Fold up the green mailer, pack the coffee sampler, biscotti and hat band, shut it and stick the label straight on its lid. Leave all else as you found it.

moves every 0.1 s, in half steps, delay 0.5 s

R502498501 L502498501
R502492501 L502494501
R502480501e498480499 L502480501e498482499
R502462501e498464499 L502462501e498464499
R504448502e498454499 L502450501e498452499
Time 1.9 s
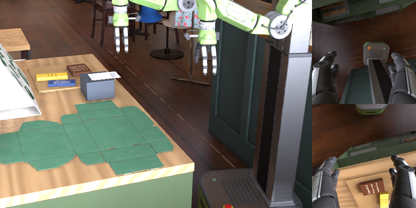C522 R462641770500600500516500401126t518426647i518574647m482574647r482426647e534594793 L551641699500600500484500599126t518574647i518426647m482426647r482574647e621603718

R504448502e498452499 L504450502e498452499
R504456502e500454500 L504456502e498456499
R502470501e500464500 L502470501e498468499
hold
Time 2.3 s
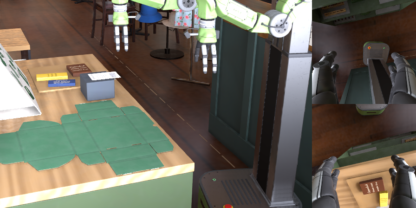C522 R462638770500600500516500401126t518426647i518574647m482574647r482426647e534592793 L551638699500600500484500599126t518574647i518426647m482426647r482574647e621602718

hold
hold
hold
hold
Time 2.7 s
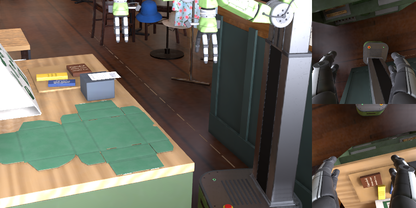C522 R462628770500600500516500401126t518426647i518574647m482574647r482426647e534583793 L551629699500600500484500599126t518574647i518426647m482426647r482574647e621592718

R511498510500486500500 L487498500500542500500
R515500519503472499500 L472500497498584499500
R517504524503466499500 L462502497497604496500
R517504524504466497500 L462502497497604496500
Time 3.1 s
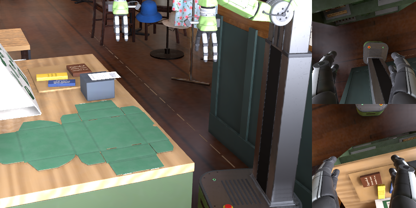C522 R462628770500600500516500401126t518426647i518574647m482574647r482426647e534581793 L551628699500600500484500599126t518574647i518426647m482426647r482574647e621590718

R517502524504466497500 L462502497499604497500
R518500522504466497500 L463502498499604497500
R518502522501464498500 L464502496500604496500
R520502523502464496500 L464500496500604496500
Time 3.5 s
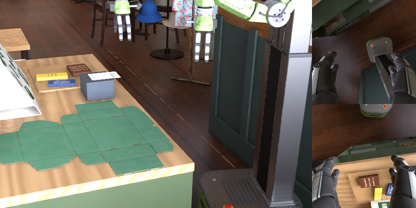C522 R464628773500600501528501404126t518426647i518574647m482574647r482426647e535581794 L547628699501600499522501598126t518574647i518426647m482426647r482574647e618592717

R519502525504466497500 L462500497502604496500
R517502524504466497500 L462502497502606496500
R517502524504466497500 L462502497502606496500
R518502522502466496500 L463500498501604494500
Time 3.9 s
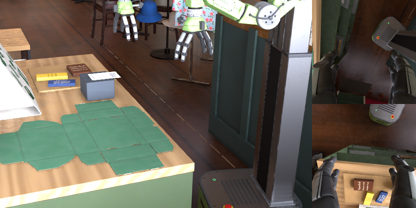C522 R467629777501600503551502414126t518426647i518574647m482574647r482426647e539582796 L538629698503600497583499556126t518574647i518426647m482426647r482574647e609593715

R518502522502466496500 L463500498501604494500
R518502522502466496500 L463500498503604495500
R518502522502466496500 L464502496504604493500
R518502522503466495500 L464502496504606493500
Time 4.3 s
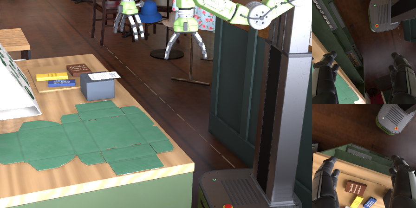C522 R470630782502600505571502430126t518426647i518574647m482574647r482426647e542582798 L530630697504600496599495485126t518574647i518426647m482426647r482574647e600593713

R517502524504466495500 L462502497504604493500
R517502524502466496500 L462500497504604493500
R518504522502466496500 L463500498504604493500
R518502522503466495500 L464500496504604491500
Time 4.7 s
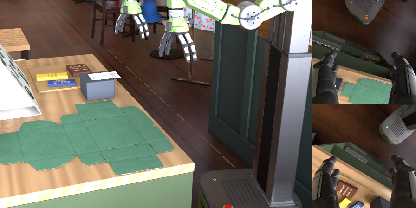C522 R474630787503600507586501449126t518426647i518574647m482574647r482426647e546581800 L522630696505600494562492422126t518574647i518426647m482426647r482574647e592593712

R520502523503466495500 L464502496504604491500
R518502522503466495500 L463502498504604491500
R515506523503466495500 L464504496505604489500e462494497
R513510524501468494500 L463508493505602489500e462488495
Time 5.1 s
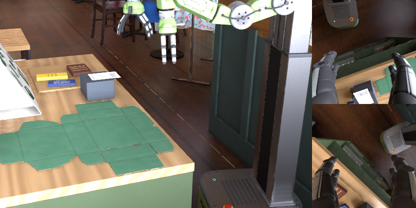C522 R477631791503600509596499472126t518426647i518574647m482574647r482426647e549581802 L514631695507599493491493401126t518574647i518426647m482426647r482574647e583593711

R506522523500474496500 L463520489504584491500e467496495
R500532522501480498500 L469532487503562495500e473506496
R497522514501488498500 L480524490503534499500
hold
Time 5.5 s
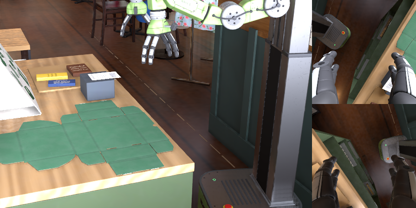C522 R480632796504599512600496497126t518426647i518574647m482574647r482426647e553580804 L506632695509599491426500433126t518574647i518426647m482426647r482574647e575593710

hold
L504498500499500502500
L504498500
hold
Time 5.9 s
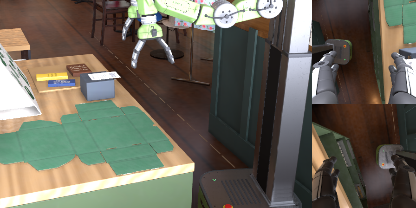C522 R481637801505599513599493514126t518426647i518574647m482574647r482426647e554581805 L498637692510599489402508482126t518574647i518426647m482426647r482574647e568591709

R500500500
B502504501
B507510503
B512518506
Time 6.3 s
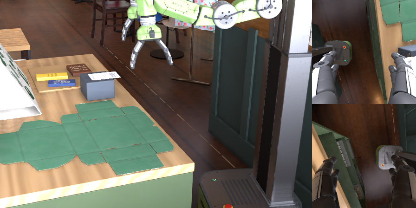C522 R481637801505599513599493515126t518426647i518574647m482574647r482426647e554582805 L498637692509599489402507484126t518574647i518426647m482426647r482574647e567592709

B517526509
B522534511
B526540513
B530545515
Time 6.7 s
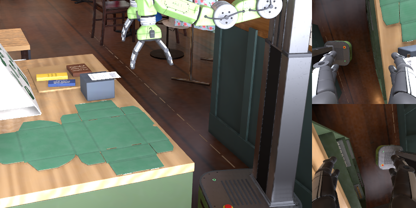C522 R480637800505599513599493515126t518426647i518574647m482574647r482426647e553582805 L498637692509599489402507483126t518574647i518426647m482426647r482574647e567592708

B533550517
B535555518
B537558519
B538561520
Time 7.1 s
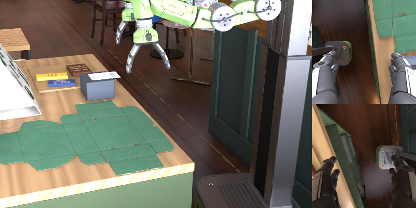C522 R474637784505599513598493518126t518426647i518574647m482574647r482426647e547582792 L494637676509599489402507481126t518574647i518426647m482426647r482574647e563592696

B539562520
B540562520
B540561520
B538560520
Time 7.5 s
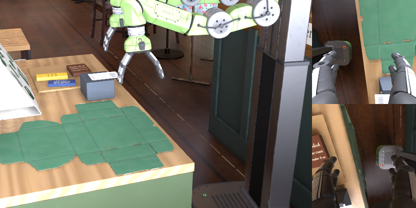C522 R463637753504599513597493522126t518426647i518574647m482574647r482426647e537582767 L489637646510599490403507476126t518574647i518426647m482426647r482574647e557592672

B536557519
B534553517
B531548516
B527542514
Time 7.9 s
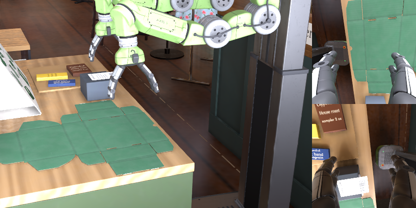C522 R452637716504599514596493528126t518426647i518574647m482574647r482426647e525582734 L484637610510599490405507471126t518574647i518426647m482426647r482574647e551592641

B524536512
B520530510
B515522508
B509515505
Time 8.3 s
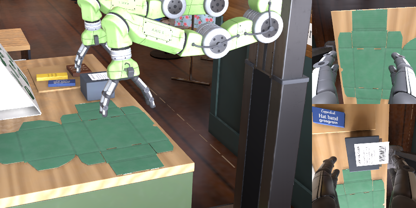C522 R445637681503599514594493533126t518426647i518574647m482574647r482426647e517582703 L482637578511599491406507466126t518574647i518426647m482426647r482574647e548592611

B504507502
hold
hold
hold
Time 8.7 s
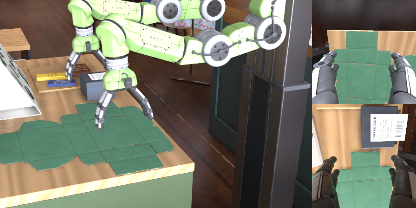C522 R441637660502599514593493536126t518426647i518574647m482574647r482426647e511582683 L481637558511599492408507462126t518574647i518426647m482426647r482574647e546592591

hold
hold
hold
hold
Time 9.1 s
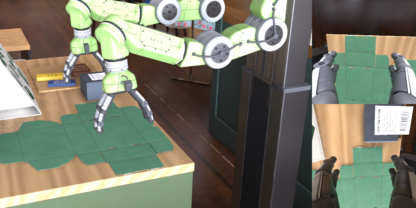C522 R440637656502599514593493537126t518426647i518574647m482574647r482426647e510582677 L482637554511599492408507462126t518574647i518426647m482426647r482574647e546592587

hold
hold
hold
R506526499 L504526498
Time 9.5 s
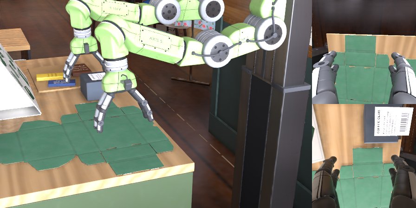C522 R440637656502599514593493537126t518426647i518574647m482574647r482426647e510582677 L481637555511599491408507462126t518574647i518426647m482426647r482574647e545592587

R507552498 L505552497
R508568496 L508568496
R507560495 L508560496
R507538498 L507538498
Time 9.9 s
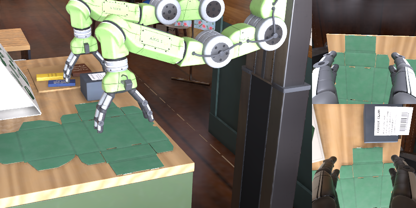C522 R440637656502599514593493537126t518426647i518574647m482574647r482426647e510582677 L482637555511599491408507462126t518574647i518426647m482426647r482574647e545592586

R504512501
hold
hold
hold
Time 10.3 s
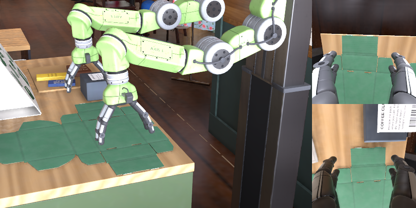C522 R441648656503599514593492537126t518426647i518574647m482574647r482426647e511586677 L482648554512599492408507462126t518574647i518426647m482426647r482574647e546597587

hold
hold
R504498501
L504498501
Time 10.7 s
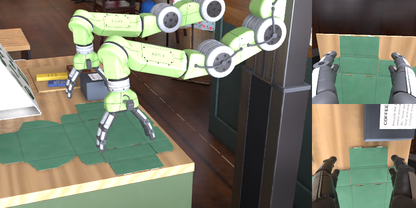C522 R442651656502599514593493537126t518426647i518574647m482574647r482426647e511589677 L483651554511599491408507462126t518574647i518426647m482426647r482574647e547599587

hold
R502498501
hold
R504512498 L505512497
R510536490 L513536487
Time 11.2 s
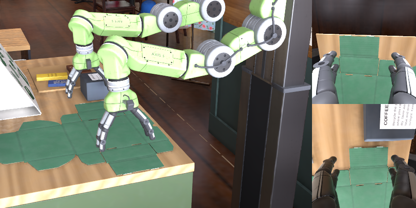C522 R442651655502599514593493537126t518426647i518574647m482574647r482426647e512589677 L483651553511599491408507462126t518574647i518426647m482426647r482574647e547599587

R514552489 L515552484
R510552490500500503500 L512552489
R507542495 L507542495
R503532500 L504532498
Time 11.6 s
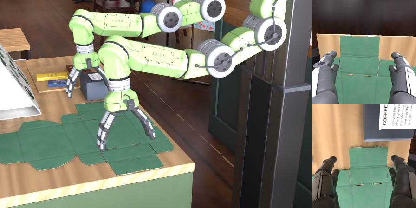C522 R442651656502599514593493537126t518426647i518574647m482574647r482426647e512589677 L483651554511599491408507462126t518574647i518426647m482426647r482574647e548600587

R503522503 L503522503
hold
R508502499 L505500507
R515502497 L508500512
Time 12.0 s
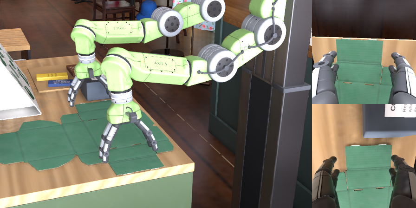C522 R443660654502599514593493537126t518426647i518574647m482574647r482426647e513593677 L485660551511599492408507462126t518574647i518426647m482426647r482574647e549603586

R521500499 L515500517
R527500504r500502501 L522500518
R538500510 L535500521
R553500520r500503501 L551498523r500498501
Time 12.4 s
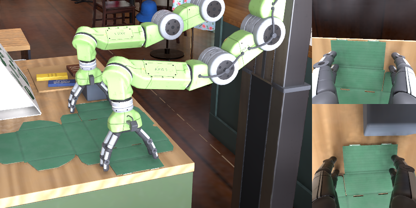C522 R444665653501599514593494537126t518426647i518574647m482574647r482426646e513595677 L485665551511599491408507462126t518574647i518426647m482426647r482574646e550605586

R567500526 L564500529r500497501
R573500531r500504502 L571500530
R574500532r500504502 L573500531r500497501
R574500532 L573500531
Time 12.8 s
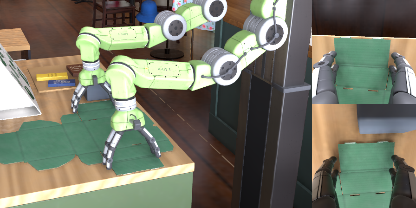C522 R447665653501599514593494537126t518426647i518574647m482574647r482424646e516596678 L488665553511599491408507462126t518574647i518426647m482426647r482575646e553606588

R573500531r500504501e562492532 L571500530e534504515
R573500531 L571500530r500498501
R558502524 L558500524
R531502512 L533502514
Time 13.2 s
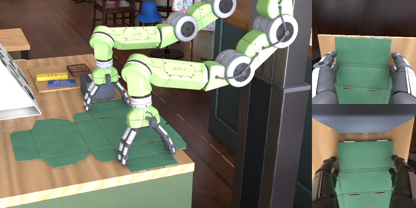C522 R459665658500599513593495537126t518426647i518574647m482574647r482425646e528598683 L500665559510599491408506462126t518574647i518426647m482426647r482575646e565609593

hold
R500500500
hold
Rr500501501
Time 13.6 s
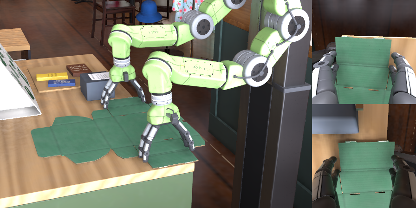C522 R474665664501599514593495537126t518426647i518574647m482574647r482427647e542598690 L514665564511599491408507462126t518574647i518426647m482426647r482574646e579610599

R502496501 L500496500
R503476497 L490474497
R504452493500502500500t500503500i500497500m500497500r500503500e497496497 L472450493t500497500i500503500m500503500r500498500
R512450479496502505500t500508500i500492500m500492500r500507499 L448444488501502498500t500492500i500509500m500509500r500493499
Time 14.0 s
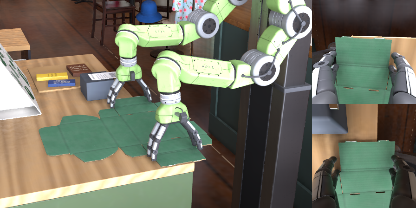C522 R478665665501599514593494537126t518426647i518574647m482574647r482427647e546598692 L518665566511599491408506462126t518574647i518426647m482426647r482573647e582610600

R519464467491500508500t500508501i500496501m500496501r500503500 L427456485505502497500t500488500i500512500m500512500r500490499
R528482456488498511500t500511503i500484504m500484504r500514504 L410468483508500496500t500489500i500511500m500511500r500490499
R533490447487500513500t500501499i500498499m500498499r500501499 L397476483508500499500t500492500i500511500m500511500r500489500
R538494444486500514500t500500499r500501499 L390480483508500499500t500494500i500511500m500511500r500488500
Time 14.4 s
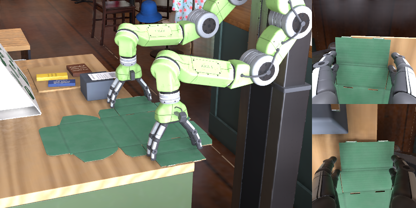C522 R478663665501599514593494537126t518426647i518574647m482574647r482428647e546597692 L517663566511599491408507462126t518574647i518426647m482426647r482572647e581610600

R538496444486498514500t500498498i500503497m500503497r500497497 L389482484508500499500t500495500i500511500m500511500r500488500
R538496444486498514500t500502500i500497500m500497500r500502500 L389482484508500499500t500494500i500511500m500511500r500490500
R538498444486498514500t500514502i500478502m500478502r500521502 L389482484507500501500t500493500i500504500m500504500r500495500
R535504448485500516500t500503501i500496501m500496501r500503501 L397484483507498501500t500492500i500504500m500504500r500496500
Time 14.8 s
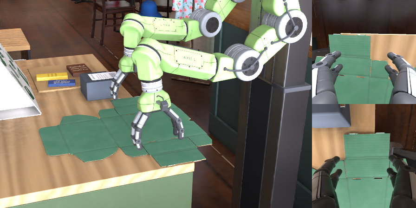C522 R481655658495600509593501537116t518435648i518567648m482567648r482434648e549597694 L503654563513599495408510463109t518562647i518438647m482438647r482562647e566604594

R531512453486500514500t500498499i500504499m500504499r500496499 L410486486507498501500t500499500r500498500
R525520463490498510500 L431490490t500497500i500513499m500513499r500487499
R520524472493498505500r500494498 L449496492t500501500i500501500m500501500r500499500
R513532485e499524502 L471504494t500498500i500502500m500502500r500498500e481486495
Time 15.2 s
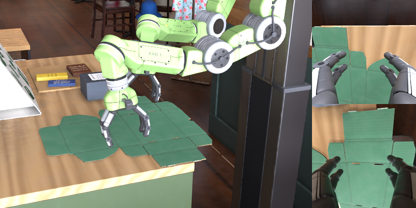C522 R488654646485599500592514537111t518436647i518563647m482563647r482436647e554600699 L480650560516599501408515464089t518555647i518450647m482450647r482549647e543595586

R508536494497500500500e498516499 L487508497t500497499i500495500m500495500r500506500e487502497
R504532498 L499516502t500496500
R503524503 L502514501r500503500
R502516501m500501500 L504512501t500499500
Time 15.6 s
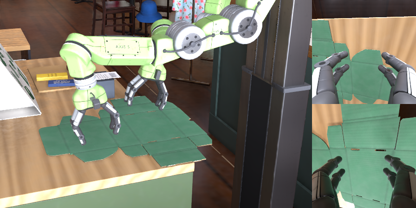C522 R494656636475596492590526535106t518438647i518560647m482560647r482439648e555603703 L461648557518598506409519464078t518550647i518456647m482456647r482544647e523583579

hold
hold
Ri500501500m500502500
L502500501
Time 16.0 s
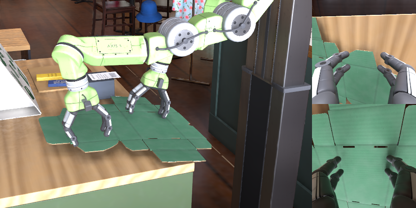C522 R495663633474596490589528535109t518437646i518562647m482562647r482437647e555605704 L457649557516598506409517463074t518546646i518456647m482456647r482544646e519582578

L511500506
L519500508
Rm500502500 L525500510
R502512501502500501500 L525498510
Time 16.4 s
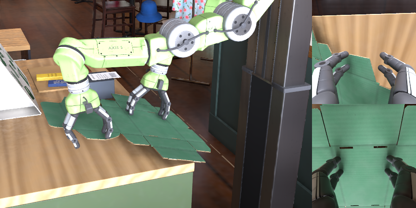C522 R495664633475596490590527535109t518437646i518562646m482562647r482437646e554606703 L457651557516599506409517463074t518545647i518455646m482455646r482545646e520582579

R499514502505500491500 L519496508
R497518500509500479500 L512492504500500503500
R494520501513502475500i500501500 L511490506
R496522499514502473500i500501501m500502500r500501501 L515490507500502503500r500498500
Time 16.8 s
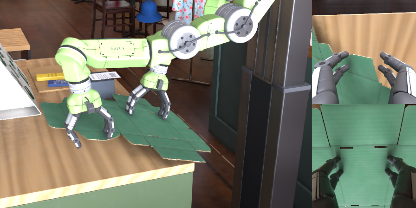C522 R495664633475596490590527535110t518437646i518563646m482562647r482437646e554606703 L459651558516599506408517463074t518545647i518455646m482455646r482546646e522584579

R497520500512500476500i500501501 L520482511496502507500
R500520503508500481500 L528476513494500513500r500496500
R503518505504502488500 L539468519489500522500r500495500
R506518505i500499501m500499501r500499501 L549462522488500531500
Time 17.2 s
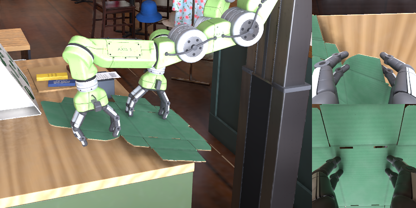C522 R495664633482598492591519536110t518437646i518563646m482563647r482437646e552605699 L463650559515599506408516463074t518545647i518455646m482455646r482547646e526587581

Ri500498500m500498500 L558458527485502534500r500493501
Rr500498501 L565456528485502534500r500491501
L571460530486502533500r500490501
Ri500499501m500499500 L577466532488502531500r500488501
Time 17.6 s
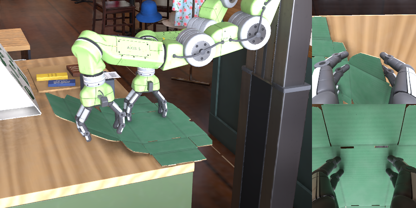C522 R494665632499600499593501537112t518437646i518565646m482565646r482438647e546604691 L466647561509600503408509463074t518545646i518455646m482455646r482549646e534591584

L585470535488502527500r500487501
L591472538489502522500r500486501
Ri500498501 L596478540493500515500r500486501
L594484540r500487500
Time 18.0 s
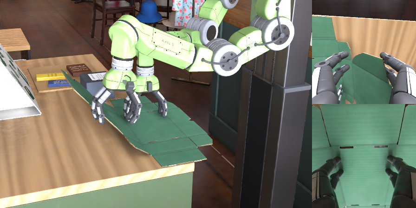C522 R494665633500600499593500537111t518437646i518564646m482564647r482437647e545604690 L476638565484598493409482463075t518546646i518455646m482455646r482551646e556601592

L561494527498502499500
L515502507500502497500r500494500
Rr500501500 L460514483502500494500r500498500
L418522467503500490500r500499500
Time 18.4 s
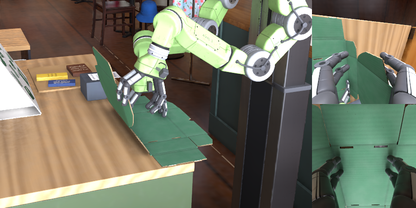C522 R494665633500600499593500537111t518437646i518564647m482563646r482437647e545604690 L493629571462591485415459466075t518546646i518455646m482455646r482548646e582607600

L401530460505500484500r500501500
Rr500502500 L401534460509500479500r500502500
L409540462513500472500r500503500
L415542464514500467500r500503500
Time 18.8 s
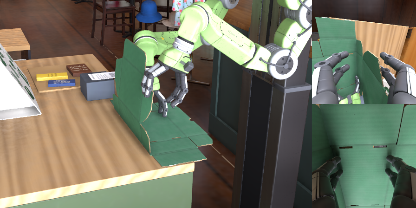C522 R494665633500600500593500537109t518437646i518562647m482563646r482436647e545604690 L506627577459590484416456467074t518545646i518455646m482455646r482539647e596606604

L426544468513500465500r500503500
L433544471513500465500r500503500
L438544475514500467500
L445542479512500469500
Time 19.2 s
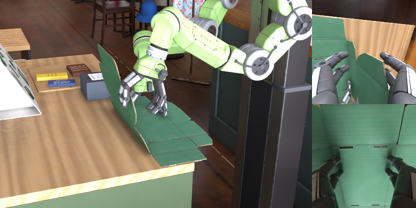C522 R494665633500600500593500537110t518437646i518563647m482563646r482437646e545604690 L488633570469594488412467465074t518545646i518455646m482455646r482540647e574605598

Rr500501501 L467526486508500481500
hold
L500502500
Rm500498501
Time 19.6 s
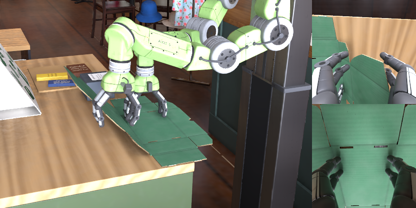C522 R494665633500600500593500537110t518437646i518564647m482563646r482437646e545604690 L473642564494600498407494463074t518545646i518455646m482455646r482544647e548596589

Ri500497501
Rt500500501i500497501r500501502 L500500500
hold
R503502505
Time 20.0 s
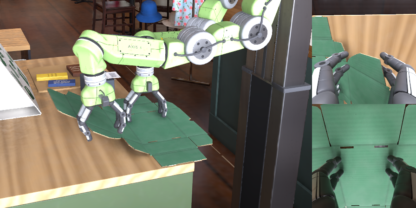C522 R494665632500600500593500537111t518438646i518565646m482564646r482438646e545604690 L466648561510599504408511464074t518545646i518455646m482455646r482545647e533589583

R505476507r500501501
R494462508t500505500i500495500m500495500r500506500
R478466511501500498500t500511499i500491499m500490499r500509499
R467484527t500511499i500490499m500490499r500509498
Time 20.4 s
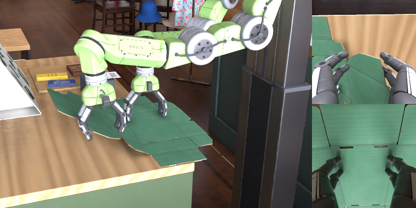C522 R494665633501600500593500537110t518437647i518564647m482563647r482437646e545604690 L466648561509600504407510464074t518545646i518455646m482455646r482545647e533589584

R464494551501500498500t500508499i500490499m500489499r500509499
R461498574t500505500i500495500m500495500r500509500
R461500589t500504500i500494500m500494500r500506500
R462502598t500500501i500498500m500498500r500502500
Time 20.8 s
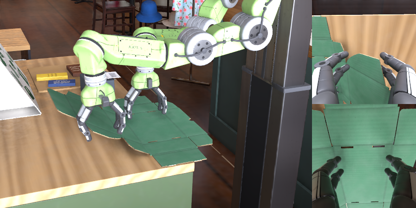C522 R494661633501600500593499536107t518438647i518561647m482561647r482438648e545603690 L466648561509600504407510463074t518545646i518455646m482455646r482545647e533589584

R463504599t500505500i500482499m500482499r500516499
R466508589t500499500i500499500m500498500r500502500
R472518573t500501499i500499500m500499500r500502500
R481530552t500501500i500507501m500507501r500494501
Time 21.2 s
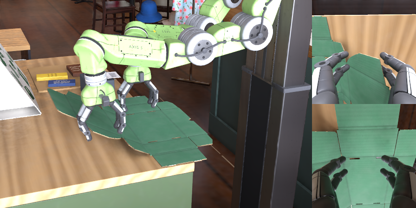C522 R486659643502600500593498537083t518450646i518549646m482549646r482450646e545601691 L466648561509600504407510463074t518545646i518455646m482455646r482545647e533589584

R488540531i500504500r500496500
R493536518i500502500r500498500
hold
Rr500497501 L512490507496500507500
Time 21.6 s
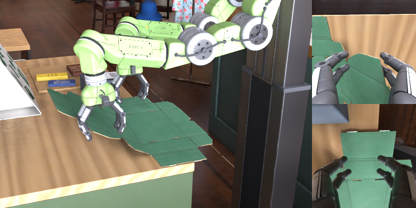C522 R478660662502600500593498536069t518453647i518539646m482539646r482460646e548601693 L466648561509600504407510463074t518545646i518455646m482455646r482545647e533589584

Rt500501500m500501500r500497501 L530472517491500521500
Rr500496501 L550458528486500530500
L560452531485500534500
R506520508i500500501r500494501 L566454533485502534500
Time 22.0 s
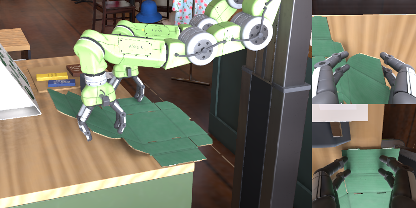C522 R475665669501600499593499537075t518454647i518545646m482545647r482457646e548602693 L466648561509600504407510463074t518545646i518455646m482455646r482545647e533589584

L570460534486502533500r500496500
Rr500494502 L576464536488502531500r500495500
L582468539488500527500r500494500
Rt501501500m500501501r500493502 L590472542491500521500r500493501
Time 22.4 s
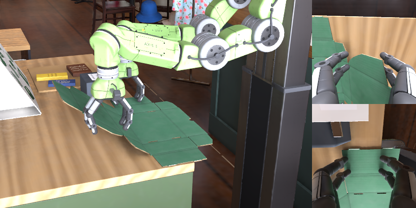C522 R475665669501600500593499537075t518455647i518546646m482546646r482457646e548602693 L471643563496600498407496463074t518545646i518455646m482455646r482548646e546595588

L594480543494502511500r500493501
Rr500493502 L597488543499502502500r500493501
Ri500502501r500493501 L597498543502500494500
Rt499500500m500502500r500492501 L597508543504500488500
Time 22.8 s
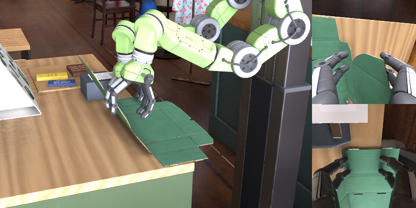C522 R475665669501600500593499538075t518454647i518545646m482545646r482457646e547602693 L485633568471595489412468465075t518546646i518455646m482455646r482549646e571603597

Ri500503501m500503500 L595518542505500484500
L594530540508500481500r500497500
L589540539509500479500r500498500
Ri500504501r500491501 L583550537509502476500
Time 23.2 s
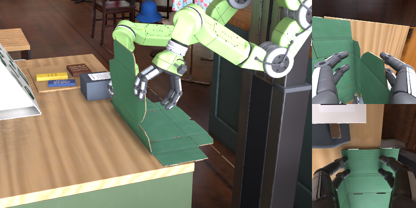C522 R475665670501600500593500538073t519455647i518544646m482544647r482456646e547602693 L504628576460590484416457467075t518546646i518455646m482455646r482545647e596604604

L577560535509502476500
Ri500505501 L558552527508500481500r500499500
L530528514
Rr500491501 Le488542498
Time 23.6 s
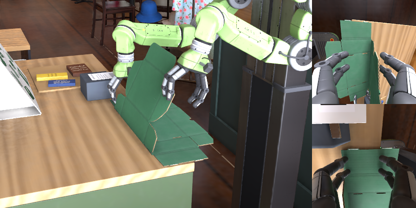C522 R475665670501600500593500538073t518455647i518544647m482546647r482456646e548602693 L525631584468594487413466465074t518546646i518455646m482455646r482544647e614600608

Ri500506500
Rm500499500r500490501 Le483542496
Lr500495500
Ri500507500
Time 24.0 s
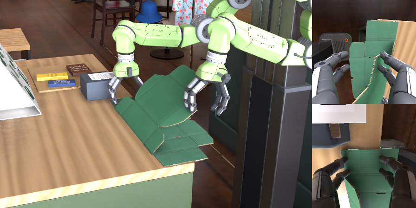C522 R475665670501600500593500538073t518455647i518544647m482547647r482455646e548602693 L542642591482598493409480464074t518545646i518455646m482455646r482545647e626600609

Rr500489501
Ri500507501m500498500
hold
L478486495497500503500r500495499
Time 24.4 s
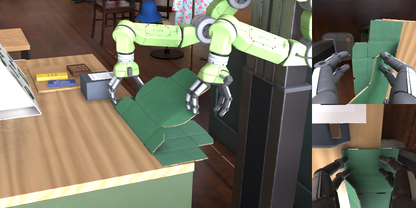C522 R475665670500600500593500538073t518455647i518544646m482547647r482456646e548602693 L543643591483598494409482464074t518545646i518455646m482455646r482547647e626600609

Rr500489501 L447462483494500511500r500494499
L420446471492500519500
Rm500501500r500489501 L410446465491500521500r500498500
L404456463492500519500r500500501
L401466463492500519500r500501501
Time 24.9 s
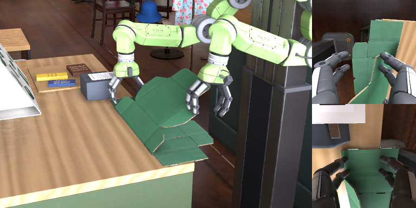C522 R475665670500600500593500538075t518455647i518546647m482546647r482455647e548602693 L543643591483598493409482464074t518545646i518455646m482455646r482546647e626600609

L398478461492500516500r500502501
Rr500488500 L397490462493500515500
Ri500505500 L394500460r500502500
L394510460500500500500
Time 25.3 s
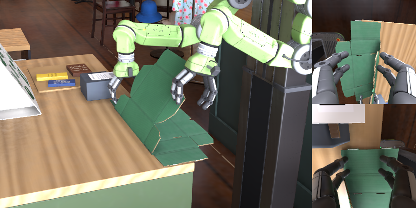C522 R475665670500600500593500538075t518455647i518546647m482545647r482455647e548602693 L527632585471595488412468465074t518545646i518455646m482455646r482541646e615603608

L394520460503500490500
Rr500488500 L395530461508500481500r500501500
Rm500499500 L417528469507500482500
Rr500487500 L457514486503500490500
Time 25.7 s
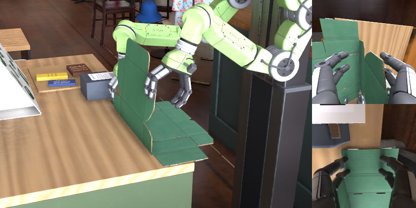C522 R475665670500600500593500537075t518455647i518546647m482546647r482455647e548602693 L507628577461591485416458467074t518545646i518455646m482455646r482544647e598608605

hold
L499500504
Ri500503501r500485501
hold
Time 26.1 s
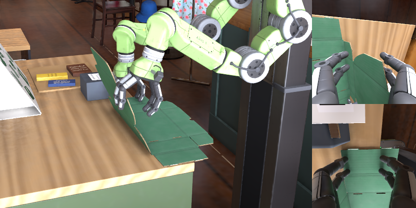C522 R475665670500600500593500537075t518455647i518546646m482546647r482455646e548602693 L486633568470595488412467465074t518545646i518455646m482455646r482545647e574607598

hold
hold
L493504502
Rr500485500 L493504502
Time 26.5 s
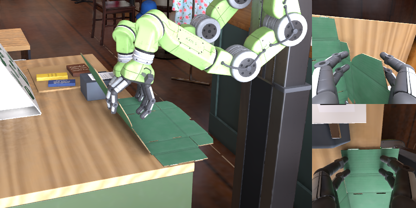C522 R475665670501600500593500537075t518455647i518546646m482546646r482455646e548602693 L483634568472595489411470465074t518545646i518455646m482455646r482545647e567606596

L493504502
hold
Ri500504500
hold
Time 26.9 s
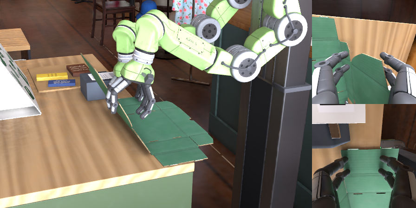C522 R475665670501600500593500537075t518455647i518546647m482545647r482455646e548602693 L483634568472595489411470465074t518545646i518455646m482455646r482545647e567606596

L501500493
Rr500484500 L508502471501500498500
R502516504i500503501m500501500 L516504451
R502506504 L530510442
R502490504 L543516445t500504500i500495500m500495500r500505500
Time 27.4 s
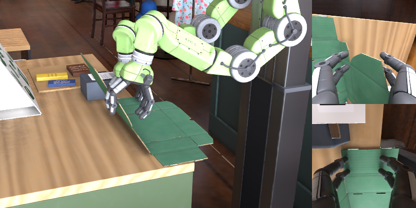C522 R475665670501600500593500537075t518455647i518546647m482545647r482455646e548602693 L482635568472595489411470465074t518545646i518455646m482455646r482545647e567606596

R500464503i500501500r500489500 L558526454t500510500i500490500m500490500r500510500
R500448500i500498499r500504500 L557524469498500499500t500515500i500485500m500485500r500515500
R503464500i500497499r500512500 L538514485t500517500i500482500m500482500r500517500
Rr500513500 L515504497t500517500i500481500m500481500r500518500
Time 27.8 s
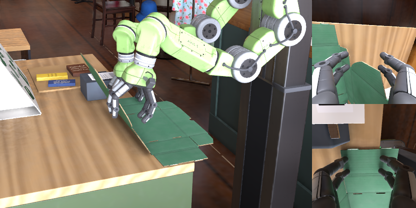C522 R475665670501600500593500537075t518455647i518546647m482545647r482453647e548602693 L485635561472595490411470465074t518545646i518455646m482455646r482545647e567606594

Rr500509500 Lt500513501i500485500m500485500r500515500
Lt500507500r500509499
Lt500504500
hold
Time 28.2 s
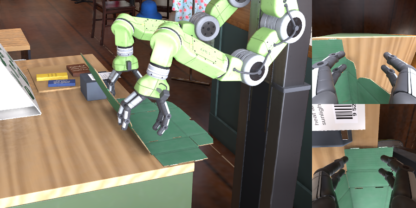C522 R475658670502600500593498537076t518455647i518547647m482546646r482443647e548600693 L495640552473596490411471465097t518557647i518444647m482444647r482556647e573608595

L506498499
R503500503 L508496499
hold
hold
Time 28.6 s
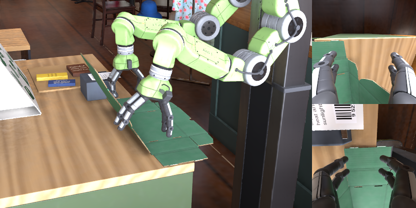C522 R475658670502600501593498537075t518455647i518546646m482546646r482454647e547600693 L496640552473596489411471465126t518573647i518426647m482426647r482574647e574609595

hold
hold
B493501500
B479502500
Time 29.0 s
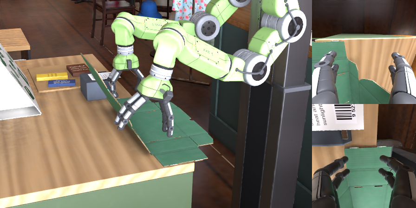C522 R475658670502600501593498537075t518455647i518546646m482546646r482454647e547600693 L496640551473596489411471465126t518575647i518426647m482426647r482574646e574609595

B462503501
B450504501
B443504501
B443504500
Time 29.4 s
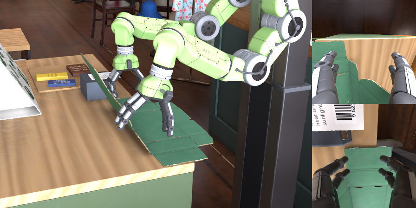C522 R475658670502600501593498537075t518455647i518546646m482546646r482454647e547600693 L496640551473596489411471465126t518575647i518426647m482426647r482574646e574609595

B450504500
B462504500
B478502501
hold
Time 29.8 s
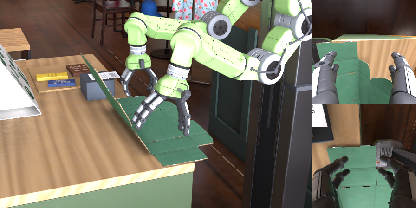C522 R490658675502600501593498537075t518455647i518546646m482546646r482454647e561599697 L511640556473596489411471465126t518575647i518426647m482426647r482574646e588609600

hold
L493502499
hold
hold
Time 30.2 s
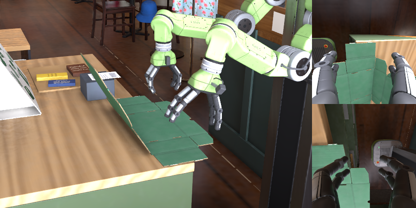C522 R511657681501600500593499537075t518455647i518546646m482546646r482454647e580600703 L532639563472595489411470465126t518575647i518426647m482426647r482574646e607609605

hold
R517486483494500513500 L497500503508472494500
R522478461491500524500 L480508502514446486500
R527474452489498530500 L473508501518434481500
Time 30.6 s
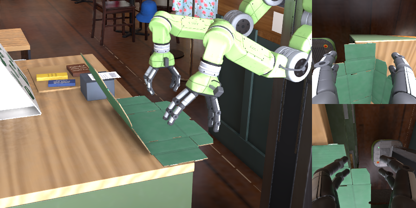C522 R508659680502600501593497537075t518455647i518546646m482546646r482454647e581600703 L530640562473596489411471465126t518575647i518426647m482426647r482574646e609609606

R527476452487498528500 L477508502518432481500
R530478454486498530500 L478508505520430482500
R531480456487500528500 L477510512518430484500
R533490457489500522500 L471514528513430490500
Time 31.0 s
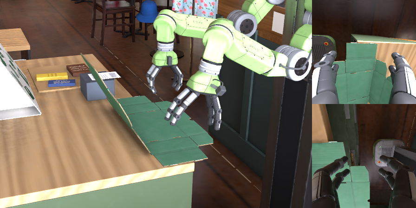C522 R511656678496600499593504537075t518455647i518546646m482546646r482454647e584600704 L530640562477597489415475453126t518575647i518426647m482426647r482574646e608608605

R533502457490500515500 L466524545507430495500
R533514457493498512500 L458532561503428497500
R534522458495498509500 L452536572500428500500
R533526460496500507500 L452538574499428502500
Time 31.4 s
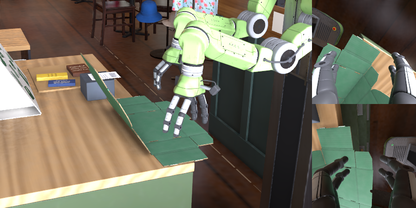C522 R516651668475596491589526537075t518455647i518546646m482546646r482454647e596602711 L525643563495600496446494416126t518575647i518426647m482426647r482574646e596600600

R530532463495500506500 L453540573500430503500
R522540467 L457542568502450501500
R514548470 L462544565502472501500
R499552476 L472544552500488503500
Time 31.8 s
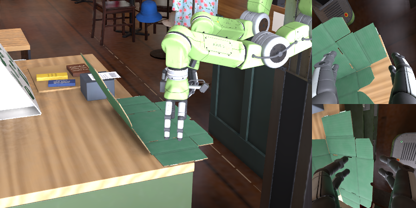C522 R522652659464592486585538535075t518455647i518546646m482546646r482454647e599603720 L518648573501600499494499400126t518575647i518426647m482426647r482574646e589596600

R487546479499500502500 L480544540
R472530480 L488542524
R466514482 L495538512
R475504490 L502524504
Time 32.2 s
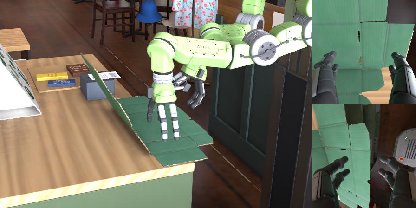C522 R527660651461591484584542534075t518455647i518546646m482546646r482454647e596605724 L508657588501600499535499406126t518575647i518426647m482426647r482574646e583595604

Lt500499500
L504516501
Re500538497 Lt500498500i500501500r500499501
hold
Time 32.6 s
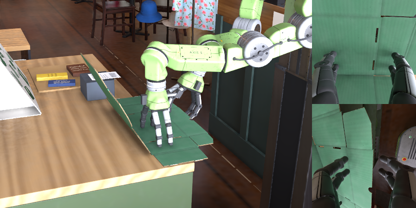C522 R522668646460590484584543534075t518455647i518546646m482546646r482454647e593609720 L504666595501600499538499408126t518575647i518426647m482426647r482574646e580597607

hold
R498498499 Lt500497501
R497498497
R497500497 Lm500501500
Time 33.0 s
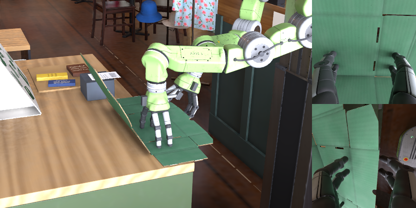C522 R521668645460590484584543534075t518455647i518546646m482546646r482454647e592610717 L504666595499600500538500408126t519575646i518426647m482426647r482575646e580598606

Lt500496502r500498501
hold
Lm500501500
R496486499501500498500 Li500502501
R488460495
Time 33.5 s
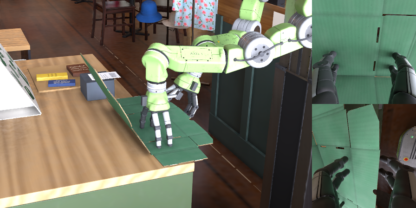C522 R520668645460590484584543534075t518455647i518546646m482546646r482454647e591610717 L504666595499600500538500408126t519575646i518425646m482426647r482575646e580598606

R478442492 Lt499495502
R469440487 Lr500497501
R460444483m500497500
R455446479500500500500i500495501
R449456474i500493501m500493501
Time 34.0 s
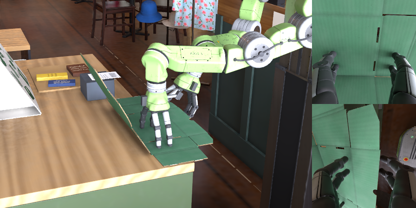C522 R520667645460590484584543534075t518455647i518546646m482546646r482454647e591610716 L504666595499600500538500407126t519575646i518425646m482426646r482575647e580598606

R443466471i500492501m500492501 Li500503502m500501501
R440478472i500491500m500491500
R438488472i500491500m500490500 Li500504502
R438502472m500490500
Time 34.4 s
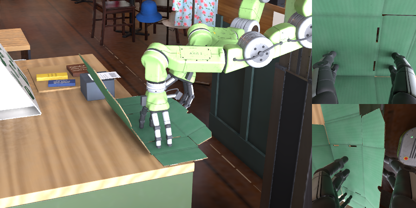C522 R515657644461591484584542535080t518455647i518551646m482551646r482454647e588609712 L503666595499600499539500408126t518574646i518425646m482426646r482574647e579598606

R441516475i500493500m500491500 Li500505502
R454518480m500492500
R475510490 Lt500496502m500502501
Rm500492500 Lt500496501
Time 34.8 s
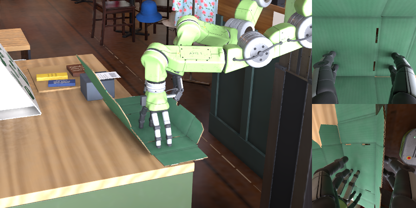C522 R505650639462591484584541535077t518455647i518549647m482550646r482454647e581608703 L503666595499600499539499408126t518574647i518424646m482425646r482574647e579598607

Ri500497500 Li500506502
hold
R497502500i500499501
Rm500494501 Li500506502
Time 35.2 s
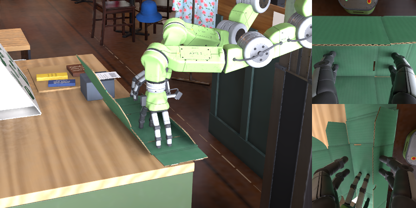C522 R494652635462591485584541535073t518455647i518544646m482546646r482454647e573608696 L503666595499600499539500408126t518574647i518425646m482425646r482574647e579598607

R493502499499498502500i500500501 Li500507502m500502501
R483502499499494502500
R478502498500492503500i500500499m500495500 Lt500496502
Lm500503501
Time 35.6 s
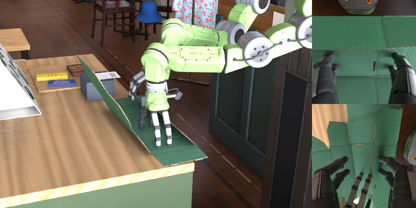C522 R493652634462591484584541535072t518455647i518543646m482545646r482454647e572608695 L503666595499600499539500408126t518574646i518425646m482426647r482574647e579598606

R496500499504498495500t500494500i500505499m500500501r500495499
R506492499510500482500t500488500i500512500m500506501r500489500
R516492500513500475500t500488500i500514500m500510501r500488500
R523502501513500475500i500509500m500512500r500492500
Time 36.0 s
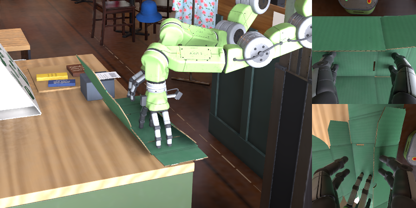C522 R491652634462591483583541537074t518455647i518545647m482545647r482454647e572608695 L503666595499600499539500408126t518574646i518426646m482425647r482574647e579598607

R529518503513500475500m500509499 Li500506503
R533528504513500475500m500505499
R530534504512500476500
R522536502509500479500m500499499
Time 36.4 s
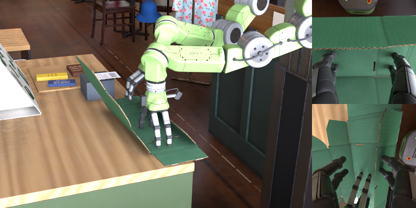C522 R492651634470594486586533540089t518447647i518552647m482549648r482448647e569606693 L503666596499600499539500408126t519574647i518426646m482426647r482574647e579598607

R514540501508500484500m500498500
R508540499506500487500
R506540499504500493500 Lr500497501
R502540501m500499500
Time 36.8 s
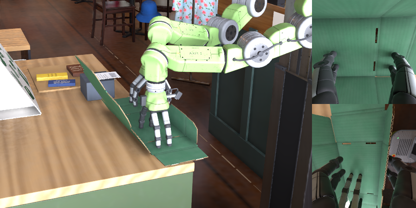C522 R498655635488599495590513542101t518442647i518559646m482560647r482442647e564603688 L503666596499600499539500408126t519574647i518426647m482426647r482574647e579598607

R503534503m500498500 Lt499496501
R503524503
R503522503503500497500i500498500r500499501
hold
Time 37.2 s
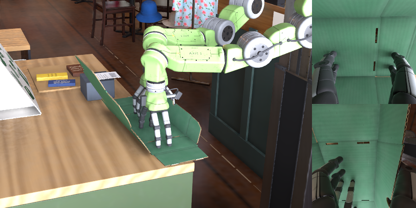C522 R501663635500600500591500542101t518442647i518559646m482559646r482442647e560603685 L503666596499600500539500408126t519574647i518426647m482426647r482574647e579598607

hold
Li500507502
Rt501500500i500499501m500499501r500498502
Le502518501
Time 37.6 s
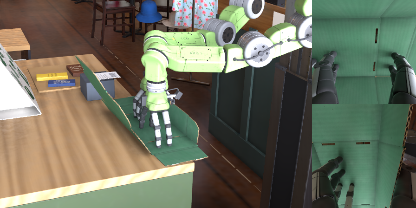C522 R501666635498600499591503542101t518442646i518559646m482558646r482443646e560604685 L503666596499600499539500408126t518574647i518426647m482426647r482574647e579598606

Rt501501500e492498494 Lt501497501e504524501
R503520503 L506508499500502497500
Rr500497501 L500484500500498497500
Rt499500500m500499500 L503470487500494497500i500506502
Re491496492 L519474451t500500501i500501500m500501500r500501500e513502485
Ri500501500 L539492421t500502500i500496499m500499500
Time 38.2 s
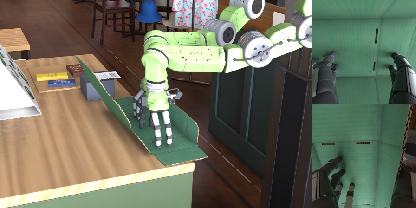C522 R501666635497600498591503542100t519442647i518558647m482558647r482443646e561605686 L503666596499600499539500408126t518574646i518426646m482426647r482574646e579598607

R503520503r500496501 L548502407t500503499i500494498m500498499
L549502409500500500500
Rr500496500 L557502415
L565502424
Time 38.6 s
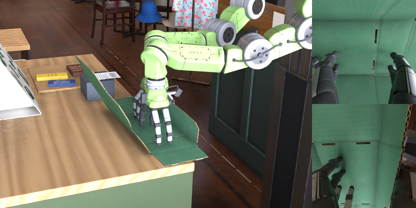C522 R501666635497600498591503542099t519442646i518557647m482558647r482443647e561605686 L503663595500600499541499409124t519571647i518431648m482428647r482572647e579599606

L573502433
Rm500500499 L580500441
Ri500500499r500495500 L583502449
L585502463
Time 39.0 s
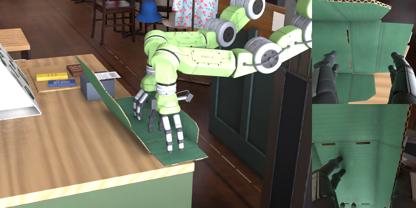C522 R501666635497600498591503542100t518442646i518558647m482557647r482443647e561604686 L512662578500600500542500409126t519574647i518427647m482427647r482574647e585601601

Rm500501500r500495501 L587502486
L590502510
L592502527
L574502543
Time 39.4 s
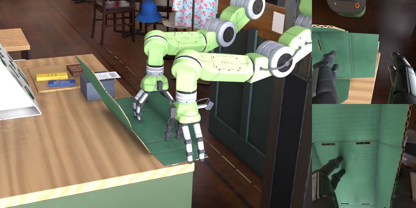C522 R501666635497600498591503542100t518442646i518558647m482557647r482443646e561604686 L527662563499600500542500409126t519574647i518426647m482426647r482574647e595603599

L527502558
Ri500499501r500495500 L477502559
Rm500500501 L442502530
L427504497
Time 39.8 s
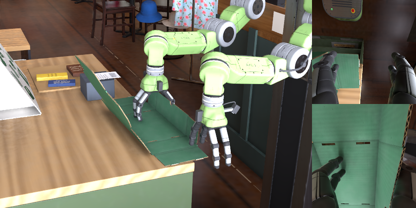C522 R501666635497600498591503542100t518442646i518558646m482558646r482443646e561604686 L546662559499600500542500409126t519574647i518426646m482426647r482574647e608605604

Rm500499501 L426504473
L427504469
Rm500499500r500499501 L423502478
Ri500501500r500501501 L419500498
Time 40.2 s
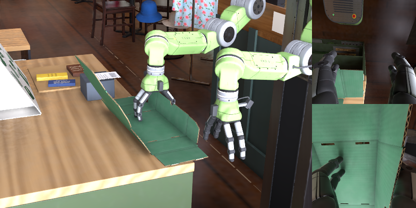C522 R502666635497600498591503542100t518442646i518558646m482558646r482441647e561604686 L554662570499600499542499409126t519574647i518426646m482426647r482574647e618605611

Rr500503501 L421500520m500499500
Rm500501500r500501501 L429500542
Rt500505501i500494501m500495501r500508502 L443498560
Rt500508501i500490501m500491501r500512502 L463500573
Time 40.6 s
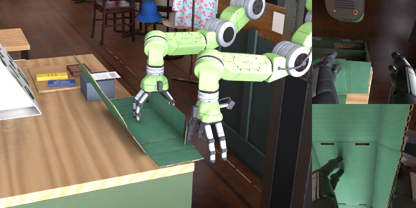C522 R501666635497600498591503542100t518441646i518557647m482558647r482437646e561604686 L539663567501600500542499409126t519574647i518426646m482426647r482574647e606605605

L487500582
Ri500493500m500494500 L508500582i500497499
Rt500507501i500495500m500496500r500511502 L524498569
Ri500498500m500499500r500510502 L527500548i500496499
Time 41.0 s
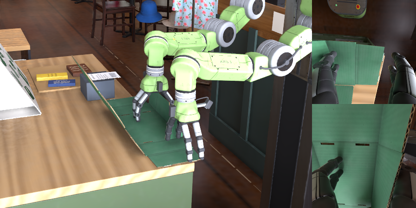C522 R501666634497600498591504542101t518441646i518558647m482558647r482437646e561604686 L524663570501600499542499409126t519574646i518426646m482427647r482574647e593602601

Rt500505500i500500499m500501499r500508501 L517500527
Rt500503500i500502499m500502499r500505501 L505502494i500495498
Rt500501500i500503500m500503500r500503501 L492502444
Ri500504500m500503500r500502501 L485500405i500496498
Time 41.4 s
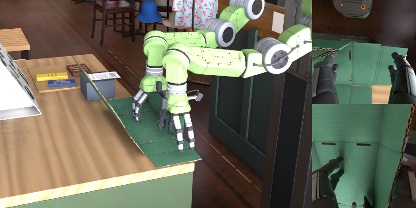C522 R500666634497600498591504542090t518444646i518550648m482549648r482439646e561604686 L520663585500600499542499409126t519574646i518428647m482426647r482574647e594602606

Rr500501501 L485498386
Rt501500500i500502500m500502500 L490498386i500501500
Ri500502500 L500498386i500502501
L502498390
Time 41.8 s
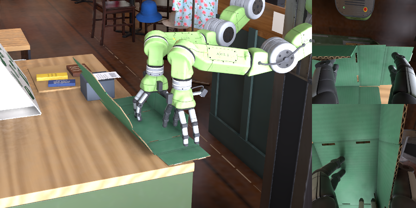C522 R501666635497600498590504542086t518447647i518548647m482550647r482443646e561604686 L523663591500600499542499409126t519574646i518427647m482426647r482574647e598602608

Rr500500501 L496498398
L477498411
Rm500501500 L449498424i500501500
Ri500501500 L421498435
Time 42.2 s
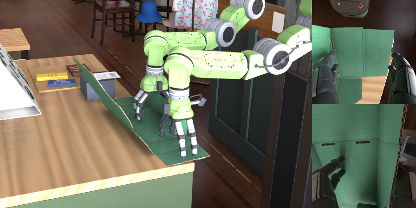C522 R501666635497600498591504542089t518446647i518552647m482553647r482443646e561604686 L520662570500600500542500409126t519574646i518424646m482426647r482574647e591601600

L405498442
L409498466
L430496512
L464498550
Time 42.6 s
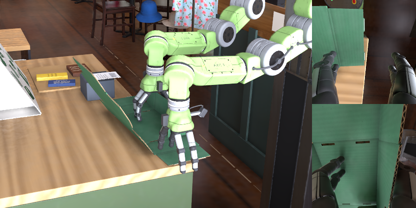C522 R501666635497600498591504542091t519446646i518553647m482554647r482442646e561604686 L519662550500600500542500409126t519574646i518425646m482426647r482574647e584599590

L509500562
L550500556
L581504549
L591500544
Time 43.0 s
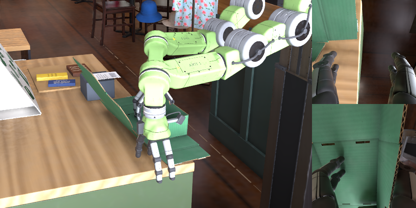C522 R501666635497600498591504542091t519446646i518554647m482555647r482443646e561604686 L501662539501600500542500409126t519574646i518426646m482426647r482574647e565588579

L577486548
Re489496491 L550474559i500499500e555518540
L527474571
L506482578
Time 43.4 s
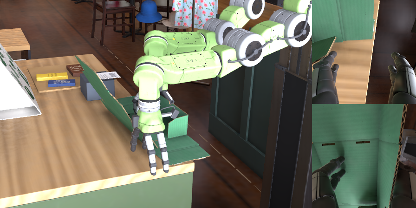C522 R501666635497600498591504542091t519446646i518554647m482555647r482443646e561604686 L501662549500600499542499409126t519574646i518426646m482426647r482574647e569592586

L484490580
L465498574
L444508562
L433518546m500498499
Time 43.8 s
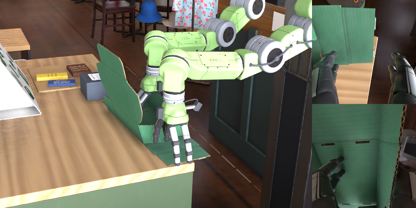C522 R501666635497600498591503542092t519446646i518554647m482555647r482442646e561604686 L517659559499600499542499409126t519574646i518427647m482426647r482574647e586598595

L436524528
L451524512m500498499
L473514504m500498499
hold
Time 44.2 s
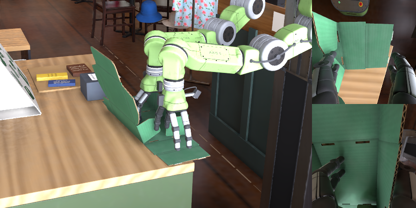C522 R501666635497600498591503542092t519446646i518554647m482555647r482442646e561604686 L515657575500600499542499409126t519574646i518426647m482427647r482574647e587598601

hold
hold
hold
hold
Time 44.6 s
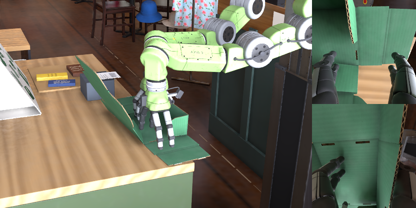C522 R501666635497600498591504542092t519446646i518554647m482555647r482442646e561604686 L503661582501600499542499409126t519574646i518426647m482426647r482574647e577596601

hold
L498500499m500501500
L497500497
hold
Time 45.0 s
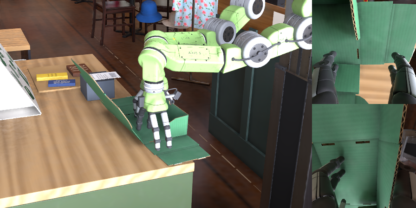C522 R501666635497600498591504542092t519446646i518554647m482555647r482442646e561604686 L502661582500600499542499409126t519574646i518426647m482425646r482574647e576596601

hold
hold
L512494505500498500500t500495500i500505500m500506501r500496500
L525488510500494500500m500507501
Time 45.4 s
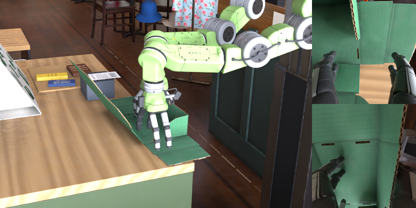C522 R501666635497600498591504542092t519446646i518554647m482555647r482442646e561604686 L502661582500600499542499409126t519574646i518426647m482425646r482574647e576596601

L533486514500494500500t500495500i500505500
L531486513500494500500t500496500i500504500m500505500r500497499
L527488514i500504500m500504500r500496500
L526488516t500497500i500504500m500504500
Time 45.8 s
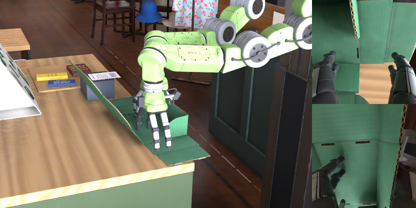C522 R501666635497600498591504542092t519446646i518554647m482555647r482442646e561604686 L502661582500600499542499409126t519574646i518426647m482426646r482573647e576596601

L526490519t500497500i500504500m500504500r500496500
L524490518t500497500i500504500r500496500
L524490518t500497500i500504500m500503500r500496500
L522490518t500497500i500504500m500503500r500496500
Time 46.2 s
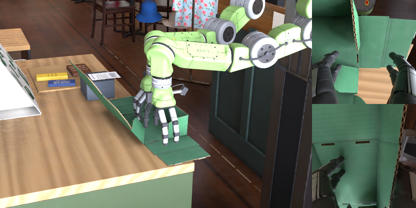C522 R501666635497600498591504542092t519446646i518554647m482555647r482442646e561604686 L508658584499600499546500411119t519567647i518433647m482434647r482568647e582597603

L511494515t500497500i500504500m500503500r500496500
L501498511t500497500i500504500m500504500r500496500
L495500509t500497500i500504500r500496500
L494502508501500498500t500497500i500504500m500504500r500496500
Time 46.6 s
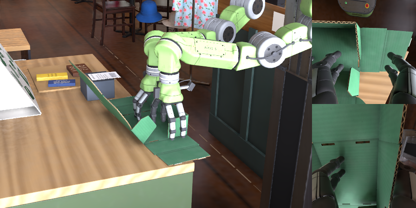C522 R501666635497600498591504542092t519446646i518554647m482555647r482442646e561604686 L514656588499600499546500411110t519563647i518438647m482439647r482563647e588597605

L494502508t500497500i500504500m500504500r500496500
L495500506t500497500i500504500r500496500
L493500502t500497500i500504500m500504500r500496500
L491500498t500496500i500504500m500504500r500496500
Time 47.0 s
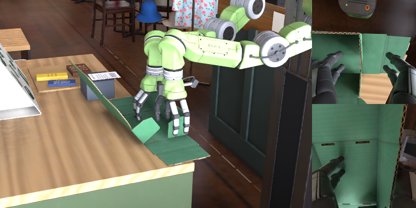C522 R501666635497600498591504542092t519446646i518554647m482555647r482442646e561604686 L516654591500600499546499411101t519560647i518442647m482442647r482559647e591597606

L490502497t500496500i500504500m500504500r500496500
L489502494t500496500i500504500m500504500r500496500
L489502494t500497500i500504500m500504500r500496500
L489500494t500497500i500505500m500504500r500496500
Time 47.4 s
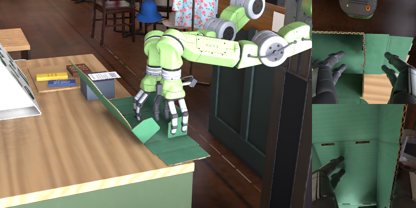C522 R501666635497600498591504542092t519446646i518554647m482555647r482442646e561604686 L515655592500600500546500411093t519556647i518447647m482446647r482554647e590597607

L491500495t500497500i500505500m500504500r500496500
L491500495t500496500i500505500m500504500r500496500
L494502498t500496500i500505500m500504500r500495500
Lt500496500i500505500m500505500r500495500
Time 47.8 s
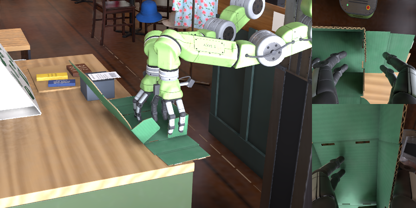C522 R501666635497600498591504542092t519446646i518554647m482555647r482442646e561604686 L513655591500600500546500411084t519551647i518451647m482451647r482550647e588597606

Lt500497500i500505500m500505500r500495500
Lt500496500i500505500m500505500r500495500
Lt500495500i500505500m500505500r500495500
Lt500495500i500505500m500505500r500495500
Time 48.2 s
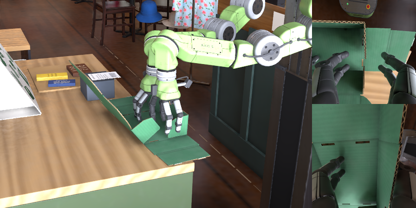C522 R501666635497600498591504542092t519446646i518554647m482555647r482442646e561604686 L511655590500600500546500411075t519547647i518457647m482455647r482545647e586596606

Lt500495500i500505500m500505500r500495500
Lt500495500i500505500m500505500r500495500
Lt500495500i500505500m500505500r500495500
Lt500495500i500505500m500505500r500495500
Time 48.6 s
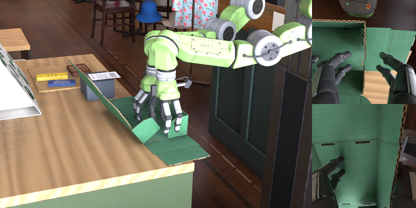C522 R501666635497600498591504542092t519446646i518554647m482555647r482442646e561604686 L511655590500600500546500411065t519543647i518462647m482461647r482540647e586596606

Lt500495500i500505500m500506500r500495500
Lt500495500i500506500m500506500r500494500
Lt500495500i500506500m500506500r500494500
Lt500495500i500506500m500506500r500494500
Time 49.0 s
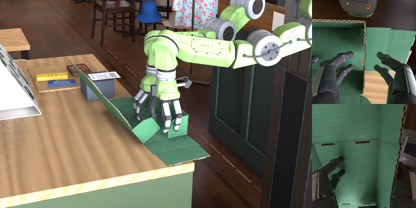C522 R501666635497600498591504542092t519446646i518554647m482555647r482442646e561604686 L511655590500600500546500411053t519537647i518468647m482466647r482534647e586596606

Lt500495500i500506500m500506500r500494500
Lt500495500i500506500m500506500r500494500
Lt500495500i500506500m500506500r500494500
Lt500495500i500506500m500506500r500494500
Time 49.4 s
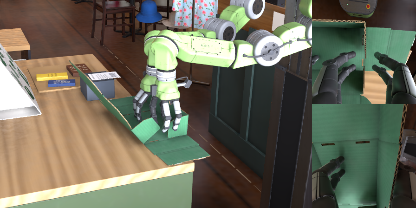C522 R501666635497600498591504542092t519446646i518554647m482555647r482442646e561604686 L511655590500600500546500411041t519531647i518474647m482472647r482528647e586596606

Lt500495500i500506500m500506500r500494500
Lt500495500i500506500m500506500r500494500
Lt500495500i500506500m500506500r500494500
Lt500495500i500506500m500506500r500494500
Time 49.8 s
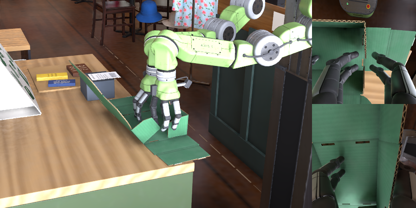C522 R501666635497600498591504542092t519446646i518554647m482555647r482442646e561604686 L511655590500600500546500411028t519525647i518480647m482479647r482521647e586596606

Lt500495500i500506500m500506500r500494500
Lt500495500i500506500m500506500r500494500
Lt500495500m500506500r500494500
Lt500495500r500497500
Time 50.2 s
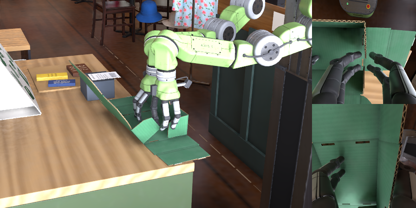C522 R501666635497600498591504542092t519446646i518554647m482555647r482442646e561604686 L511655590500600500546500411015t519518647i518487647m482486647r482515647e586596606

Lt500499500i500502499m500503499r500497499
L503508503t500496498i500509496m500509496r500491496
L506518505t500492496i500515492m500515492r500484492
L508522506t500488495i500518491m500519490r500480490
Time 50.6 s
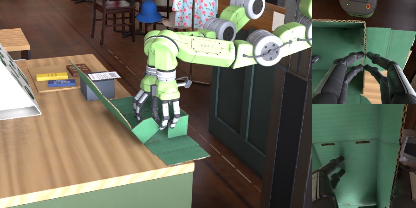C522 R501666635497600498591504542092t519446646i518554647m482555647r482442646e561604686 L511655590500600500546500411003t519512647i518494647m482492647r482509647e586596606

L509526508t500489495i500516492r500481490
Rt500497501i500503500m500502500 L511532509i500515493
L511534512r500482491
L507528511
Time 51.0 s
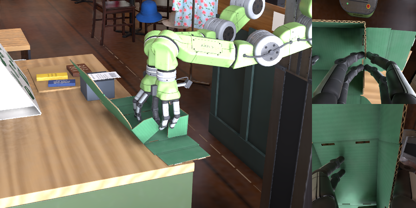C522 R501666635497600498591504542092t519446646i518554647m482555647r482442646e561604686 L511655591500600500546500411000t519511647i518496647m482493648r482508648e586596606

L505530509
L504530508
L504534511
L501532511
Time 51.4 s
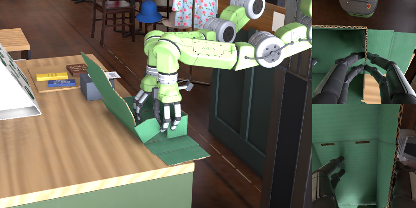C522 R501666635497600498591504542094t519445647i518555647m482556647r482441646e561604686 L512658592499600499546500411000t518510646i518496646m482494647r482507647e588598606

L500534513
L501536511
L501534508
L501536508
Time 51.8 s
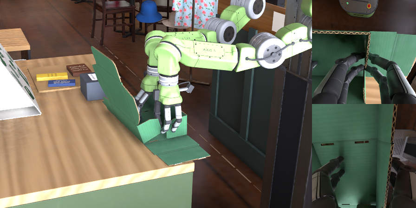C522 R501666635497600499591504542096t519444647i518556647m482557647r482441646e561604686 L513660593499600499546500411000t518511646i518498645m482494647r482507647e588599607

L501536508
L499528507
hold
hold
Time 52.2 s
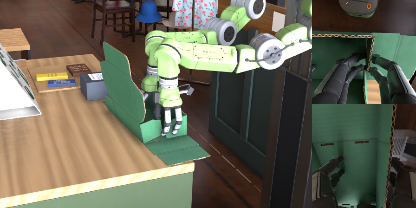C522 R501666635497600499591504542097t519444647i518556647m482557647r482440646e561604686 L513662595500600499545499411000t518514647i518501644m482494647r482507647e588599607

R495506503504494493500 L499512507
R492496504504492493500 L499502507501500498500
R497494503504500493500 L493502505500508500500
R509496505502512494500 L490502502502516501500i500512494
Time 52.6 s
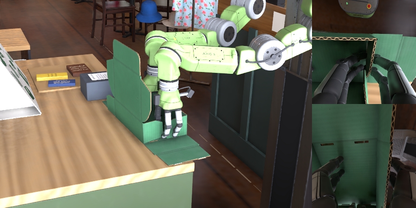C522 R501666635497600499591504542097t519443647i518556647m482557647r482440646e561604686 L513665595500600499545499411000t518514647i518501643m482494647r482507647e588600607

R518498507500518497500t500500499 L492502501502518501500
R519498505500518500500r500502500 L494502501500518500500
R512498502500512500500 L497504500500512500500
Rt500499500i500502500m500501500r500500499 L500504500
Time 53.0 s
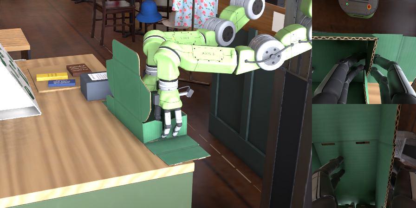C522 R500665635499600500590501544097t519443647i518556647m482557647r482441647e560603685 L513664595501600499545499411000t518514647i518500644m482494647r482507647e589600607

R496500502501494498500r500499500 L506504502500496500500
R493504502501488498500 L509506505500490500500
R497512503 L509514505
R503522505 L507524504
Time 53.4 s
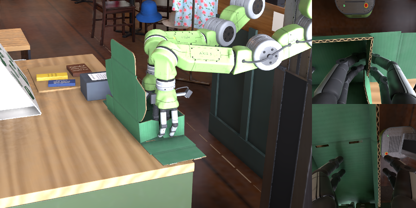C522 R503665636500600500594500534097t519443646i518556647m482557647r482442647e562604686 L511664595500600499534499406000t519513647i518500645m482494647r482507647e587600607

R508524506 L507524504
hold
hold
Rr500502501
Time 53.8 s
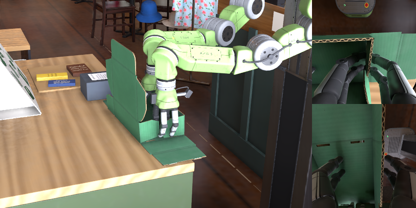C522 R502665636500600500593499537100t519442647i518558647m482557647r482442646e561603686 L511664596500600499537499407000t518513647i518500645m482494647r482507647e588600607

R500518503t499502500 L506522502501498498500
R496512502505496494500r500502502 L505516504501496498500
R490506500505494494500r500502502 L503512503501494498500
R487500497504494493500 L502506504501492498500
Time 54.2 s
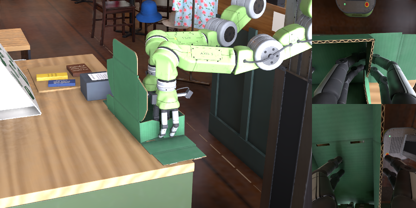C522 R503666636498600499593503538101t519441646i518558647m482557647r482440646e562604687 L511665596499600499537499407000t518513647i518500644m482494647r482507647e587600607

R488496498502494494500 L500502503
R499498502504500495500t501500500r500496500 L499502504502502501500
R510498503504508498500r500496500 L499502504502508501500
R519500505501514498500r500497500 L500502503500512500500
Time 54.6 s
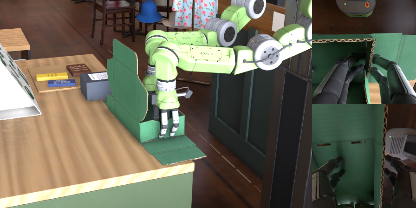C522 R502666636497600499592503539100t518442646i518558647m482557647r482443646e562604687 L511665596500600499539499408000t518513647i518500644m482494647r482507647e587600607

R521500507500514500500 L500502503500514500500
L500502503500510500500
Rr500501499
R497500500500496500500 L506502502500496500500
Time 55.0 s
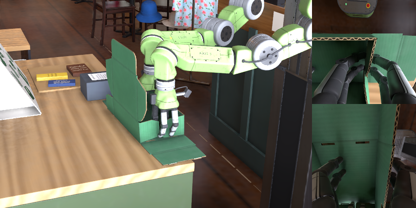C522 R500665636500600500592500540099t518442646i518558647m482557647r482443647e559603685 L511664596500600499540499408000t518513647i518499645m482494647r482507647e587600607

R496502502500490500500 L509504505500490500500
R497512503 L509514505
R503522505 L507524504
R506522505 L507524504
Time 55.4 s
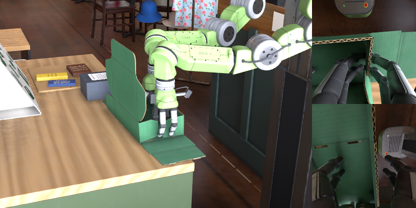C522 R503665637500600500594500533099t519442646i518558647m482557647r482441647e562604687 L510664596500600499533499406000t519513647i518499645m482494647r482507647e587600607

Rr500499501
hold
hold
R494512501505496494500t499501501r500500502 L506516502501496498500
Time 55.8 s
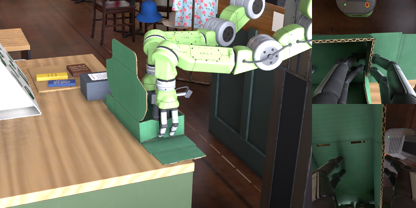C522 R502666637499600500593501538099t519442646i518558647m482557647r482443646e561604687 L511665596499600499537499407000t518513647i518499644m482494647r482507647e588600608

R490504500505494494500r500500502 L503510503501492498500
R484500497504492493500 L502506501501492498500
R485496496 L500502503501494498500
R497498500504502495500r500496500 L500500503502500501500
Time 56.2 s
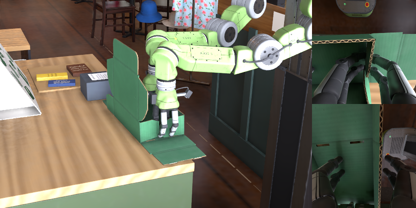C522 R502666637497600498593503538100t519442646i518558647m482557647r482442646e562604687 L511665596499600499537499407000t518512647i518499644m482494647r482507647e587600608

R512498505504510498500r500496500 L499500504502508501500
R519500508501514498500 L500502503500514500500
R521500507500514500500 L499502502500514500500
Rr500501499 L499502502500510500500
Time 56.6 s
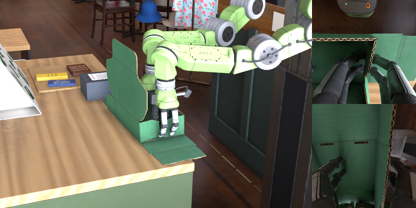C522 R500665636499600499591502542099t518442647i518558647m482557647r482445647e561604686 L511665596500600499541499409000t518513647i518499644m482494647r482507647e587600608

Rr500502499 L502502501
R497500500501494498500 L505502504500496500500
R496502502501490498500t501500500 L509504505500490500500
R499512504500492500500 L511514506500492500500
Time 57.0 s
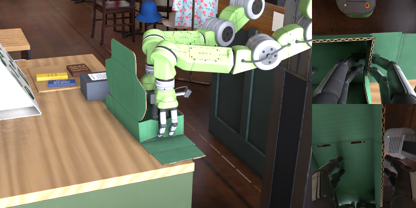C522 R502665637500600500594500535099t518442647i518558647m482557647r482440647e561604686 L510664596500600499535499407000t518512647i518499645m482494647r482507647e587600608

R503522505 L509522505
R506522505 L507524504
Rr500499501
R502520504
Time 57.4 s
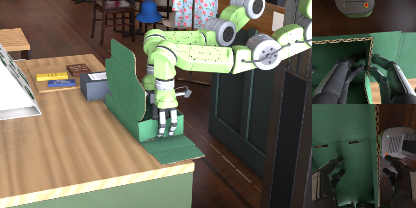C522 R502665637500600500593500536099t518442647i518558647m482557647r482442646e561604687 L510664597500600499535499406000t518512647i518499645m482494647r482507647e587600608

Rt500501500
R502518504 L507520504
R502510504t500501500 L507514504
R503502503r500500502 L507510504
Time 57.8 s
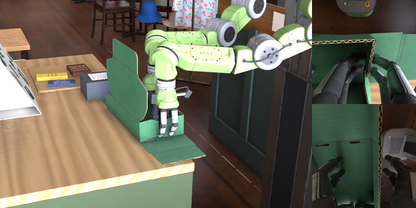C522 R502666637497600499593503538101t519441647i518558647m482557647r482442646e562604687 L511665597499600499537499407000t518512647i518499644m482494647r482507647e587600608

R503494503r500500502 L507504504
R503488503 L509498502
R505490497 L511498496
R510492488r500500499 L512500489
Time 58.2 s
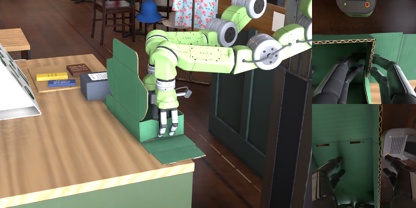C522 R502666637497600498593504538100t519441647i518558647m482557647r482442646e563605688 L511665597499600499537499407000t518512647i518499644m482494647r482507647e587600608

R513496477 L515500479
R514498467r500500499 L518502468
R517500460 L520502460
R520502457 L522502454
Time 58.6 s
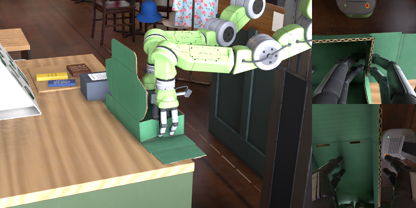C522 R502665638500600500593500538100t519442647i518558647m482557647r482442648e562604687 L511664597500600499537499407000t518512647i518499645m482494647r482507647e587600608

R520500454 L522502451
R520498454 L522502454
R520498454 L522502454
R520498454 L522502454
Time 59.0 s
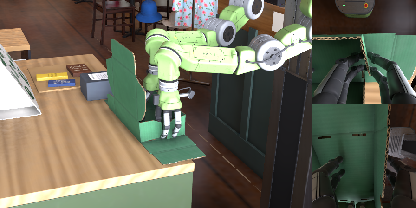C522 R504664632500600500593500538100t519442647i518558647m482557647r482442647e561603685 L513664592500600499537499407000t519512647i518498645m482494647r482507647e589600607

R520500454 L522502454
R520500457 L521504458
R513498472 L514514473i500515492
L507524488
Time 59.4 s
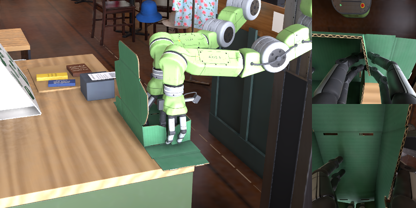C522 R508664623500600501593500538100t519442647i518558647m482557647r482442647e560603680 L517664582500600500537500407000t519512647i518499645m482494647r482507647e591601604

R502500501 L504522498
Li500514494
hold
hold
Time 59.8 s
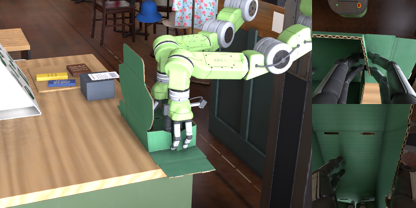C522 R512664613500600501593500538100t519442647i518558647m482557647r482442647e559602674 L521664573500600500537500407000t519512647i518498645m482494647r482507647e593601602

hold
hold
R498502519500504500500e500498500 Le504516501
R496508536500508500500
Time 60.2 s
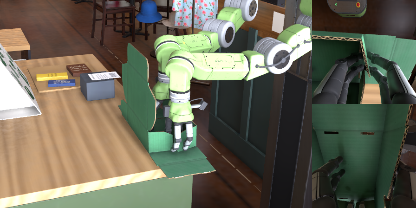C522 R512664613500600500593500538100t519442647i518558647m482557647r482442647e559602674 L521665573500600499537499407000t519511646i518498644m482494647r482507647e592601601

R498518534500508500500
R499526520
R501524508 L504508501
Rt500499500 L503498503
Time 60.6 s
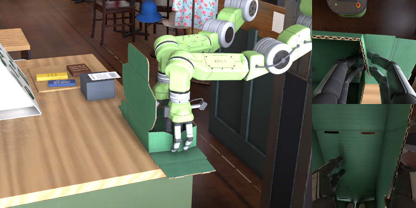C522 R512664613500600500593500538100t519442647i518558647m482557647r482442647e559602674 L521665573500600499537499407000t519511646i518498645m482494647r482507647e592601601

R502520507r500501501 L500498510501502498500
L497498523501504498500
L494500529500506500500
Rm500501499 L496504530500506500500
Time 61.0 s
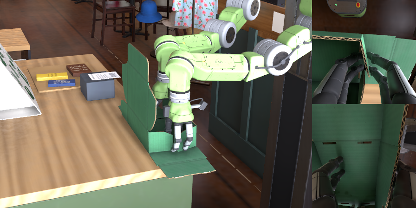C522 R511666618499600499594502534099t518443647i518558647m482557647r482442646e560603678 L521665573500600499537499407000t519511646i518498645m482494647r482507647e592602601

Ri500500499 L498514522
L500524510
L502522504
Rt500499500r500501502
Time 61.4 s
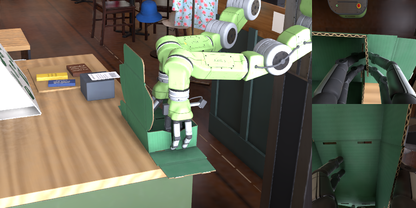C522 R511666618497600498594504534099t519443647i518558647m482557647r482442646e562604679 L520664575500600500536500407000t518511647i518498646m482494647r482507647e592602602

hold
Rr500502502
R501514506t500497500i500502500m500502500r500500501
R502496507t500492500i500508500m500508500r500493501
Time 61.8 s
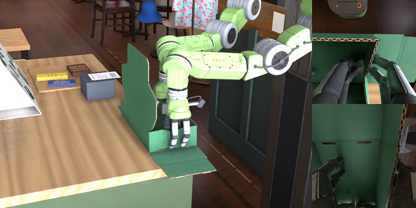C522 R512666618497600498594504534100t518442647i518558646m482558646r482441646e562604679 L519665578500600499534499406000t518511646i518498645m482494647r482507647e592602603

R500476513t500487500i500513500m500513500r500486500
R491474529502512494500t500488500i500514500m500514500r500484499
R485488550501526496500r500491499
R482502566501536498500t500497500r500498500
R481502570503542500500
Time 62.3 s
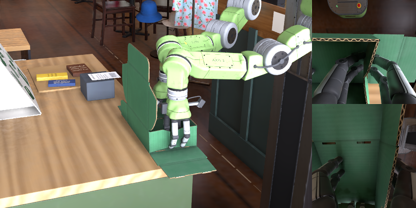C522 R512666619497600498594503534103t519440647i518559646m482559646r482440647e562604679 L519665578500600499534499406000t518511646i518498645m482494647r482507647e592602603

R486502574501554498500
R489502576501566498500
R493500577502572501500
R499500577503572500500
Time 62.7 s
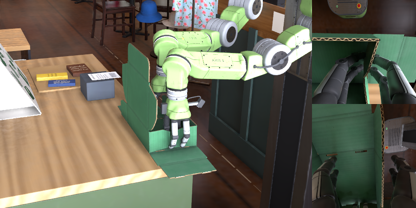C522 R510662626500600499597500523126t519427647i518574646m482574646r482424646e562603682 L519665578500600499534499406000t518511646i518498645m482494647r482507647e592602603

R503500575501572498500
R507502573501572498500
R513502573502572501500
R516502572503572500500
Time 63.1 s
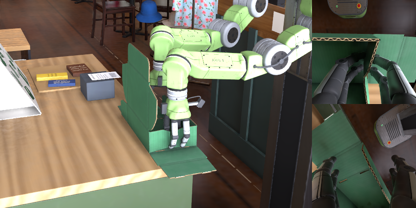C522 R508663642500600499598499482126t519426647i518574646m482574646r482425646e566606690 L519665578500600499534499406000t518512646i518498645m482494647r482507647e592602603

R517502571501572498500
R515502564501566498500
R510500542501542498500
hold
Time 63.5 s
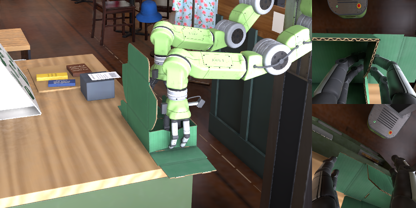C522 R509663657500600499576499435126t519426647i518574646m482574646r482425646e572608698 L519665578500600499534499406000t518512646i518498645m482494647r482507647e592602603

hold
hold
R500502500502500501500
R495502496
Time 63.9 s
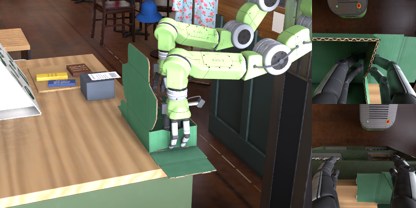C522 R513663671500600499537499407126t519426647i518574646m482574646r482425646e581610703 L519665578500600499534499406000t518512646i518498645m482494647r482507647e592602603

R475500480
R451500462
R432502463
R428504472
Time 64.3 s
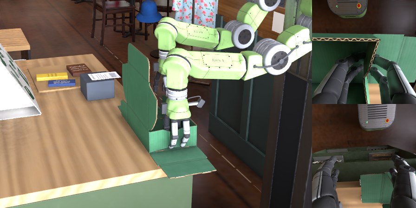C522 R513663672501600499534499406126t519426647i518574646m482574646r482425646e582610704 L519665578500600499534499406000t518512646i518498645m482494647r482507647e592602603

R430502466
R437500451
R455498432e445482463
R477498421499500502500e459482461
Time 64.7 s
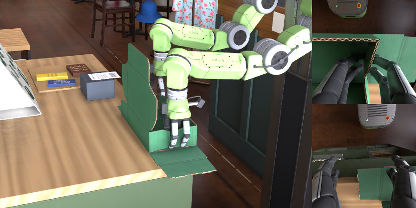C522 R506663668500600500534500406126t519426647i518574646m482574647r482425646e576610701 L519665578500600499534499406000t518512646i518498645m482494647r482507647e592602603

R502498419e477490465
R522500423
R546498429
R564500438i500511497m500507498 L506518502
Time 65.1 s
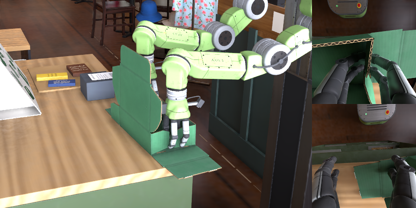C522 R492664659501600500534500406126t519426647i518574646m482574647r482425646e562609694 L519665578500600499534499406000t519511646i518498645m482494647r482508647e592602603

R571502457i500514495m500508497
R570504472i500518493m500514495
R544502484i500520492m500508497
R513500500i500517492m500501499
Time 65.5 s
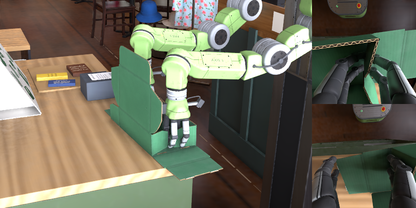C522 R492663644500600500534500406122t519426647i518564650m482569648r482425646e556607687 L519665578500600499534499406000t518512646i518498645m482497646r482504646e592602603

R468502526i500511495m500498501
R434502549
R415500562i500502499
R413496565i500495502
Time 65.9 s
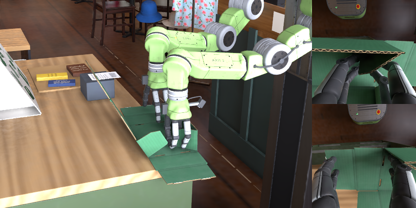C522 R505663636500600500534500406126t519426647i518571648m482575646r482425646e562608687 L520665578501600499533498406000t516515647i518500645m482496646r482506646e592602603

R424486564i500491504
R439472561i500492504
R460446555
R473428548
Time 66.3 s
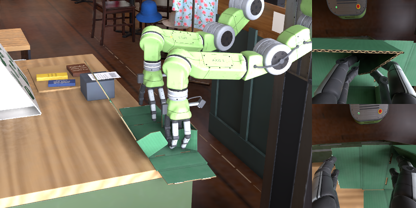C522 R497663642500600500534500406126t519426647i518584642m482575647r482425646e560608687 L520665578501600499533499406000t516515647i518499645m482495646r482506646e592602603

R467434530
R451450509i500499500
R428474487
R410492470
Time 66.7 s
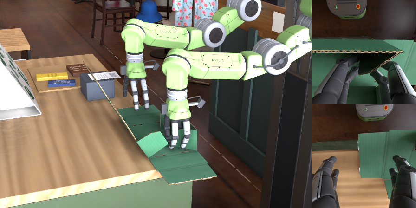C522 R483659655500600499534499406126t519426647i518576646m482574647r482425646e552605689 L520665578501600499533498406000t517515647i518499645m482495646r482506646e592602603

R406504464
R414510466
R442530476
R474550484
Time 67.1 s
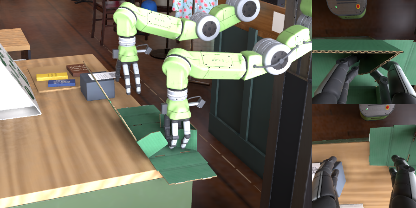C522 R475647660500600499534499406126t519426647i518574646m482574647r482425646e546599689 L520665578501600499533498406000t517515647i518499645m482495646r482506646e592602603

R501572493
R517574496
R550552499
R578522502
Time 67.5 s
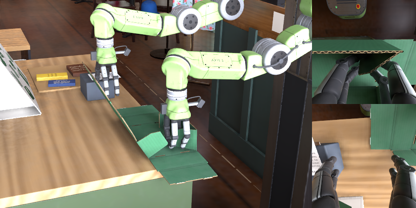C522 R457648654501600500534500406126t519426647i518574646m482574647r482425646e529592683 L519665578501600499533498406000t517515647i518499645m482495646r482506646e592602603

R585506516
R578504528e571532530
R576504521e568524527 Le504512501
R579504505e566520521
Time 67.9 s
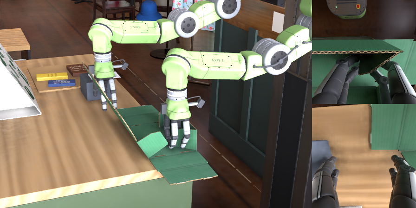C522 R457662652501600500534500406126t519426647i518574646m482574647r482425646e527594681 L519665578501600499533498406000t517515647i518499645m482495646r482506646e592602603

R579504480e556520510
R571502460e544512500
R557502440e523506488
R538500428e505500475
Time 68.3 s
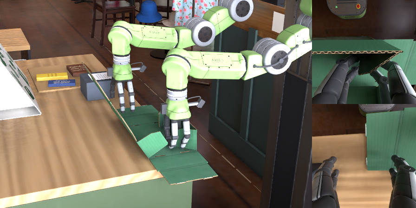C522 R474663656499600500534500406126t519426647i518574646m482574647r482425646e542604686 L520665578501600499533499406000t517515647i518499645m482495646r482506646e592602603

R514500421e482492462
R494502420e467484455
R475500430
R468498448
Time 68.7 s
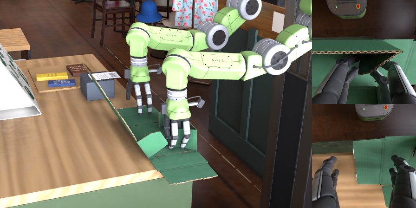C522 R489663651499600500534500406126t519426647i518574646m482574647r482425646e555608689 L520665578501600499533498406000t517515647i518499645m482495646r482506646e592602603

R476498472
hold
hold
hold
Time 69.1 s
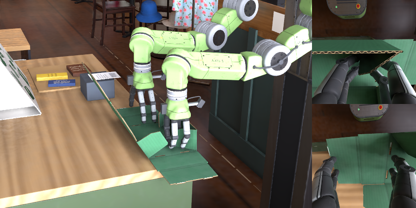C522 R491663634500600500534500406126t519426647i518574646m482574647r482425646e553606682 L520665578501600499533498406000t517515647i518499645m482495646r482506646e592603603

hold
hold
hold
R480500540
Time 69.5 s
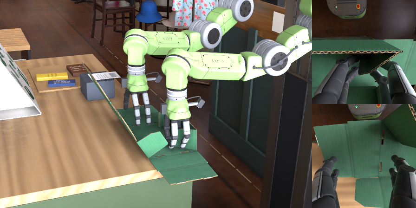C522 R487663629500600500534500406126t519426647i518574646m482574647r482425646e547603676 L519665578501600499533498406000t517515647i518499645m482495646r482506646e592603603

R460500581500498500500
R449500603
R449498600500498500500
R443498582
R433498556
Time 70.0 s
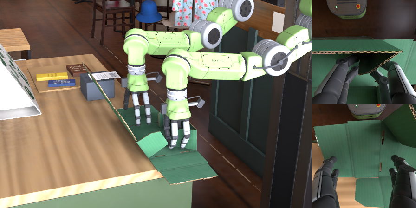C522 R487663629500600500534500406126t519426647i518574646m482574647r482425647e547603677 L520665578501600499533498406000t517514647i518499645m482495646r482506646e592603603

R418498518
R406500488502498501500
R400500470
R404498465
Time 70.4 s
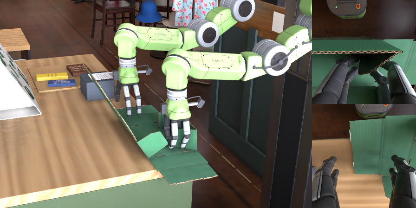C522 R477663650500600499536499407126t519426647i518574646m482574647r482425647e545604684 L520665578501600499533498406000t517514647i518499645m482495646r482506646e592603603

R444496451e433430458
R494496435
R539500446
R565500478
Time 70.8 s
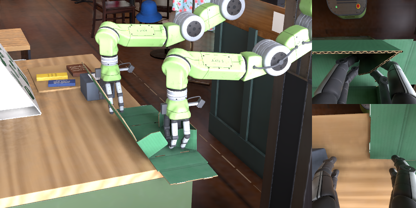C522 R459663653501600500536500407126t519426647i518574646m482574647r482425647e532598683 L520665578501600499533498406000t517514647i518499645m482495646r482506646e592603603

R585504516
R598504539
R594492533
R584476512
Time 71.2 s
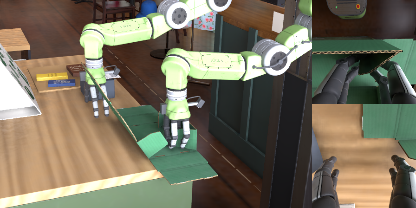C522 R451663642501600500537500407126t519426647i518574646m482574647r482425647e518585675 L519665578501600499533498406000t517514647i518499645m482495646r482506646e592603603

R574470483i500501500
R569474461
R557482440
R541492428m500501499
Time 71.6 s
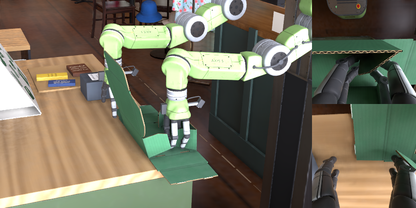C522 R468663646499600500536500407126t519426647i518574646m482574647r482425647e535598680 L519665578501600499533499406000t517514647i518499645m482495646r482506646e592603603

R519504420500500497500m500502499
R499514419
R485522430m500504498
R478526445
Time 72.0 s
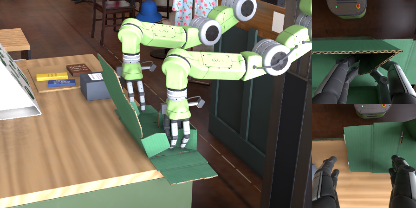C522 R483657641499600500536500407126t519426647i518575646m482573647r482425647e547602683 L519665578501600499533498406000t517514647i518499645m482495646r482506646e592603603

R481520469
R492508488t500502500i500498500m500499499r500502500
R513494503t500507500i500492500m500492500r500508500
R533482507t500512500i500488500m500486501r500512500
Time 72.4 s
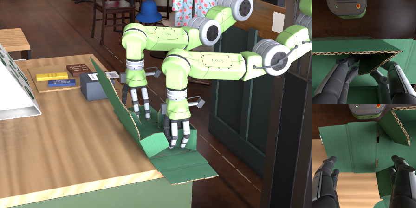C522 R485659625500600500536500407126t519426647i518575646m482572647r482425647e545600675 L519665578501600499533498406000t517514647i518499645m482495646r482506646e592603603

R545476508t500511500i500488500m500486501r500511500
R546476507t500509500i500495500m500494501r500505500
R524486499502500494500i500495500m500496500r500504500
R493496489506500487500t500496501i500496501m500497501r500503501
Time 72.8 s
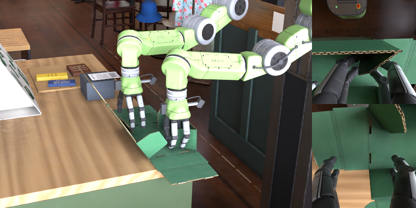C522 R482662619500600500536500407126t519427647i518573647m482574646r482427647e541598669 L519665578501600499533498406000t517514647i518499645m482495646r482506646e592603603

R473502483508500481500t500503502i500483502m500483501r500517502
R471504481508500481500t500499500i500499500m500499500r500502500
R474504481507500482500t500503499i500497500m500498500r500503500
R476502482507500482500i500507498m500508498r500494498
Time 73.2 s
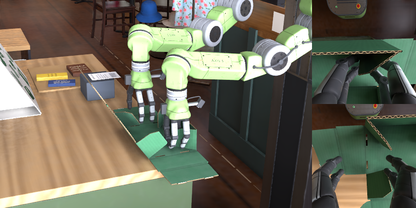C522 R491657620500600499536499407104t519441647i518561647m482560647r482438647e547600672 L519665578501600499533499406000t517514647i518499645m482495646r482506646e592603603

R482500490505500488500t500501499i500504499m500504499
hold
hold
Rm500501500r500499500
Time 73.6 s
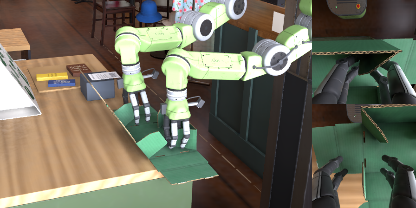C522 R487658617513599505536500407095t519441648i518553648m482552648r482447648e538593666 L519665578501600499533498406000t517514647i518499645m482495646r482506646e592603603

hold
hold
R499500502t500506500i500496500m500496500r500505500
R497500503499498502500i500495500
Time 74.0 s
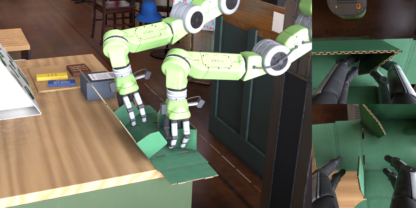C522 R484658615520598508536500407099t519442647i518557647m482557647r482443647e530585660 L519665578501600499533499406000t517514647i518499645m482495646r482506646e592603603

R496500502m500495500r500505500
R496500502i500495500m500495500r500505500
R496500502499498502500i500495500m500495500r500505500
R496500505t500501500i500495500m500495500r500505500
Rt500502500i500495500m500495500r500505500
Rt500503500i500495500m500495500r500505500
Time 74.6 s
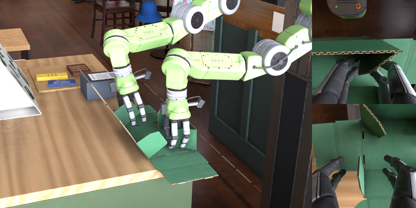C522 R484658615519598507537500407092t519446647i518555647m482555647r482445646e530586660 L519665578501600499533499406000t517514647i518499645m482495646r482506646e592603603

Rt500504500i500495500m500495500r500505500
Rt500504500i500495500m500495500r500505500
Rt500504500i500495500m500495500r500505500
Rt500504500i500495500m500495500r500505500
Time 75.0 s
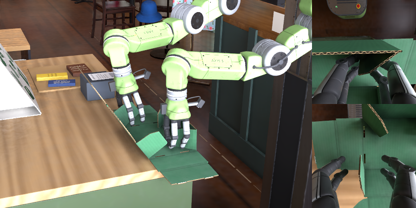C522 R483658615518598507538500407085t518448647i518549647m482550647r482451646e530586660 L519665578501600499533499406000t517514647i518499645m482495646r482506646e592603603

Ri500495500m500495500r500505500
Rt500504500i500495500m500495500r500505500
Rt500505500i500495500m500495500r500505500
Rt500505500i500495500m500495500r500505500
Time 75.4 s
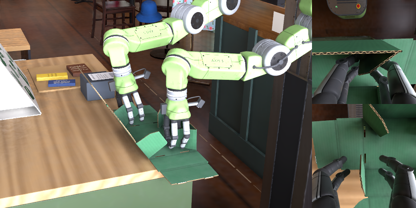C522 R483658615518598507538499407076t518452647i518544647m482544647r482456646e530586660 L519665578501600499533499406000t517514647i518499645m482495646r482506646e592603603

Rt500505500i500495500m500495500r500505500
Rt500505500i500495500m500495500r500505500
Rt500505500i500495500m500495500r500505500
Rt500505500i500495500m500495500r500505500
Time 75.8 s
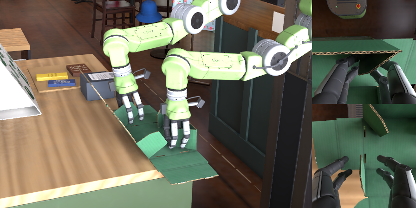C522 R483658615518598507538499407066t518456647i518538647m482539647r482462646e530586660 L519665578501600499533499406000t517514647i518499645m482495646r482506646e592603603

Rt500505500i500495500m500495500r500505500
Rt500505500i500495500m500495500r500505500
Rt500505500i500495500m500495500r500505500
Rt500505500i500495500m500495500r500505500
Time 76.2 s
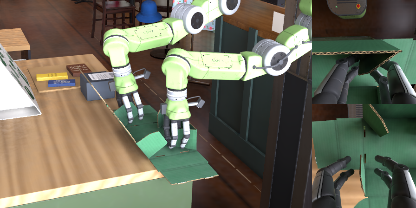C522 R483658615518598507538499407054t518463647i518533647m482533647r482467646e530586660 L519665578501600499533499406000t517514647i518499645m482495646r482506646e592603603

Rt500505500i500495500m500495500r500505500
Rt500505500i500495500m500495500r500505500
Rt500505500i500495500m500495500r500505500
Rt500505500i500495500m500495500r500505500
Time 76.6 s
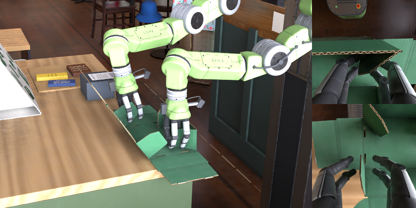C522 R483658615518598507538499407043t518469647i518527647m482528647r482473647e530586660 L519665578501600499533499406000t517514647i518499645m482495646r482506646e592603603

Rt500505500i500495500m500495500r500505500
Rt500505500i500495500m500495500r500505500
Rt500505500i500495500m500495500r500505500
Rt500505500i500495500m500495500r500505500
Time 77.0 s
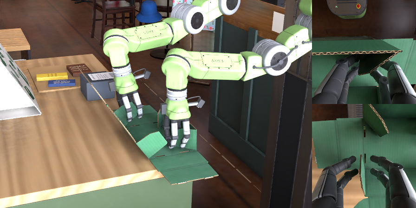C522 R483658615518598507538499407031t518475647i518522647m482522647r482478646e530586660 L519665578501600499533499406000t517514647i518499645m482495646r482506646e592603603

Rt500505500i500495500m500495500r500505500
Rt500505500i500495500m500495500r500505500
Rt500505500i500495500m500495500r500505500
Rt500505500i500494500m500495500r500505500
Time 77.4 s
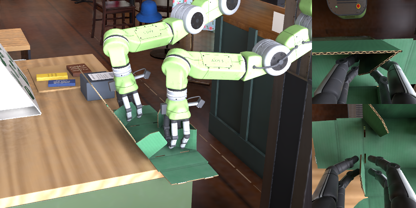C522 R483658615518598507538499407019t518481647i518516647m482517647r482484647e530586660 L519665578501600499533499406000t517514647i518499645m482495646r482506646e592603603

Rt500505500i500495500m500494500r500505500
Rt500505500m500499500r500500499
Rt500504498i500494497m500493497r500507497
Rt500508495i500487493m500487493r500513493
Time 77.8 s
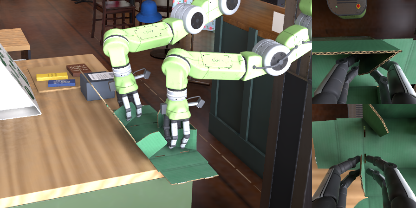C522 R483658615518598507538499407008t518487647i518511647m482511647r482489647e530586660 L519665578501600499533499406000t517514647i518499645m482495646r482506646e592603603

Rt500511494i500482490m500482490r500518491
R500500503m500483491
Ri500484492
Rm500484492
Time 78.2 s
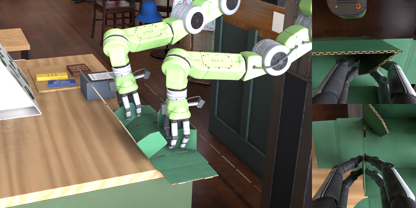C522 R483658615518598507538499407000t519491647i518507648m482508648r482492647e530586660 L519665578501600499533499406000t517514647i518499645m482495646r482506646e592603603

R502500501r500516492
hold
R506504502498500509500
R515510504491500524500
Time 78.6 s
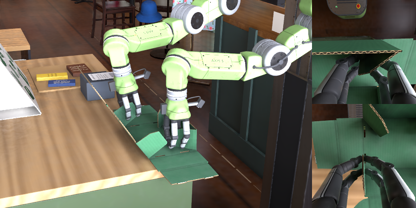C522 R483658616518598507538499407000t518492646i518506646m482507646r482493646e530586660 L519665578501600499533499406000t517514647i518499645m482495646r482506646e592603603

R522516508486500533500e577570551 Le504510501
R522520511484500536500
R521524509484500536500
R519528508485500537500
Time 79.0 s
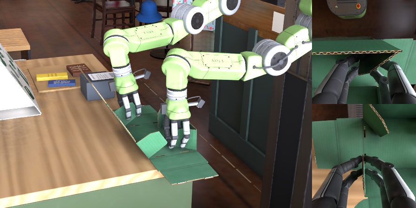C522 R483658616518598507538500407000t518492646i518506646m482507646r482493646e530586661 L519665578501600499533499406000t517514647i518499645m482495646r482506646e592603603

R515530507489500530500
R509534505
R505534504
Rm500486495r500516494
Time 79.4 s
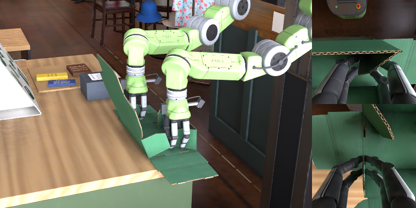C522 R486661616494600497538500407000t518492646i518506646m482506646r482493646e544598669 L519665578501600499533499406000t517514647i518499645m482495646r482506646e592603603

Rm500485494
hold
hold
L503514505t501492497i500507496m500508496r500491496
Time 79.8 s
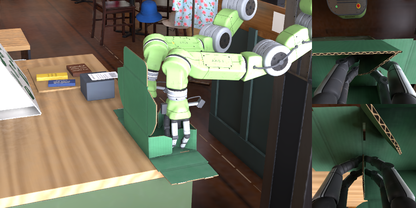C522 R488664617476597490538500407000t518492646i518506646m482505645r482492645e556608678 L519665578500600499533499406000t516514647i518499645m482495646r482506646e592603603

L503510505t500499500i500501500m500501500r500499500
L502504504t500501500i500499500m500499500r500501500
L500500503t501502500i500498500m500499500r500502500
L500496503t501502500i500497500m500498500
L501490498t501502499i500497500m500498499r500502499
L509488486500498500500t502508500i500485501m500488500r500511500
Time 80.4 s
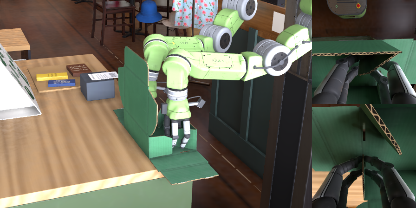C522 R488664617476597490538500407000t518492646i518506646m482506645r482492645e556608678 L520665578500600499533499406000t516514647i518498645m482495646r482506646e592603603

L517488470500496500500t502510499i500479500m500487500r500512500
L522486464500494500500i500484501
L521486462500494500500t501502500i500493501r500506500
L508490468t500497500
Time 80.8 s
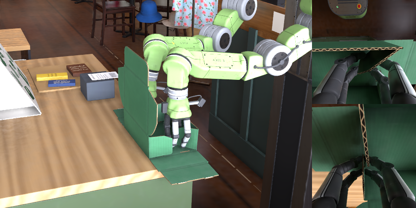C522 R488664617476597490538500407000t518492646i518506646m482506645r482492645e556608678 L520664579500600499533499406005t516517647i518496645m482493647r482508647e592603603

L493494474500498500500t500495500m500499500
L478498479t500495500
L471500484
L476500491
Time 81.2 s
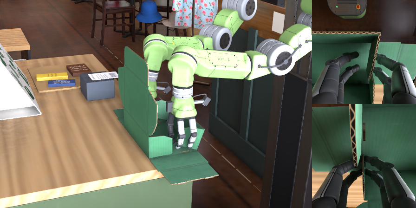C522 R488664617476597490538500407000t518492646i518506646m482506645r482492646e556608678 L524661573500600500536500407032t518527646i518479646m482481647r482519646e594603602

hold
hold
hold
L496502499t500495500i500506500m500505500r500495500
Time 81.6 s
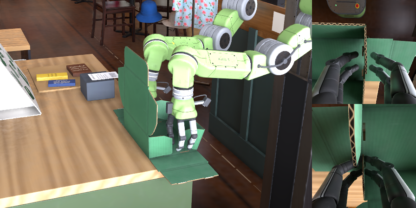C522 R488664617476597490538500407000t518492646i518506646m482506645r482492646e556608678 L522660568500600500538500407027t518522646i518479647m482479647r482521646e592602600

L494504498
L493504496t500495500i500506500m500505500
L493504496t500495500i500506500m500505500r500495500
Lt500495500i500506500m500505500r500495500
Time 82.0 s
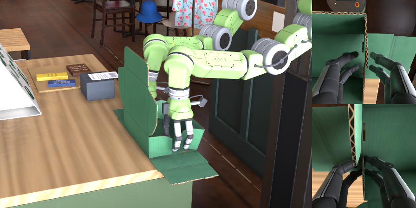C522 R488664617476597490538500407000t518492646i518506646m482506645r482492646e556608678 L520660567500600500538500407026t518521646i518479647m482479647r482521646e590601599

Lt500495500i500506500m500505500r500495500
Lt500495500i500506500m500506500r500495500
Lt500495500i500506500m500506500r500495500
Lt500495500i500505500m500506500r500495500
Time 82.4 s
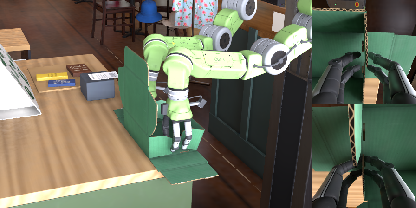C522 R488664617476597490538500407000t518492646i518506646m482506645r482492646e556608678 L519661566500600500538500407015t518516646i518485647m482484647r482517646e589601599

Lt501500500i500501499m500505500r500495500
Lt500498499i500504498m500503499r500498499
Lt500494497i500511495m500508496r500492496
Lt500489495i500516493m500514493r500487493
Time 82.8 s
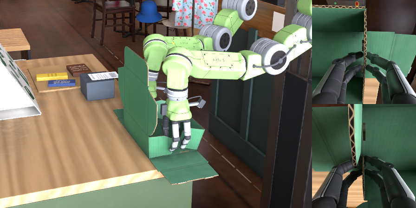C522 R488664617476597490538500407000t518492646i518506646m482505645r482492646e556608678 L519661566500600500538500407002t518509647i518491647m482490647r482511647e589601598

Lt500487494i500519491m500517491r500483492
L497502500i500517491
L493508505
L487514510
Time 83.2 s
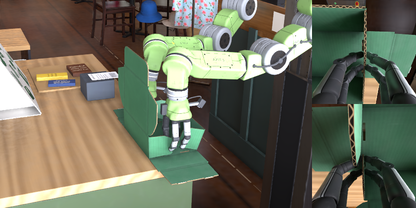C522 R488664617476597490538500407000t518492646i518506646m482505645r482492646e556608678 L519661566500600500538500407000t518508647i518493647m482493647r482509647e589601598

L484520513m500515492
L484526513501500498500
L490530510
L495534503
L497536500
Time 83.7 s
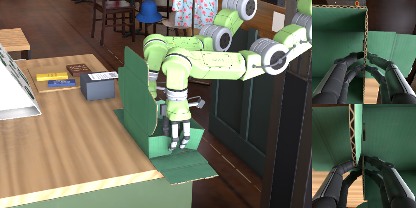C522 R488664617476597490538500407000t518492646i518506646m482505645r482492646e556608678 L518661567500600499538500407000t518508647i518494647m482494646r482508646e588601598

L497536500
L499532502
hold
hold
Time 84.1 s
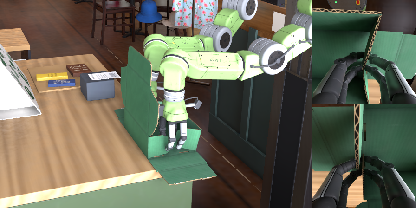C522 R488664617476597490538500407000t518492646i518506646m482505646r482492646e556608678 L516663569499600499538500407000t518507647i518494647m482494645r482507645e587601599

L503514497t500491496i500514494m500512496r500489496
L506502492t500497499i500505498m500504499r500496499
L507494488501502496500t500501500i500499500m500499500r500500499
L507486488t500502500i500499500r500501500
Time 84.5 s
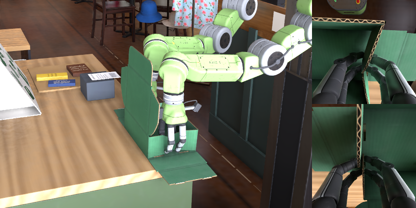C522 R488664617476597490538500407000t518492646i518506646m482505646r482492646e556608678 L516665569499600499537500407000t518507646i518494647m482494645r482507645e587602599

L506478489i500499499m500499499r500501499
L506474489t500502500i500498500m500499500r500502500
L502484494t501505500i500494500m500495500r500505500
Li500494500m500494501r500505501
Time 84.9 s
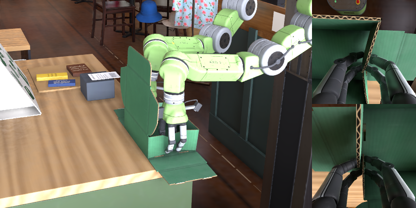C522 R488664617477597490538500407000t518492646i518506646m482505646r482492646e556608678 L516664568499600499537500407000t517508647i518493647m482493646r482508646e587602599

Lm500495501
Lt500496500i500504500m500501501r500499501
Lm500503501r500496501
Lt500495500m500504500
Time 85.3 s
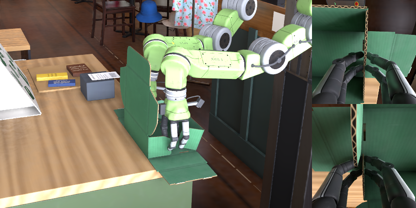C522 R488664617477597490538500407000t518492646i518506646m482505645r482492646e556608678 L518660566500600499537499407003t517510647i518491647m482491645r482510646e588600598

Lt500494500i500506500m500505500r500494500
Lt500495500i500505500m500505500r500494500
Lt500499500i500502500m500505500r500494500
Lt500497498i500505497m500503498r500496498
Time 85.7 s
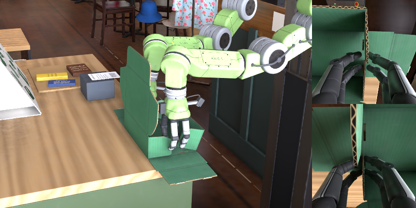C522 R488664617477597490538500407000t518492646i518506646m482505645r482492646e556608678 L518660566500600499537499407009t518512647i518488647m482487646r482514647e587600598

L498502499t500492496i500512494m500509495r500491495
Lt500487494i500517491m500515492r500485492
Lt500487494i500518491m500516492r500484492
hold
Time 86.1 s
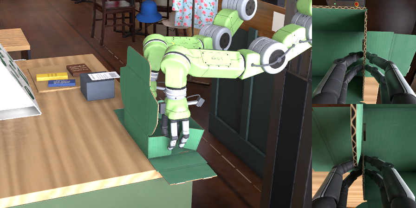C522 R488664617477597490538500407000t518492646i518506646m482505645r482492646e556608678 L518660566500600499537499407000t518508648i518492648m482492647r482509648e587600598

hold
hold
hold
hold
hold
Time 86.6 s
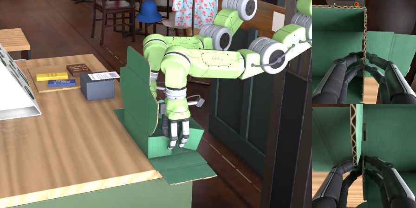C522 R488664617477597490538500407000t518492646i518506646m482505645r482492646e556608678 L518660566500600499537499407000t518507647i518493647m482493646r482507646e587600598

L495508503
L492514506
L490518510
L490524510
L490528510
L490532510
L491534505
L495534503
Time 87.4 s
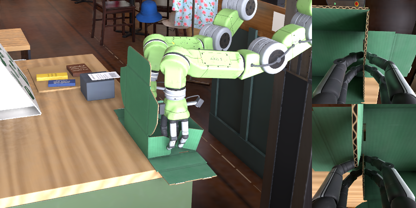C522 R488664617476597490538500407000t518492646i518506646m482505645r482492646e556608678 L517660567500600499537499407000t518507647i518493647m482493645r482507646e587600598

L497534503
L499536502
L499534502
hold
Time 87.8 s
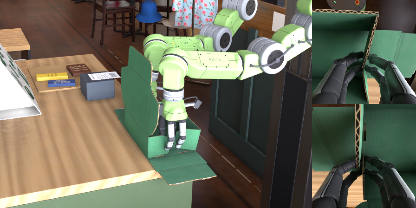C522 R488664617476597490538500407000t518492646i518506646m482505646r482492646e556608677 L516663569499600499537499407000t518507647i518493647m482493645r482507645e586601598

hold
R500518503t500505498i500492497m500492497r500509497
R500510503t500501500i500499500m500499500r500501500
R500502503t500499500i500501500m500501500r500499500
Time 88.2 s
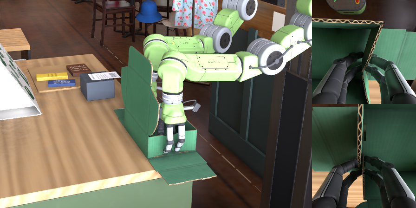C522 R488664617476597490538500407000t518492646i518506646m482505646r482492646e556608678 L515665569499600499537499407000t518507647i518493647m482494645r482507645e586601599

R500494503t500498500i500502500m500501500r500498500
R502480504502500494500t500498499i500502499m500502499
R503466505502502491500t500497500i500502499m500502499r500497500
R505462507503502490500t500492500i500510499m500510499r500492500
R506462508506502489500t500487500i500517499m500517500r500486500
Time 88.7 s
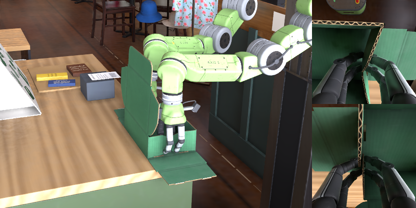C522 R488664617477597490538500407000t518491647i518506647m482506646r482491646e556608678 L515665569499600499537499407000t518507647i518493647m482494644r482507645e586602599

R508462506506502489500t501483500i500520500m500522500r500483500 L502522501503500497500
R509462508506502487500m500515501r500486500 L502522501504500495500
R511462509507502485500t500492500i500508501 L502522501505500491500
R510460510507500482500t500497500 L502522501506500487500
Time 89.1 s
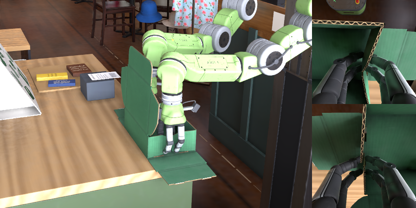C522 R489660618480598491537499407004t518489646i518510647m482509646r482489647e555607677 L515665569499600499537499407000t518507647i518493647m482493644r482507645e586601599

R510464516507500482500 L499520502507500485500
R509470523507500485500 L499520502507500485500
R506482536505500491500 L502518501507500485500
R502490548 L503518503506500487500
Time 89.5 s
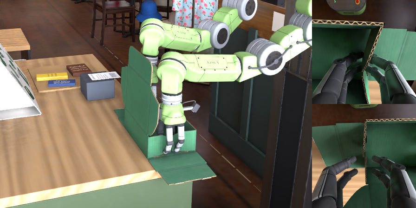C522 R491652620487599495536500407039t519472647i518528646m482529646r482474647e553603676 L515665569500600499537499407000t518507647i518493647m482493644r482507645e586601598

R500498560 L502518504505500488500
R499498561501500498500 L502518504505500488500
R498502563 L502518504505500488500
R498506563 L503518503506500489500
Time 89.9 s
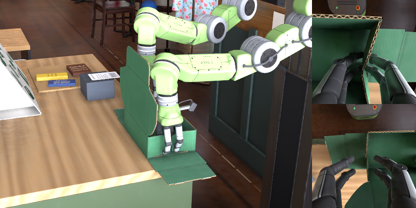C522 R494644624498600499536499407045t518470647i518531647m482531647r482470647e551597675 L515665568507600502536499407000t518507647i518493647m482493644r482507645e581598596

R499514567497500497500e522504539 L503518503505500491500e488500493
R500520570491500495500
R500524572489500494500
R500526572489500494500
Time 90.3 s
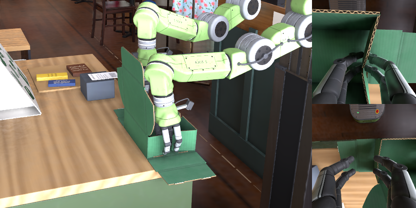C522 R495642635500600499536499407045t518470647i518531647m482531647r482470647e554598682 L515665568514599504536499407000t518507647i518493647m482493645r482506645e577596595

R498528571488500495500
R498528571488500495500
R500530570488500495500
R499536567489500494500
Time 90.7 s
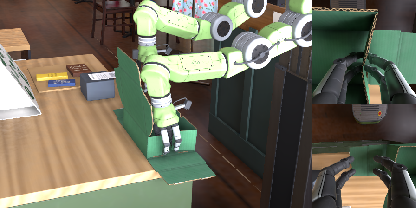C522 R495644649501600496536496407045t518470647i518531647m482531647r482470647e558600690 L514665568517598506536499407000t518507647i518493647m482493645r482506645e574595594

R496554561493500496500
R492572550497500497500
R492594535
R493608521500500500500
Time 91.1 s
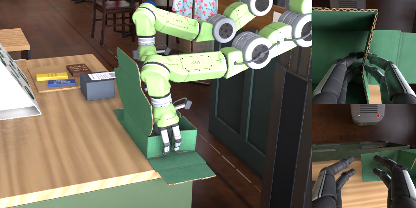C522 R496650664505599487536486408045t518470647i518531647m482531647r482470647e563603697 L514665568517598506536499407000t518507647i518493647m482493645r482506645e574595594

R495616509
R498610499
R504572485
R509528474
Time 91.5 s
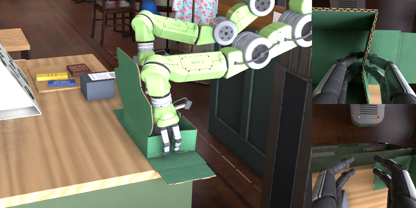C522 R495660676508598480535479409045t518470647i518531647m482531647r482470647e566607701 L514665568517598506536499407000t518507647i518493647m482493645r482506645e574595594

R510498472
R509488476
R504488485
hold
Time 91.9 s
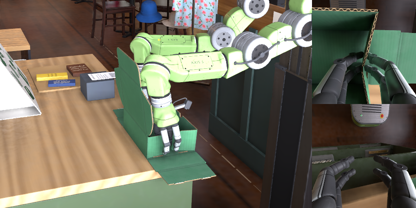C522 R495683679509598480535478409045t518470647i518531647m482531647r482470647e565613701 L514665568517598506536499407000t518507647i518493647m482493645r482506645e574595594

hold
hold
hold
hold
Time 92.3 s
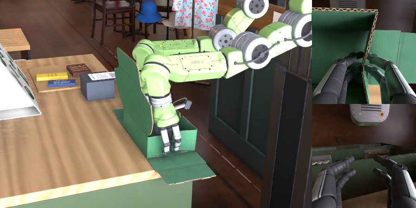C522 R496685674508598480535479409045t518470647i518531647m482531647r482470647e566614701 L514665568517598506536499407000t518507647i518493647m482493645r482506645e574595594

R498500496
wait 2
R498502499
hold
R500494497
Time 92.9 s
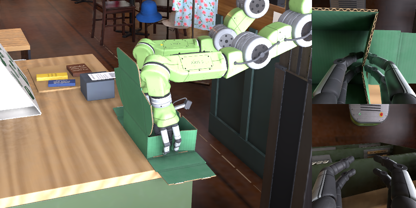C522 R497685674508598480535479409045t518470647i518531647m482531647r482470647e567614701 L514665568517598506536499407000t518507647i518493647m482493645r482506645e574595594

R500462490
R501428480
R500412469
R499412457
R495418447 L505520504
R491424438
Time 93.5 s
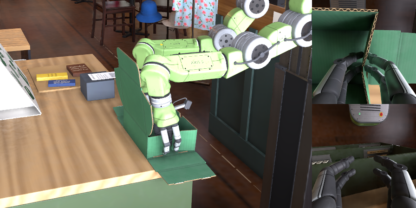C522 R497684673508598480535479409045t518470647i518531647m482531647r482470647e566613700 L514665568517598506536499407000t518507647i518493647m482493645r482506645e574595594

R486432432
R484438428
R487448427
R490456430498498499500
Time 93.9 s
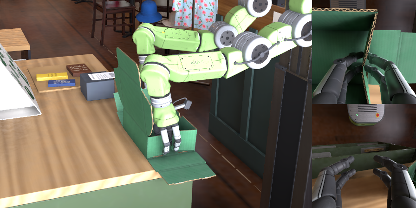C522 R496666667507598480535479409045t518470647i518531647m482530647r482470647e566610700 L514665568517598506536499407000t518507647i518493647m482493645r482506645e574595594

R491462433
R491466433497500497500
R496472432 L506520505500500503500
R502476434496500499500 L507520504497500510500
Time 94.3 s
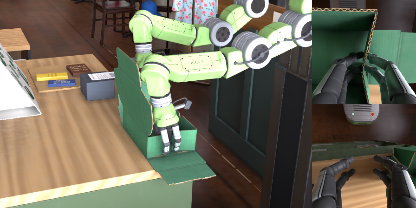C522 R494653653507598481536479409045t518470647i518531647m482530647r482470647e560606695 L514665568517598505536499407000t518507647i518493647m482493644r482506645e574595594

R508484437 L509520505493500521500
R514494439497500500500 L511518506490500525500
R518510440 L511508506491500524500
R521524442500500500500i500502500 L509498505493500518500
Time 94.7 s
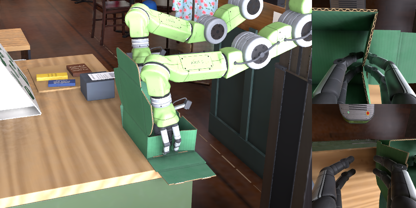C522 R492645639509597479536478409045t518470647i518531647m482530647r482470647e553602688 L514665568517598505536499407000t518507647i518493647m482493645r482506645e574595594

R521544450507500504500i500504500 L507496504497500510500r500483492
R518556463516500508500i500505500m500504501
R515562479522500511500i500505501m500504501
R510556490522500511500i500502500m500504501
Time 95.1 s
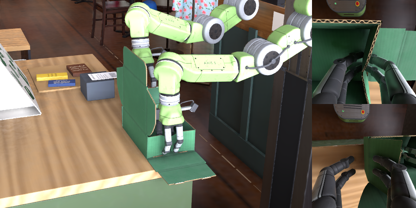C522 R494642626509597478536476410042t518470647i518528646m482528646r482470647e550600683 L514665569500600499536499407000t518507647i518493646m482493645r482507646e584601598

R504534498515500507500i500500501
R502514501i500499500
Rt500503499i500496499m500496499r500505499
Rt500507499i500491498m500490498r500510498
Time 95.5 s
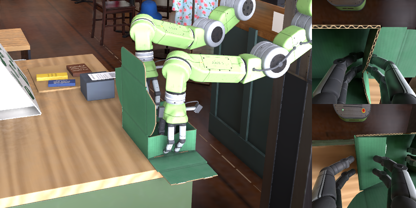C522 R497651617506599486537485408045t518470647i518530646m482530646r482470647e550602677 L515665569494600497536499407000t518507647i518493647m482494645r482508646e590604600

R502504504
R499506504503500503500t500507499i500492499
R497510503506498502500t500507499i500494499m500493499r500510498
R496514505506496502500t500507498i500494499m500493498r500510498 L502500501
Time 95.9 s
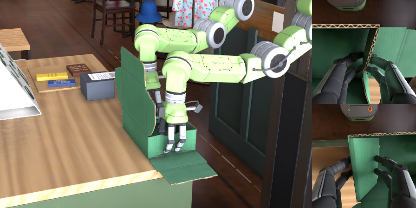C522 R497657616502600495537494407047t518468647i518531647m482533647r482469647e551602673 L515665569494600497536499407000t518507647i518493647m482494645r482508646e590604600

R495514506506496502500t500507498i500493498m500492498r500510498
R495512506t500506498i500492498m500492498r500510498
R498510506t500509498i500488497m500488497r500514497
R498510509t500510498i500488497m500488497r500514496
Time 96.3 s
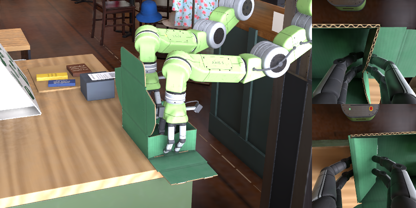C522 R497658616501600496537496407038t518472646i518526645m482527646r482473646e551602673 L515665569494600497536499407000t518507647i518493647m482494645r482508646e590604600

R498510509t500510498i500488497m500488497r500515496
R499508507t500510498i500489497m500489497r500515496
R498508509i500487496m500487496r500515496
R497508510t500510497i500485495m500485495r500516495
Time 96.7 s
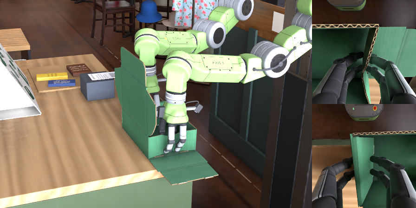C522 R496660617500600500539500408028t518477644i518521644m482521644r482478644e550602672 L515665569494600497536499407000t518507647i518493647m482494645r482508646e590604600

R497508510i500483494m500484494r500516494
Rt500510496i500482493m500482493r500517494 Lt500489495i500517492r500482491
R498508509t500510496i500481493m500481493r500518494
Rt500511496i500480492m500480492r500519493
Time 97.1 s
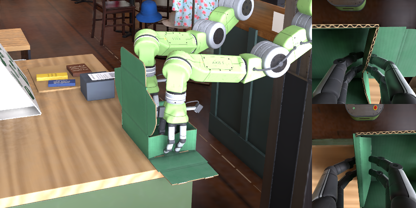C522 R495661618500600500539500408019t519482644i518518644m482518644r482483644e550602673 L515665569494600497536499407000t518507647i518493647m482494645r482508646e590604600

Rt500512495i500478491m500479491r500520492
Rt500513495m500478491r500521491
Rt500514494i500476490m500477490r500522490
R502506507i500476489m500476490r500523490
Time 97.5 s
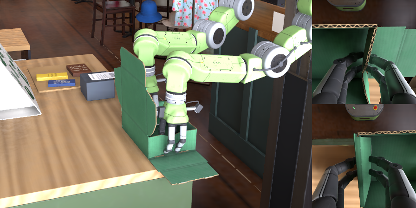C522 R495661619500600500539500408018t519484644i518517644m482518644r482484644e550602673 L515665569494600497536499407000t518507647i518493647m482494645r482508646e590604600

Rt500515493i500476489m500476489r500524489
R502506504t500515493r500524488
Rt500516493i500479490m500480490r500525488
Rt500516494
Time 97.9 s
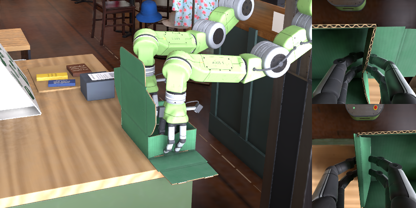C522 R495661619500600500539500408017t519484644i518517644m482517644r482485644e550602673 L515665569494600497536499407000t518507647i518493647m482493646r482507646e590604600

Rt500512495i500484493m500484493r500519492
R503502500t500504498i500494497m500494497r500506497 Lm500516492
R505504497t500499499i500500499m500500499r500499499
R505504494t500498499i500501499m500501499r500499499
R505502494t500498500i500502500m500502500r500499500
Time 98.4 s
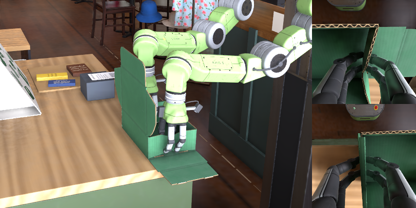C522 R495661620500600500539500408003t519489643i518509642m482509642r482490642e550603673 L515665569494600497536499407000t518507647i518493647m482494646r482508646e590604600

R505502494i500503500m500503500r500499500
R505500494t500499500
R507500495t500500499i500502500
R507500495
Rr500503499
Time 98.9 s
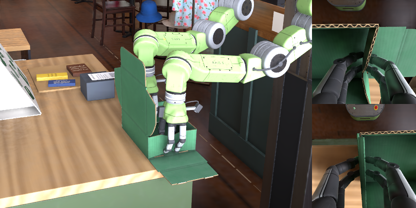C522 R495661620500600500539500408007t519486643i518509642m482510642r482487643e550603673 L515665569494600497536499407000t518507647i518493647m482494645r482508646e590604600

Rt500503498
Rt500504498r500505498
hold
Rt500505499r500506498
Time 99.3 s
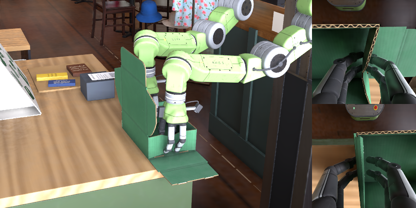C522 R495661618500600500539500408013t519483643i518512642m482512642r482483643e550602673 L515665569494600497536499407000t518507647i518493647m482494645r482508646e590604600

R501500498t500500501i500506501m500506501r500501500 Lt500492497i500512495m500512494r500486493
R498500496500500500500t500489503i500515504m500515504r500490503 L500498503t500497499i500504498m500504498r500495498
R492500494502498501500t500484504i500517504m500517504r500485504 L502496501t500501500i500499500m500499500r500501500
R488500493503498503500t500482503i500514503m500514503r500483503 Li500499500r500501500
R485498496503500503500t500492502i500508502m500508502 L501496498t500502500i500499500m500498500r500502500
R487498497504500501500t500499500i500505501r500496500 L501496498t500502500i500498500m500498500r500502500
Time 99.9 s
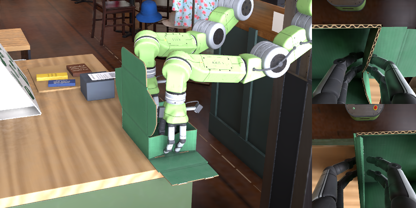C522 R496662618500600500539500408013t519483642i518513642m482513642r482483643e550603672 L515665569494600497536499407000t518507647i518493647m482494645r482508646e591604600

R487502497504500501500m500502500 L504488498t500506500i500494500m500494500r500505500
R494520498503498503500m500501500e490490490 L510456500504496493500t500511499i500489499m500488500r500510499e498500499
R500536500m500501500r500501500 L514422499506492487500t500515500i500485500m500484501r500515500
R503530503 L509402495505494488500t500516500i500483500m500482501r500517500
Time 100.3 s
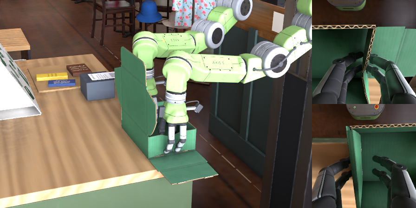C522 R494662617499600502540502408047t519466647i518529646m482529646r482468646e549602671 L515664568494600497536499407002t518509647i518491647m482492646r482510647e591604600

L504406493m500488501
Ri500503501m500504501 L506438487m500493500r500507500
Ri500504502m500504502 L515472476
Rm500505502 L537496452
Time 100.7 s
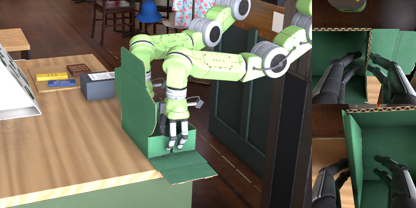C522 R491665616498600505540505409049t519467646i518532646m482532646r482466646e547599668 L517659568496600498538500408016t518517647i518484647m482484646r482516646e590603600

L556502432
R502518507504502501500i500505502m500506502 L566506422
Ri500505502 L568512424503500500500
Ri500505503m500507502 L568520427509500502500
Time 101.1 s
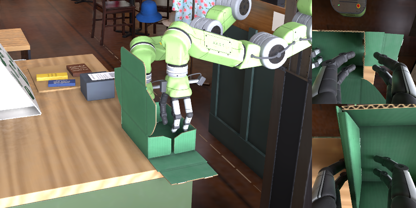C522 R491665615498600503540503409047t519467646i518531645m482530645r482467646e546599668 L519643566500600499540499408044t518530647i518470647m482470647r482530647e587596598

Ri500506503m500507503 L570526428513500506500
L570530428515500507500
Ri500507503m500508503 L568532429515500507500
L563538433515500507500
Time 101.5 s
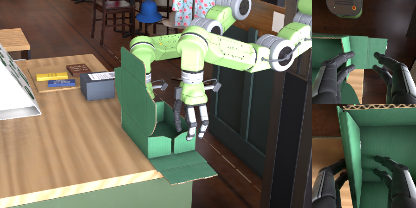C522 R491665615498600502540503408048t519467646i518531645m482531646r482467646e546600668 L530644552500600500540500408045t518530647i518470647m482470647r482531647e591597595

Rm500509502 L556548438515500507500
Ri500508502e503506497 L542564449e508500465
L526580462e505508475
Re501502496 L515592476e501524486
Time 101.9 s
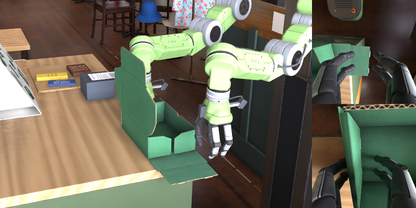C522 R491665615498600502540503408048t519467646i518531646m482531646r482467646e546600668 L544649537496599510539511409045t518530647i518470647m482469647r482531647e596599588

Ri500509502m500510501 L506598487
L499600494
Rm500511501 L497598503
Ri500509502 L493566515
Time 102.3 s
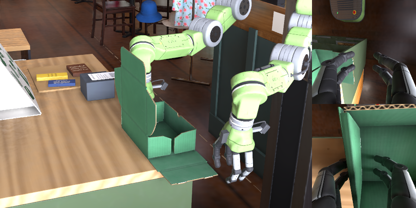C522 R491665615498600502540503408048t519467646i518531646m482531647r482467646e546600668 L554660525492598520538522410045t518530647i518470647m482469647r482531647e599599579

Rm500511502 L487526525
Ri500510502 L484498529
L488486524
Rm500511502
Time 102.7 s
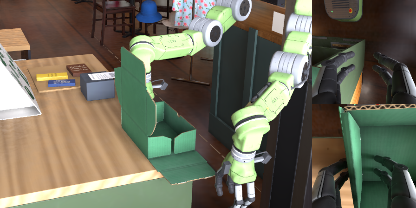C522 R491665616499600502540503408049t519467646i518532646m482532646r482467646e546599668 L556681522492598520538521410045t518530647i518470647m482469647r482531647e598604576

Ri500510502m500511502
R503520503i500510503 L499500502
hold
hold
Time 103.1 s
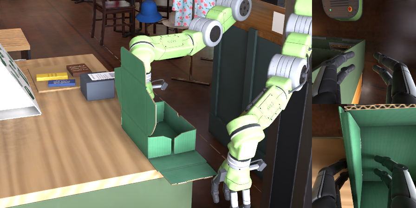C522 R491665616499600502540503408049t519467646i518532646m482532646r482467646e546599668 L554686527492598519538520410045t518530647i518470647m482469647r482531647e598607578

Rm500511502 L494462511
Ri500511502 L488422521500498500500
Ri500512502 L474402528500498500500
L465408533
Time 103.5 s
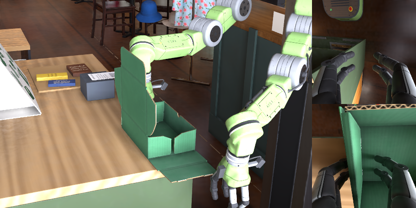C522 R491665616498600502540503408049t519467646i518532646m482533646r482467646e546599668 L554685528492598518539520410045t518530647i518470647m482470647r482531647e599607580

Ri500512502 L452414536
Ri500512502 L443422538
L436430540
L436438543
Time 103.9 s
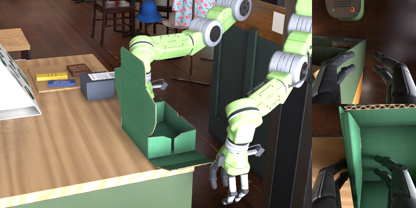C522 R491665615499600503540503408048t519467646i518532647m482533647r482467646e546599668 L552675530491598518539520410045t518530647i518470647m482470647r482531647e600606582

L439448546503500500500
L445456548504500501500
L448462551504500501500
Ri500512502 L450466552i500500499
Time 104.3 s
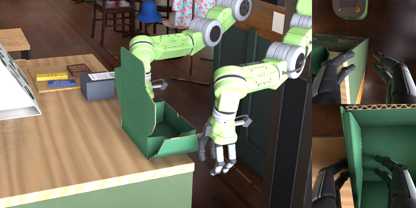C522 R491665616498600502540503408049t519467646i518533647m482533647r482467646e546599668 L543658538492598518540520410045t518530647i518470647m482470647r482531647e598600586

Rm500510501 L451474556504500501500
Ri500513502 L453484560
L459502562504500501500i500498500
L466520560502500501500
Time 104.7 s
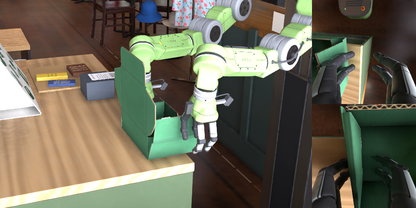C522 R491665616498600502540503408049t519467646i518533647m482533647r482467646e546599668 L531647548491598519540521411045t518530647i518470647m482470647r482531647e593594587

L472542552494500498500
L478558542485500493500i500495501m500496501
L487566528478500489500m500495501
Rm500509501 L492564516475500490500i500498501m500495501
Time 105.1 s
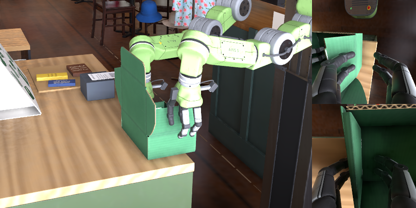C522 R491665616498600502540503408050t519467646i518533647m482534647r482467646e546599668 L522642560491597521539523411043t518530647i518471646m482470647r482531647e590591590

Rm500508501 L498542506482500493500i500500501m500496501
L500518500i500501500
Lm500500501
Rm500507501 Lt501498499i500502500r500499500
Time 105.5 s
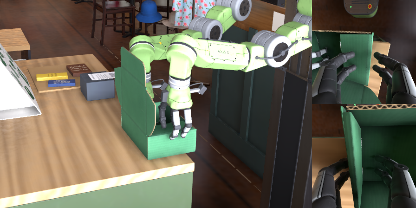C522 R491665616499600502540503408050t519467646i518533647m482534647r482467646e546599668 L517651570494599515540516410045t518530647i518469646m482472646r482531647e588594595

R503518503m500507502 Lt501494498i500506499m500506499r500494499
R505506504m500506502 L498508496497502497500t500492498i500510498m500510498r500490498
R503494505504502501500 L498512493495504496500
R503482505i500510501m500504501 L498514493494504498500i500509498m500509498r500491498
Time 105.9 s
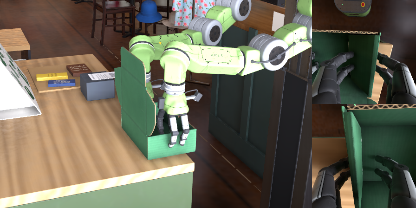C522 R491665616499600502540503408050t519467646i518533647m482535646r482467646e546599668 L516657571498600504540505409048t518532647i518468647m482467647r482532647e588598599

R501472506502504501500t500502500i500502499m500499499r500502500 L499512494494502498500t500494499i500508498m500508498r500492498
R502476504499502502500t500505500i500502498m500496498r500505500 L503508497496502499500t500492499i500510498m500510498r500490498
R503488503496500499500i500499498m500495498 L505508497t500492498i500510498m500510497r500490498
R504498501494500498500t500505500i500496499m500495499r500505500 L505510497t500491498i500512497m500512497r500488498
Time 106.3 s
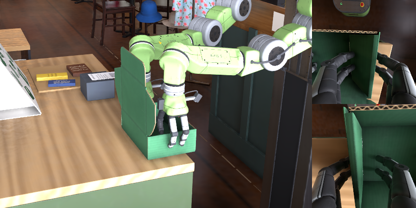C522 R491664616499600503540503408054t519467646i518537648m482537648r482467646e546599668 L516658570499600503540503408041t519529646i518472646m482471646r482528646e588598599

R500498500494500498500t500505500m500495500r500505500 L504510495t500491498i500512497m500512497r500488497
R500500503497500497500i500495500m500495500 L504506495t500492498i500512496m500511497r500488497
R498500506t500504500i500495500m500495500r500504500 L505506494t500492498i500514496m500513496r500488497
R498500506t500504500i500495500m500495500r500504500 L505506494i500515495m500514495r500487496
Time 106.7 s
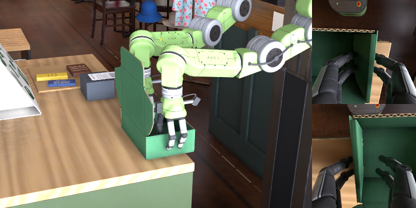C522 R491661616499600503539503408057t519470646i518544647m482537647r482469646e547599669 L516660569500600500538500407028t518522645i518478645m482477645r482522644e587599599

R498500506t500504500i500495500m500495500r500504500 L506506492t500492498i500516495m500515495r500487496
R498500506t500504500i500495500m500495500r500504500 Lt500491497i500518494m500516494r500486495
R501500506t500504500i500495500m500495500r500504500 Lt500490496i500519493m500518493r500485494
R501500506t500504500i500495500m500495500r500504500 L505504497t500489496i500520492m500519493r500483494
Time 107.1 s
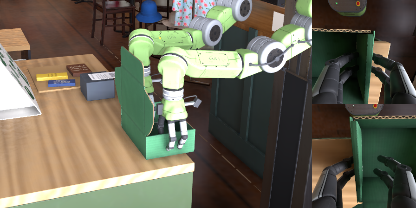C522 R491660617500600500539500408047t519476646i518539647m482531646r482474646e547599670 L516661568500600500538500407019t518517644i518482644m482482644r482517644e587599598

Rt500504500i500495500m500495500r500504500 Li500521491m500520492r500482493e498508499
R499502504t500504500i500495500m500495500r500504500 Lt500488495i500522491m500521492r500481492
R499502504t500504500i500495500m500495500r500504500 Lt500487494i500523490m500522491r500480491
Rt500504500i500495500m500495500r500504500
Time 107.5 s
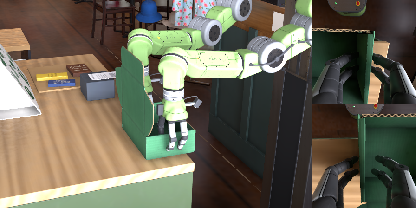C522 R490660618500600500538500408037t519480646i518534647m482526646r482479646e547599671 L516661567500600500538500407018t518516645i518482644m482482644r482516644e587599598

Rt500504500i500495500m500495500r500504500 Lt500486494i500522490m500521491r500478490
Rt500504500i500495500m500495500r500504500 Lt500486494r500479490
Rt500499500i500495500m500495500r500504500 Lt500485495i500520491m500519492r500478490
Ri500495500m500495500r500504500 Lt500485494i500521489m500520490r500477489
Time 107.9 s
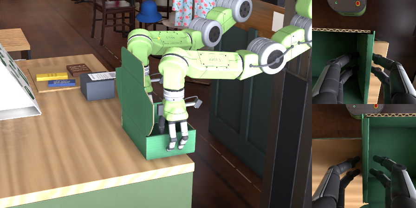C522 R490661619500600500539500408027t519485646i518528647m482520646r482483646e547600671 L516661567500600500538500407017t518516644i518483644m482483644r482515644e587600598

Ri500495500m500495500r500499500 Li500522489m500521490
R505500504i500495500m500495500r500499500 Lt500485493r500477488
R506498505i500495500m500500499
Ri500495500m500501500r500501500 Lm500522489
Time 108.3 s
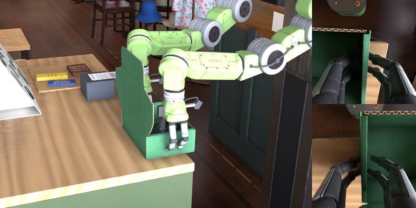C522 R490661619500600500539500408017t519489647i518522647m482515646r482487646e547600671 L517662566500600500538500407004t518511642i518491642m482490642r482510642e587600598

Ri500495500
Ri500495500
Ri500495500
Rt500504499i500494498m500493498r500507498
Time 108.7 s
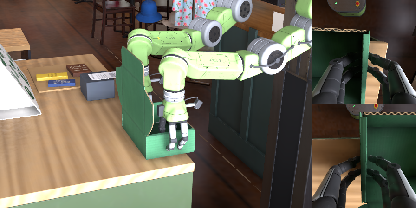C522 R490661619500600500539500408014t519487646i518517647m482511647r482487647e547600671 L517662566500600500538500407003t518510643i518491643m482490643r482509643e587600598

Rt500513494i500481490m500480490r500520490
Rt500521489i500470482m500469482r500532482 Lt500486494i500520490m500520490r500480490
Rt500522487i500467479m500468479r500534478 L500500503t500494497i500510496m500509496r500490496
Rt500521488i500468480m500469480r500533479 L499500504t500501500i500500501m500500501r500499500
Rt500520489m500469481r500533480 L499502507i500499500m500499500r500501500
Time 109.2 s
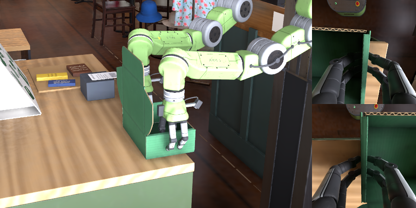C522 R491661619500600500538500408009t519487646i518512647m482512647r482487647e547600672 L517662566500600500538500407003t518510643i518491643m482490643r482509643e587600598

L498502509t500501500i500498500m500498500r500501500
L498502509t500501500i500498500m500498500r500501500
L498500509t500503500i500496500m500496500r500502500
L500500510t500508501i500491502m500492502r500508501
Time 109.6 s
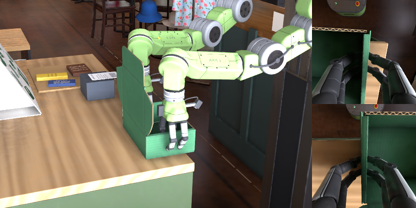C522 R491661619500600500538500408003t519491645i518510646m482509645r482489646e547600672 L517661566500600500538500407004t518510644i518491643m482490643r482510643e587600598

L500500510t500510502i500490502m500491502r500510502
L499500507t500510502i500491502m500492502r500511502
Lt500505501r500508502
Lt500500501i500497501m500497501r500502501
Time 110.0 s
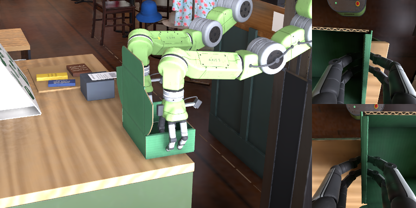C522 R490661619500600500538500408003t519491645i518510646m482509645r482490646e547600672 L516662567500600500538500407009t518514644i518489643m482488643r482513644e587600598

Lt500498500i500498501m500498501
Lr500498500
hold
Lr500499500
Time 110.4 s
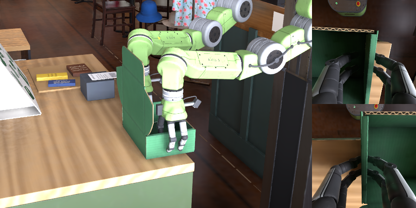C522 R491661619500600500538500408003t519491645i518510646m482509645r482490646e547600672 L516662569500600500538500407028t518524646i518480645m482480645r482523646e587600599

L505496504
hold
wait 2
Re498488499 L501474498500504500500t500504500i500496500m500496500r500504500e497480497
L504448495500506500500
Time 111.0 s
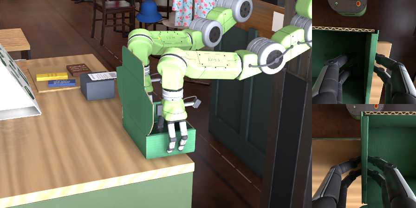C522 R491661619500600500538500408003t519491645i518510646m482509645r482490646e547600672 L516662568500600500538500407032t518524646i518476646m482476647r482525646e587600599

R500498503 L505428494m500496500
R501502506 L511424493
R494498511 L514418486
R489498517 L524424481498502499500
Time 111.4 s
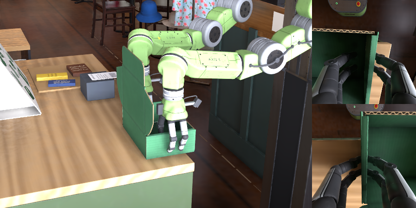C522 R491661619500600500538500408003t519491645i518510646m482509645r482490646e547600672 L516661569500600500538500407032t518524646i518476646m482476647r482524646e587600599

R480498525 L537436474498506499500
R472498534 L552450465501512498500t500498500i500503500m500503500r500497500
R462498544 L565466455501520498500t500495500i500505500m500505500r500495500
R455498551 L576476449501526498500
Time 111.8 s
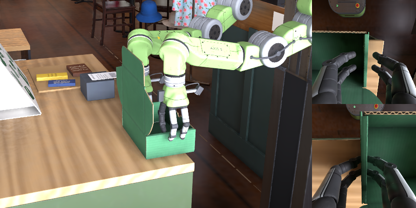C522 R490661619500600500538500408003t519491645i518510646m482509645r482490646e547599672 L517649567500600500535500406039t518528646i518473647m482472647r482528646e588594598

R450498557500498500500 L584482445498528499500t500494499i500509498m500509498r500491498
R446498562 L587484442498530499500t500499500i500501500m500501500r500499500
R444498562 L590486442500530497500
R445498561 L588484440500530497500
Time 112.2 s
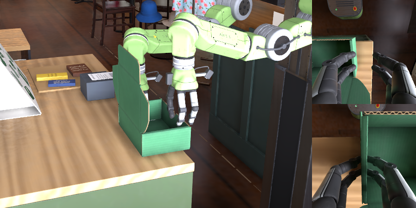C522 R486661624501600500539500408003t519491645i518510646m482509645r482490646e545599674 L524636562500600500531500405039t518528646i518473647m482472647r482528646e591589597

R445498561500498503500 L588486443498530499500
R445498561 L587486442498530499500
R445498561 L588486443498530499500
R450498557 L583486444498528499500
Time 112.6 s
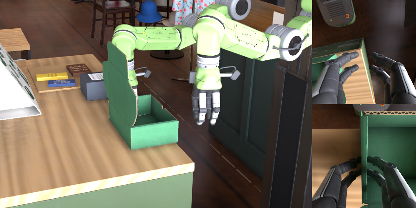C522 R476661635501600500540499408003t519491645i518510646m482509645r482490646e541598677 L540632550499600500512500401026t518522646i518480646m482480646r482520646e599589596

R470498537 L555490465498518499500
R490498515
R500498503500498500500
L500500503
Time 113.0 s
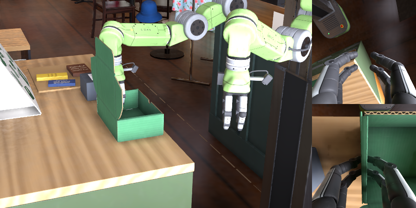C522 R464661648500600499540499408003t519491645i518510646m482509645r482490646e534596681 L557629537500600500490500400029t518523646i518477646m482477647r482523646e604590594

R502498501500500500500
Rt500516492i500476487m500476487r500526486
R504498501t500505498i500491497m500491497r500509497
R506496502500502500500t500499500i500501500m500501500r500499500
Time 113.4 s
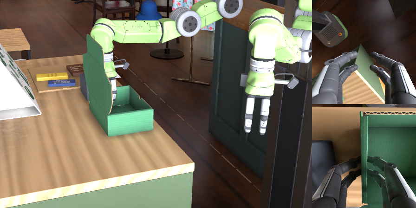C522 R457661656500600500540500409003t519491645i518510646m482509645r482490646e529594684 L569627529499600499477499403029t518523646i518477646m482477647r482523646e607590592

R506496505t500499500i500501500r500499500
R506496505500502500500t500499499i500502499m500501499r500499499
R505498504500502500500t500498499i500502499m500501499r500498499
R505496504t500494500i500506500m500507500r500494500
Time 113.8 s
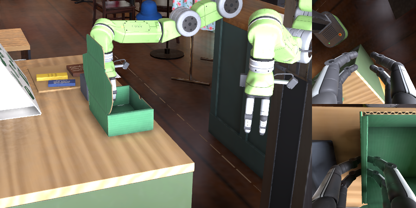C522 R457661656500600500541500409003t519490645i518510646m482509646r482490646e529594683 L568627529500600499477499403029t518523646i518477646m482477647r482523646e607590592

R505496504500502500500t500487501i500512500m500515500r500487500
R505492504500504500500t500483502i500517501m500519501r500484501
R505474504t500481501i500519500m500520500r500481500
R503450503t500481501i500520501m500519501r500481501
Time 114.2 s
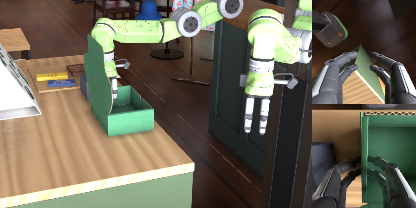C522 R458660656501600500539500408008t519488645i518512646m482511646r482487646e530594684 L568627529500600499477499403029t518523646i518477646m482477647r482523646e607590592

R502432504t500481500i500520500m500519500r500481500
R502428510500496500500t500481500i500520500m500519500r500481500
R503434518500482500500t500481500i500519500m500519500r500481500
R504442524500464500500t500485500i500516500m500516500r500484500
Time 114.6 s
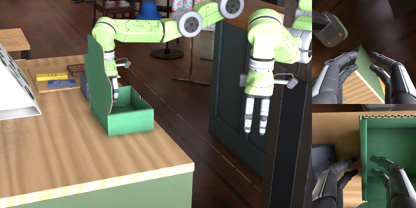C522 R459659656501600500538500407035t519474646i518525646m482526646r482474646e531594684 L568627529500600499477499403029t518523646i518477646m482477647r482523646e607590592

R505456532501450498500
R502468538501442498500
R504478542501438498500
R505480541500442500500
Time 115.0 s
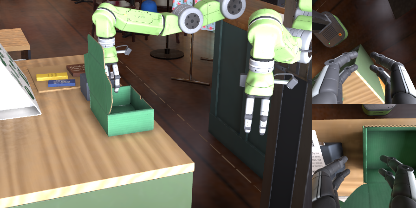C522 R459646658500600500540500408082t519450647i518549647m482548647r482452647e531591685 L568627529500600499477499403029t518523646i518477646m482477647r482523646e607590592

R503488528500462500500e504480511 Le498502499
hold
hold
R503500500
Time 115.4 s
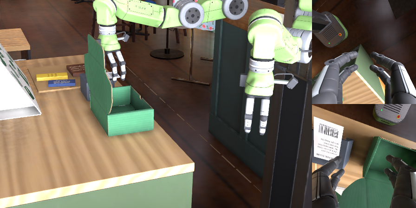C522 R459638664500600500570500428107t519438647i518561647m482561647r482439647e532587687 L568627529500600499477499403029t518523646i518477646m482477647r482523646e607590592

B501499500
B502495500
B505486500
B508474500
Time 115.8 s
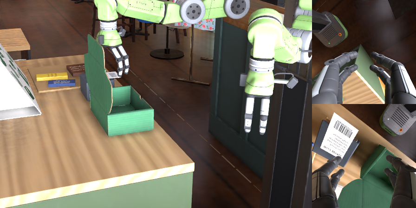C522 R460636669500600499584500446107t519438647i518561647m482561647r482439647e533584690 L569627530500600499477499403029t518523646i518477646m482477647r482523646e607590592

B511463499
B513454499
B516447499
B518441499
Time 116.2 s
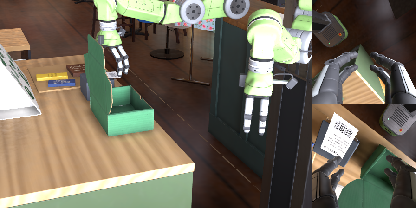C522 R459636669500600500584500446107t519438647i518561647m482561647r482439647e533584690 L568627530500600499477499403029t518523646i518477646m482477647r482523646e606590592

B519437498
B519435498
B520435499
B519437499
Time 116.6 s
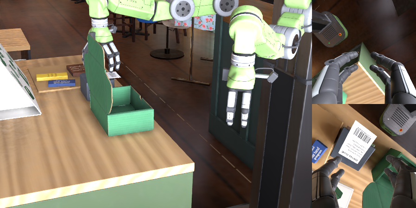C522 R448636682500600500584500445107t519438647i518561647m482561647r482439647e524584702 L557627543500600499477499403029t518523646i518477646m482477647r482523646e597590604

B518440499
B516445499
B514452499
B511461499
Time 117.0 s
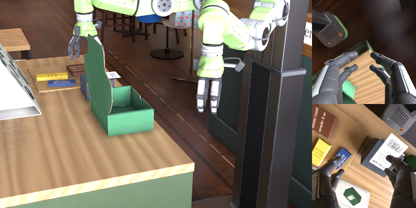C522 R431636704500600500584500445107t519438647i518561647m482561647r482439647e507584723 L539627565500600499477499403029t518523646i518477646m482477647r482523646e580590624

B509472499
B506483500
hold
hold
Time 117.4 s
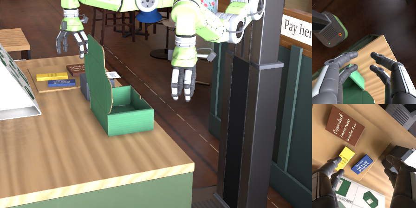C522 R415636725500600499583499445107t519438647i518561647m482561647r482439647e491584743 L522627585500600499476499403029t518523646i518477646m482477647r482523646e563590645

hold
hold
hold
hold
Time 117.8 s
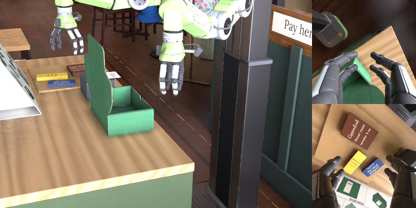C522 R408636734500600499583499445107t519438647i518561647m482561647r482439647e483584754 L515627594500600499476499403029t518523646i518477646m482477647r482523646e555590655

R507506526500470500500
R520510545500442500500
R529512554500428500500
R529510554500428500500
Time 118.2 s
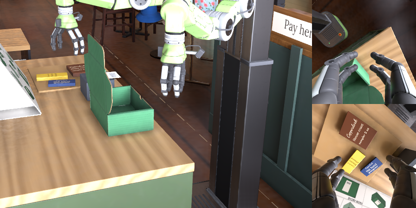C522 R409636732500600500583500445107t519438647i518561647m482561647r482439647e483584754 L517627592500600499476499403029t518523646i518477646m482477647r482523646e555590655

R527512555500426500500
R523514554500428500500
R518522548500432500500
R511530540501442498500
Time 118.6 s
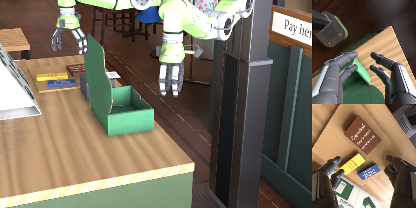C522 R411637739500600500595500468107t519438647i518561647m482561647r482439647e485584756 L515627593500600499476499403029t518523646i518477646m482477647r482523646e555590655

R505544529501464498500
R495552522
R489562514
R487560510500500503500
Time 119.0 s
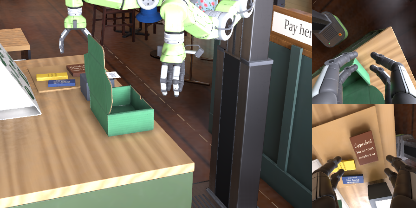C522 R416640749500600499598500520107t519438647i518561647m482561647r482439647e492585761 L516627593500600499476499403029t518523646i518477646m482477647r482523646e555590655

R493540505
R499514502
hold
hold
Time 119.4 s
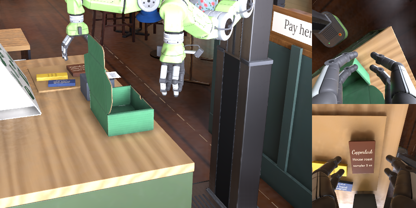C522 R416650755501600500591499541107t519438647i518561647m482561647r482439647e493587763 L516627593500600499476499403029t518523646i518477646m482477647r482523646e555590655

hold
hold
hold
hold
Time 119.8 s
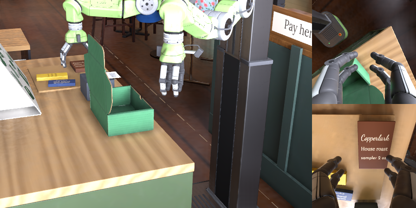C522 R414657756500600500591500541107t519438647i518561647m482561647r482439647e491591763 L516627593500600499476499403029t518523646i518477646m482477647r482523646e555590655

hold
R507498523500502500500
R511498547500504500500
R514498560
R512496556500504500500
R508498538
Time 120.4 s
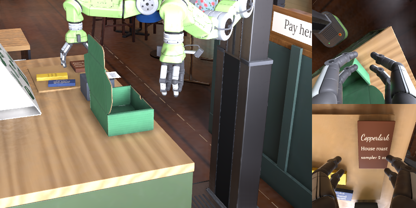C522 R414657756500600500591500541107t519438647i518561647m482561647r482439647e491591763 L516627593500600499476499403029t518523646i518477646m482477647r482523646e555590655

hold
Re497494500
hold
hold
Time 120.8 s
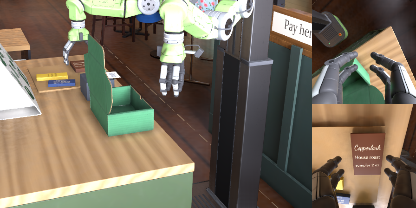C522 R416657765500600500592500539107t519438647i518561647m482561647r482439647e493591766 L516627593500600499476499403029t518523646i518477646m482477647r482523646e555590655

R505504497
R505510494
R504518495
R501522498
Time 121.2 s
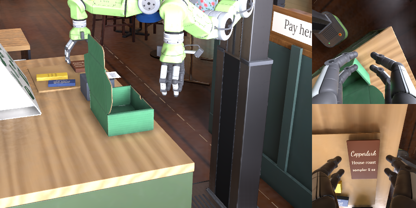C522 R417657768500600500593500538107t519438647i518561647m482561647r482439647e494591767 L516627593500600499476499403029t518523646i518477646m482477647r482523646e555590655

R503526500
R503524500
R503516500
R502504501
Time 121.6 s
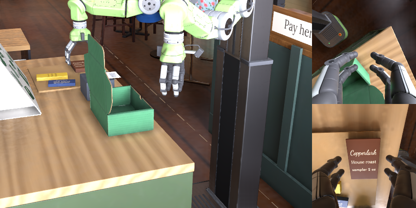C522 R417658767500600500593500538107t519438647i518561647m482561647r482439647e494591767 L516627593500600499476499403029t518523646i518477646m482477647r482523646e555590655

hold
Rt500504500i500498500m500498500r500502500
Rt500510500i500493500m500492500r500507500
Rt500513500i500489500m500488500r500511500
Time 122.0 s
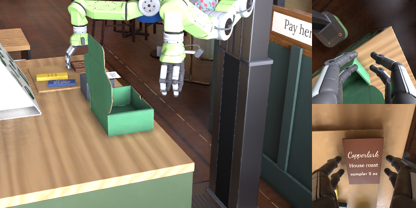C522 R417663767501600500593499538107t519438647i518561647m482561647r482439647e494593767 L516627593500600499476499403029t518523646i518477646m482477647r482523646e555590655

Ri500489500m500488500r500511500
Ri500489500m500489500r500511500
Rt500503500i500496500m500495500r500504500
Rt500493500i500499500m500499500r500501500
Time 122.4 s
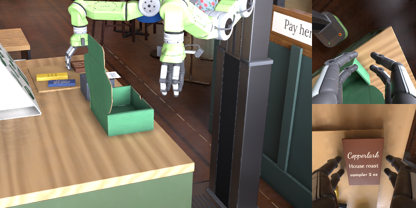C522 R418664767500600500593500538104t519440647i518560647m482560647r482440647e494593767 L516627593500600499476499403029t518523646i518477646m482477647r482523646e555590655

Rt500498500i500493500m500492500r500508500
Rt500504500i500485499m500485499r500515499
Rt500510500i500482499m500481499r500520499
hold
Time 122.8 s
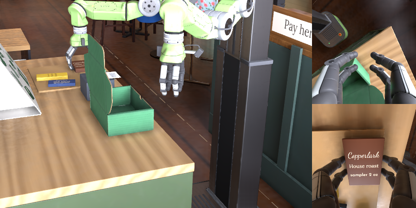C522 R417664767500600500593500538083t519451647i518549647m482549647r482451647e494593767 L516627593500600499476499403029t518523646i518477646m482477647r482523646e555590655

hold
R502494501
R502474501
R502456501
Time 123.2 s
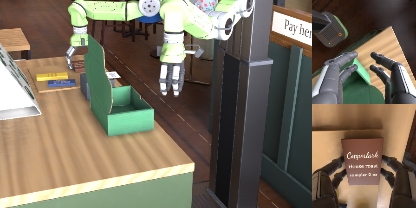C522 R418664767500600500593500538081t519449647i518546647m482546646r482450647e494593767 L516627593500600499476499403029t518523646i518477646m482477647r482523646e555590655

R502464501
R503484500
hold
hold
R517466483
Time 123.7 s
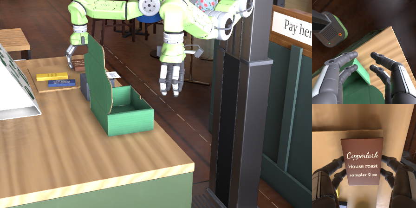C522 R417660767500600500593500538080t519449647i518546647m482546647r482450647e494593767 L516627593500600499476499403029t518523646i518477646m482477647r482523646e555590655

R533432462
R543426437
R549446416
R553464399
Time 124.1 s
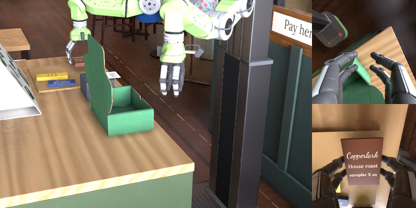C522 R417657767500600500593500538080t519449647i518546647m482546647r482450647e495591767 L516627593500600499476499403029t518523646i518477646m482477647r482523646e555590655

R555474387
R555482380
R557486379
R557486379498502499500
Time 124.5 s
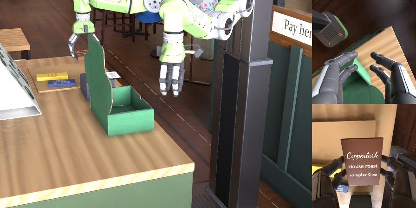C522 R424646757499600500593500538080t519449647i518546647m482546647r482450647e500589765 L516627593500600499476499403029t518523646i518477646m482477647r482523646e555590655

R558484377
R557484379
R557486379
R555490377
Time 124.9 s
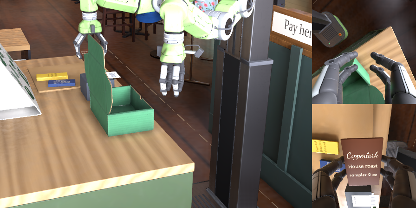C522 R434641734500600501593500538080t519449647i518546647m482546647r482450647e506588759 L516627593500600499476499403029t518523646i518477646m482477647r482523646e555590655

R554492376
R550494374
R548496374
R546500376
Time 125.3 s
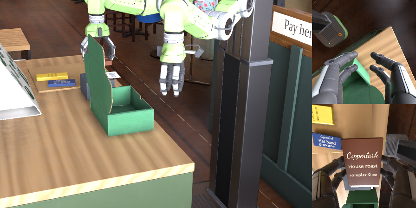C522 R445639709500600501593500537080t519449647i518546647m482546647r482450647e508589752 L516627593500600499476499403029t518523646i518477646m482477647r482523646e555590655

R546500376
R544502381
R542502387
R538502395
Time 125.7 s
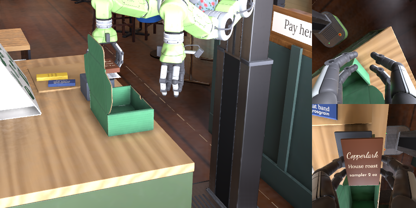C522 R455638683500600501593499537080t519449647i518546647m482546647r482450647e506588741 L516627593500600499476499403029t518523646i518477646m482477647r482523646e555590655

R536502401
R534504410
R531510420
R519532451
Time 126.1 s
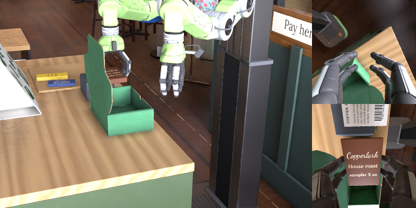C522 R463639658500600502593499537080t519449647i518546647m482546647r482450647e504585724 L516627593500600499476499403029t518523646i518477646m482477647r482523646e555590655

R508560483
R503578503
R502578504
R500568503
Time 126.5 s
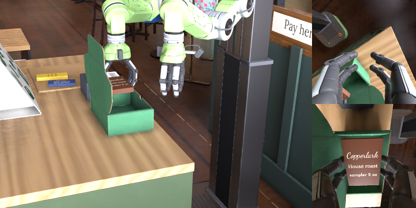C522 R470640637500600502593499537080t519449647i518546647m482546647r482450647e503579708 L516627593500600499476499403029t518523646i518477646m482477647r482523646e555590655

R500556503
R502540501
R502526501
R502512501
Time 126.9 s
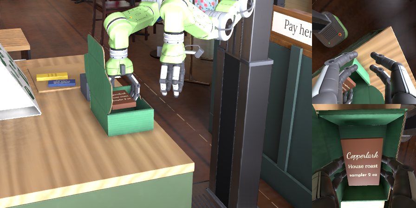C522 R472653633500600501593499537080t519449647i518546647m482546647r482450647e503579703 L516627593500600499476499403029t518523646i518477646m482477647r482523646e555590655

hold
hold
hold
hold
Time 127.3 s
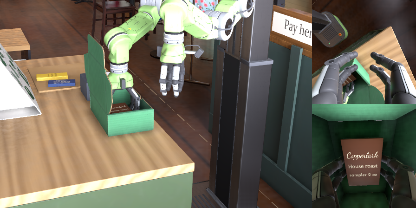C522 R472664633500600501593499537080t519449647i518546647m482546647r482450647e502580701 L516627593500600499476499403029t518523646i518477646m482477647r482523646e555590655

hold
R501496506
hold
hold
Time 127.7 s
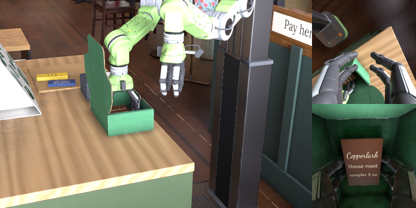C522 R472665633500600500593500537080t519449647i518546647m482546647r482450647e502580701 L516627593500600499476499403029t518523646i518477646m482477647r482523646e555590655

hold
Rt500505501i500489500m500488500r500515500
Rt500502500i500496500m500496500r500505500
Rt500499500i500501500m500501500r500499500
Rt500499500i500501500m500501500r500499500
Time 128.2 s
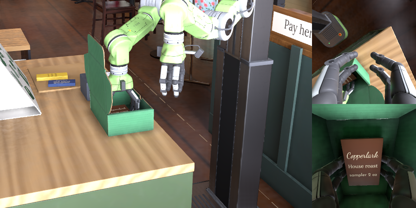C522 R472665633500600500593500537080t519449647i518546647m482546647r482450647e502581701 L516627593500600499476499403029t518523646i518477646m482477647r482523646e555590655

Rt500498500i500502500m500502500r500498500
Rt500498500i500502500m500502500r500498500
Rt500495500i500507500m500507500r500494500
Rt500494500i500510500m500510500r500492500
Rr500495500
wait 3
R502494504
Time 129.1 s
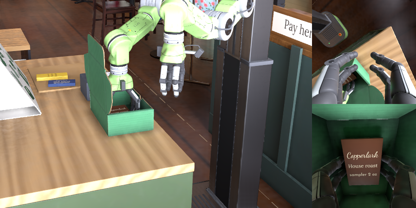C522 R472665633500600500593500537091t519444647i518551647m482551647r482445647e502581701 L516627593500600499476499403029t518523646i518477646m482477647r482523646e555590655

R502470504
R502442507
R501422508
R499416517
R491418537
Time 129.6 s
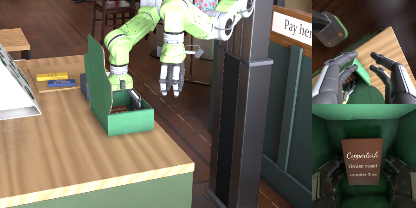C522 R472665633500600500593500537101t519441647i518558647m482558647r482441647e502581701 L516627593500600499476499403029t518523646i518477646m482477647r482523646e555590655

R482428560t500504500i500498500m500497500r500502500
R471446587t500509500i500492500m500492500r500508500
R465462608t500512500i500489500m500488500r500511500
R458476625i500489500m500488500r500511500
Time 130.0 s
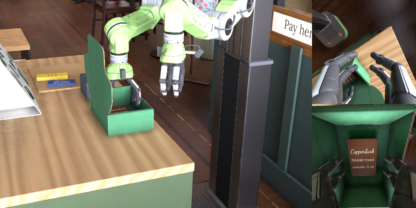C522 R472653634500600500593500537101t519441647i518558647m482558647r482441647e503582704 L516627593500600499476499403029t518523646i518477646m482477647r482523646e555590655

R456484631t500506500i500496500m500495500r500505500
R455492633t500504500i500495500m500496500r500505500
R453498632t500493500i500498500r500502500
R450502626t500498500i500490500m500490500r500510500
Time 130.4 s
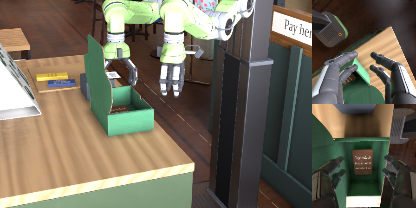C522 R467640647500600499593501537091t519447647i518554647m482554647r482445647e504584714 L516627593500600499476499403029t518523646i518477646m482477647r482523646e555590655

R444502617503506500500t500500499i500498500m500499500r500502500
R436502602503530500500t500506499
R426504589503558500500t500502500i500500499m500501500r500501500
R415506573503574500500t500503500i500502500m500502500r500499500
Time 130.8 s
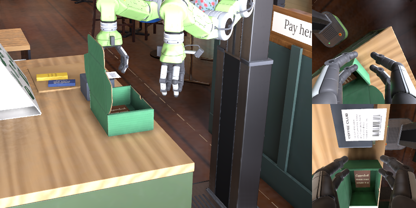C522 R458637673500600499593501537075t519455647i518546647m482545647r482454647e505589732 L516627593500600499476499403029t518523646i518477646m482477647r482523646e555590655

R409506562503578500500r500499500
R407506558502578501500
R408504557502580501500
R410504558499580502500
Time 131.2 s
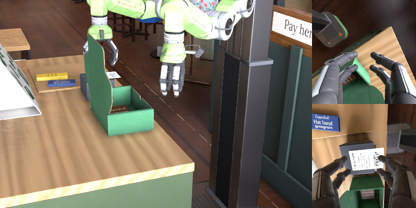C522 R447637696500600499597500524071t519455646i518542647m482542647r482457647e505591744 L516627593500600499476499403029t518523646i518477646m482477647r482523646e555590655

R410504558499580502500
R410506558500578503500
R409506555500578503500
R416512550500578503500
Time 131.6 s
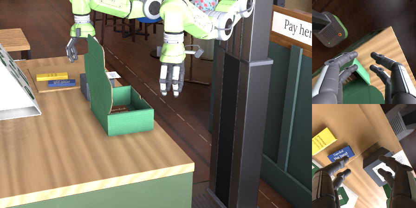C522 R428639709501600500595499469071t519456647i518543647m482543647r482457647e495592746 L516627593500600499476499403029t518523646i518477646m482477647r482523646e555590655

R427520546500574503500
R443536536500548503500
R459550526
R472562516
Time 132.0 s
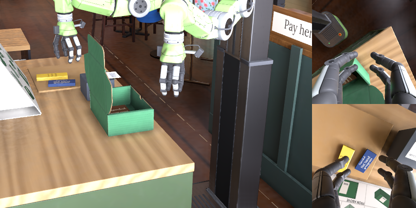C522 R409640720501600500563499423071t519457647i518543647m482543647r482457647e482590747 L516627593500600499476499403029t518523646i518477646m482477647r482523646e555590655

R481564511
R492544504
hold
Re497490497
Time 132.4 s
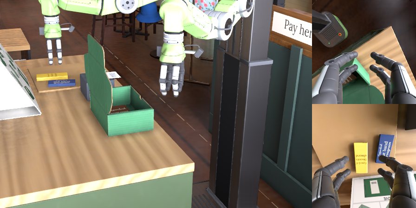C522 R395646729501600500526500403071t519457647i518543647m482543647r482457647e470587750 L516627593500600499476499403029t518523646i518477646m482477647r482523646e555590655

hold
hold
R504514501
R504528501
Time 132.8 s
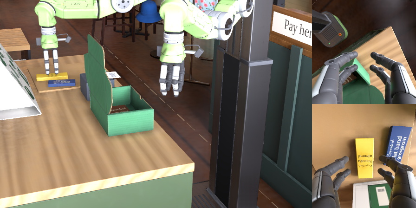C522 R391656731501600500526500403071t519457647i518543647m482543647r482457647e465586750 L516627593500600499476499403029t518523646i518477646m482477647r482523646e555590655

R506534499
R504530498
R506518499
hold
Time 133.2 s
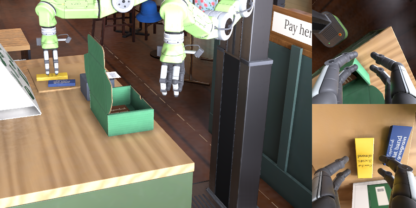C522 R391656730500600500526500403071t519457647i518543647m482543647r482457647e466586750 L516627593500600499476499403029t518523646i518477646m482477647r482523646e555590655

hold
Rt500503500i500497500m500497500r500503500
Rt500508500i500492500m500492500r500508500
R502500501t500512500i500488500m500488500r500512500
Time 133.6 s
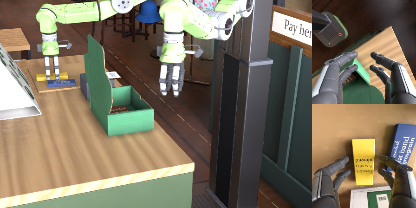C522 R392663730500600500526500403071t519457647i518543647m482543647r482457647e465587750 L516627593500600499476499403029t518523646i518477646m482477647r482523646e555590655

Rt500512500i500488500m500488500r500512500
Rt500511500i500488500m500488500r500512500
Rt500504499i500494499m500494499r500506499
R503498503t500507498i500488497m500489497r500511497
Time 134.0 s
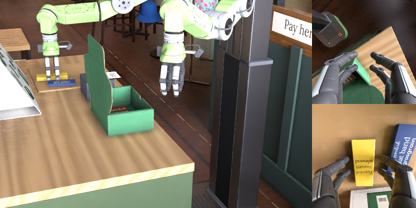C522 R392663730500600500526500403068t519458647i518542647m482542647r482458647e466587750 L516627593500600499476499403029t518523646i518477646m482477647r482523646e555590655

Rt500511497i500482495m500483495r500517495
R502494501
R502474501t500511497i500484496
R502454501
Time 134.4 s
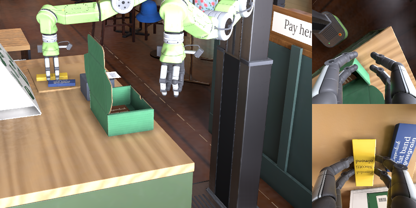C522 R392664730500600500526500403046t519470647i518532647m482531647r482469647e466587750 L516627593500600499476499403029t518523646i518477646m482477647r482523646e555590655

R503462503
hold
hold
hold
hold
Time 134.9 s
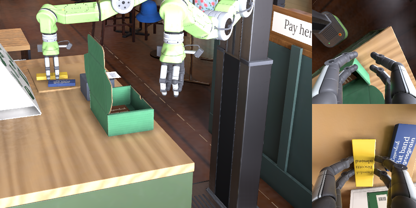C522 R392662730500600500526500403044t519470646i518531646m482530646r482470646e466587750 L516627593500600499476499403029t518523646i518477646m482477647r482523646e555590655

hold
R503496500
hold
hold
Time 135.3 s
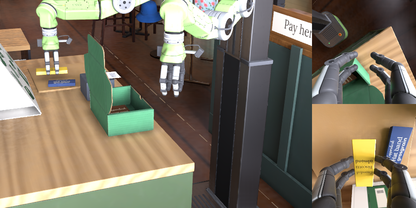C522 R392657730500600500526500403044t519470646i518531646m482530646r482470646e467587750 L516627593500600499476499403029t518523646i518477646m482477647r482523646e555590655

hold
R523464488
R543432473500496500500
R563428461500472500500
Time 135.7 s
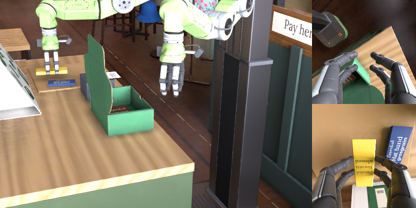C522 R392657730500600500526500403044t519470646i518531646m482530646r482470646e466587750 L516627593500600499476499403029t518523646i518477646m482477647r482523646e555590655

R576446456501446498500
R586464454501428498500
R590476452500422497500
R594484450500418497500
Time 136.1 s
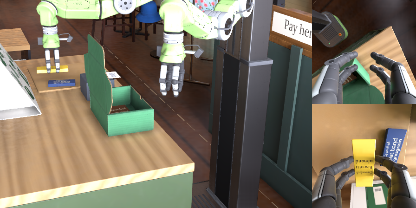C522 R394653728499600500526500404044t519470646i518531646m482530646r482470646e468588750 L516627593500600499476499403029t518523646i518477646m482477647r482523646e555590655

R595486448501418498500
R595488448501416498500
R595486448501416498500
R598486448500418497500
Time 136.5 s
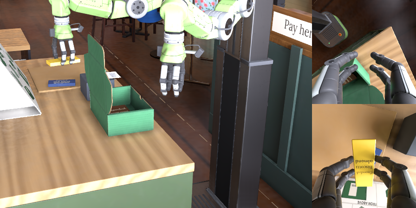C522 R409643719499600500561501421044t519470646i518531646m482530646r482470646e479591747 L516627593500600499476499403029t518523646i518477646m482477647r482523646e555590655

R596488444500418497500
R590490436501420498500
R581492424501428498500
R573494410500454497500
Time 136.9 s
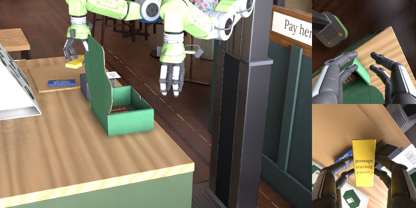C522 R428640708499600500595501467044t519470646i518531646m482530646r482470646e493594746 L516627593500600499476499403029t518523646i518477646m482477647r482523646e555590655

R563498397
R556500383
R549502375
R546502376
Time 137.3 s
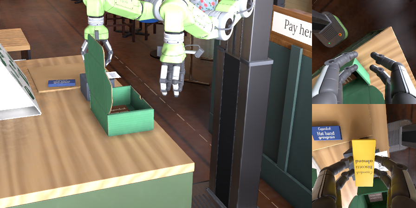C522 R447638695499600500597501524044t519470646i518531646m482530646r482470646e503593744 L516627593500600499476499403029t518523646i518477646m482477647r482523646e555590655

R544502381
R541502389
R537502396
R535504405
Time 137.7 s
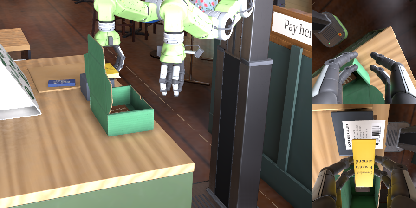C522 R459638672501600501593499537044t519470646i518531646m482530646r482470646e504591734 L516627593500600499476499403029t518523646i518477646m482477647r482523646e555590655

R531510417
R517530450
R505552484
R500568503
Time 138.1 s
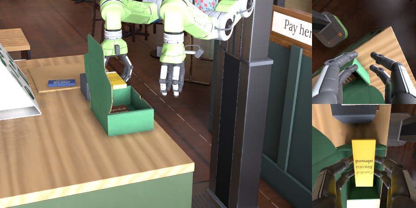C522 R467639647501600502593499537044t519470646i518531646m482530646r482470646e503586716 L516627593500600499476499403029t518523646i518477646m482477647r482523646e555590655

R499566504
R499554504
R499540504
R499530504
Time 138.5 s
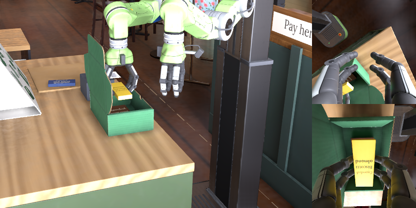C522 R472644633501600501593499537044t519470646i518531646m482530646r482470646e503579703 L516627593500600499476499403029t518523646i518477646m482477647r482523646e555590655

R500522503
R500510503
R500500503
hold
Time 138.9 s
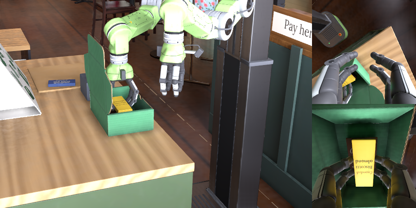C522 R472656633501600501593499537044t519470646i518531646m482530646r482470646e502582703 L516627593500600499476499403029t518523646i518477646m482477647r482523646e555590655

hold
hold
hold
hold
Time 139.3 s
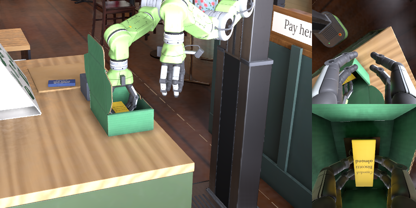C522 R472660632501600500593499537044t519470646i518531646m482530646r482470646e502582702 L516627593500600499476499403029t518523646i518477646m482477647r482523646e555590655

R501498506
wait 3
Rt500505499i500492499m500492499r500508499
Rt500501500i500499500m500499500r500501500
Rt500499500i500501500m500501500r500499500
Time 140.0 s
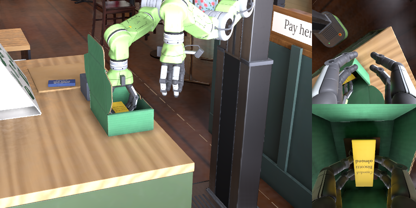C522 R472660633501600500593500537044t519470646i518531646m482530646r482470646e502583703 L516627593500600499476499403029t518523646i518477646m482477647r482523646e555590655

Rt500498500i500501500m500501500r500499500
Rt500498500i500502500m500502500r500498500
Rt500498500i500502500m500502500r500498500
Rt500492500i500508500m500508500r500491500
Rr500492500
Rr500494500
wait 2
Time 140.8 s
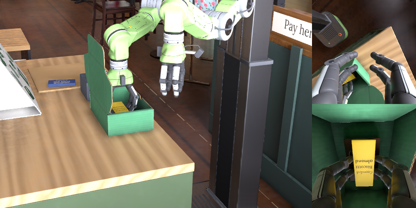C522 R472660633501600500593499537049t519468646i518533647m482532647r482467647e502583703 L516627593500600499476499403029t518523646i518477646m482477647r482523646e555590655

hold
R502482504
R502456504
R500434510
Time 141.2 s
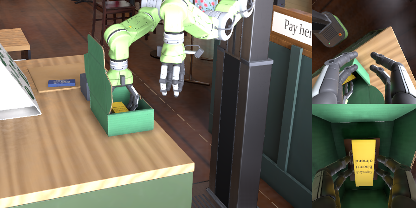C522 R472660633501600500593500537063t519460646i518540647m482539647r482460647e502583703 L516627593500600499476499403029t518523646i518477646m482477647r482523646e555590655

R497426523
R489428545t500497500i500503500m500503500r500497500
R480436569
R469450593m500503500
R462466614
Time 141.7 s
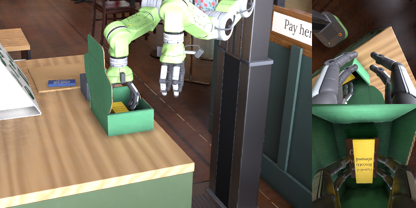C522 R472656633500600500593500537065t519460646i518541647m482540647r482460647e503583704 L516627593500600499476499403029t518523646i518477646m482477647r482523646e555590655

R457480627
R456490631
R455496633
R454500630
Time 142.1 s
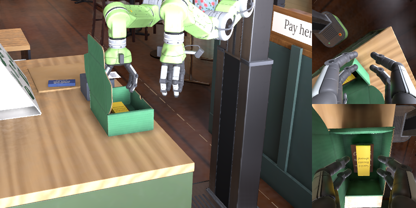C522 R470642641500600499593500536068t519458646i518542647m482542647r482458647e503586711 L516627593500600499476499403029t518523646i518477646m482477647r482523646e555590655

R452502620503504500500
R449502605503514500500
R445504584503534500500
R441506560503556500500
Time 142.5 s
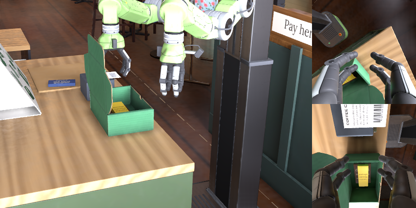C522 R461637665500600498593501536070t519457646i518543647m482543647r482457647e504592728 L516627593500600499476499403029t518523646i518477646m482477647r482523646e555590655

R438506542503572500500
R435504533503578500500
R436504528502580501500
R436504525502578501500
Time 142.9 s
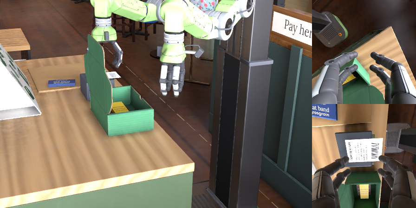C522 R452637689500600498595500533070t519457646i518543647m482543647r482457647e505594742 L516627593500600499476499403029t518523646i518477646m482477647r482523646e555590655

R437504527502578501500
R437504527499578502500
R437504524499578502500
R437504524499578502500
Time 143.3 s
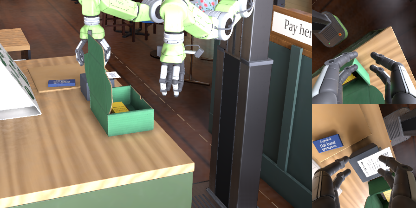C522 R439638699501600499599499487070t519457646i518543647m482543647r482457647e499595743 L516627593500600499476499403029t518523646i518477646m482477647r482523646e555590655

R440508524502578501500
R446516523502578501500
R454528519500560503500
R463542517499530502500
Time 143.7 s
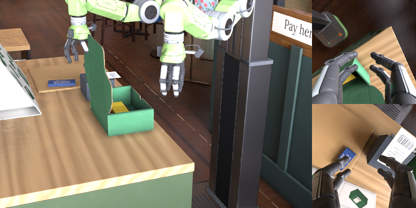C522 R426639704501600500576499436070t519457646i518543647m482543647r482457647e490596742 L516627593500600499476499403029t518523646i518477646m482477647r482523646e555590655

R473556514
R480566512
R488556508
R496528505
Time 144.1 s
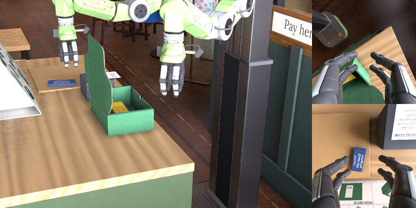C522 R413642708501600500530500405070t519457646i518543647m482543647r482457647e480594742 L516627593500600499476499403029t518523646i518477646m482477647r482523646e555590655

R502506501
Re504480501
hold
Re503480500
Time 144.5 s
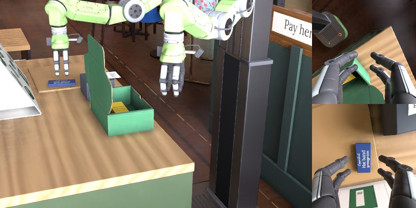C522 R406653711501600500517500401070t519457646i518543647m482543647r482457647e476595743 L516627593500600499476499403029t518523646i518477646m482477647r482523646e555590655

R502498501499500502500
hold
hold
R502512501
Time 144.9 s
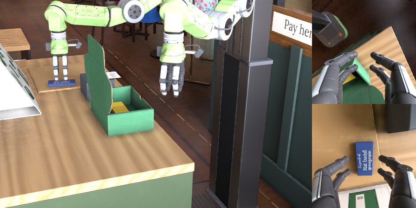C522 R405656712500600500517500402070t519457646i518543647m482543647r482457647e476595743 L516627593500600499476499403029t518523646i518477646m482477647r482523646e555590655

R504526501
R504534501
R503530500
R503520503
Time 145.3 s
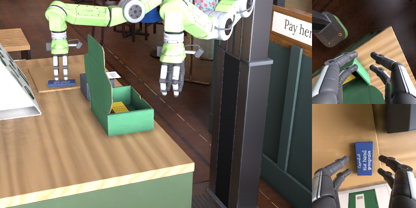C522 R405656711500600500517500402070t519457646i518543647m482543647r482457647e476595743 L516627593500600499476499403029t518523646i518477646m482477647r482523646e555590655

hold
hold
R502498501t500503500i500497500m500497500r500503500
Rt500509500i500492500m500492500r500508500
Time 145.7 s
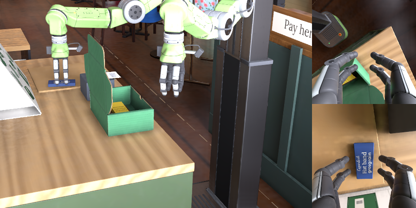C522 R406661711500600500517500402070t519457646i518543647m482543647r482457647e476596743 L516627593500600499476499403029t518523646i518477646m482477647r482523646e555590655

Rt500512500i500488500m500488500r500512500
Rt500512500i500488500m500488500r500512500
Rt500510500i500488500m500488500r500511500
Rt500503499i500495499m500495499r500505499
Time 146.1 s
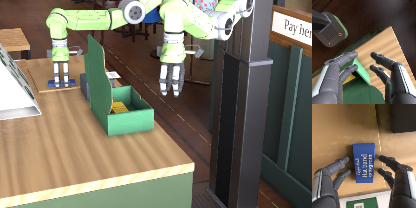C522 R406664711500600500517500402070t519457646i518543647m482543647r482457647e477596743 L516627593500600499476499403029t518523646i518477646m482477647r482523646e555590655

Rt500507498i500489497m500490497r500510497
Rt500511496i500483495m500484495r500516495
R502494501
R502474501t500511497i500485496
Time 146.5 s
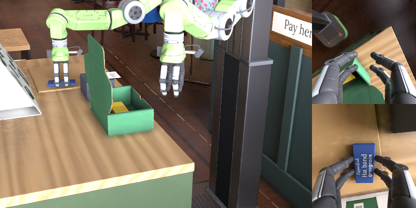C522 R406664711500600500517500402047t519469647i518532647m482532647r482468647e476596743 L516627593500600499476499403029t518523646i518477646m482477647r482523646e555590655

R503456503
R503464503
hold
hold
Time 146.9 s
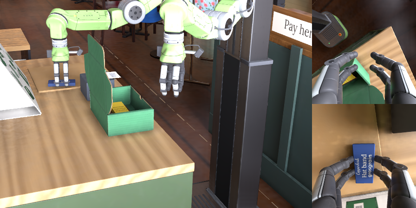C522 R406664711500600500517500402044t519470646i518531646m482530646r482470646e476596743 L516627593500600499476499403029t518523646i518477646m482477647r482523646e555590655

hold
hold
hold
R508456499
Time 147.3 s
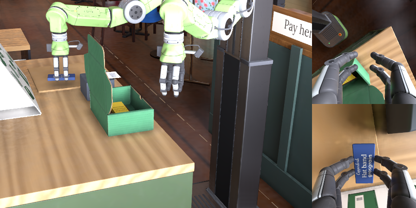C522 R406657711500600499517499402044t519470646i518531646m482530646r482470646e477596743 L516627593500600499476499403029t518523646i518477646m482477647r482523646e555590655

R518416494500498500500
R532412489500484500500
R544436487501466498500
R552458483501444498500
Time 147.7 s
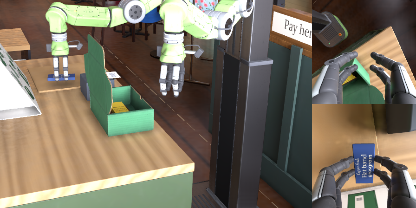C522 R406658711500600500517500402044t519470646i518531646m482530646r482470646e477596743 L516627593500600499476499403029t518523646i518477646m482477647r482523646e555590655

R559472481501430498500
R565484480501422498500
R568490480501420498500
R570494480501420498500
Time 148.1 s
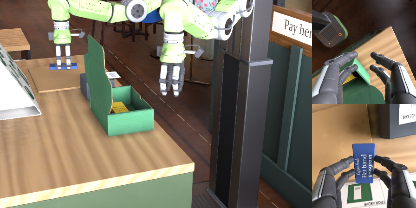C522 R410644709499600499525500403044t519470646i518530646m482530646r482470646e479594743 L516627593500600499476499403029t518523646i518477646m482477647r482523646e555590655

R570494480501420498500
R570494480500420497500
R569492478498422499500
R568494476500422500500
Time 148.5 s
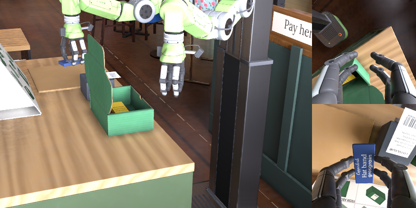C522 R422639705499600500568500426044t519470646i518530646m482530646r482470646e486595742 L516627593500600499476499403029t518523646i518477646m482477647r482523646e555590655

R568494470501422498500
R564496456501430498500
R559498442500442497500
R556500421498464499500
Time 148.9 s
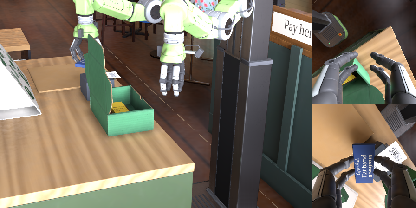C522 R436637700500600500597500475044t519470646i518530646m482530646r482470646e496595743 L516627593500600499476499403029t518523646i518477646m482477647r482523646e555590655

R552502403
R548504387
R545504380
R543502380
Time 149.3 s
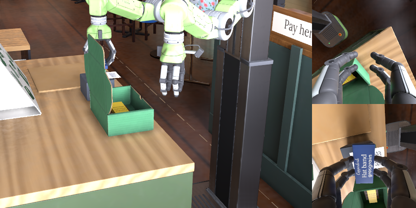C522 R449637692500600500596500527044t519470646i518530646m482530646r482470646e504594743 L516627593500600499476499403029t518523646i518477646m482477647r482523646e555590655

R540502386
R538504395
R536504401
R534504410
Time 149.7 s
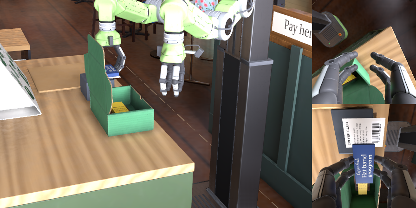C522 R459638671500600501593499537044t519470646i518530646m482530646r482470646e504593733 L516627593500600499476499403029t518523646i518477646m482477647r482523646e555590655

R528510420
R516536451
R507560482
R500566503
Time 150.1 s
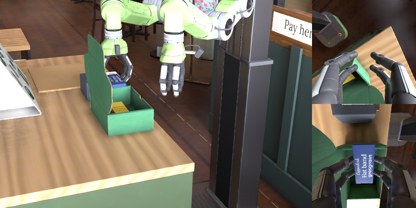C522 R467639647501600501593499537044t519470646i518530646m482530646r482470646e503588716 L516627593500600499476499403029t518523646i518477646m482477647r482523646e555590655

R498556506
R498540506
R500528503
R502514501
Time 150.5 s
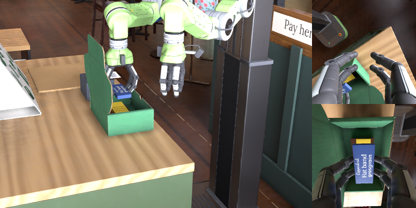C522 R472644633501600501593499537044t519470646i518530646m482530646r482470646e503581704 L516627593500600499476499403029t518523646i518477646m482477647r482523646e555590655

hold
hold
hold
hold
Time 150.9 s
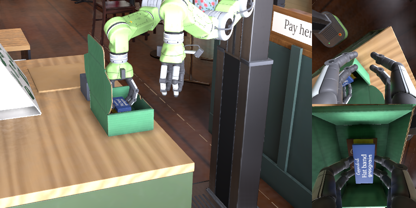C522 R472655633500600500593499537044t519470646i518530646m482530646r482470646e503584704 L516627593500600499476499403029t518523646i518477646m482477647r482523646e555590655

hold
Rt500505499i500492499m500493499r500507499
Rt499500500i500499500m500499500r500501500
Rt500499500i500501500m500501500r500499500
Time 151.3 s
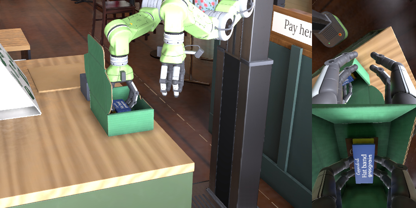C522 R472657633500600500593500537044t519470646i518530646m482530646r482470646e503584704 L516627593500600499476499403029t518523646i518477646m482477647r482523646e555590655

Rt500499500i500502500m500501500r500499500
Rt500498500i500502500m500502500r500498500
Rt500497500i500502500m500502500r500498500
Rt500492500i500507500m500508500r500492500
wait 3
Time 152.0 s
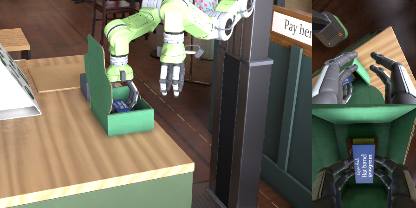C522 R472657633500600500593500537048t518468646i518533647m482532646r482468646e503584704 L516627593500600499476499403029t518523646i518477646m482477647r482523646e555590655

hold
Ri500501500
R501484506
R501460506
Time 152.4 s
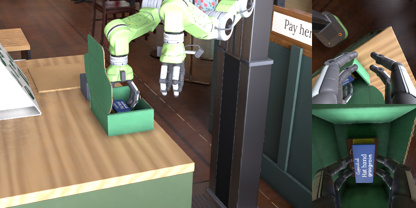C522 R472656633500600500593500537061t518461646i518539647m482539646r482461646e503584704 L516627593500600499476499403029t518523646i518477646m482477647r482523646e555590655

R497440516
R494434533
R488438557t500506500i500494500m500494500r500506500
R481442575t500511500i500489500m500489500r500511500
R477450592t500512500i500488500m500488500r500512500
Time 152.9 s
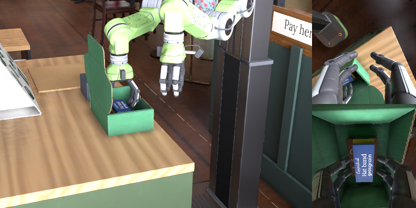C522 R472655633500600500593500537064t518460646i518540647m482540646r482460646e503585704 L516627593500600499476499403029t518523646i518477646m482477647r482523646e555590655

R473458610503500500500t500511500i500488500m500488500r500512500
R473468620502500501500t500511500i500488500m500488500r500512500
R475474624502500504500t500502500i500496499m500496499r500504499
R475480626502500504500t500506499i500490498m500491498r500509498
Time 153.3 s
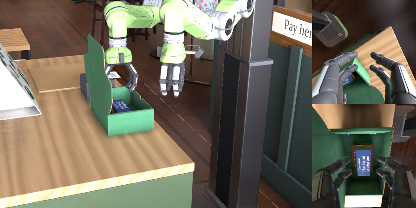C522 R470642641500600499593501537059t518463646i518538647m482538646r482462646e503587710 L516627593500600499476499403029t518523646i518477646m482477647r482523646e555590655

R477482628502500504500t500502500i500497500m500497500r500503500
R477484628502500504500i500496500m500497500r500504500
R477484628502500504500t500506499i500492498m500492498r500508498
R477486628502500504500t500500501i500499500m500500501r500500501
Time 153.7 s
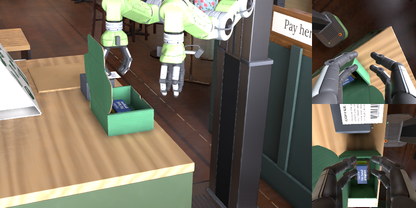C522 R465633663499600498593502536030t518477646i518524647m482524646r482476646e505592725 L516627593500600499476499403029t518523646i518477646m482477647r482523646e555590655

R477486630502500504500t500504499i500494499m500494499r500505499
R481488603502500504500t500497501i500505502m500504502r500495502e530484552 Le500502500
R492494555
Rr500496501
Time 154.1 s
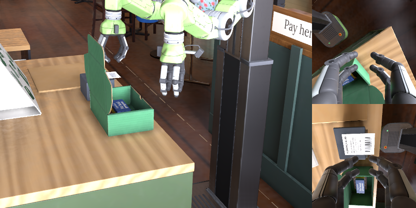C522 R460629688495600497593506536023t518480646i518519646m482520646r482481646e510595742 L516627593500600499476499403029t518523646i518477646m482477647r482523646e555590655

hold
hold
hold
hold
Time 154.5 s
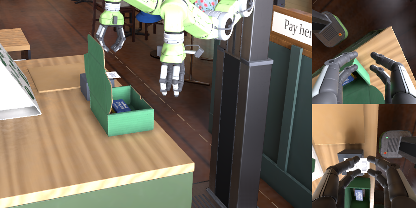C522 R456626710492600496593509536018t518482646i518516646m482517646r482483646e517594756 L516627593500600499476499403029t518523646i518477646m482477647r482523646e555590655

R502500504
hold
hold
hold
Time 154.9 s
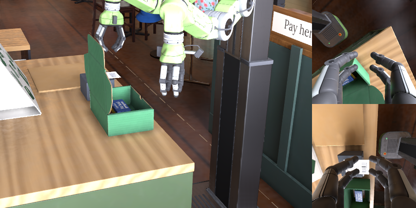C522 R456627711492600497593509536024t518480647i518520647m482520647r482480646e518593757 L516627593500600499476499403029t518523646i518477646m482477647r482523646e555590655

B499503500
B498510500
B496521500
B494532500
B491542500
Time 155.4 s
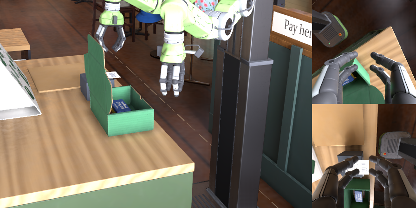C522 R456627711492600497593509536024t518480647i518520647m482520647r482480646e518593757 L516627593500600499476499403029t518523646i518477646m482477647r482523646e555590655

B490550500
B489556500
B488559500
B488559500
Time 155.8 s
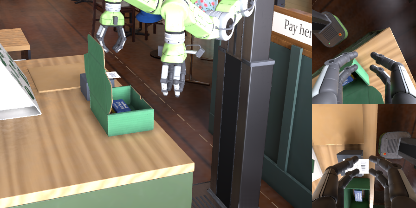C522 R457627709492600497593508536024t518480647i518520647m482520647r482480646e520593754 L517627591500600499476499403029t518523646i518477646m482477647r482523646e557590652

B488558500
B489554500
B490549500
B492541500
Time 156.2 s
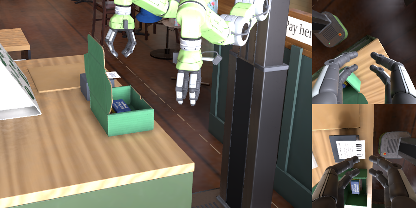C522 R469627691492600497593509536024t518480647i518520647m482520647r482480646e531593737 L529627573500600499476499403029t518523646i518477646m482477647r482523646e568590635

B493532500
B496521500
hold
hold
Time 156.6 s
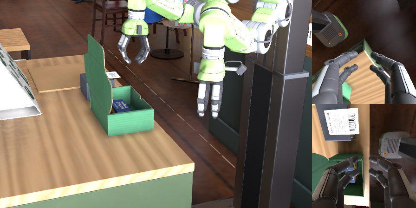C522 R483627670492600497593508536024t518480647i518520647m482520647r482480646e544593716 L543627552500600499476499403029t518523646i518477646m482477647r482523646e581590614

hold
hold
hold
hold
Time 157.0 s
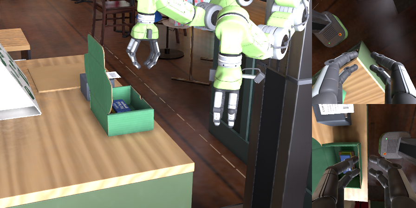C522 R491627658492600498593509536024t518480647i518520647m482520647r482480646e552593705 L551627540500600500476500403029t518523646i518477646m482477647r482523646e589590603

hold
hold
hold
hold
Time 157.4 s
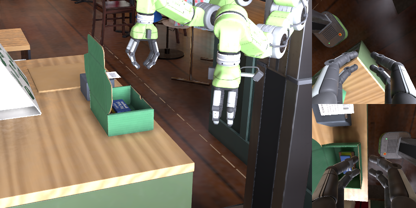C522 R490627659492600497593508536024t518480647i518520647m482520647r482480646e552593704 L550627541500600499476499403029t518523646i518477646m482477647r482523646e589590602

hold
R475484508501500498500 L455484533500518500500i500501500m500501500r500499500
R449470513501500496500 L410470561500536500500t500494499i500509498m500509498r500491498
R433464516501500496500 L386464578500546500500t500498500i500502500m500502500r500498500
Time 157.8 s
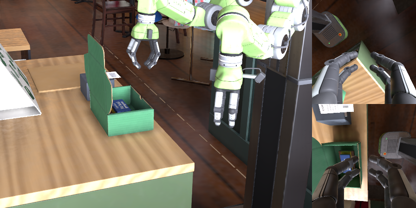C522 R491627658492600497593509536024t518480647i518520647m482520647r482480646e552593704 L551627540500600499476499403029t518523646i518477646m482477647r482523646e589590602

R432466517501500496500 L383464578501546498500t500495499i500507498m500508498r500493498
R432464517 L384464581503546500500t500501501i500498501m500498501r500502501
R435462517501500498500 L385462579502546501500
R438462517503500497500 L388462579502546501500
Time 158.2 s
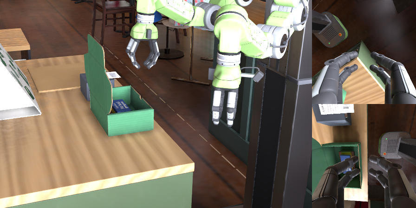C522 R489626659492600498593508537024t518480647i518520647m482520647r482480646e551592704 L547626542500600499472499404029t518523646i518477646m482477647r482523646e588590603

R438462517503500497500 L388462579502546501500
R435464514501500496500 L386462578502546501500
R433466510 L383464575502546501500
R432472502501502498500 L384468568502544501500
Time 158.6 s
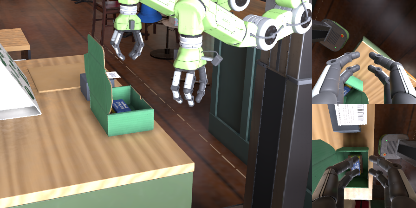C522 R475619662496600498593504537024t518480647i518520647m482520647r482480646e540584699 L524619558501600499443500418019t518519646i518483645m482483645r482517645e579583604

R431478490501500498500e437448480 L387476558502538501500
R429488471 L388486541502524504500
R431496455 L395494526
R458500463 L433500510500502503500
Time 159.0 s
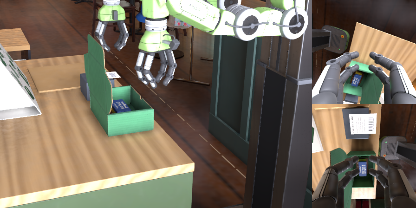C522 R461612665500600500593500537024t518480647i518520647m482520647r482480646e527574696 L501612574502600500420501440024t518520647i518481646m482480647r482520646e565576605

L475498503
hold
hold
hold
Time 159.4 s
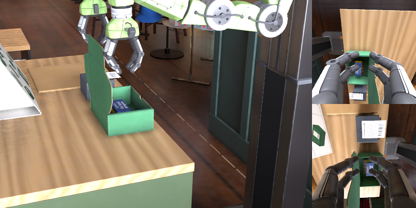C522 R446607663503600501593497537024t518480647i518520647m482520647r482480646e514564692 L477607586503600500407503463024t518520647i518480646m482480647r482520646e546569606

hold
R498504499 L500502497
R497504497
L504500498
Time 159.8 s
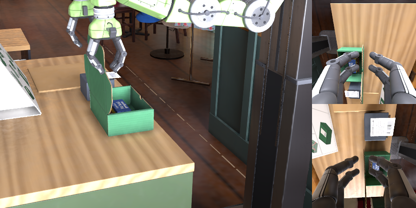C522 R440608658502600501593498537024t518480647i518520647m482520647r482480646e508563689 L467608587502600500407502464024t518520647i518480646m482480647r482520646e539567606

hold
hold
hold
R506518499t500502500i500499500m500499500r500501500 L503518505t500498500i500501500m500501500r500499500
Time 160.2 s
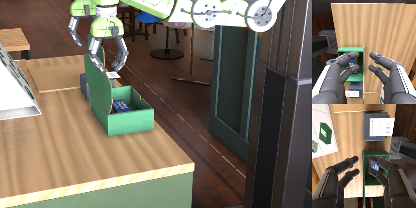C522 R440608659501600500593499537024t518480647i518520647m482520647r482480646e508563689 L468608588502600500407502464024t518520647i518480646m482480647r482520646e539567606

R503540497t500504499i500494498m500494498r500505498 L501538506500498500500t500495498i500505498m500506498r500495498
R503552497t500502500i500497500m500498500r500502500 L502548507t500497500i500502500m500502500r500498500
R501546498t500501500i500498500m500498500r500502500 L502544504t500498500i500502500m500502500r500498500
R504542498t500504499i500494499m500495499r500505499 L505542504t500496499i500505499m500505499r500495499
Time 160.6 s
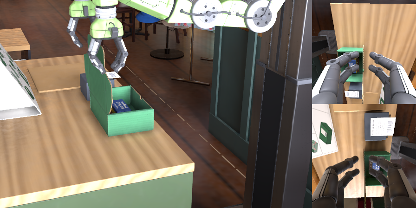C522 R440608658501600500593499537024t518480647i518520647m482520647r482480646e508563689 L468608587502600500407502464024t518520647i518480646m482480647r482520646e539568606

R504534501t500504500i500497500m500497500r500503500 L506534502500500503500t500497500i500503500m500503500r500497500
R504520501t500502499i500497499m500497499 L506518502t500498499i500503499m500503499
Rt500504499i500493498m500493498r500506498 L504506501t500496499i500506498m500506498r500494498
Rt500499500i500500501m500501500r500499500 Lt500501501i500499501m500499501r500501501
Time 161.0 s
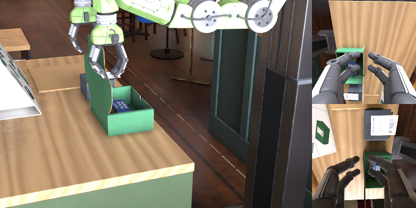C522 R440614658502600500593498537018t518483646i518516646m482516646r482483645e508568689 L468614588502600500407502463017t518517646i518483646m482483646r482517645e539572606

Rt500503500i500496499m500497499r500504499 Lt500498499i500503499m500503499r500497499
Rt500499502i500502502m500502502r500498502 Lt500501501i500498502m500498502r500502502
Rt500502501i500497501m500499502r500502502 Lt500497501i500502501m500503501r500497501
Rt500503500m500498501r500502501
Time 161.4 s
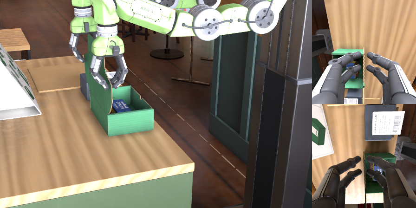C522 R440622658502600500593498537011t518486646i518513646m482514646r482486646e509573689 L468621589501600501407501463012t518514646i518486646m482486646r482515646e541577607

Rt500505500i500495500m500496500r500504500 L504498501t500496500i500504500m500504500r500496500
Rt500505500i500495500m500495500r500505500 Lt500495500i500504500m500505500r500495500
Rt500504500i500495500m500495500r500505500 Lt500495500i500504500m500505500r500495500
Rt500499500i500500499m500500501r500505500 Lt500495500i500504500m500505500r500495500
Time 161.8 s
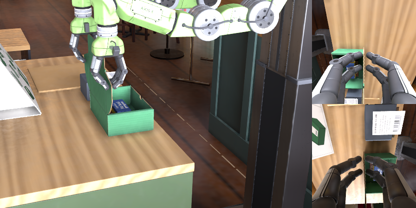C522 R440622658501600500593499537007t518487646i518511646m482512646r482488646e509573689 L468621588501600501407501463009t518512646i518488646m482488646r482513646e541577607

Rt500503498i500495497m500496498r500503498 Lt500498499i500503499m500503499r500497499
Rt500507497i500490495m500491496r500507496 Lt500495497i500508496m500508496r500492496
Rt500510496i500485493m500486493r500512494 Lt500492495i500513493m500513493r500487493
Rr500512494 Lt500491495m500513493
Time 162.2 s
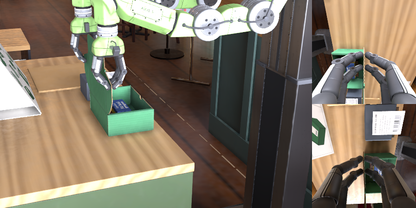C522 R440622658501600500593499537001t518491647i518508647m482509647r482491647e509573689 L468621589501600501407501463001t518508647i518491646m482492647r482509647e541577607

hold
hold
hold
hold
R504496501 L504496501
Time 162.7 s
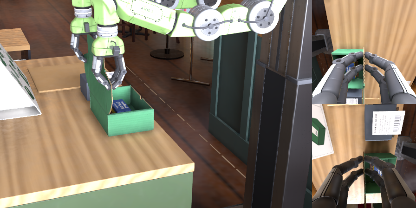C522 R440622658501600500593499537000t518492646i518507646m482508647r482493646e509573689 L468621588501600501407501463000t518507647i518492646m482493647r482508647e541577607

R504494501 L504494501
hold
L503496503
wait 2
R513498506499520502500 L512498507499480502500
R523498506498540506500 L521498512498460506500
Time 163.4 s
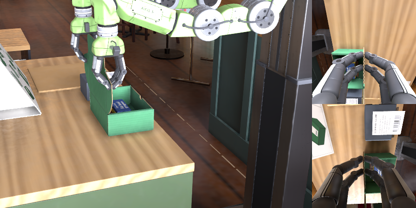C522 R440622658501600500593499537000t518492646i518507646m482507646r482493646e509573689 L468621588501600501407501463000t518507646i518492646m482493646r482507646e541577607

R529498508497550507500 L526500516499450507500
R531498507495552506500 L526498516499448507500
R530500504496552505500 L525500517499448507500
R527502501495552503500 L522502518499448507500
R527504499493552505500 L519504518501448508500
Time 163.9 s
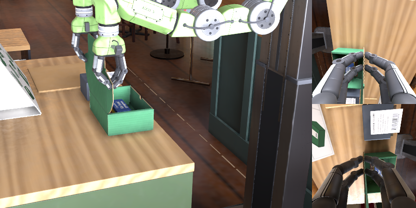C522 R441622658500600500596500528000t518492646i518506646m482507646r482493646e510573689 L469621589500600500411500455000t518507646i518493646m482493646r482507646e542578607

R527502499493552505500 L518502519501448508500
R528502497493552505500i500488495r500511495 L516502521502448507500
R527502496492550504500 L516502521504448508500
R527504496491550505500 L515504523504450511500i500510496m500513494
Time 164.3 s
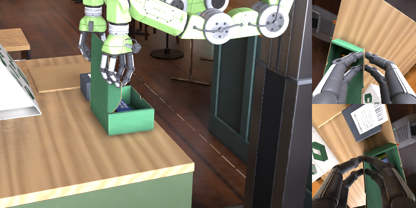C522 R447621659495600498600505492000t518492647i518506646m482508646r482493646e517580692 L474621592494600498433495426000t518507646i518493645m482493646r482507646e549581610

R526504493489552504500 L514504521504450511500
R525504492489552504500 L511504522504450511500
R523506490488550506500 L511504522504450511500
R525506492487548507500 L511506522504450514500
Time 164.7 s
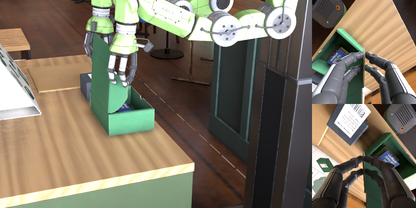C522 R451622659490599496590508456000t518492647i518506646m482507646r482493646e522586693 L477622595490599496465492407000t518507646i518493645m482493646r482507646e555583613

R526506493485548509500 L512506523505452517500
R526510493482548509500e517520504 L515508523505452519500e538530513
R528514497480544515500 L517512524504456524500
R534522502479532526500 L525522523499468533500
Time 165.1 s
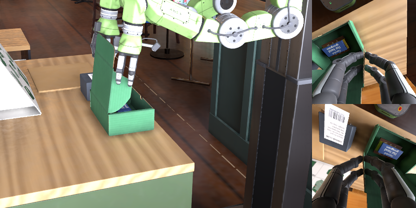C522 R456623657484599494568506427000t518492647i518506646m482507646r482493646e527592694 L479623600484599493501494400000t518507646i518493646m482493646r482507646e561585615

R538532510478518536500 L534530522490484541500
R540540514478506544500 L539538519484494546500
R539544516480502548500 L537544517481498549500
R534546515480500548500 L533546514480500548500
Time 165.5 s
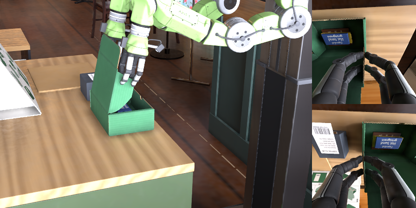C522 R460625655476597490539500408000t518492647i518506646m482508646r482493646e534599696 L481625604475596490535499407000t518507646i518493646m482493646r482507646e568589618

R527548511481500546500 L528546510479500545500
R522548510483498543500 L523546506480502541500
R521544509486498540500 L521542506483502537500
R513528506490498525500 L513526506487502526500
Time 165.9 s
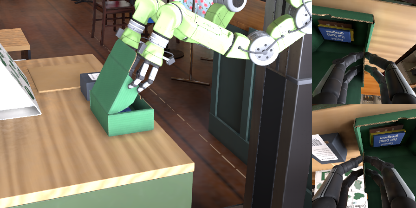C522 R467631657450585481529495404000t518492647i518506646m482508646r482493646e552611705 L487631608451585480545505411000t518507646i518493646m482493646r482507646e588601622

R507512503496498512500
R502504501 L500502500
hold
hold
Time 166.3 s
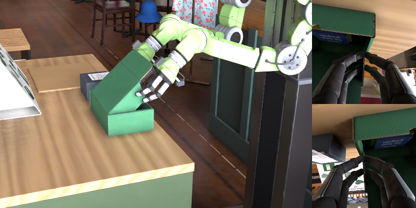C522 R471640659428563472531493405000t518492647i518506646m482508646r482493646e574617721 L492640609428563471543507410000t518507646i518493646m482492646r482507646e611608622

Lm500514493r500489495
hold
hold
hold
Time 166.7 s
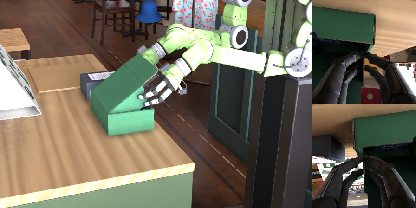C522 R473642659423556470532493406000t518492647i518506647m482508646r482493646e580617726 L493642610423556469542507410000t518507646i518493646m482493646r482507646e617610621

hold
L500500500
hold
L500498500
Rt500510495m500487493
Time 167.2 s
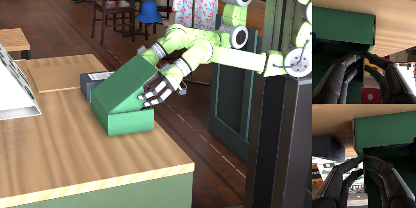C522 R473642659423556470532493406000t518492647i518506647m482508646r482493646e580617726 L493642610423556469542507410000t518507646i518493646m482493646r482507646e617610621

hold
R500498500501500498500e495516496 L500496500501500498500e497512500
R496486499506498489500 L495486496504502488500
R490474497513498480500 L491474492506504477500
R485464496516496474500 L486464492507504469500
R485468496516496474500t500507497i500491496m500490496r500508497 L488468493507504469500t500494497i500508496m500511495r500492496
R490478497510496485500t500502499i500497499m500496499r500503499 L493476497505504481500t500498499i500503499m500504499r500497499
Rt500499500i500501500m500501500r500499500 Lt500501500i500499500m500499500r500501500
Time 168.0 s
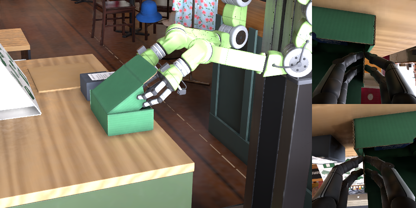C522 R472642659423557470532493406000t518492646i518506647m482507646r482493646e580617726 L492642610424556469542507409000t518507646i518493646m482493646r482507646e617610621

R503498503501500498500t500499500i500501500m500501500r500499500 Lt500501500m500498500r500501500
Rt500499500i500502500m500502500r500498500 Lt500501500i500498500m500498500r500501500
Rt500498500i500503500m500502500r500498500 Lt500502500i500497500m500497500r500502500
Rt500495500i500507500m500506500r500494500 Lt500505499i500494500m500494500r500506499
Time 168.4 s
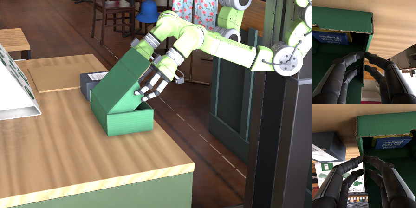C522 R470637659434571474534497406000t518492646i518506647m482508646r482493646e570619718 L490637608435571474540503408000t518507646i518493646m482493646r482507646e606609622

Rt500491500i500510500m500507500r500492500 Lt500509499i500492500m500492500r500508499
Rt500493500 Lt500509499r500507500
Rt500497500m500504500r500495500 Lt500505500
R503498500 Lt500500501i500498501m500498500
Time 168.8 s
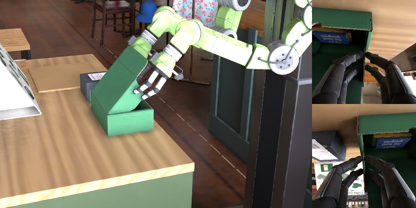C522 R470636659437573475535498406002t518490647i518508647m482510647r482491647e568618716 L490635608437573475539503408002t518510647i518492646m482491646r482509647e605608622

hold
R504494501t500498500i500503500m500503500r500497500 L506496502t500503500i500495500m500495500r500505500
R518480509t500492500i500508500m500508500r500492500 L519482508498500499500t500509500i500489500m500490500r500511500
R536466516502498501500t500490500i500510500m500510500r500490500 L536466513496502499500i500490500r500510500
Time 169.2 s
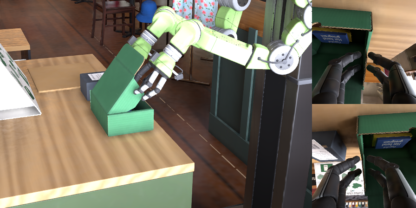C522 R470636659437573475535498406018t518482647i518516647m482516647r482485647e568618716 L490636608437573475539503408017t518518646i518485646m482484646r482516646e605608622

R545456521503496503500 L546456516496504499500m500493500
R543458520i500504500 L546458516
R527472511502498501500 L528472510
R510490503 L510490503
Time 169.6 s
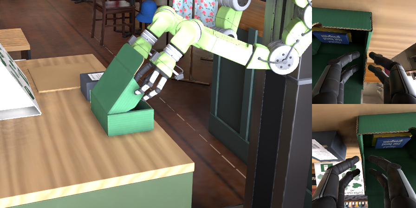C522 R470635659437573475535498406022t518481647i518519647m482519647r482481647e568618716 L491635608437573475539502408023t518520647i518481646m482481646r482519647e605608622

R500498500
L497500500
hold
hold
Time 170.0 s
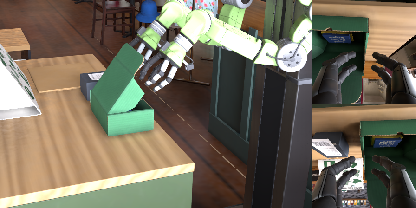C522 R479627662436573475536500407040t518472647i518528647m482528647r482472647e572617720 L499627611437573474538500407039t518528647i518472647m482472647r482528647e611606622

hold
R502500501
R500500500
hold
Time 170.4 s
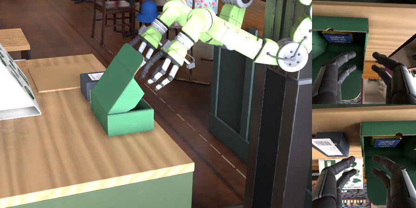C522 R479627662436573475537500407040t518472647i518528647m482528647r482472647e573617720 L499627611437573474538500407039t518528647i518472647m482472647r482528647e612606622

hold
hold
R512484489519476508500 L507498485495510496500t500495500i500505500m500505500r500495500
R520468475540454514500 L511498470491518492500
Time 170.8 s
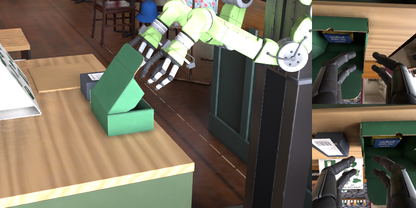C522 R479627663436573475537500407040t518472647i518528647m482528647r482472647e573617720 L499626611437573474538500407039t518528647i518472647m482472647r482528647e611606622

R524460470551442520500 L513498462488520493500t500495500i500505500m500505500r500495500
R524462470551442520500 L511500460488520493500t500495500i500505500m500505500r500495500
R524462470549442519500 L511500460489520491500t500495500i500505500m500505500r500495500
R524460470549442519500 L511498460489520491500t500495500i500505500m500505500r500495500
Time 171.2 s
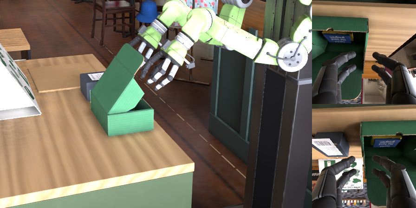C522 R479627662436573475538501407040t518472647i518528647m482528647r482472647e573617720 L499627611437573475537500407039t518528647i518472647m482472647r482528647e612606622

R523462472551442520500 L513498462489518491500t500495500i500505500m500505500r500495500
R523462472551442520500 L512498463489518491500t500495500i500505500m500505500r500495500
R524462470550442517500 L512498463489520491500t500495500i500505500m500505500r500495500
R521460471547444518500 L509500461486522492500t500495500i500505500m500505500r500495500
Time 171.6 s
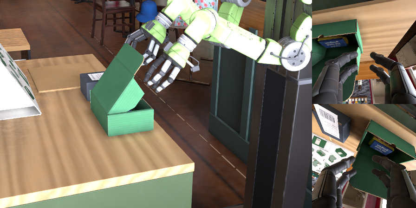C522 R483619656437573475568537436040t518472647i518528647m482528647r482472647e569614718 L501627603437575478523490403026t518521647i518478647m482478647r482522647e613605623

R514462476541452515500 L493506458483528489500t500496500i500505500m500505500r500495500
R505466481530464511500 L474512456478538482500t500499500i500501500m500501500r500499500
R493470484516480505500 L448518453472550477500t500496499i500506498m500506498r500494498
R482470488506494499500 L428526452467558474500t500499500i500502500m500502500r500498500
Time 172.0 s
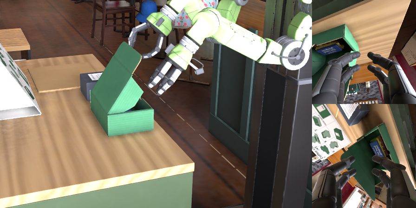C522 R488611650437574476578561486040t518472647i518528647m482528647r482472647e566611715 L504626596439577481508482402014t518514647i518484647m482484647r482516647e612605625

R476472491e480478474 L418530452464564474500t500497499i500505499m500504499r500496499
R476472491500500497500e479478475 L416528451463564473500t500495498i500508497m500508497r500492497
R478472492e479480475 L419528450463564473500t500501500i500499500m500500501r500500501
R479470494501500498500e476482473 L420530453466562472500m500498501r500502501
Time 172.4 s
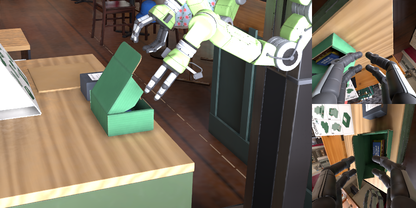C522 R490604645438575476570566526040t518472647i518528647m482528647r482472647e563606710 L501628587443581485483470406006t518510647i518488647m482488647r482512647e605606624

R469476491501500498500e473480470 L416540461480552477500
R459484485501500496500 L409548470496540479500
R449496480501500496500 L408558480512522482500
R448504479501500496500 L416558489521508486500
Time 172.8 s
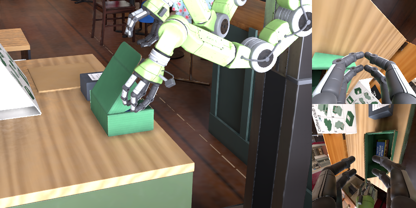C522 R485598643439576477571565528040t518472647i518528647m482528647r482472647e558601705 L484635576453587487439457434000t518507646i518494645m482493645r482507645e584604615

R466514488 L446542500516500493500
R491518498497500503500 L474524510
R514514508494500511500 L487522528500500503500
R524508512493500518500 L486528543
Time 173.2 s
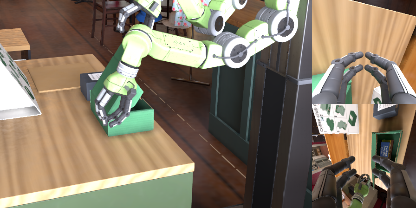C522 R478594640441578478573563528040t518472647i518528647m482528647r482472647e553597699 L466644569465593493414465464003t518509646i518490646m482491646r482509646e561598605

R528510513492500522500 L480532556
R528514513491500524500 L473530563
R533520514490500525500 L468524572
R534522515487500528500 L467518579
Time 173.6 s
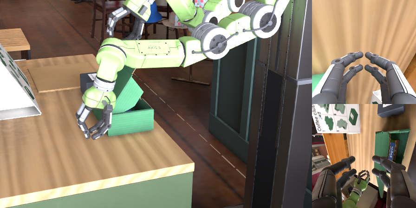C522 R471598637442578478573562528040t518472647i518528647m482528647r482472647e548597696 L455653569471596503411474462003t518510646i518490646m482490646r482510646e545589598

R536522516488500531500i500501500 L468512587
R534520515485500534500m500502500 L467504592
R528514513484500539500i500502500 L469502593
R524510512483500540500 L469498593
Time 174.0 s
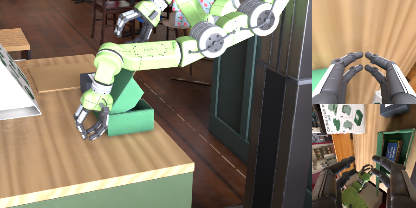C522 R477599640430567474562575524039t518472647i518527647m482527646r482472647e556604703 L451659581470595503411473463003t518510646i518490646m482490646r482510646e543589602

R521508509485500541500 L475500585
R521510506484500539500m500503501 L484498574
R519510505487500536500i500503500 L497498554
R517510504489500530500 L508498535
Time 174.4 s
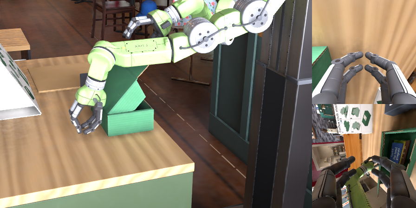C522 R483603642417547468544588517039t518472647i518527646m482527646r482472647e567611718 L444662599470595502411473463003t518510646i518490646m482490646r482510646e538588610

R512506502492498519500 L509500515
Ri500503501m500503501
R501502498m500503501
hold
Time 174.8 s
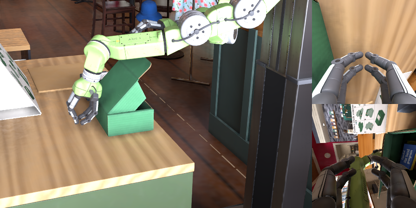C522 R487603644408519465518598506039t518472647i518527646m482527646r482472647e573614732 L439662616470595502411473463003t518510646i518490646m482490646r482510646e533584618

hold
L503498500
R500510497500502503500m500503500
R497524497499502504500
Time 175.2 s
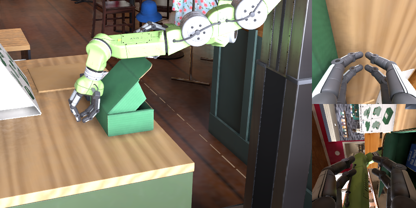C522 R489604645407507464507600502040t518472647i518528646m482528647r482472647e574615738 L440662619469595502411472463003t518510646i518490646m482490646r482510646e534585620

R495536496499500504500m500504500
R493546497i500507501m500507501 Li500500501
R489552494i500511503m500512503 Li500499501
R483558492502500494500i500516504m500517504 Li500497501m500497501
R475560490508502483500i500520505m500521505 Li500496501m500495501
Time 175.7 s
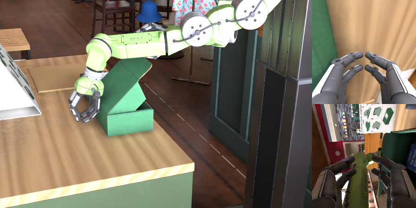C522 R489604644407506464506600502038t518472647i518526646m482526646r482472647e574615738 L440662619469595502411472463003t518510646i518491646m482491646r482510646e535585620

R472550487512502469500i500514502m500515502 Li500497501m500495501
R475546490517502460500i500509501m500510501 Li500498501m500496501
R479544491519500454500 Li500499500
R479542491520500452500i500503500m500504501 Li500501499
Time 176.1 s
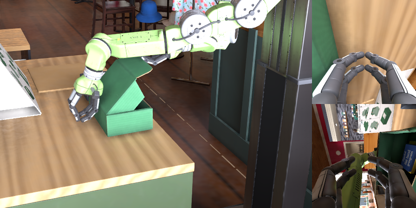C522 R489612645407506464505600502032t518472647i518520645m482519644r482472647e574615739 L440662618470595503411473463001t518510646i518493646m482494646r482510646e533584619

R478542490519498451500i500501500m500502501
R485532490516498461500i500497500m500500501 Li500501500
R494520495509500479500t500502500i500498499m500500499r500502500 L504500501500500500500
Rt500506499i500492498m500492498r500507499
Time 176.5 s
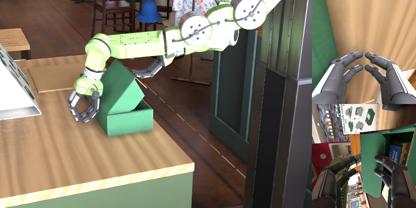C522 R483623642411530466528595511046t518472647i518534648m482534647r482472647e574616733 L440662618470595503411473462004t518510646i518490647m482491646r482510646e534585620

Rt500509498i500488497m500486497r500513497 Lm500498501
Rt500510498i500487497m500485497r500514497
Rt500510497i500488497m500485497r500514496
Rt500506499i500495500m500492499r500509498 Lm500499500
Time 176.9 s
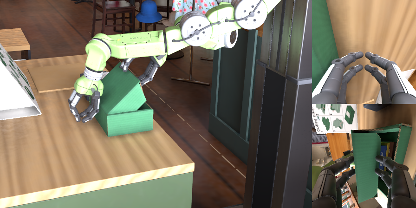C522 R480631641424558470554581521048t518471647i518535648m482535648r482471647e570615722 L440662618470595503411473462003t518510646i518491646m482490647r482510646e534585620

Ri500499501m500496500r500506499
Rt500502500i500503501m500499500r500503500
Rt500500501m500499500r500501500
R500506500503500493500t500499500i500503500m500501500r500499500 Lm500499500
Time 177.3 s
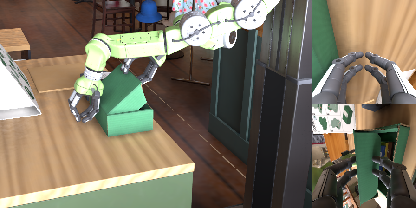C522 R480631641425559471555581521032t518477646i518525645m482527646r482478646e569615720 L440662618470595503411473462003t518510646i518491647m482489647r482510646e534585620

R496520499509500476500i500503501m500501501 Lm500499500
R494532498514500463500t500499500m500502501r500499500 Lm500499500
R494536498520500457500i500502501 Lm500499500
R497532497520500457500
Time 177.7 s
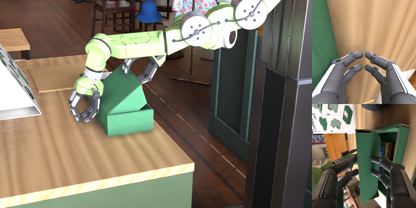C522 R480631641425559471555581521028t518480646i518524645m482525646r482480646e569615720 L440662618470595503411473462003t518510646i518491647m482490647r482510646e534585620

R498528499518500455500i500501500
R504524501519500454500m500499500r500500501
R512520504519502454500
R513516506518502455500t500499500
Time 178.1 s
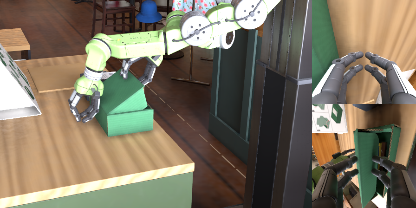C522 R479636641437574475569568527033t518478646i518527646m482527646r482478646e566614715 L440662618470595503411473462003t518510646i518491647m482491647r482510646e534585620

R513518506517500457500
R512522504516500461500
R510528503515500466500t500495500i500498500r500498499 L502496501
R509524502511500473500i500499500r500497499 Lm500501500
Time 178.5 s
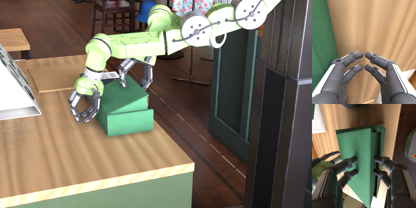C522 R481642641463592486586539534038t518478646i518532647m482532647r482476646e555610704 L440662618470595503411473462003t518510646i518491647m482491647r482510646e534585620

R506514502
Rr500497500
R503508503501500498500t500499501r500498501
Rr500498501
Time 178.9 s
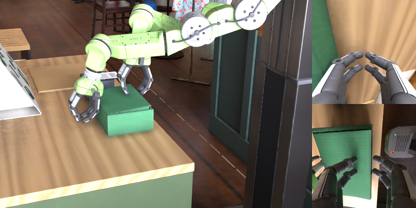C522 R483646642491600497593510536036t518477646i518529646m482528646r482475647e545604696 L440662618470595503411473462003t518510646i518491647m482490647r482510646e535585620

hold
R499498504500498503500t501499501 L498488493
R491476511497498510500 L492466481500498500500
R484458523490498525500t500504500i500495500m500495500r500503501 L491442472
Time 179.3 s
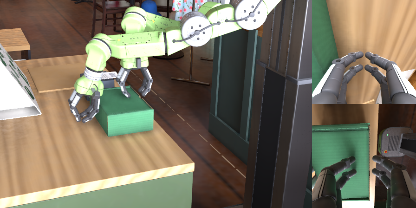C522 R484648642499600500593501536040t518472646i518528646m482528646r482472646e541602693 L440662619470595503411473462003t518510646i518491647m482491647r482510646e534585620

R481450536481498546500t500511499i500490500m500490500r500510500 L501428473500498500500
R490460551474500561500t500506500i500489500m500490500r500512500 L515424478
R499470561470500569500t500505500i500495500m500495500r500506500 L528426487498500499500
R509482566472500570500t500503500i500496500m500496500r500505500 L541434497497500495500
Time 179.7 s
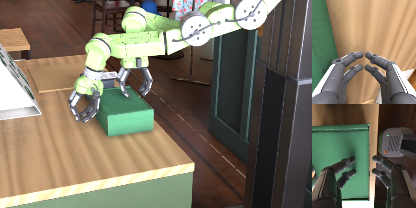C522 R484648643498600500593502537040t518472647i518528646m482528646r482471646e541602693 L439661618470595503411473462003t518510646i518491647m482491647r482510646e534585620

R517492568472502570500t500505499i500496499m500496499r500504499 L551444507495500491500
R524502568472502570500t500502500i500499500m500499500r500502500 L557454515493500487500
R531508566470502569500t500502499i500497499m500497499r500504499 L561462520494502485500
R534510560473500563500t500500501i500501500m500501500r500500501 L559468522494502488500
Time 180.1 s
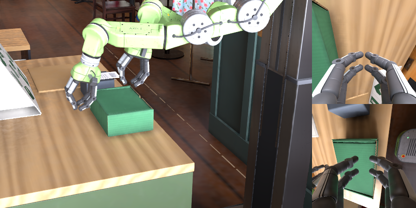C522 R479639650465593486586537535024t519479647i518519646m482519646r482480647e553607704 L439647612470595502412473461003t518510646i518491647m482491647r482510646e535583617

R532508544480498548500r500499500 L549478519496500489500
R525506530484498536500i500501501m500501501 L536484513496500492500
R518504525488500531500r500499500 L528488510496500492500
R516506525489500530500 L527488509498500493500
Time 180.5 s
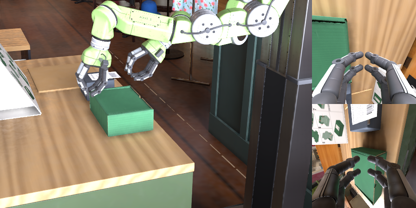C522 R482637664427562473558578523017t519483646i518516646m482516646r482483646e581613728 L450635614475597498411476462003t518510646i518491647m482491647r482510646e542583619

R515506523490498525500 L527488511498500493500
R513504513492498517500 L519490508
L510494503
hold
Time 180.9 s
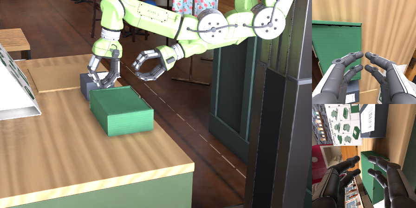C522 R487638673412533466531595512018t519483647i518517646m482517646r482483646e599608744 L459631617481598495409480463003t518510646i518491647m482491647r482510646e547584621

hold
hold
hold
hold
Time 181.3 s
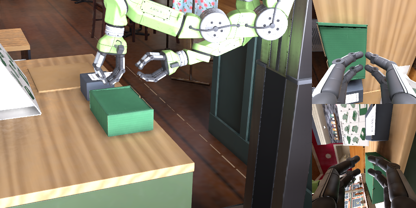C522 R489639677408518464516598506018t519483647i518517647m482517647r482483647e604607746 L463629619484598493408482464003t518510646i518491647m482491647r482510646e549583623

L506500499
hold
hold
hold
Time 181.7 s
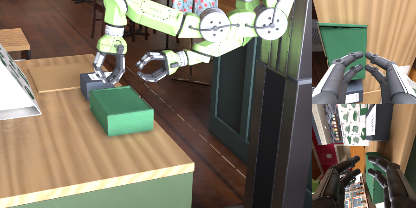C522 R489639677408517464516598506018t519483647i518517647m482517647r482483647e604607746 L463629618484599493408483464003t518510646i518491647m482491647r482510646e549583622

B500497500
B500487500
B500473501
B500460501
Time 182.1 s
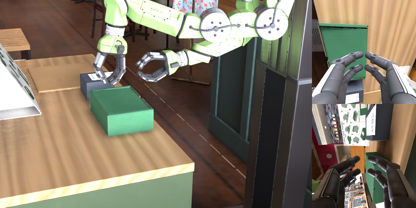C522 R489639677408517464516599506018t519483647i518517647m482517647r482483647e604607746 L464629618484599493408483464003t518510646i518491647m482491647r482510646e549583622

B499453501
B499452501
B499458501
L505498494 B500470501
B500485500
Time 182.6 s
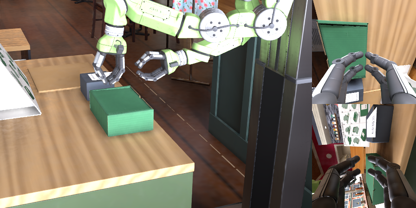C522 R488639680408517464516598507018t519483647i518517647m482517647r482483647e602607751 L462629621484599494409483463003t518510646i518491647m482491647r482510646e547583627

hold
hold
hold
hold
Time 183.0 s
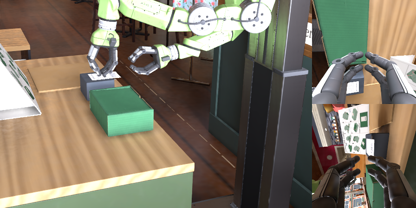C522 R480639700408517464516598506018t519483647i518517647m482517647r482483647e595607768 L455629642484599493409483463003t518510646i518491647m482491647r482510646e541583645

hold
hold
hold
hold
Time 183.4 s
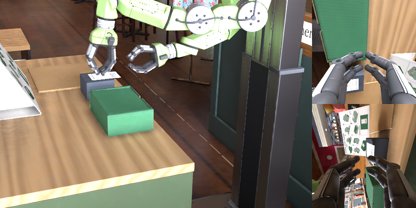C522 R479639701408517464516599506018t519483647i518517647m482517647r482483647e593607773 L454629643484599494409483463003t518510646i518491647m482491647r482510646e539583648

hold
hold
R489516494
R474536491
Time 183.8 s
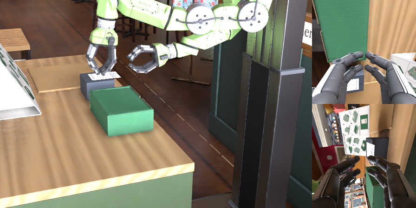C522 R479639702408517464516598506018t519483647i518517647m482517647r482483647e594607772 L454629644484599493409483463003t518510646i518491647m482491647r482510646e539583648

R468544489
R472540487
R474532487
R478526490t500501500i500499500m500499500r500501500
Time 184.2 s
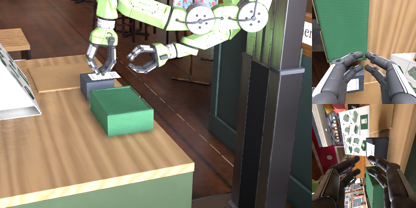C522 R479639702408517464516598506018t519483647i518517647m482517647r482483647e594607772 L454629643484599493409483463003t518510646i518491647m482491647r482510646e539583648

R478516492
R479506491
R476500491
R478500490
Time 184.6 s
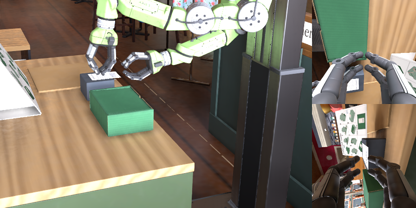C522 R473647700408517464516599506018t519483647i518517647m482517647r482483647e590612765 L454629644484599493409483463003t518510646i518491647m482491647r482510646e539583648

R487500494
hold
hold
Rt500504500i500497500m500497500r500503500
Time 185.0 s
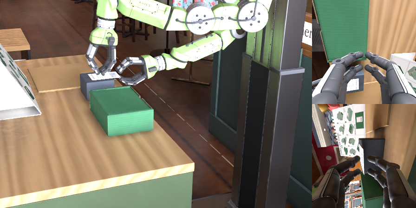C522 R467650698408517464516599506016t519484647i518516647m482516647r482484647e586615760 L454629644484599493409483463003t518510646i518491647m482491647r482510646e539583648

Rt500506500i500495500m500495500r500505500
Rt500506500i500495500m500495500r500505500
Rt500506500i500495500m500495500r500505500
Rt500506500i500494500m500494500r500505500
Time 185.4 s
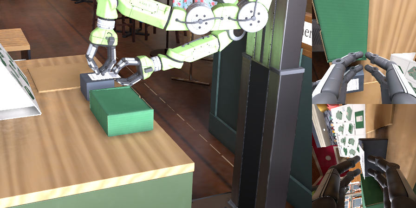C522 R464651696408517464516598506016t519484647i518516647m482516647r482484647e584616758 L454629644484599493409483463003t518510646i518491647m482491647r482510646e539583648

Ri500495500m500495500r500505500
R503498500t500501499i500494500m500494500r500505500
R503488500t500504498i500498499m500498499r500502499
R503472500t500508496i500492496m500492496r500507496
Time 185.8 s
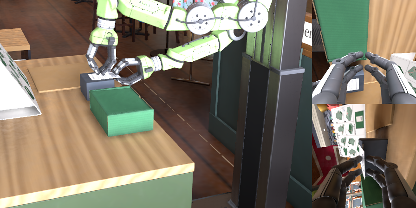C522 R464651696408517464516598506006t519490647i518512647m482512647r482488647e584616758 L454629644484599493409483463003t518510646i518491647m482491647r482510646e539583648

R506460499t500512495i500487493m500487493r500513493
R509454502t500513494i500483491m500484492r500515492
R510448503
R510446503i500483491
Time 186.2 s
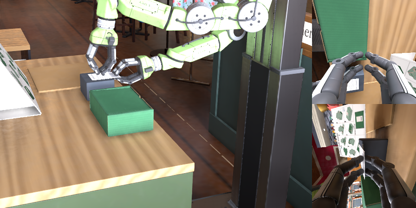C522 R464650696408517464516598506000t519492648i518507647m482507647r482492647e584616758 L454629644484599493409483463003t518510646i518491647m482491647r482510646e539583648

R507464501
Rt500511495
hold
R500498500
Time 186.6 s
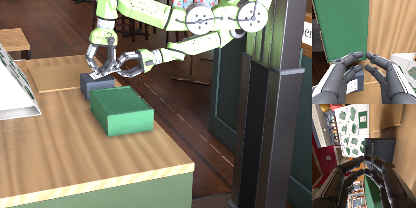C522 R465642697408518464516598506000t519496646i518507647m482505646r482494645e586614759 L454629644484599493409483463003t518510646i518491647m482491647r482510646e539583648

hold
hold
hold
hold
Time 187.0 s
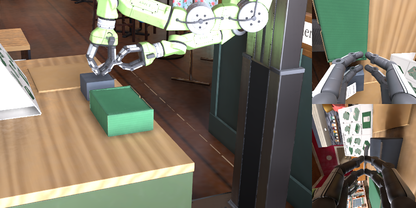C522 R466637697408517464516598506000t519496646i518507646m482505646r482494645e587611761 L454629644484599493409483463003t518510646i518491647m482491647r482510646e539583648

R503484500
R503470500
R503474500
hold
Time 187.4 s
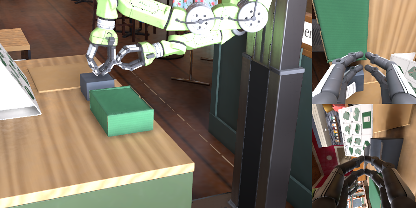C522 R466637697408517464516598506000t519496646i518507646m482505646r482494645e587611760 L454629644484599493409483463003t518510646i518491647m482491647r482510646e539583648

hold
hold
hold
B499508500
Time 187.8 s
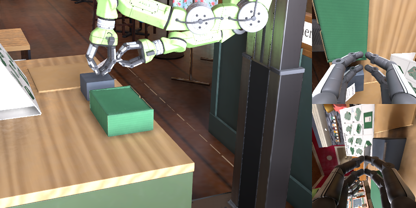C522 R466633697408517464516598506000t519496646i518507646m482505646r482494645e587610761 L454629644484599493409483463003t518510646i518491647m482491647r482510646e539583648

B498522500
B498538500
B497549500
B496553500
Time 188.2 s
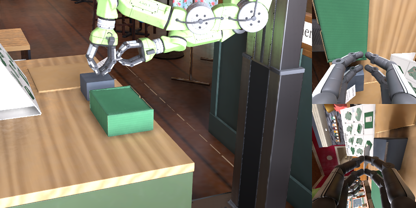C522 R466632697408517464516598506000t519496646i518507646m482505646r482494645e587609761 L454629644484599493409483463003t518510646i518491647m482491647r482510646e539583648

B496551500
Rt500510495i500482490r500513494 B497543500
B498529500
B499513500
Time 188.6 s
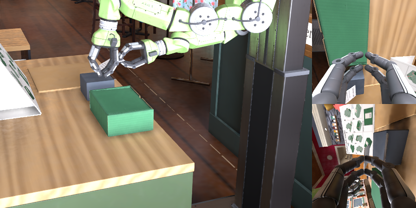C522 R469633689408517464516599506000t519496646i518507646m482505646r482494645e591610754 L458629636484599493409483463003t518510646i518491647m482491647r482510646e543583641

hold
hold
hold
hold
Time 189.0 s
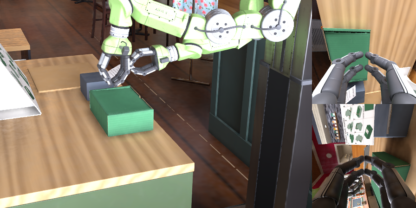C522 R480632668408517464516598507000t519496646i518507646m482505646r482494645e600609735 L468629614484599494409483463003t518510646i518491647m482491647r482510646e552583622

L508498491
hold
hold
hold
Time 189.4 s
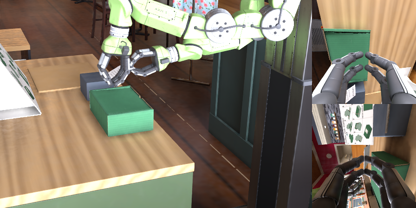C522 R479633670408517464516598506000t519495646i518507646m482505646r482494646e602609732 L467629616484599493408483464003t518510646i518491647m482491647r482510646e553583620

hold
hold
R505500465 L495504509501500498500
R509502432500498500500 L489510514503500497500
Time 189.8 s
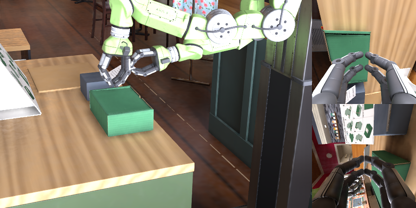C522 R480632668408517464516599506000t519495646i518507646m482505646r482494646e601610732 L468629614484599494409483463003t518510646i518491647m482491647r482510646e553583619

R508500414 L484514520501500496500
R508504417 L482514522501500496500
R510502415500498500500 L484512523503500497500
R511502416 L485512521503500497500
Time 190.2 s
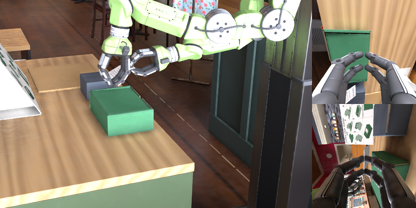C522 R480633668408517464516598506000t519495646i518507646m482505646r482494646e601609732 L468629616484599493409483463003t518510646i518491647m482491647r482510646e553583619

R511502416 L485512521503500497500
R512502422501498498500 L486510520
R508500449 L493506512501502498500
hold
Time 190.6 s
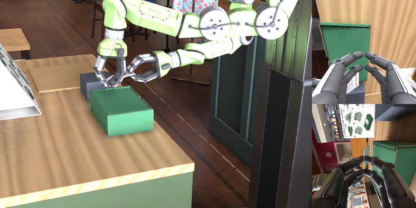C522 R481633651409517463516599506000t519495646i518507646m482505646r482494646e589615734 L464632620488599494408487463003t518510646i518491647m482491647r482510646e549581621

R503500497500498500500 L502498501500500500500
hold
L504498501
R502498501
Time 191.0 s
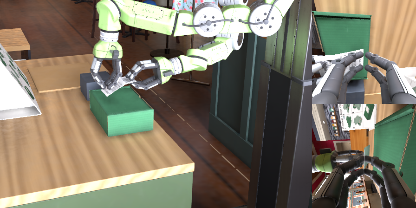C522 R482634635409517463516599506000t519495646i518507646m482505646r482494646e578619726 L461635624490599496408489463003t518510646i518491647m482491647r482510646e544579623

hold
hold
hold
R500512500502502494500 L505510504
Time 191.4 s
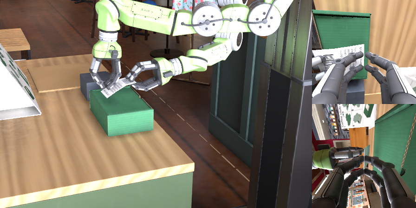C522 R482634634409517462516598507000t519495646i518507646m482505646r482494646e576619725 L460635624491599496408490463003t518510646i518491647m482491647r482510646e543578623

R498524499504504488500 L507522508
R498526499507502485500 L508530506
R500522497508500484500 L507532503
R501516498508500481500 L506532502
R503512500507502482500 L506532502
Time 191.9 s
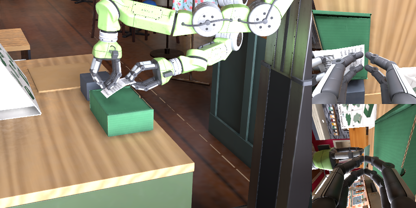C522 R482634634409517462516598507000t519495646i518507646m482505646r482494646e577619725 L460635624491599496408490463003t518510646i518491647m482491647r482510646e543578623

L504528501
R503502500503500497500 L504526501
L503524500
L503524500
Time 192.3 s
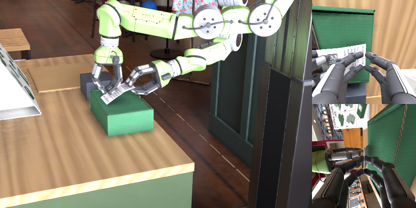C522 R481639634411528464526596510000t519495646i518507646m482505646r482494646e576619723 L461641625491599496407490463003t518510646i518491647m482491647r482510646e544581623

L504524498
L504522498500498500500i500497501m500498501
Li500496502m500497502
Lm500496503
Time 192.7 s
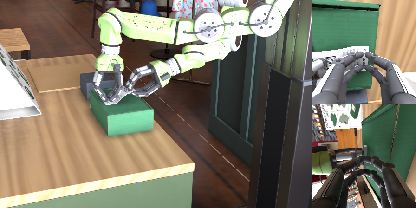C522 R481641634413536466533593513000t519495647i518506646m482505646r482494646e575618722 L462647626491599496407490463003t518510646i518491646m482491647r482510646e545583624

Rt500508497i500486493m500489495r500509496 Li500495503m500496503
Rt500503499i500495498m500496498r500503499 Lm500495503r500501501
Rt500499500i500501500m500501500r500499500 Li500494503
Rt500499500m500501500r500499500 Li500493504m500494504
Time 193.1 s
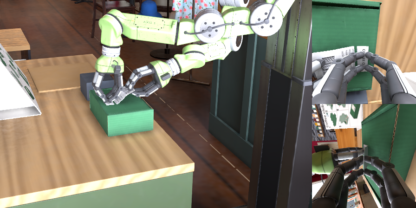C522 R481641634413536466533593514000t519495647i518506646m482505646r482494646e575618721 L462648626489599496408489463000t518510646i518493645m482493645r482509646e545584624

Rt500498500i500502500m500502500r500498500 Lr500501501
Rt500498500i500502500m500502500r500498500 Li500492504m500493504
Rt500493500i500506500m500506500r500494500 Li500492504r500501501
Rt500493500i500508500m500506500r500494500 Li500491504m500492504
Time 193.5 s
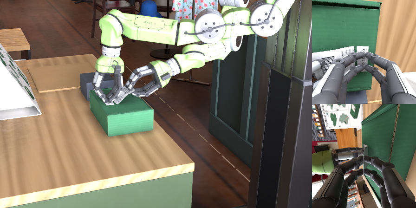C522 R481641634413536466533593513000t519495647i518507646m482506646r482493646e575618721 L462647626489599496408488463000t518510646i518493645m482493645r482509646e545584623

Ri500509500r500496500 Lr500502501
Ri500507500 Li500490504m500491504
Ri500505500 Li500490505r500502501
R500500500 Lm500490504
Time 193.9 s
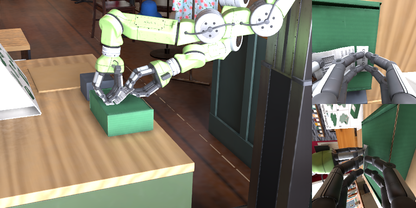C522 R482641634413536466533593513001t519492647i518509647m482509647r482491646e575618721 L462647626489599496408488463001t518510646i518493645m482493646r482509646e545584623

R503498503 Li500489505r500502501
R506498502i500500501 Lm500490504
R506498502i500499500r500499500 Li500489505r500500499
R505498504i500497500 Lm500490504r500499499
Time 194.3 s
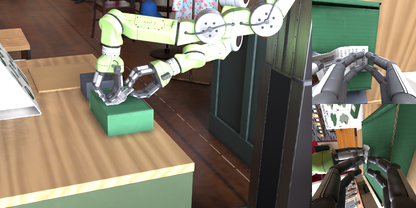C522 R482641634413536466533593513016t519486647i518518646m482514647r482486646e575618722 L461647626489599496408488463001t518510646i518493646m482492646r482509647e545584623

R505498504i500495499
R506498502 Li500489504m500490504
R507498503i500494498
R506496505i500494498 Li500488504
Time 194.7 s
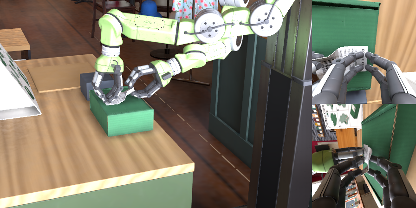C522 R482641634413536466533593513019t519486647i518521647m482515647r482486646e575618722 L461647626489599496408488463002t518510646i518492646m482491646r482511648e545584624

R506496505i500493497 Lm500490504
R509498505i500493497
R509498505i500493496
Ri500492496
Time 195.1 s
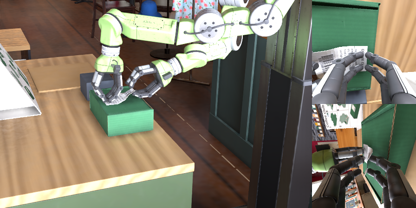C522 R483641634413536465533593513018t519486647i518519648m482515647r482485646e575618723 L461647626489599496408488463002t518510646i518491646m482491646r482510647e545584624

Ri500492496
Ri500492496
hold
R505498504i500493496
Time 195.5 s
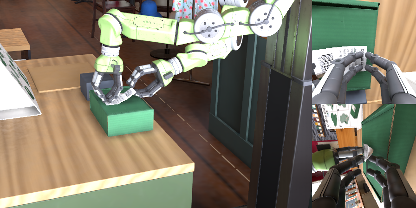C522 R484641634413536465533593513017t519486647i518518648m482515647r482485646e576618723 L461647626489599496408488463003t518510646i518490646m482490647r482510647e545584624

hold
R507498503 Lm500491504
R507496503 Li500489505
R507496503
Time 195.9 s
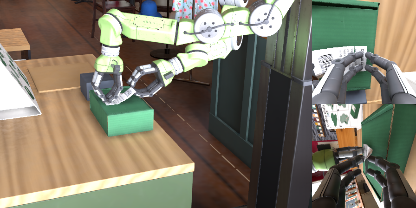C522 R484641635413536465533593513014t519486647i518516647m482515647r482485646e576618724 L461647626489599496408488463003t518510646i518490646m482490647r482510647e545584623

R506496505
R508498506
R509496505i500495498 Li500489504
Ri500497499
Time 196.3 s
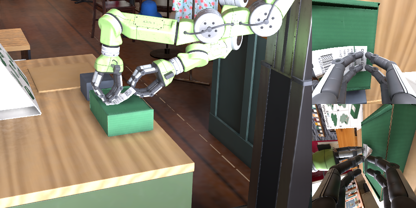C522 R485641635413536465533593513013t519486647i518515646m482515647r482485646e576618724 L461647626489599496408488463003t518510646i518490646m482490647r482510647e545584623

Ri500502502
Ri500504502
Li500488504
Ri500502501
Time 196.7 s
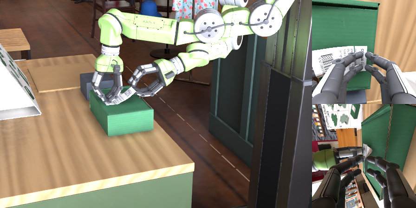C522 R485640635413536465533593513010t519486647i518512645m482515647r482485646e576618725 L461647626489599496408488463003t518510646i518491647m482490647r482510647e545584624

hold
Li500487504
R498502499
hold
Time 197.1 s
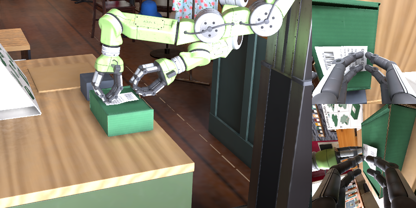C522 R486640636413536466533593513011t519486647i518513646m482515647r482485646e576618725 L461647626489599496408488463002t518510646i518491647m482491647r482510647e545584623

Lm500490503
R498500499
hold
Lm500490504
R504498508 Li500487505
R514492524501500496500
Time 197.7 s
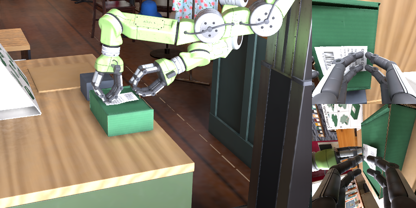C522 R486640635413536466533593513013t519486647i518515647m482515647r482485646e576618725 L461647626489599496408488463003t518510646i518491646m482491647r482510647e545584623

R513490539506500487500t500496499i500503500m500503500r500497500 Lm500490504
R502488545510500475500
R489490545514500467500t500497500i500503500m500503500
R485492544515500466500
R474496538516500464500
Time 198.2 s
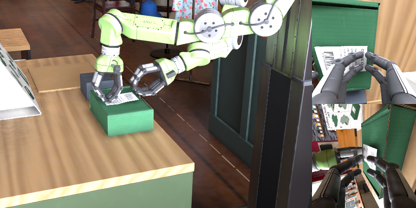C522 R486640637413536466534593513013t519486647i518515647m482515647r482485646e576618725 L461647626489599496408488463003t518510646i518491646m482490646r482510647e545584623

R460502530516500464500 Li500486505
R450506521515500463500
R445510514516500461500
R450514508514500470500
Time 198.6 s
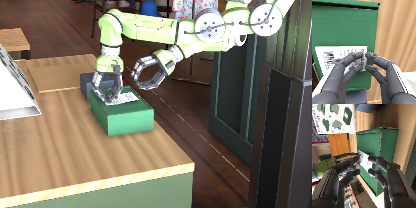C522 R487638646422554469550584520019t519482647i518517647m482517647r482483646e580615728 L461647626489599496408488463003t518510646i518491646m482490646r482510647e545584623

R465522502507500485500
R480530499504500495500 Lm500490504
R487532497
R493526497 L518522500500500500500
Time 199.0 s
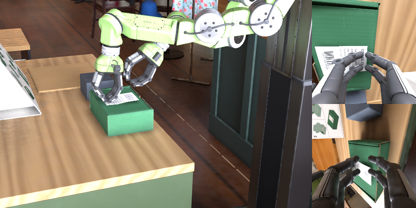C522 R479639652439575475570566527020t519482647i518518647m482518647r482482646e576614717 L461647626489599496408488463003t518510646i518491646m482491646r482510647e545584623

L535516498498500506500
Rm500502501 L553512502497500507500
Ri500504501m500504501 L561512508
Ri500505502m500505502 L559514517
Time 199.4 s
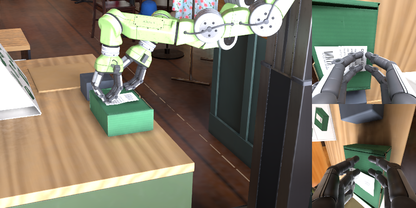C522 R472645653447582478576557531020t519482647i518518647m482518647r482482646e566613709 L461647626489599496408488463003t518510646i518490646m482490647r482510647e545584624

R500506500 L556516520m500492503
Ri500506502m500506502 L555516521i500489503m500493502
Ri500506502m500506502 L558516521i500490503m500494502
Ri500507502m500507502 L543516527m500494502
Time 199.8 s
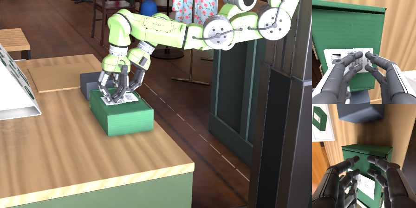C522 R472646653447582478576557531017t519482647i518515645m482515645r482482646e566614709 L467647626484599494409483463005t518510646i518489648m482489648r482510647e552589624

L515516535i500491503m500495502
Rm500507502 L487514528m500495502
Ri500507503m500508503 L465512508
Ri500508503 L452512489i500493502m500496501
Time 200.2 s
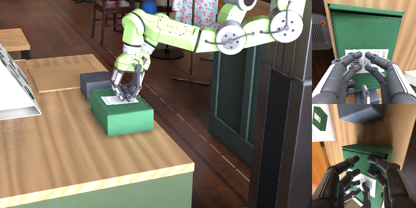C522 R472646653447582478576557531017t519482647i518515646m482515646r482482646e566614709 L477647630484598494409482463005t518510646i518488648m482488648r482510647e562593624

Rm500508503 L445514479m500498500
Ri500508502m500508502 L446516474i500500501m500501499
Ri500508502 L446514474i500502501m500503499
Ri500508502m500509502 L448514476i500504501m500504499
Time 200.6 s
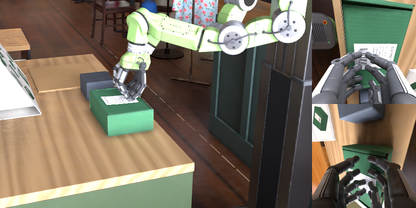C522 R472646652446582479576558531018t519482647i518516646m482516646r482482646e566614709 L479647635484599494409483463007t518510646i518487648m482487648r482510647e565594626

Ri500509502 L446514474i500505501m500504499
L463512470i500504501m500503499
L490512461i500503501m500502499
Rm500509502 L509512464i500501501
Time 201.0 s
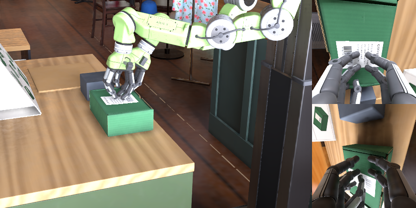C522 R472646652446582478576558531019t519482647i518517647m482517647r482482646e566614709 L468647631486599494408484463011t518510646i518482648m482485648r482510647e554589626

Li500499501m500501500
hold
L504508495i500495502
Li500494502m500499501
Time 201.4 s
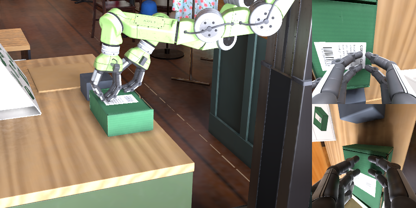C522 R471646652446582478576558531019t519482647i518518647m482518647r482482646e566614709 L459647627486599494408484463004t518510646i518490647m482490647r482510647e545584625

R502504501 L503502497i500493502m500498501
R503492500 L503488497i500493502
R505474504t500495500i500513502m500514502r500495501 L508468496t500506501i500487502m500491501r500505500
R509456508i500512501m500512501 L516446493t500511500i500485500m500487500r500511500
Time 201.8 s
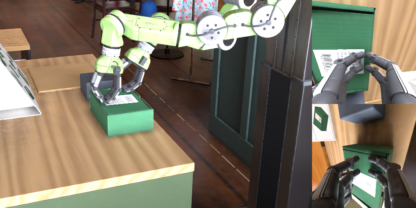C522 R471646652447582478576558531020t519482647i518518647m482518647r482482646e566614709 L460647623485599494409484463000t518510646i518494646m482492646r482510647e546585623

R514444514i500502499m500502499r500495500 L533436485t500512500i500489499m500487500r500513500
R518448522i500496498m500495498 L549434478501500498500i500494499m500492500
R520456526i500493498m500493498 L563438466r500505500
R522464530i500495499m500495499 L572442458501500496500
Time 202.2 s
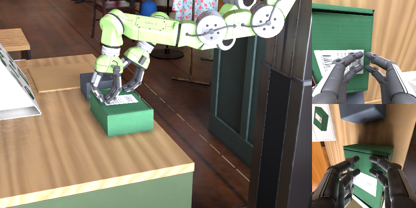C522 R471645652447582479576557531024t519482647i518522648m482523648r482482646e565613709 L460646622485599494408484463005t518510646i518489648m482491647r482510647e547585622

R522468533t500495500i500502500m500502500r500495500 L578450455t500505500i500496500m500495500r500505500
R525472536500502500500 L582458453498500499500t500506500i500495500r500505500
R528474538 L587468453497500503500t500505500m500495500
R530478540 L593478452496500505500
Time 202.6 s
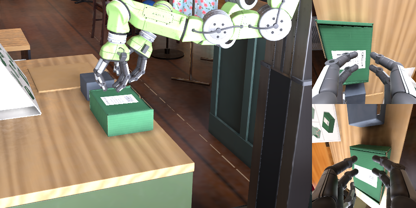C522 R474635656447582478576558531033t519477647i518527647m482527647r482477647e566612710 L467633619485599495409484463029t518522646i518477647m482478647r482522647e552584621

R531480541 L597484450496500505500
R528482541 L597490450496500505500
R528484541 L597492450497500507500
R528484541 L597494450497500507500
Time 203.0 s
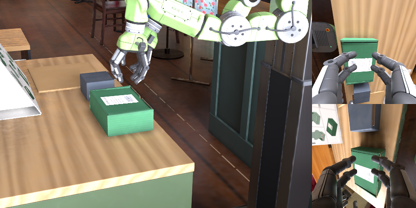C522 R478628663447582478576558530037t519473647i518526647m482527647r482473647e571610712 L482623610484599494409483463037t518527646i518474647m482474647r482526647e564584618

R523486532 L578496461496500505500
R513494516 L542498480
R503500505
Re500498500 Le487518497
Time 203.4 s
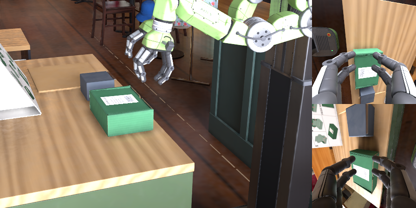C522 R484624671446582478576558530039t519472647i518527647m482527647r482472647e578609716 L501620599479597492410477464040t518528646i518472647m482472647r482528647e582588616

hold
hold
hold
hold
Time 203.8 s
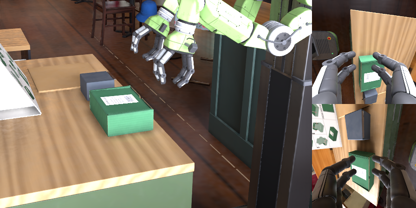C522 R489622676446582478576558530039t519472647i518527647m482527647r482472647e583607718 L514619593475596490411473464040t518528646i518472647m482472647r482528647e597592617

R504498501
R506498502
hold
hold
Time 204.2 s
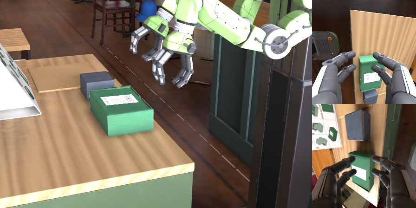C522 R488622676447582479576557530039t519472647i518527647m482527647r482472647e583607718 L513619592476597490410474464040t518528646i518472647m482472647r482528647e595594617

hold
hold
hold
hold
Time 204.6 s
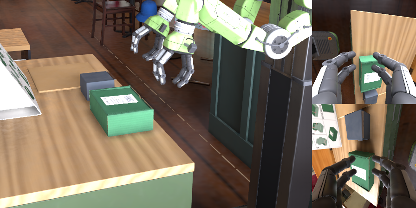C522 R489622677447582479576558530039t519472647i518527647m482527647r482472647e584607718 L514619593476596490410474464040t518528646i518472647m482472647r482528647e595594617

hold
hold
hold
hold
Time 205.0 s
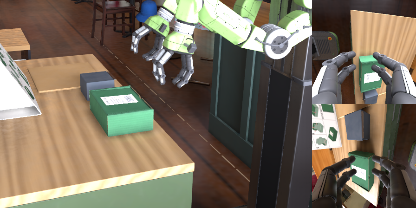C522 R488622677447582479576557530039t519472647i518527647m482527647r482472647e584607718 L514619593476597490410474464040t518528646i518472647m482472647r482528647e595594617

hold
hold
hold
hold
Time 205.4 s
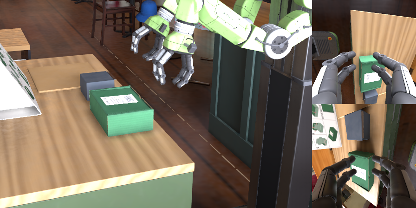C522 R488622677447582479576558530039t519472647i518527647m482527647r482472647e584607718 L514619593476596490410474464040t518528646i518472647m482472647r482528647e595594617

done
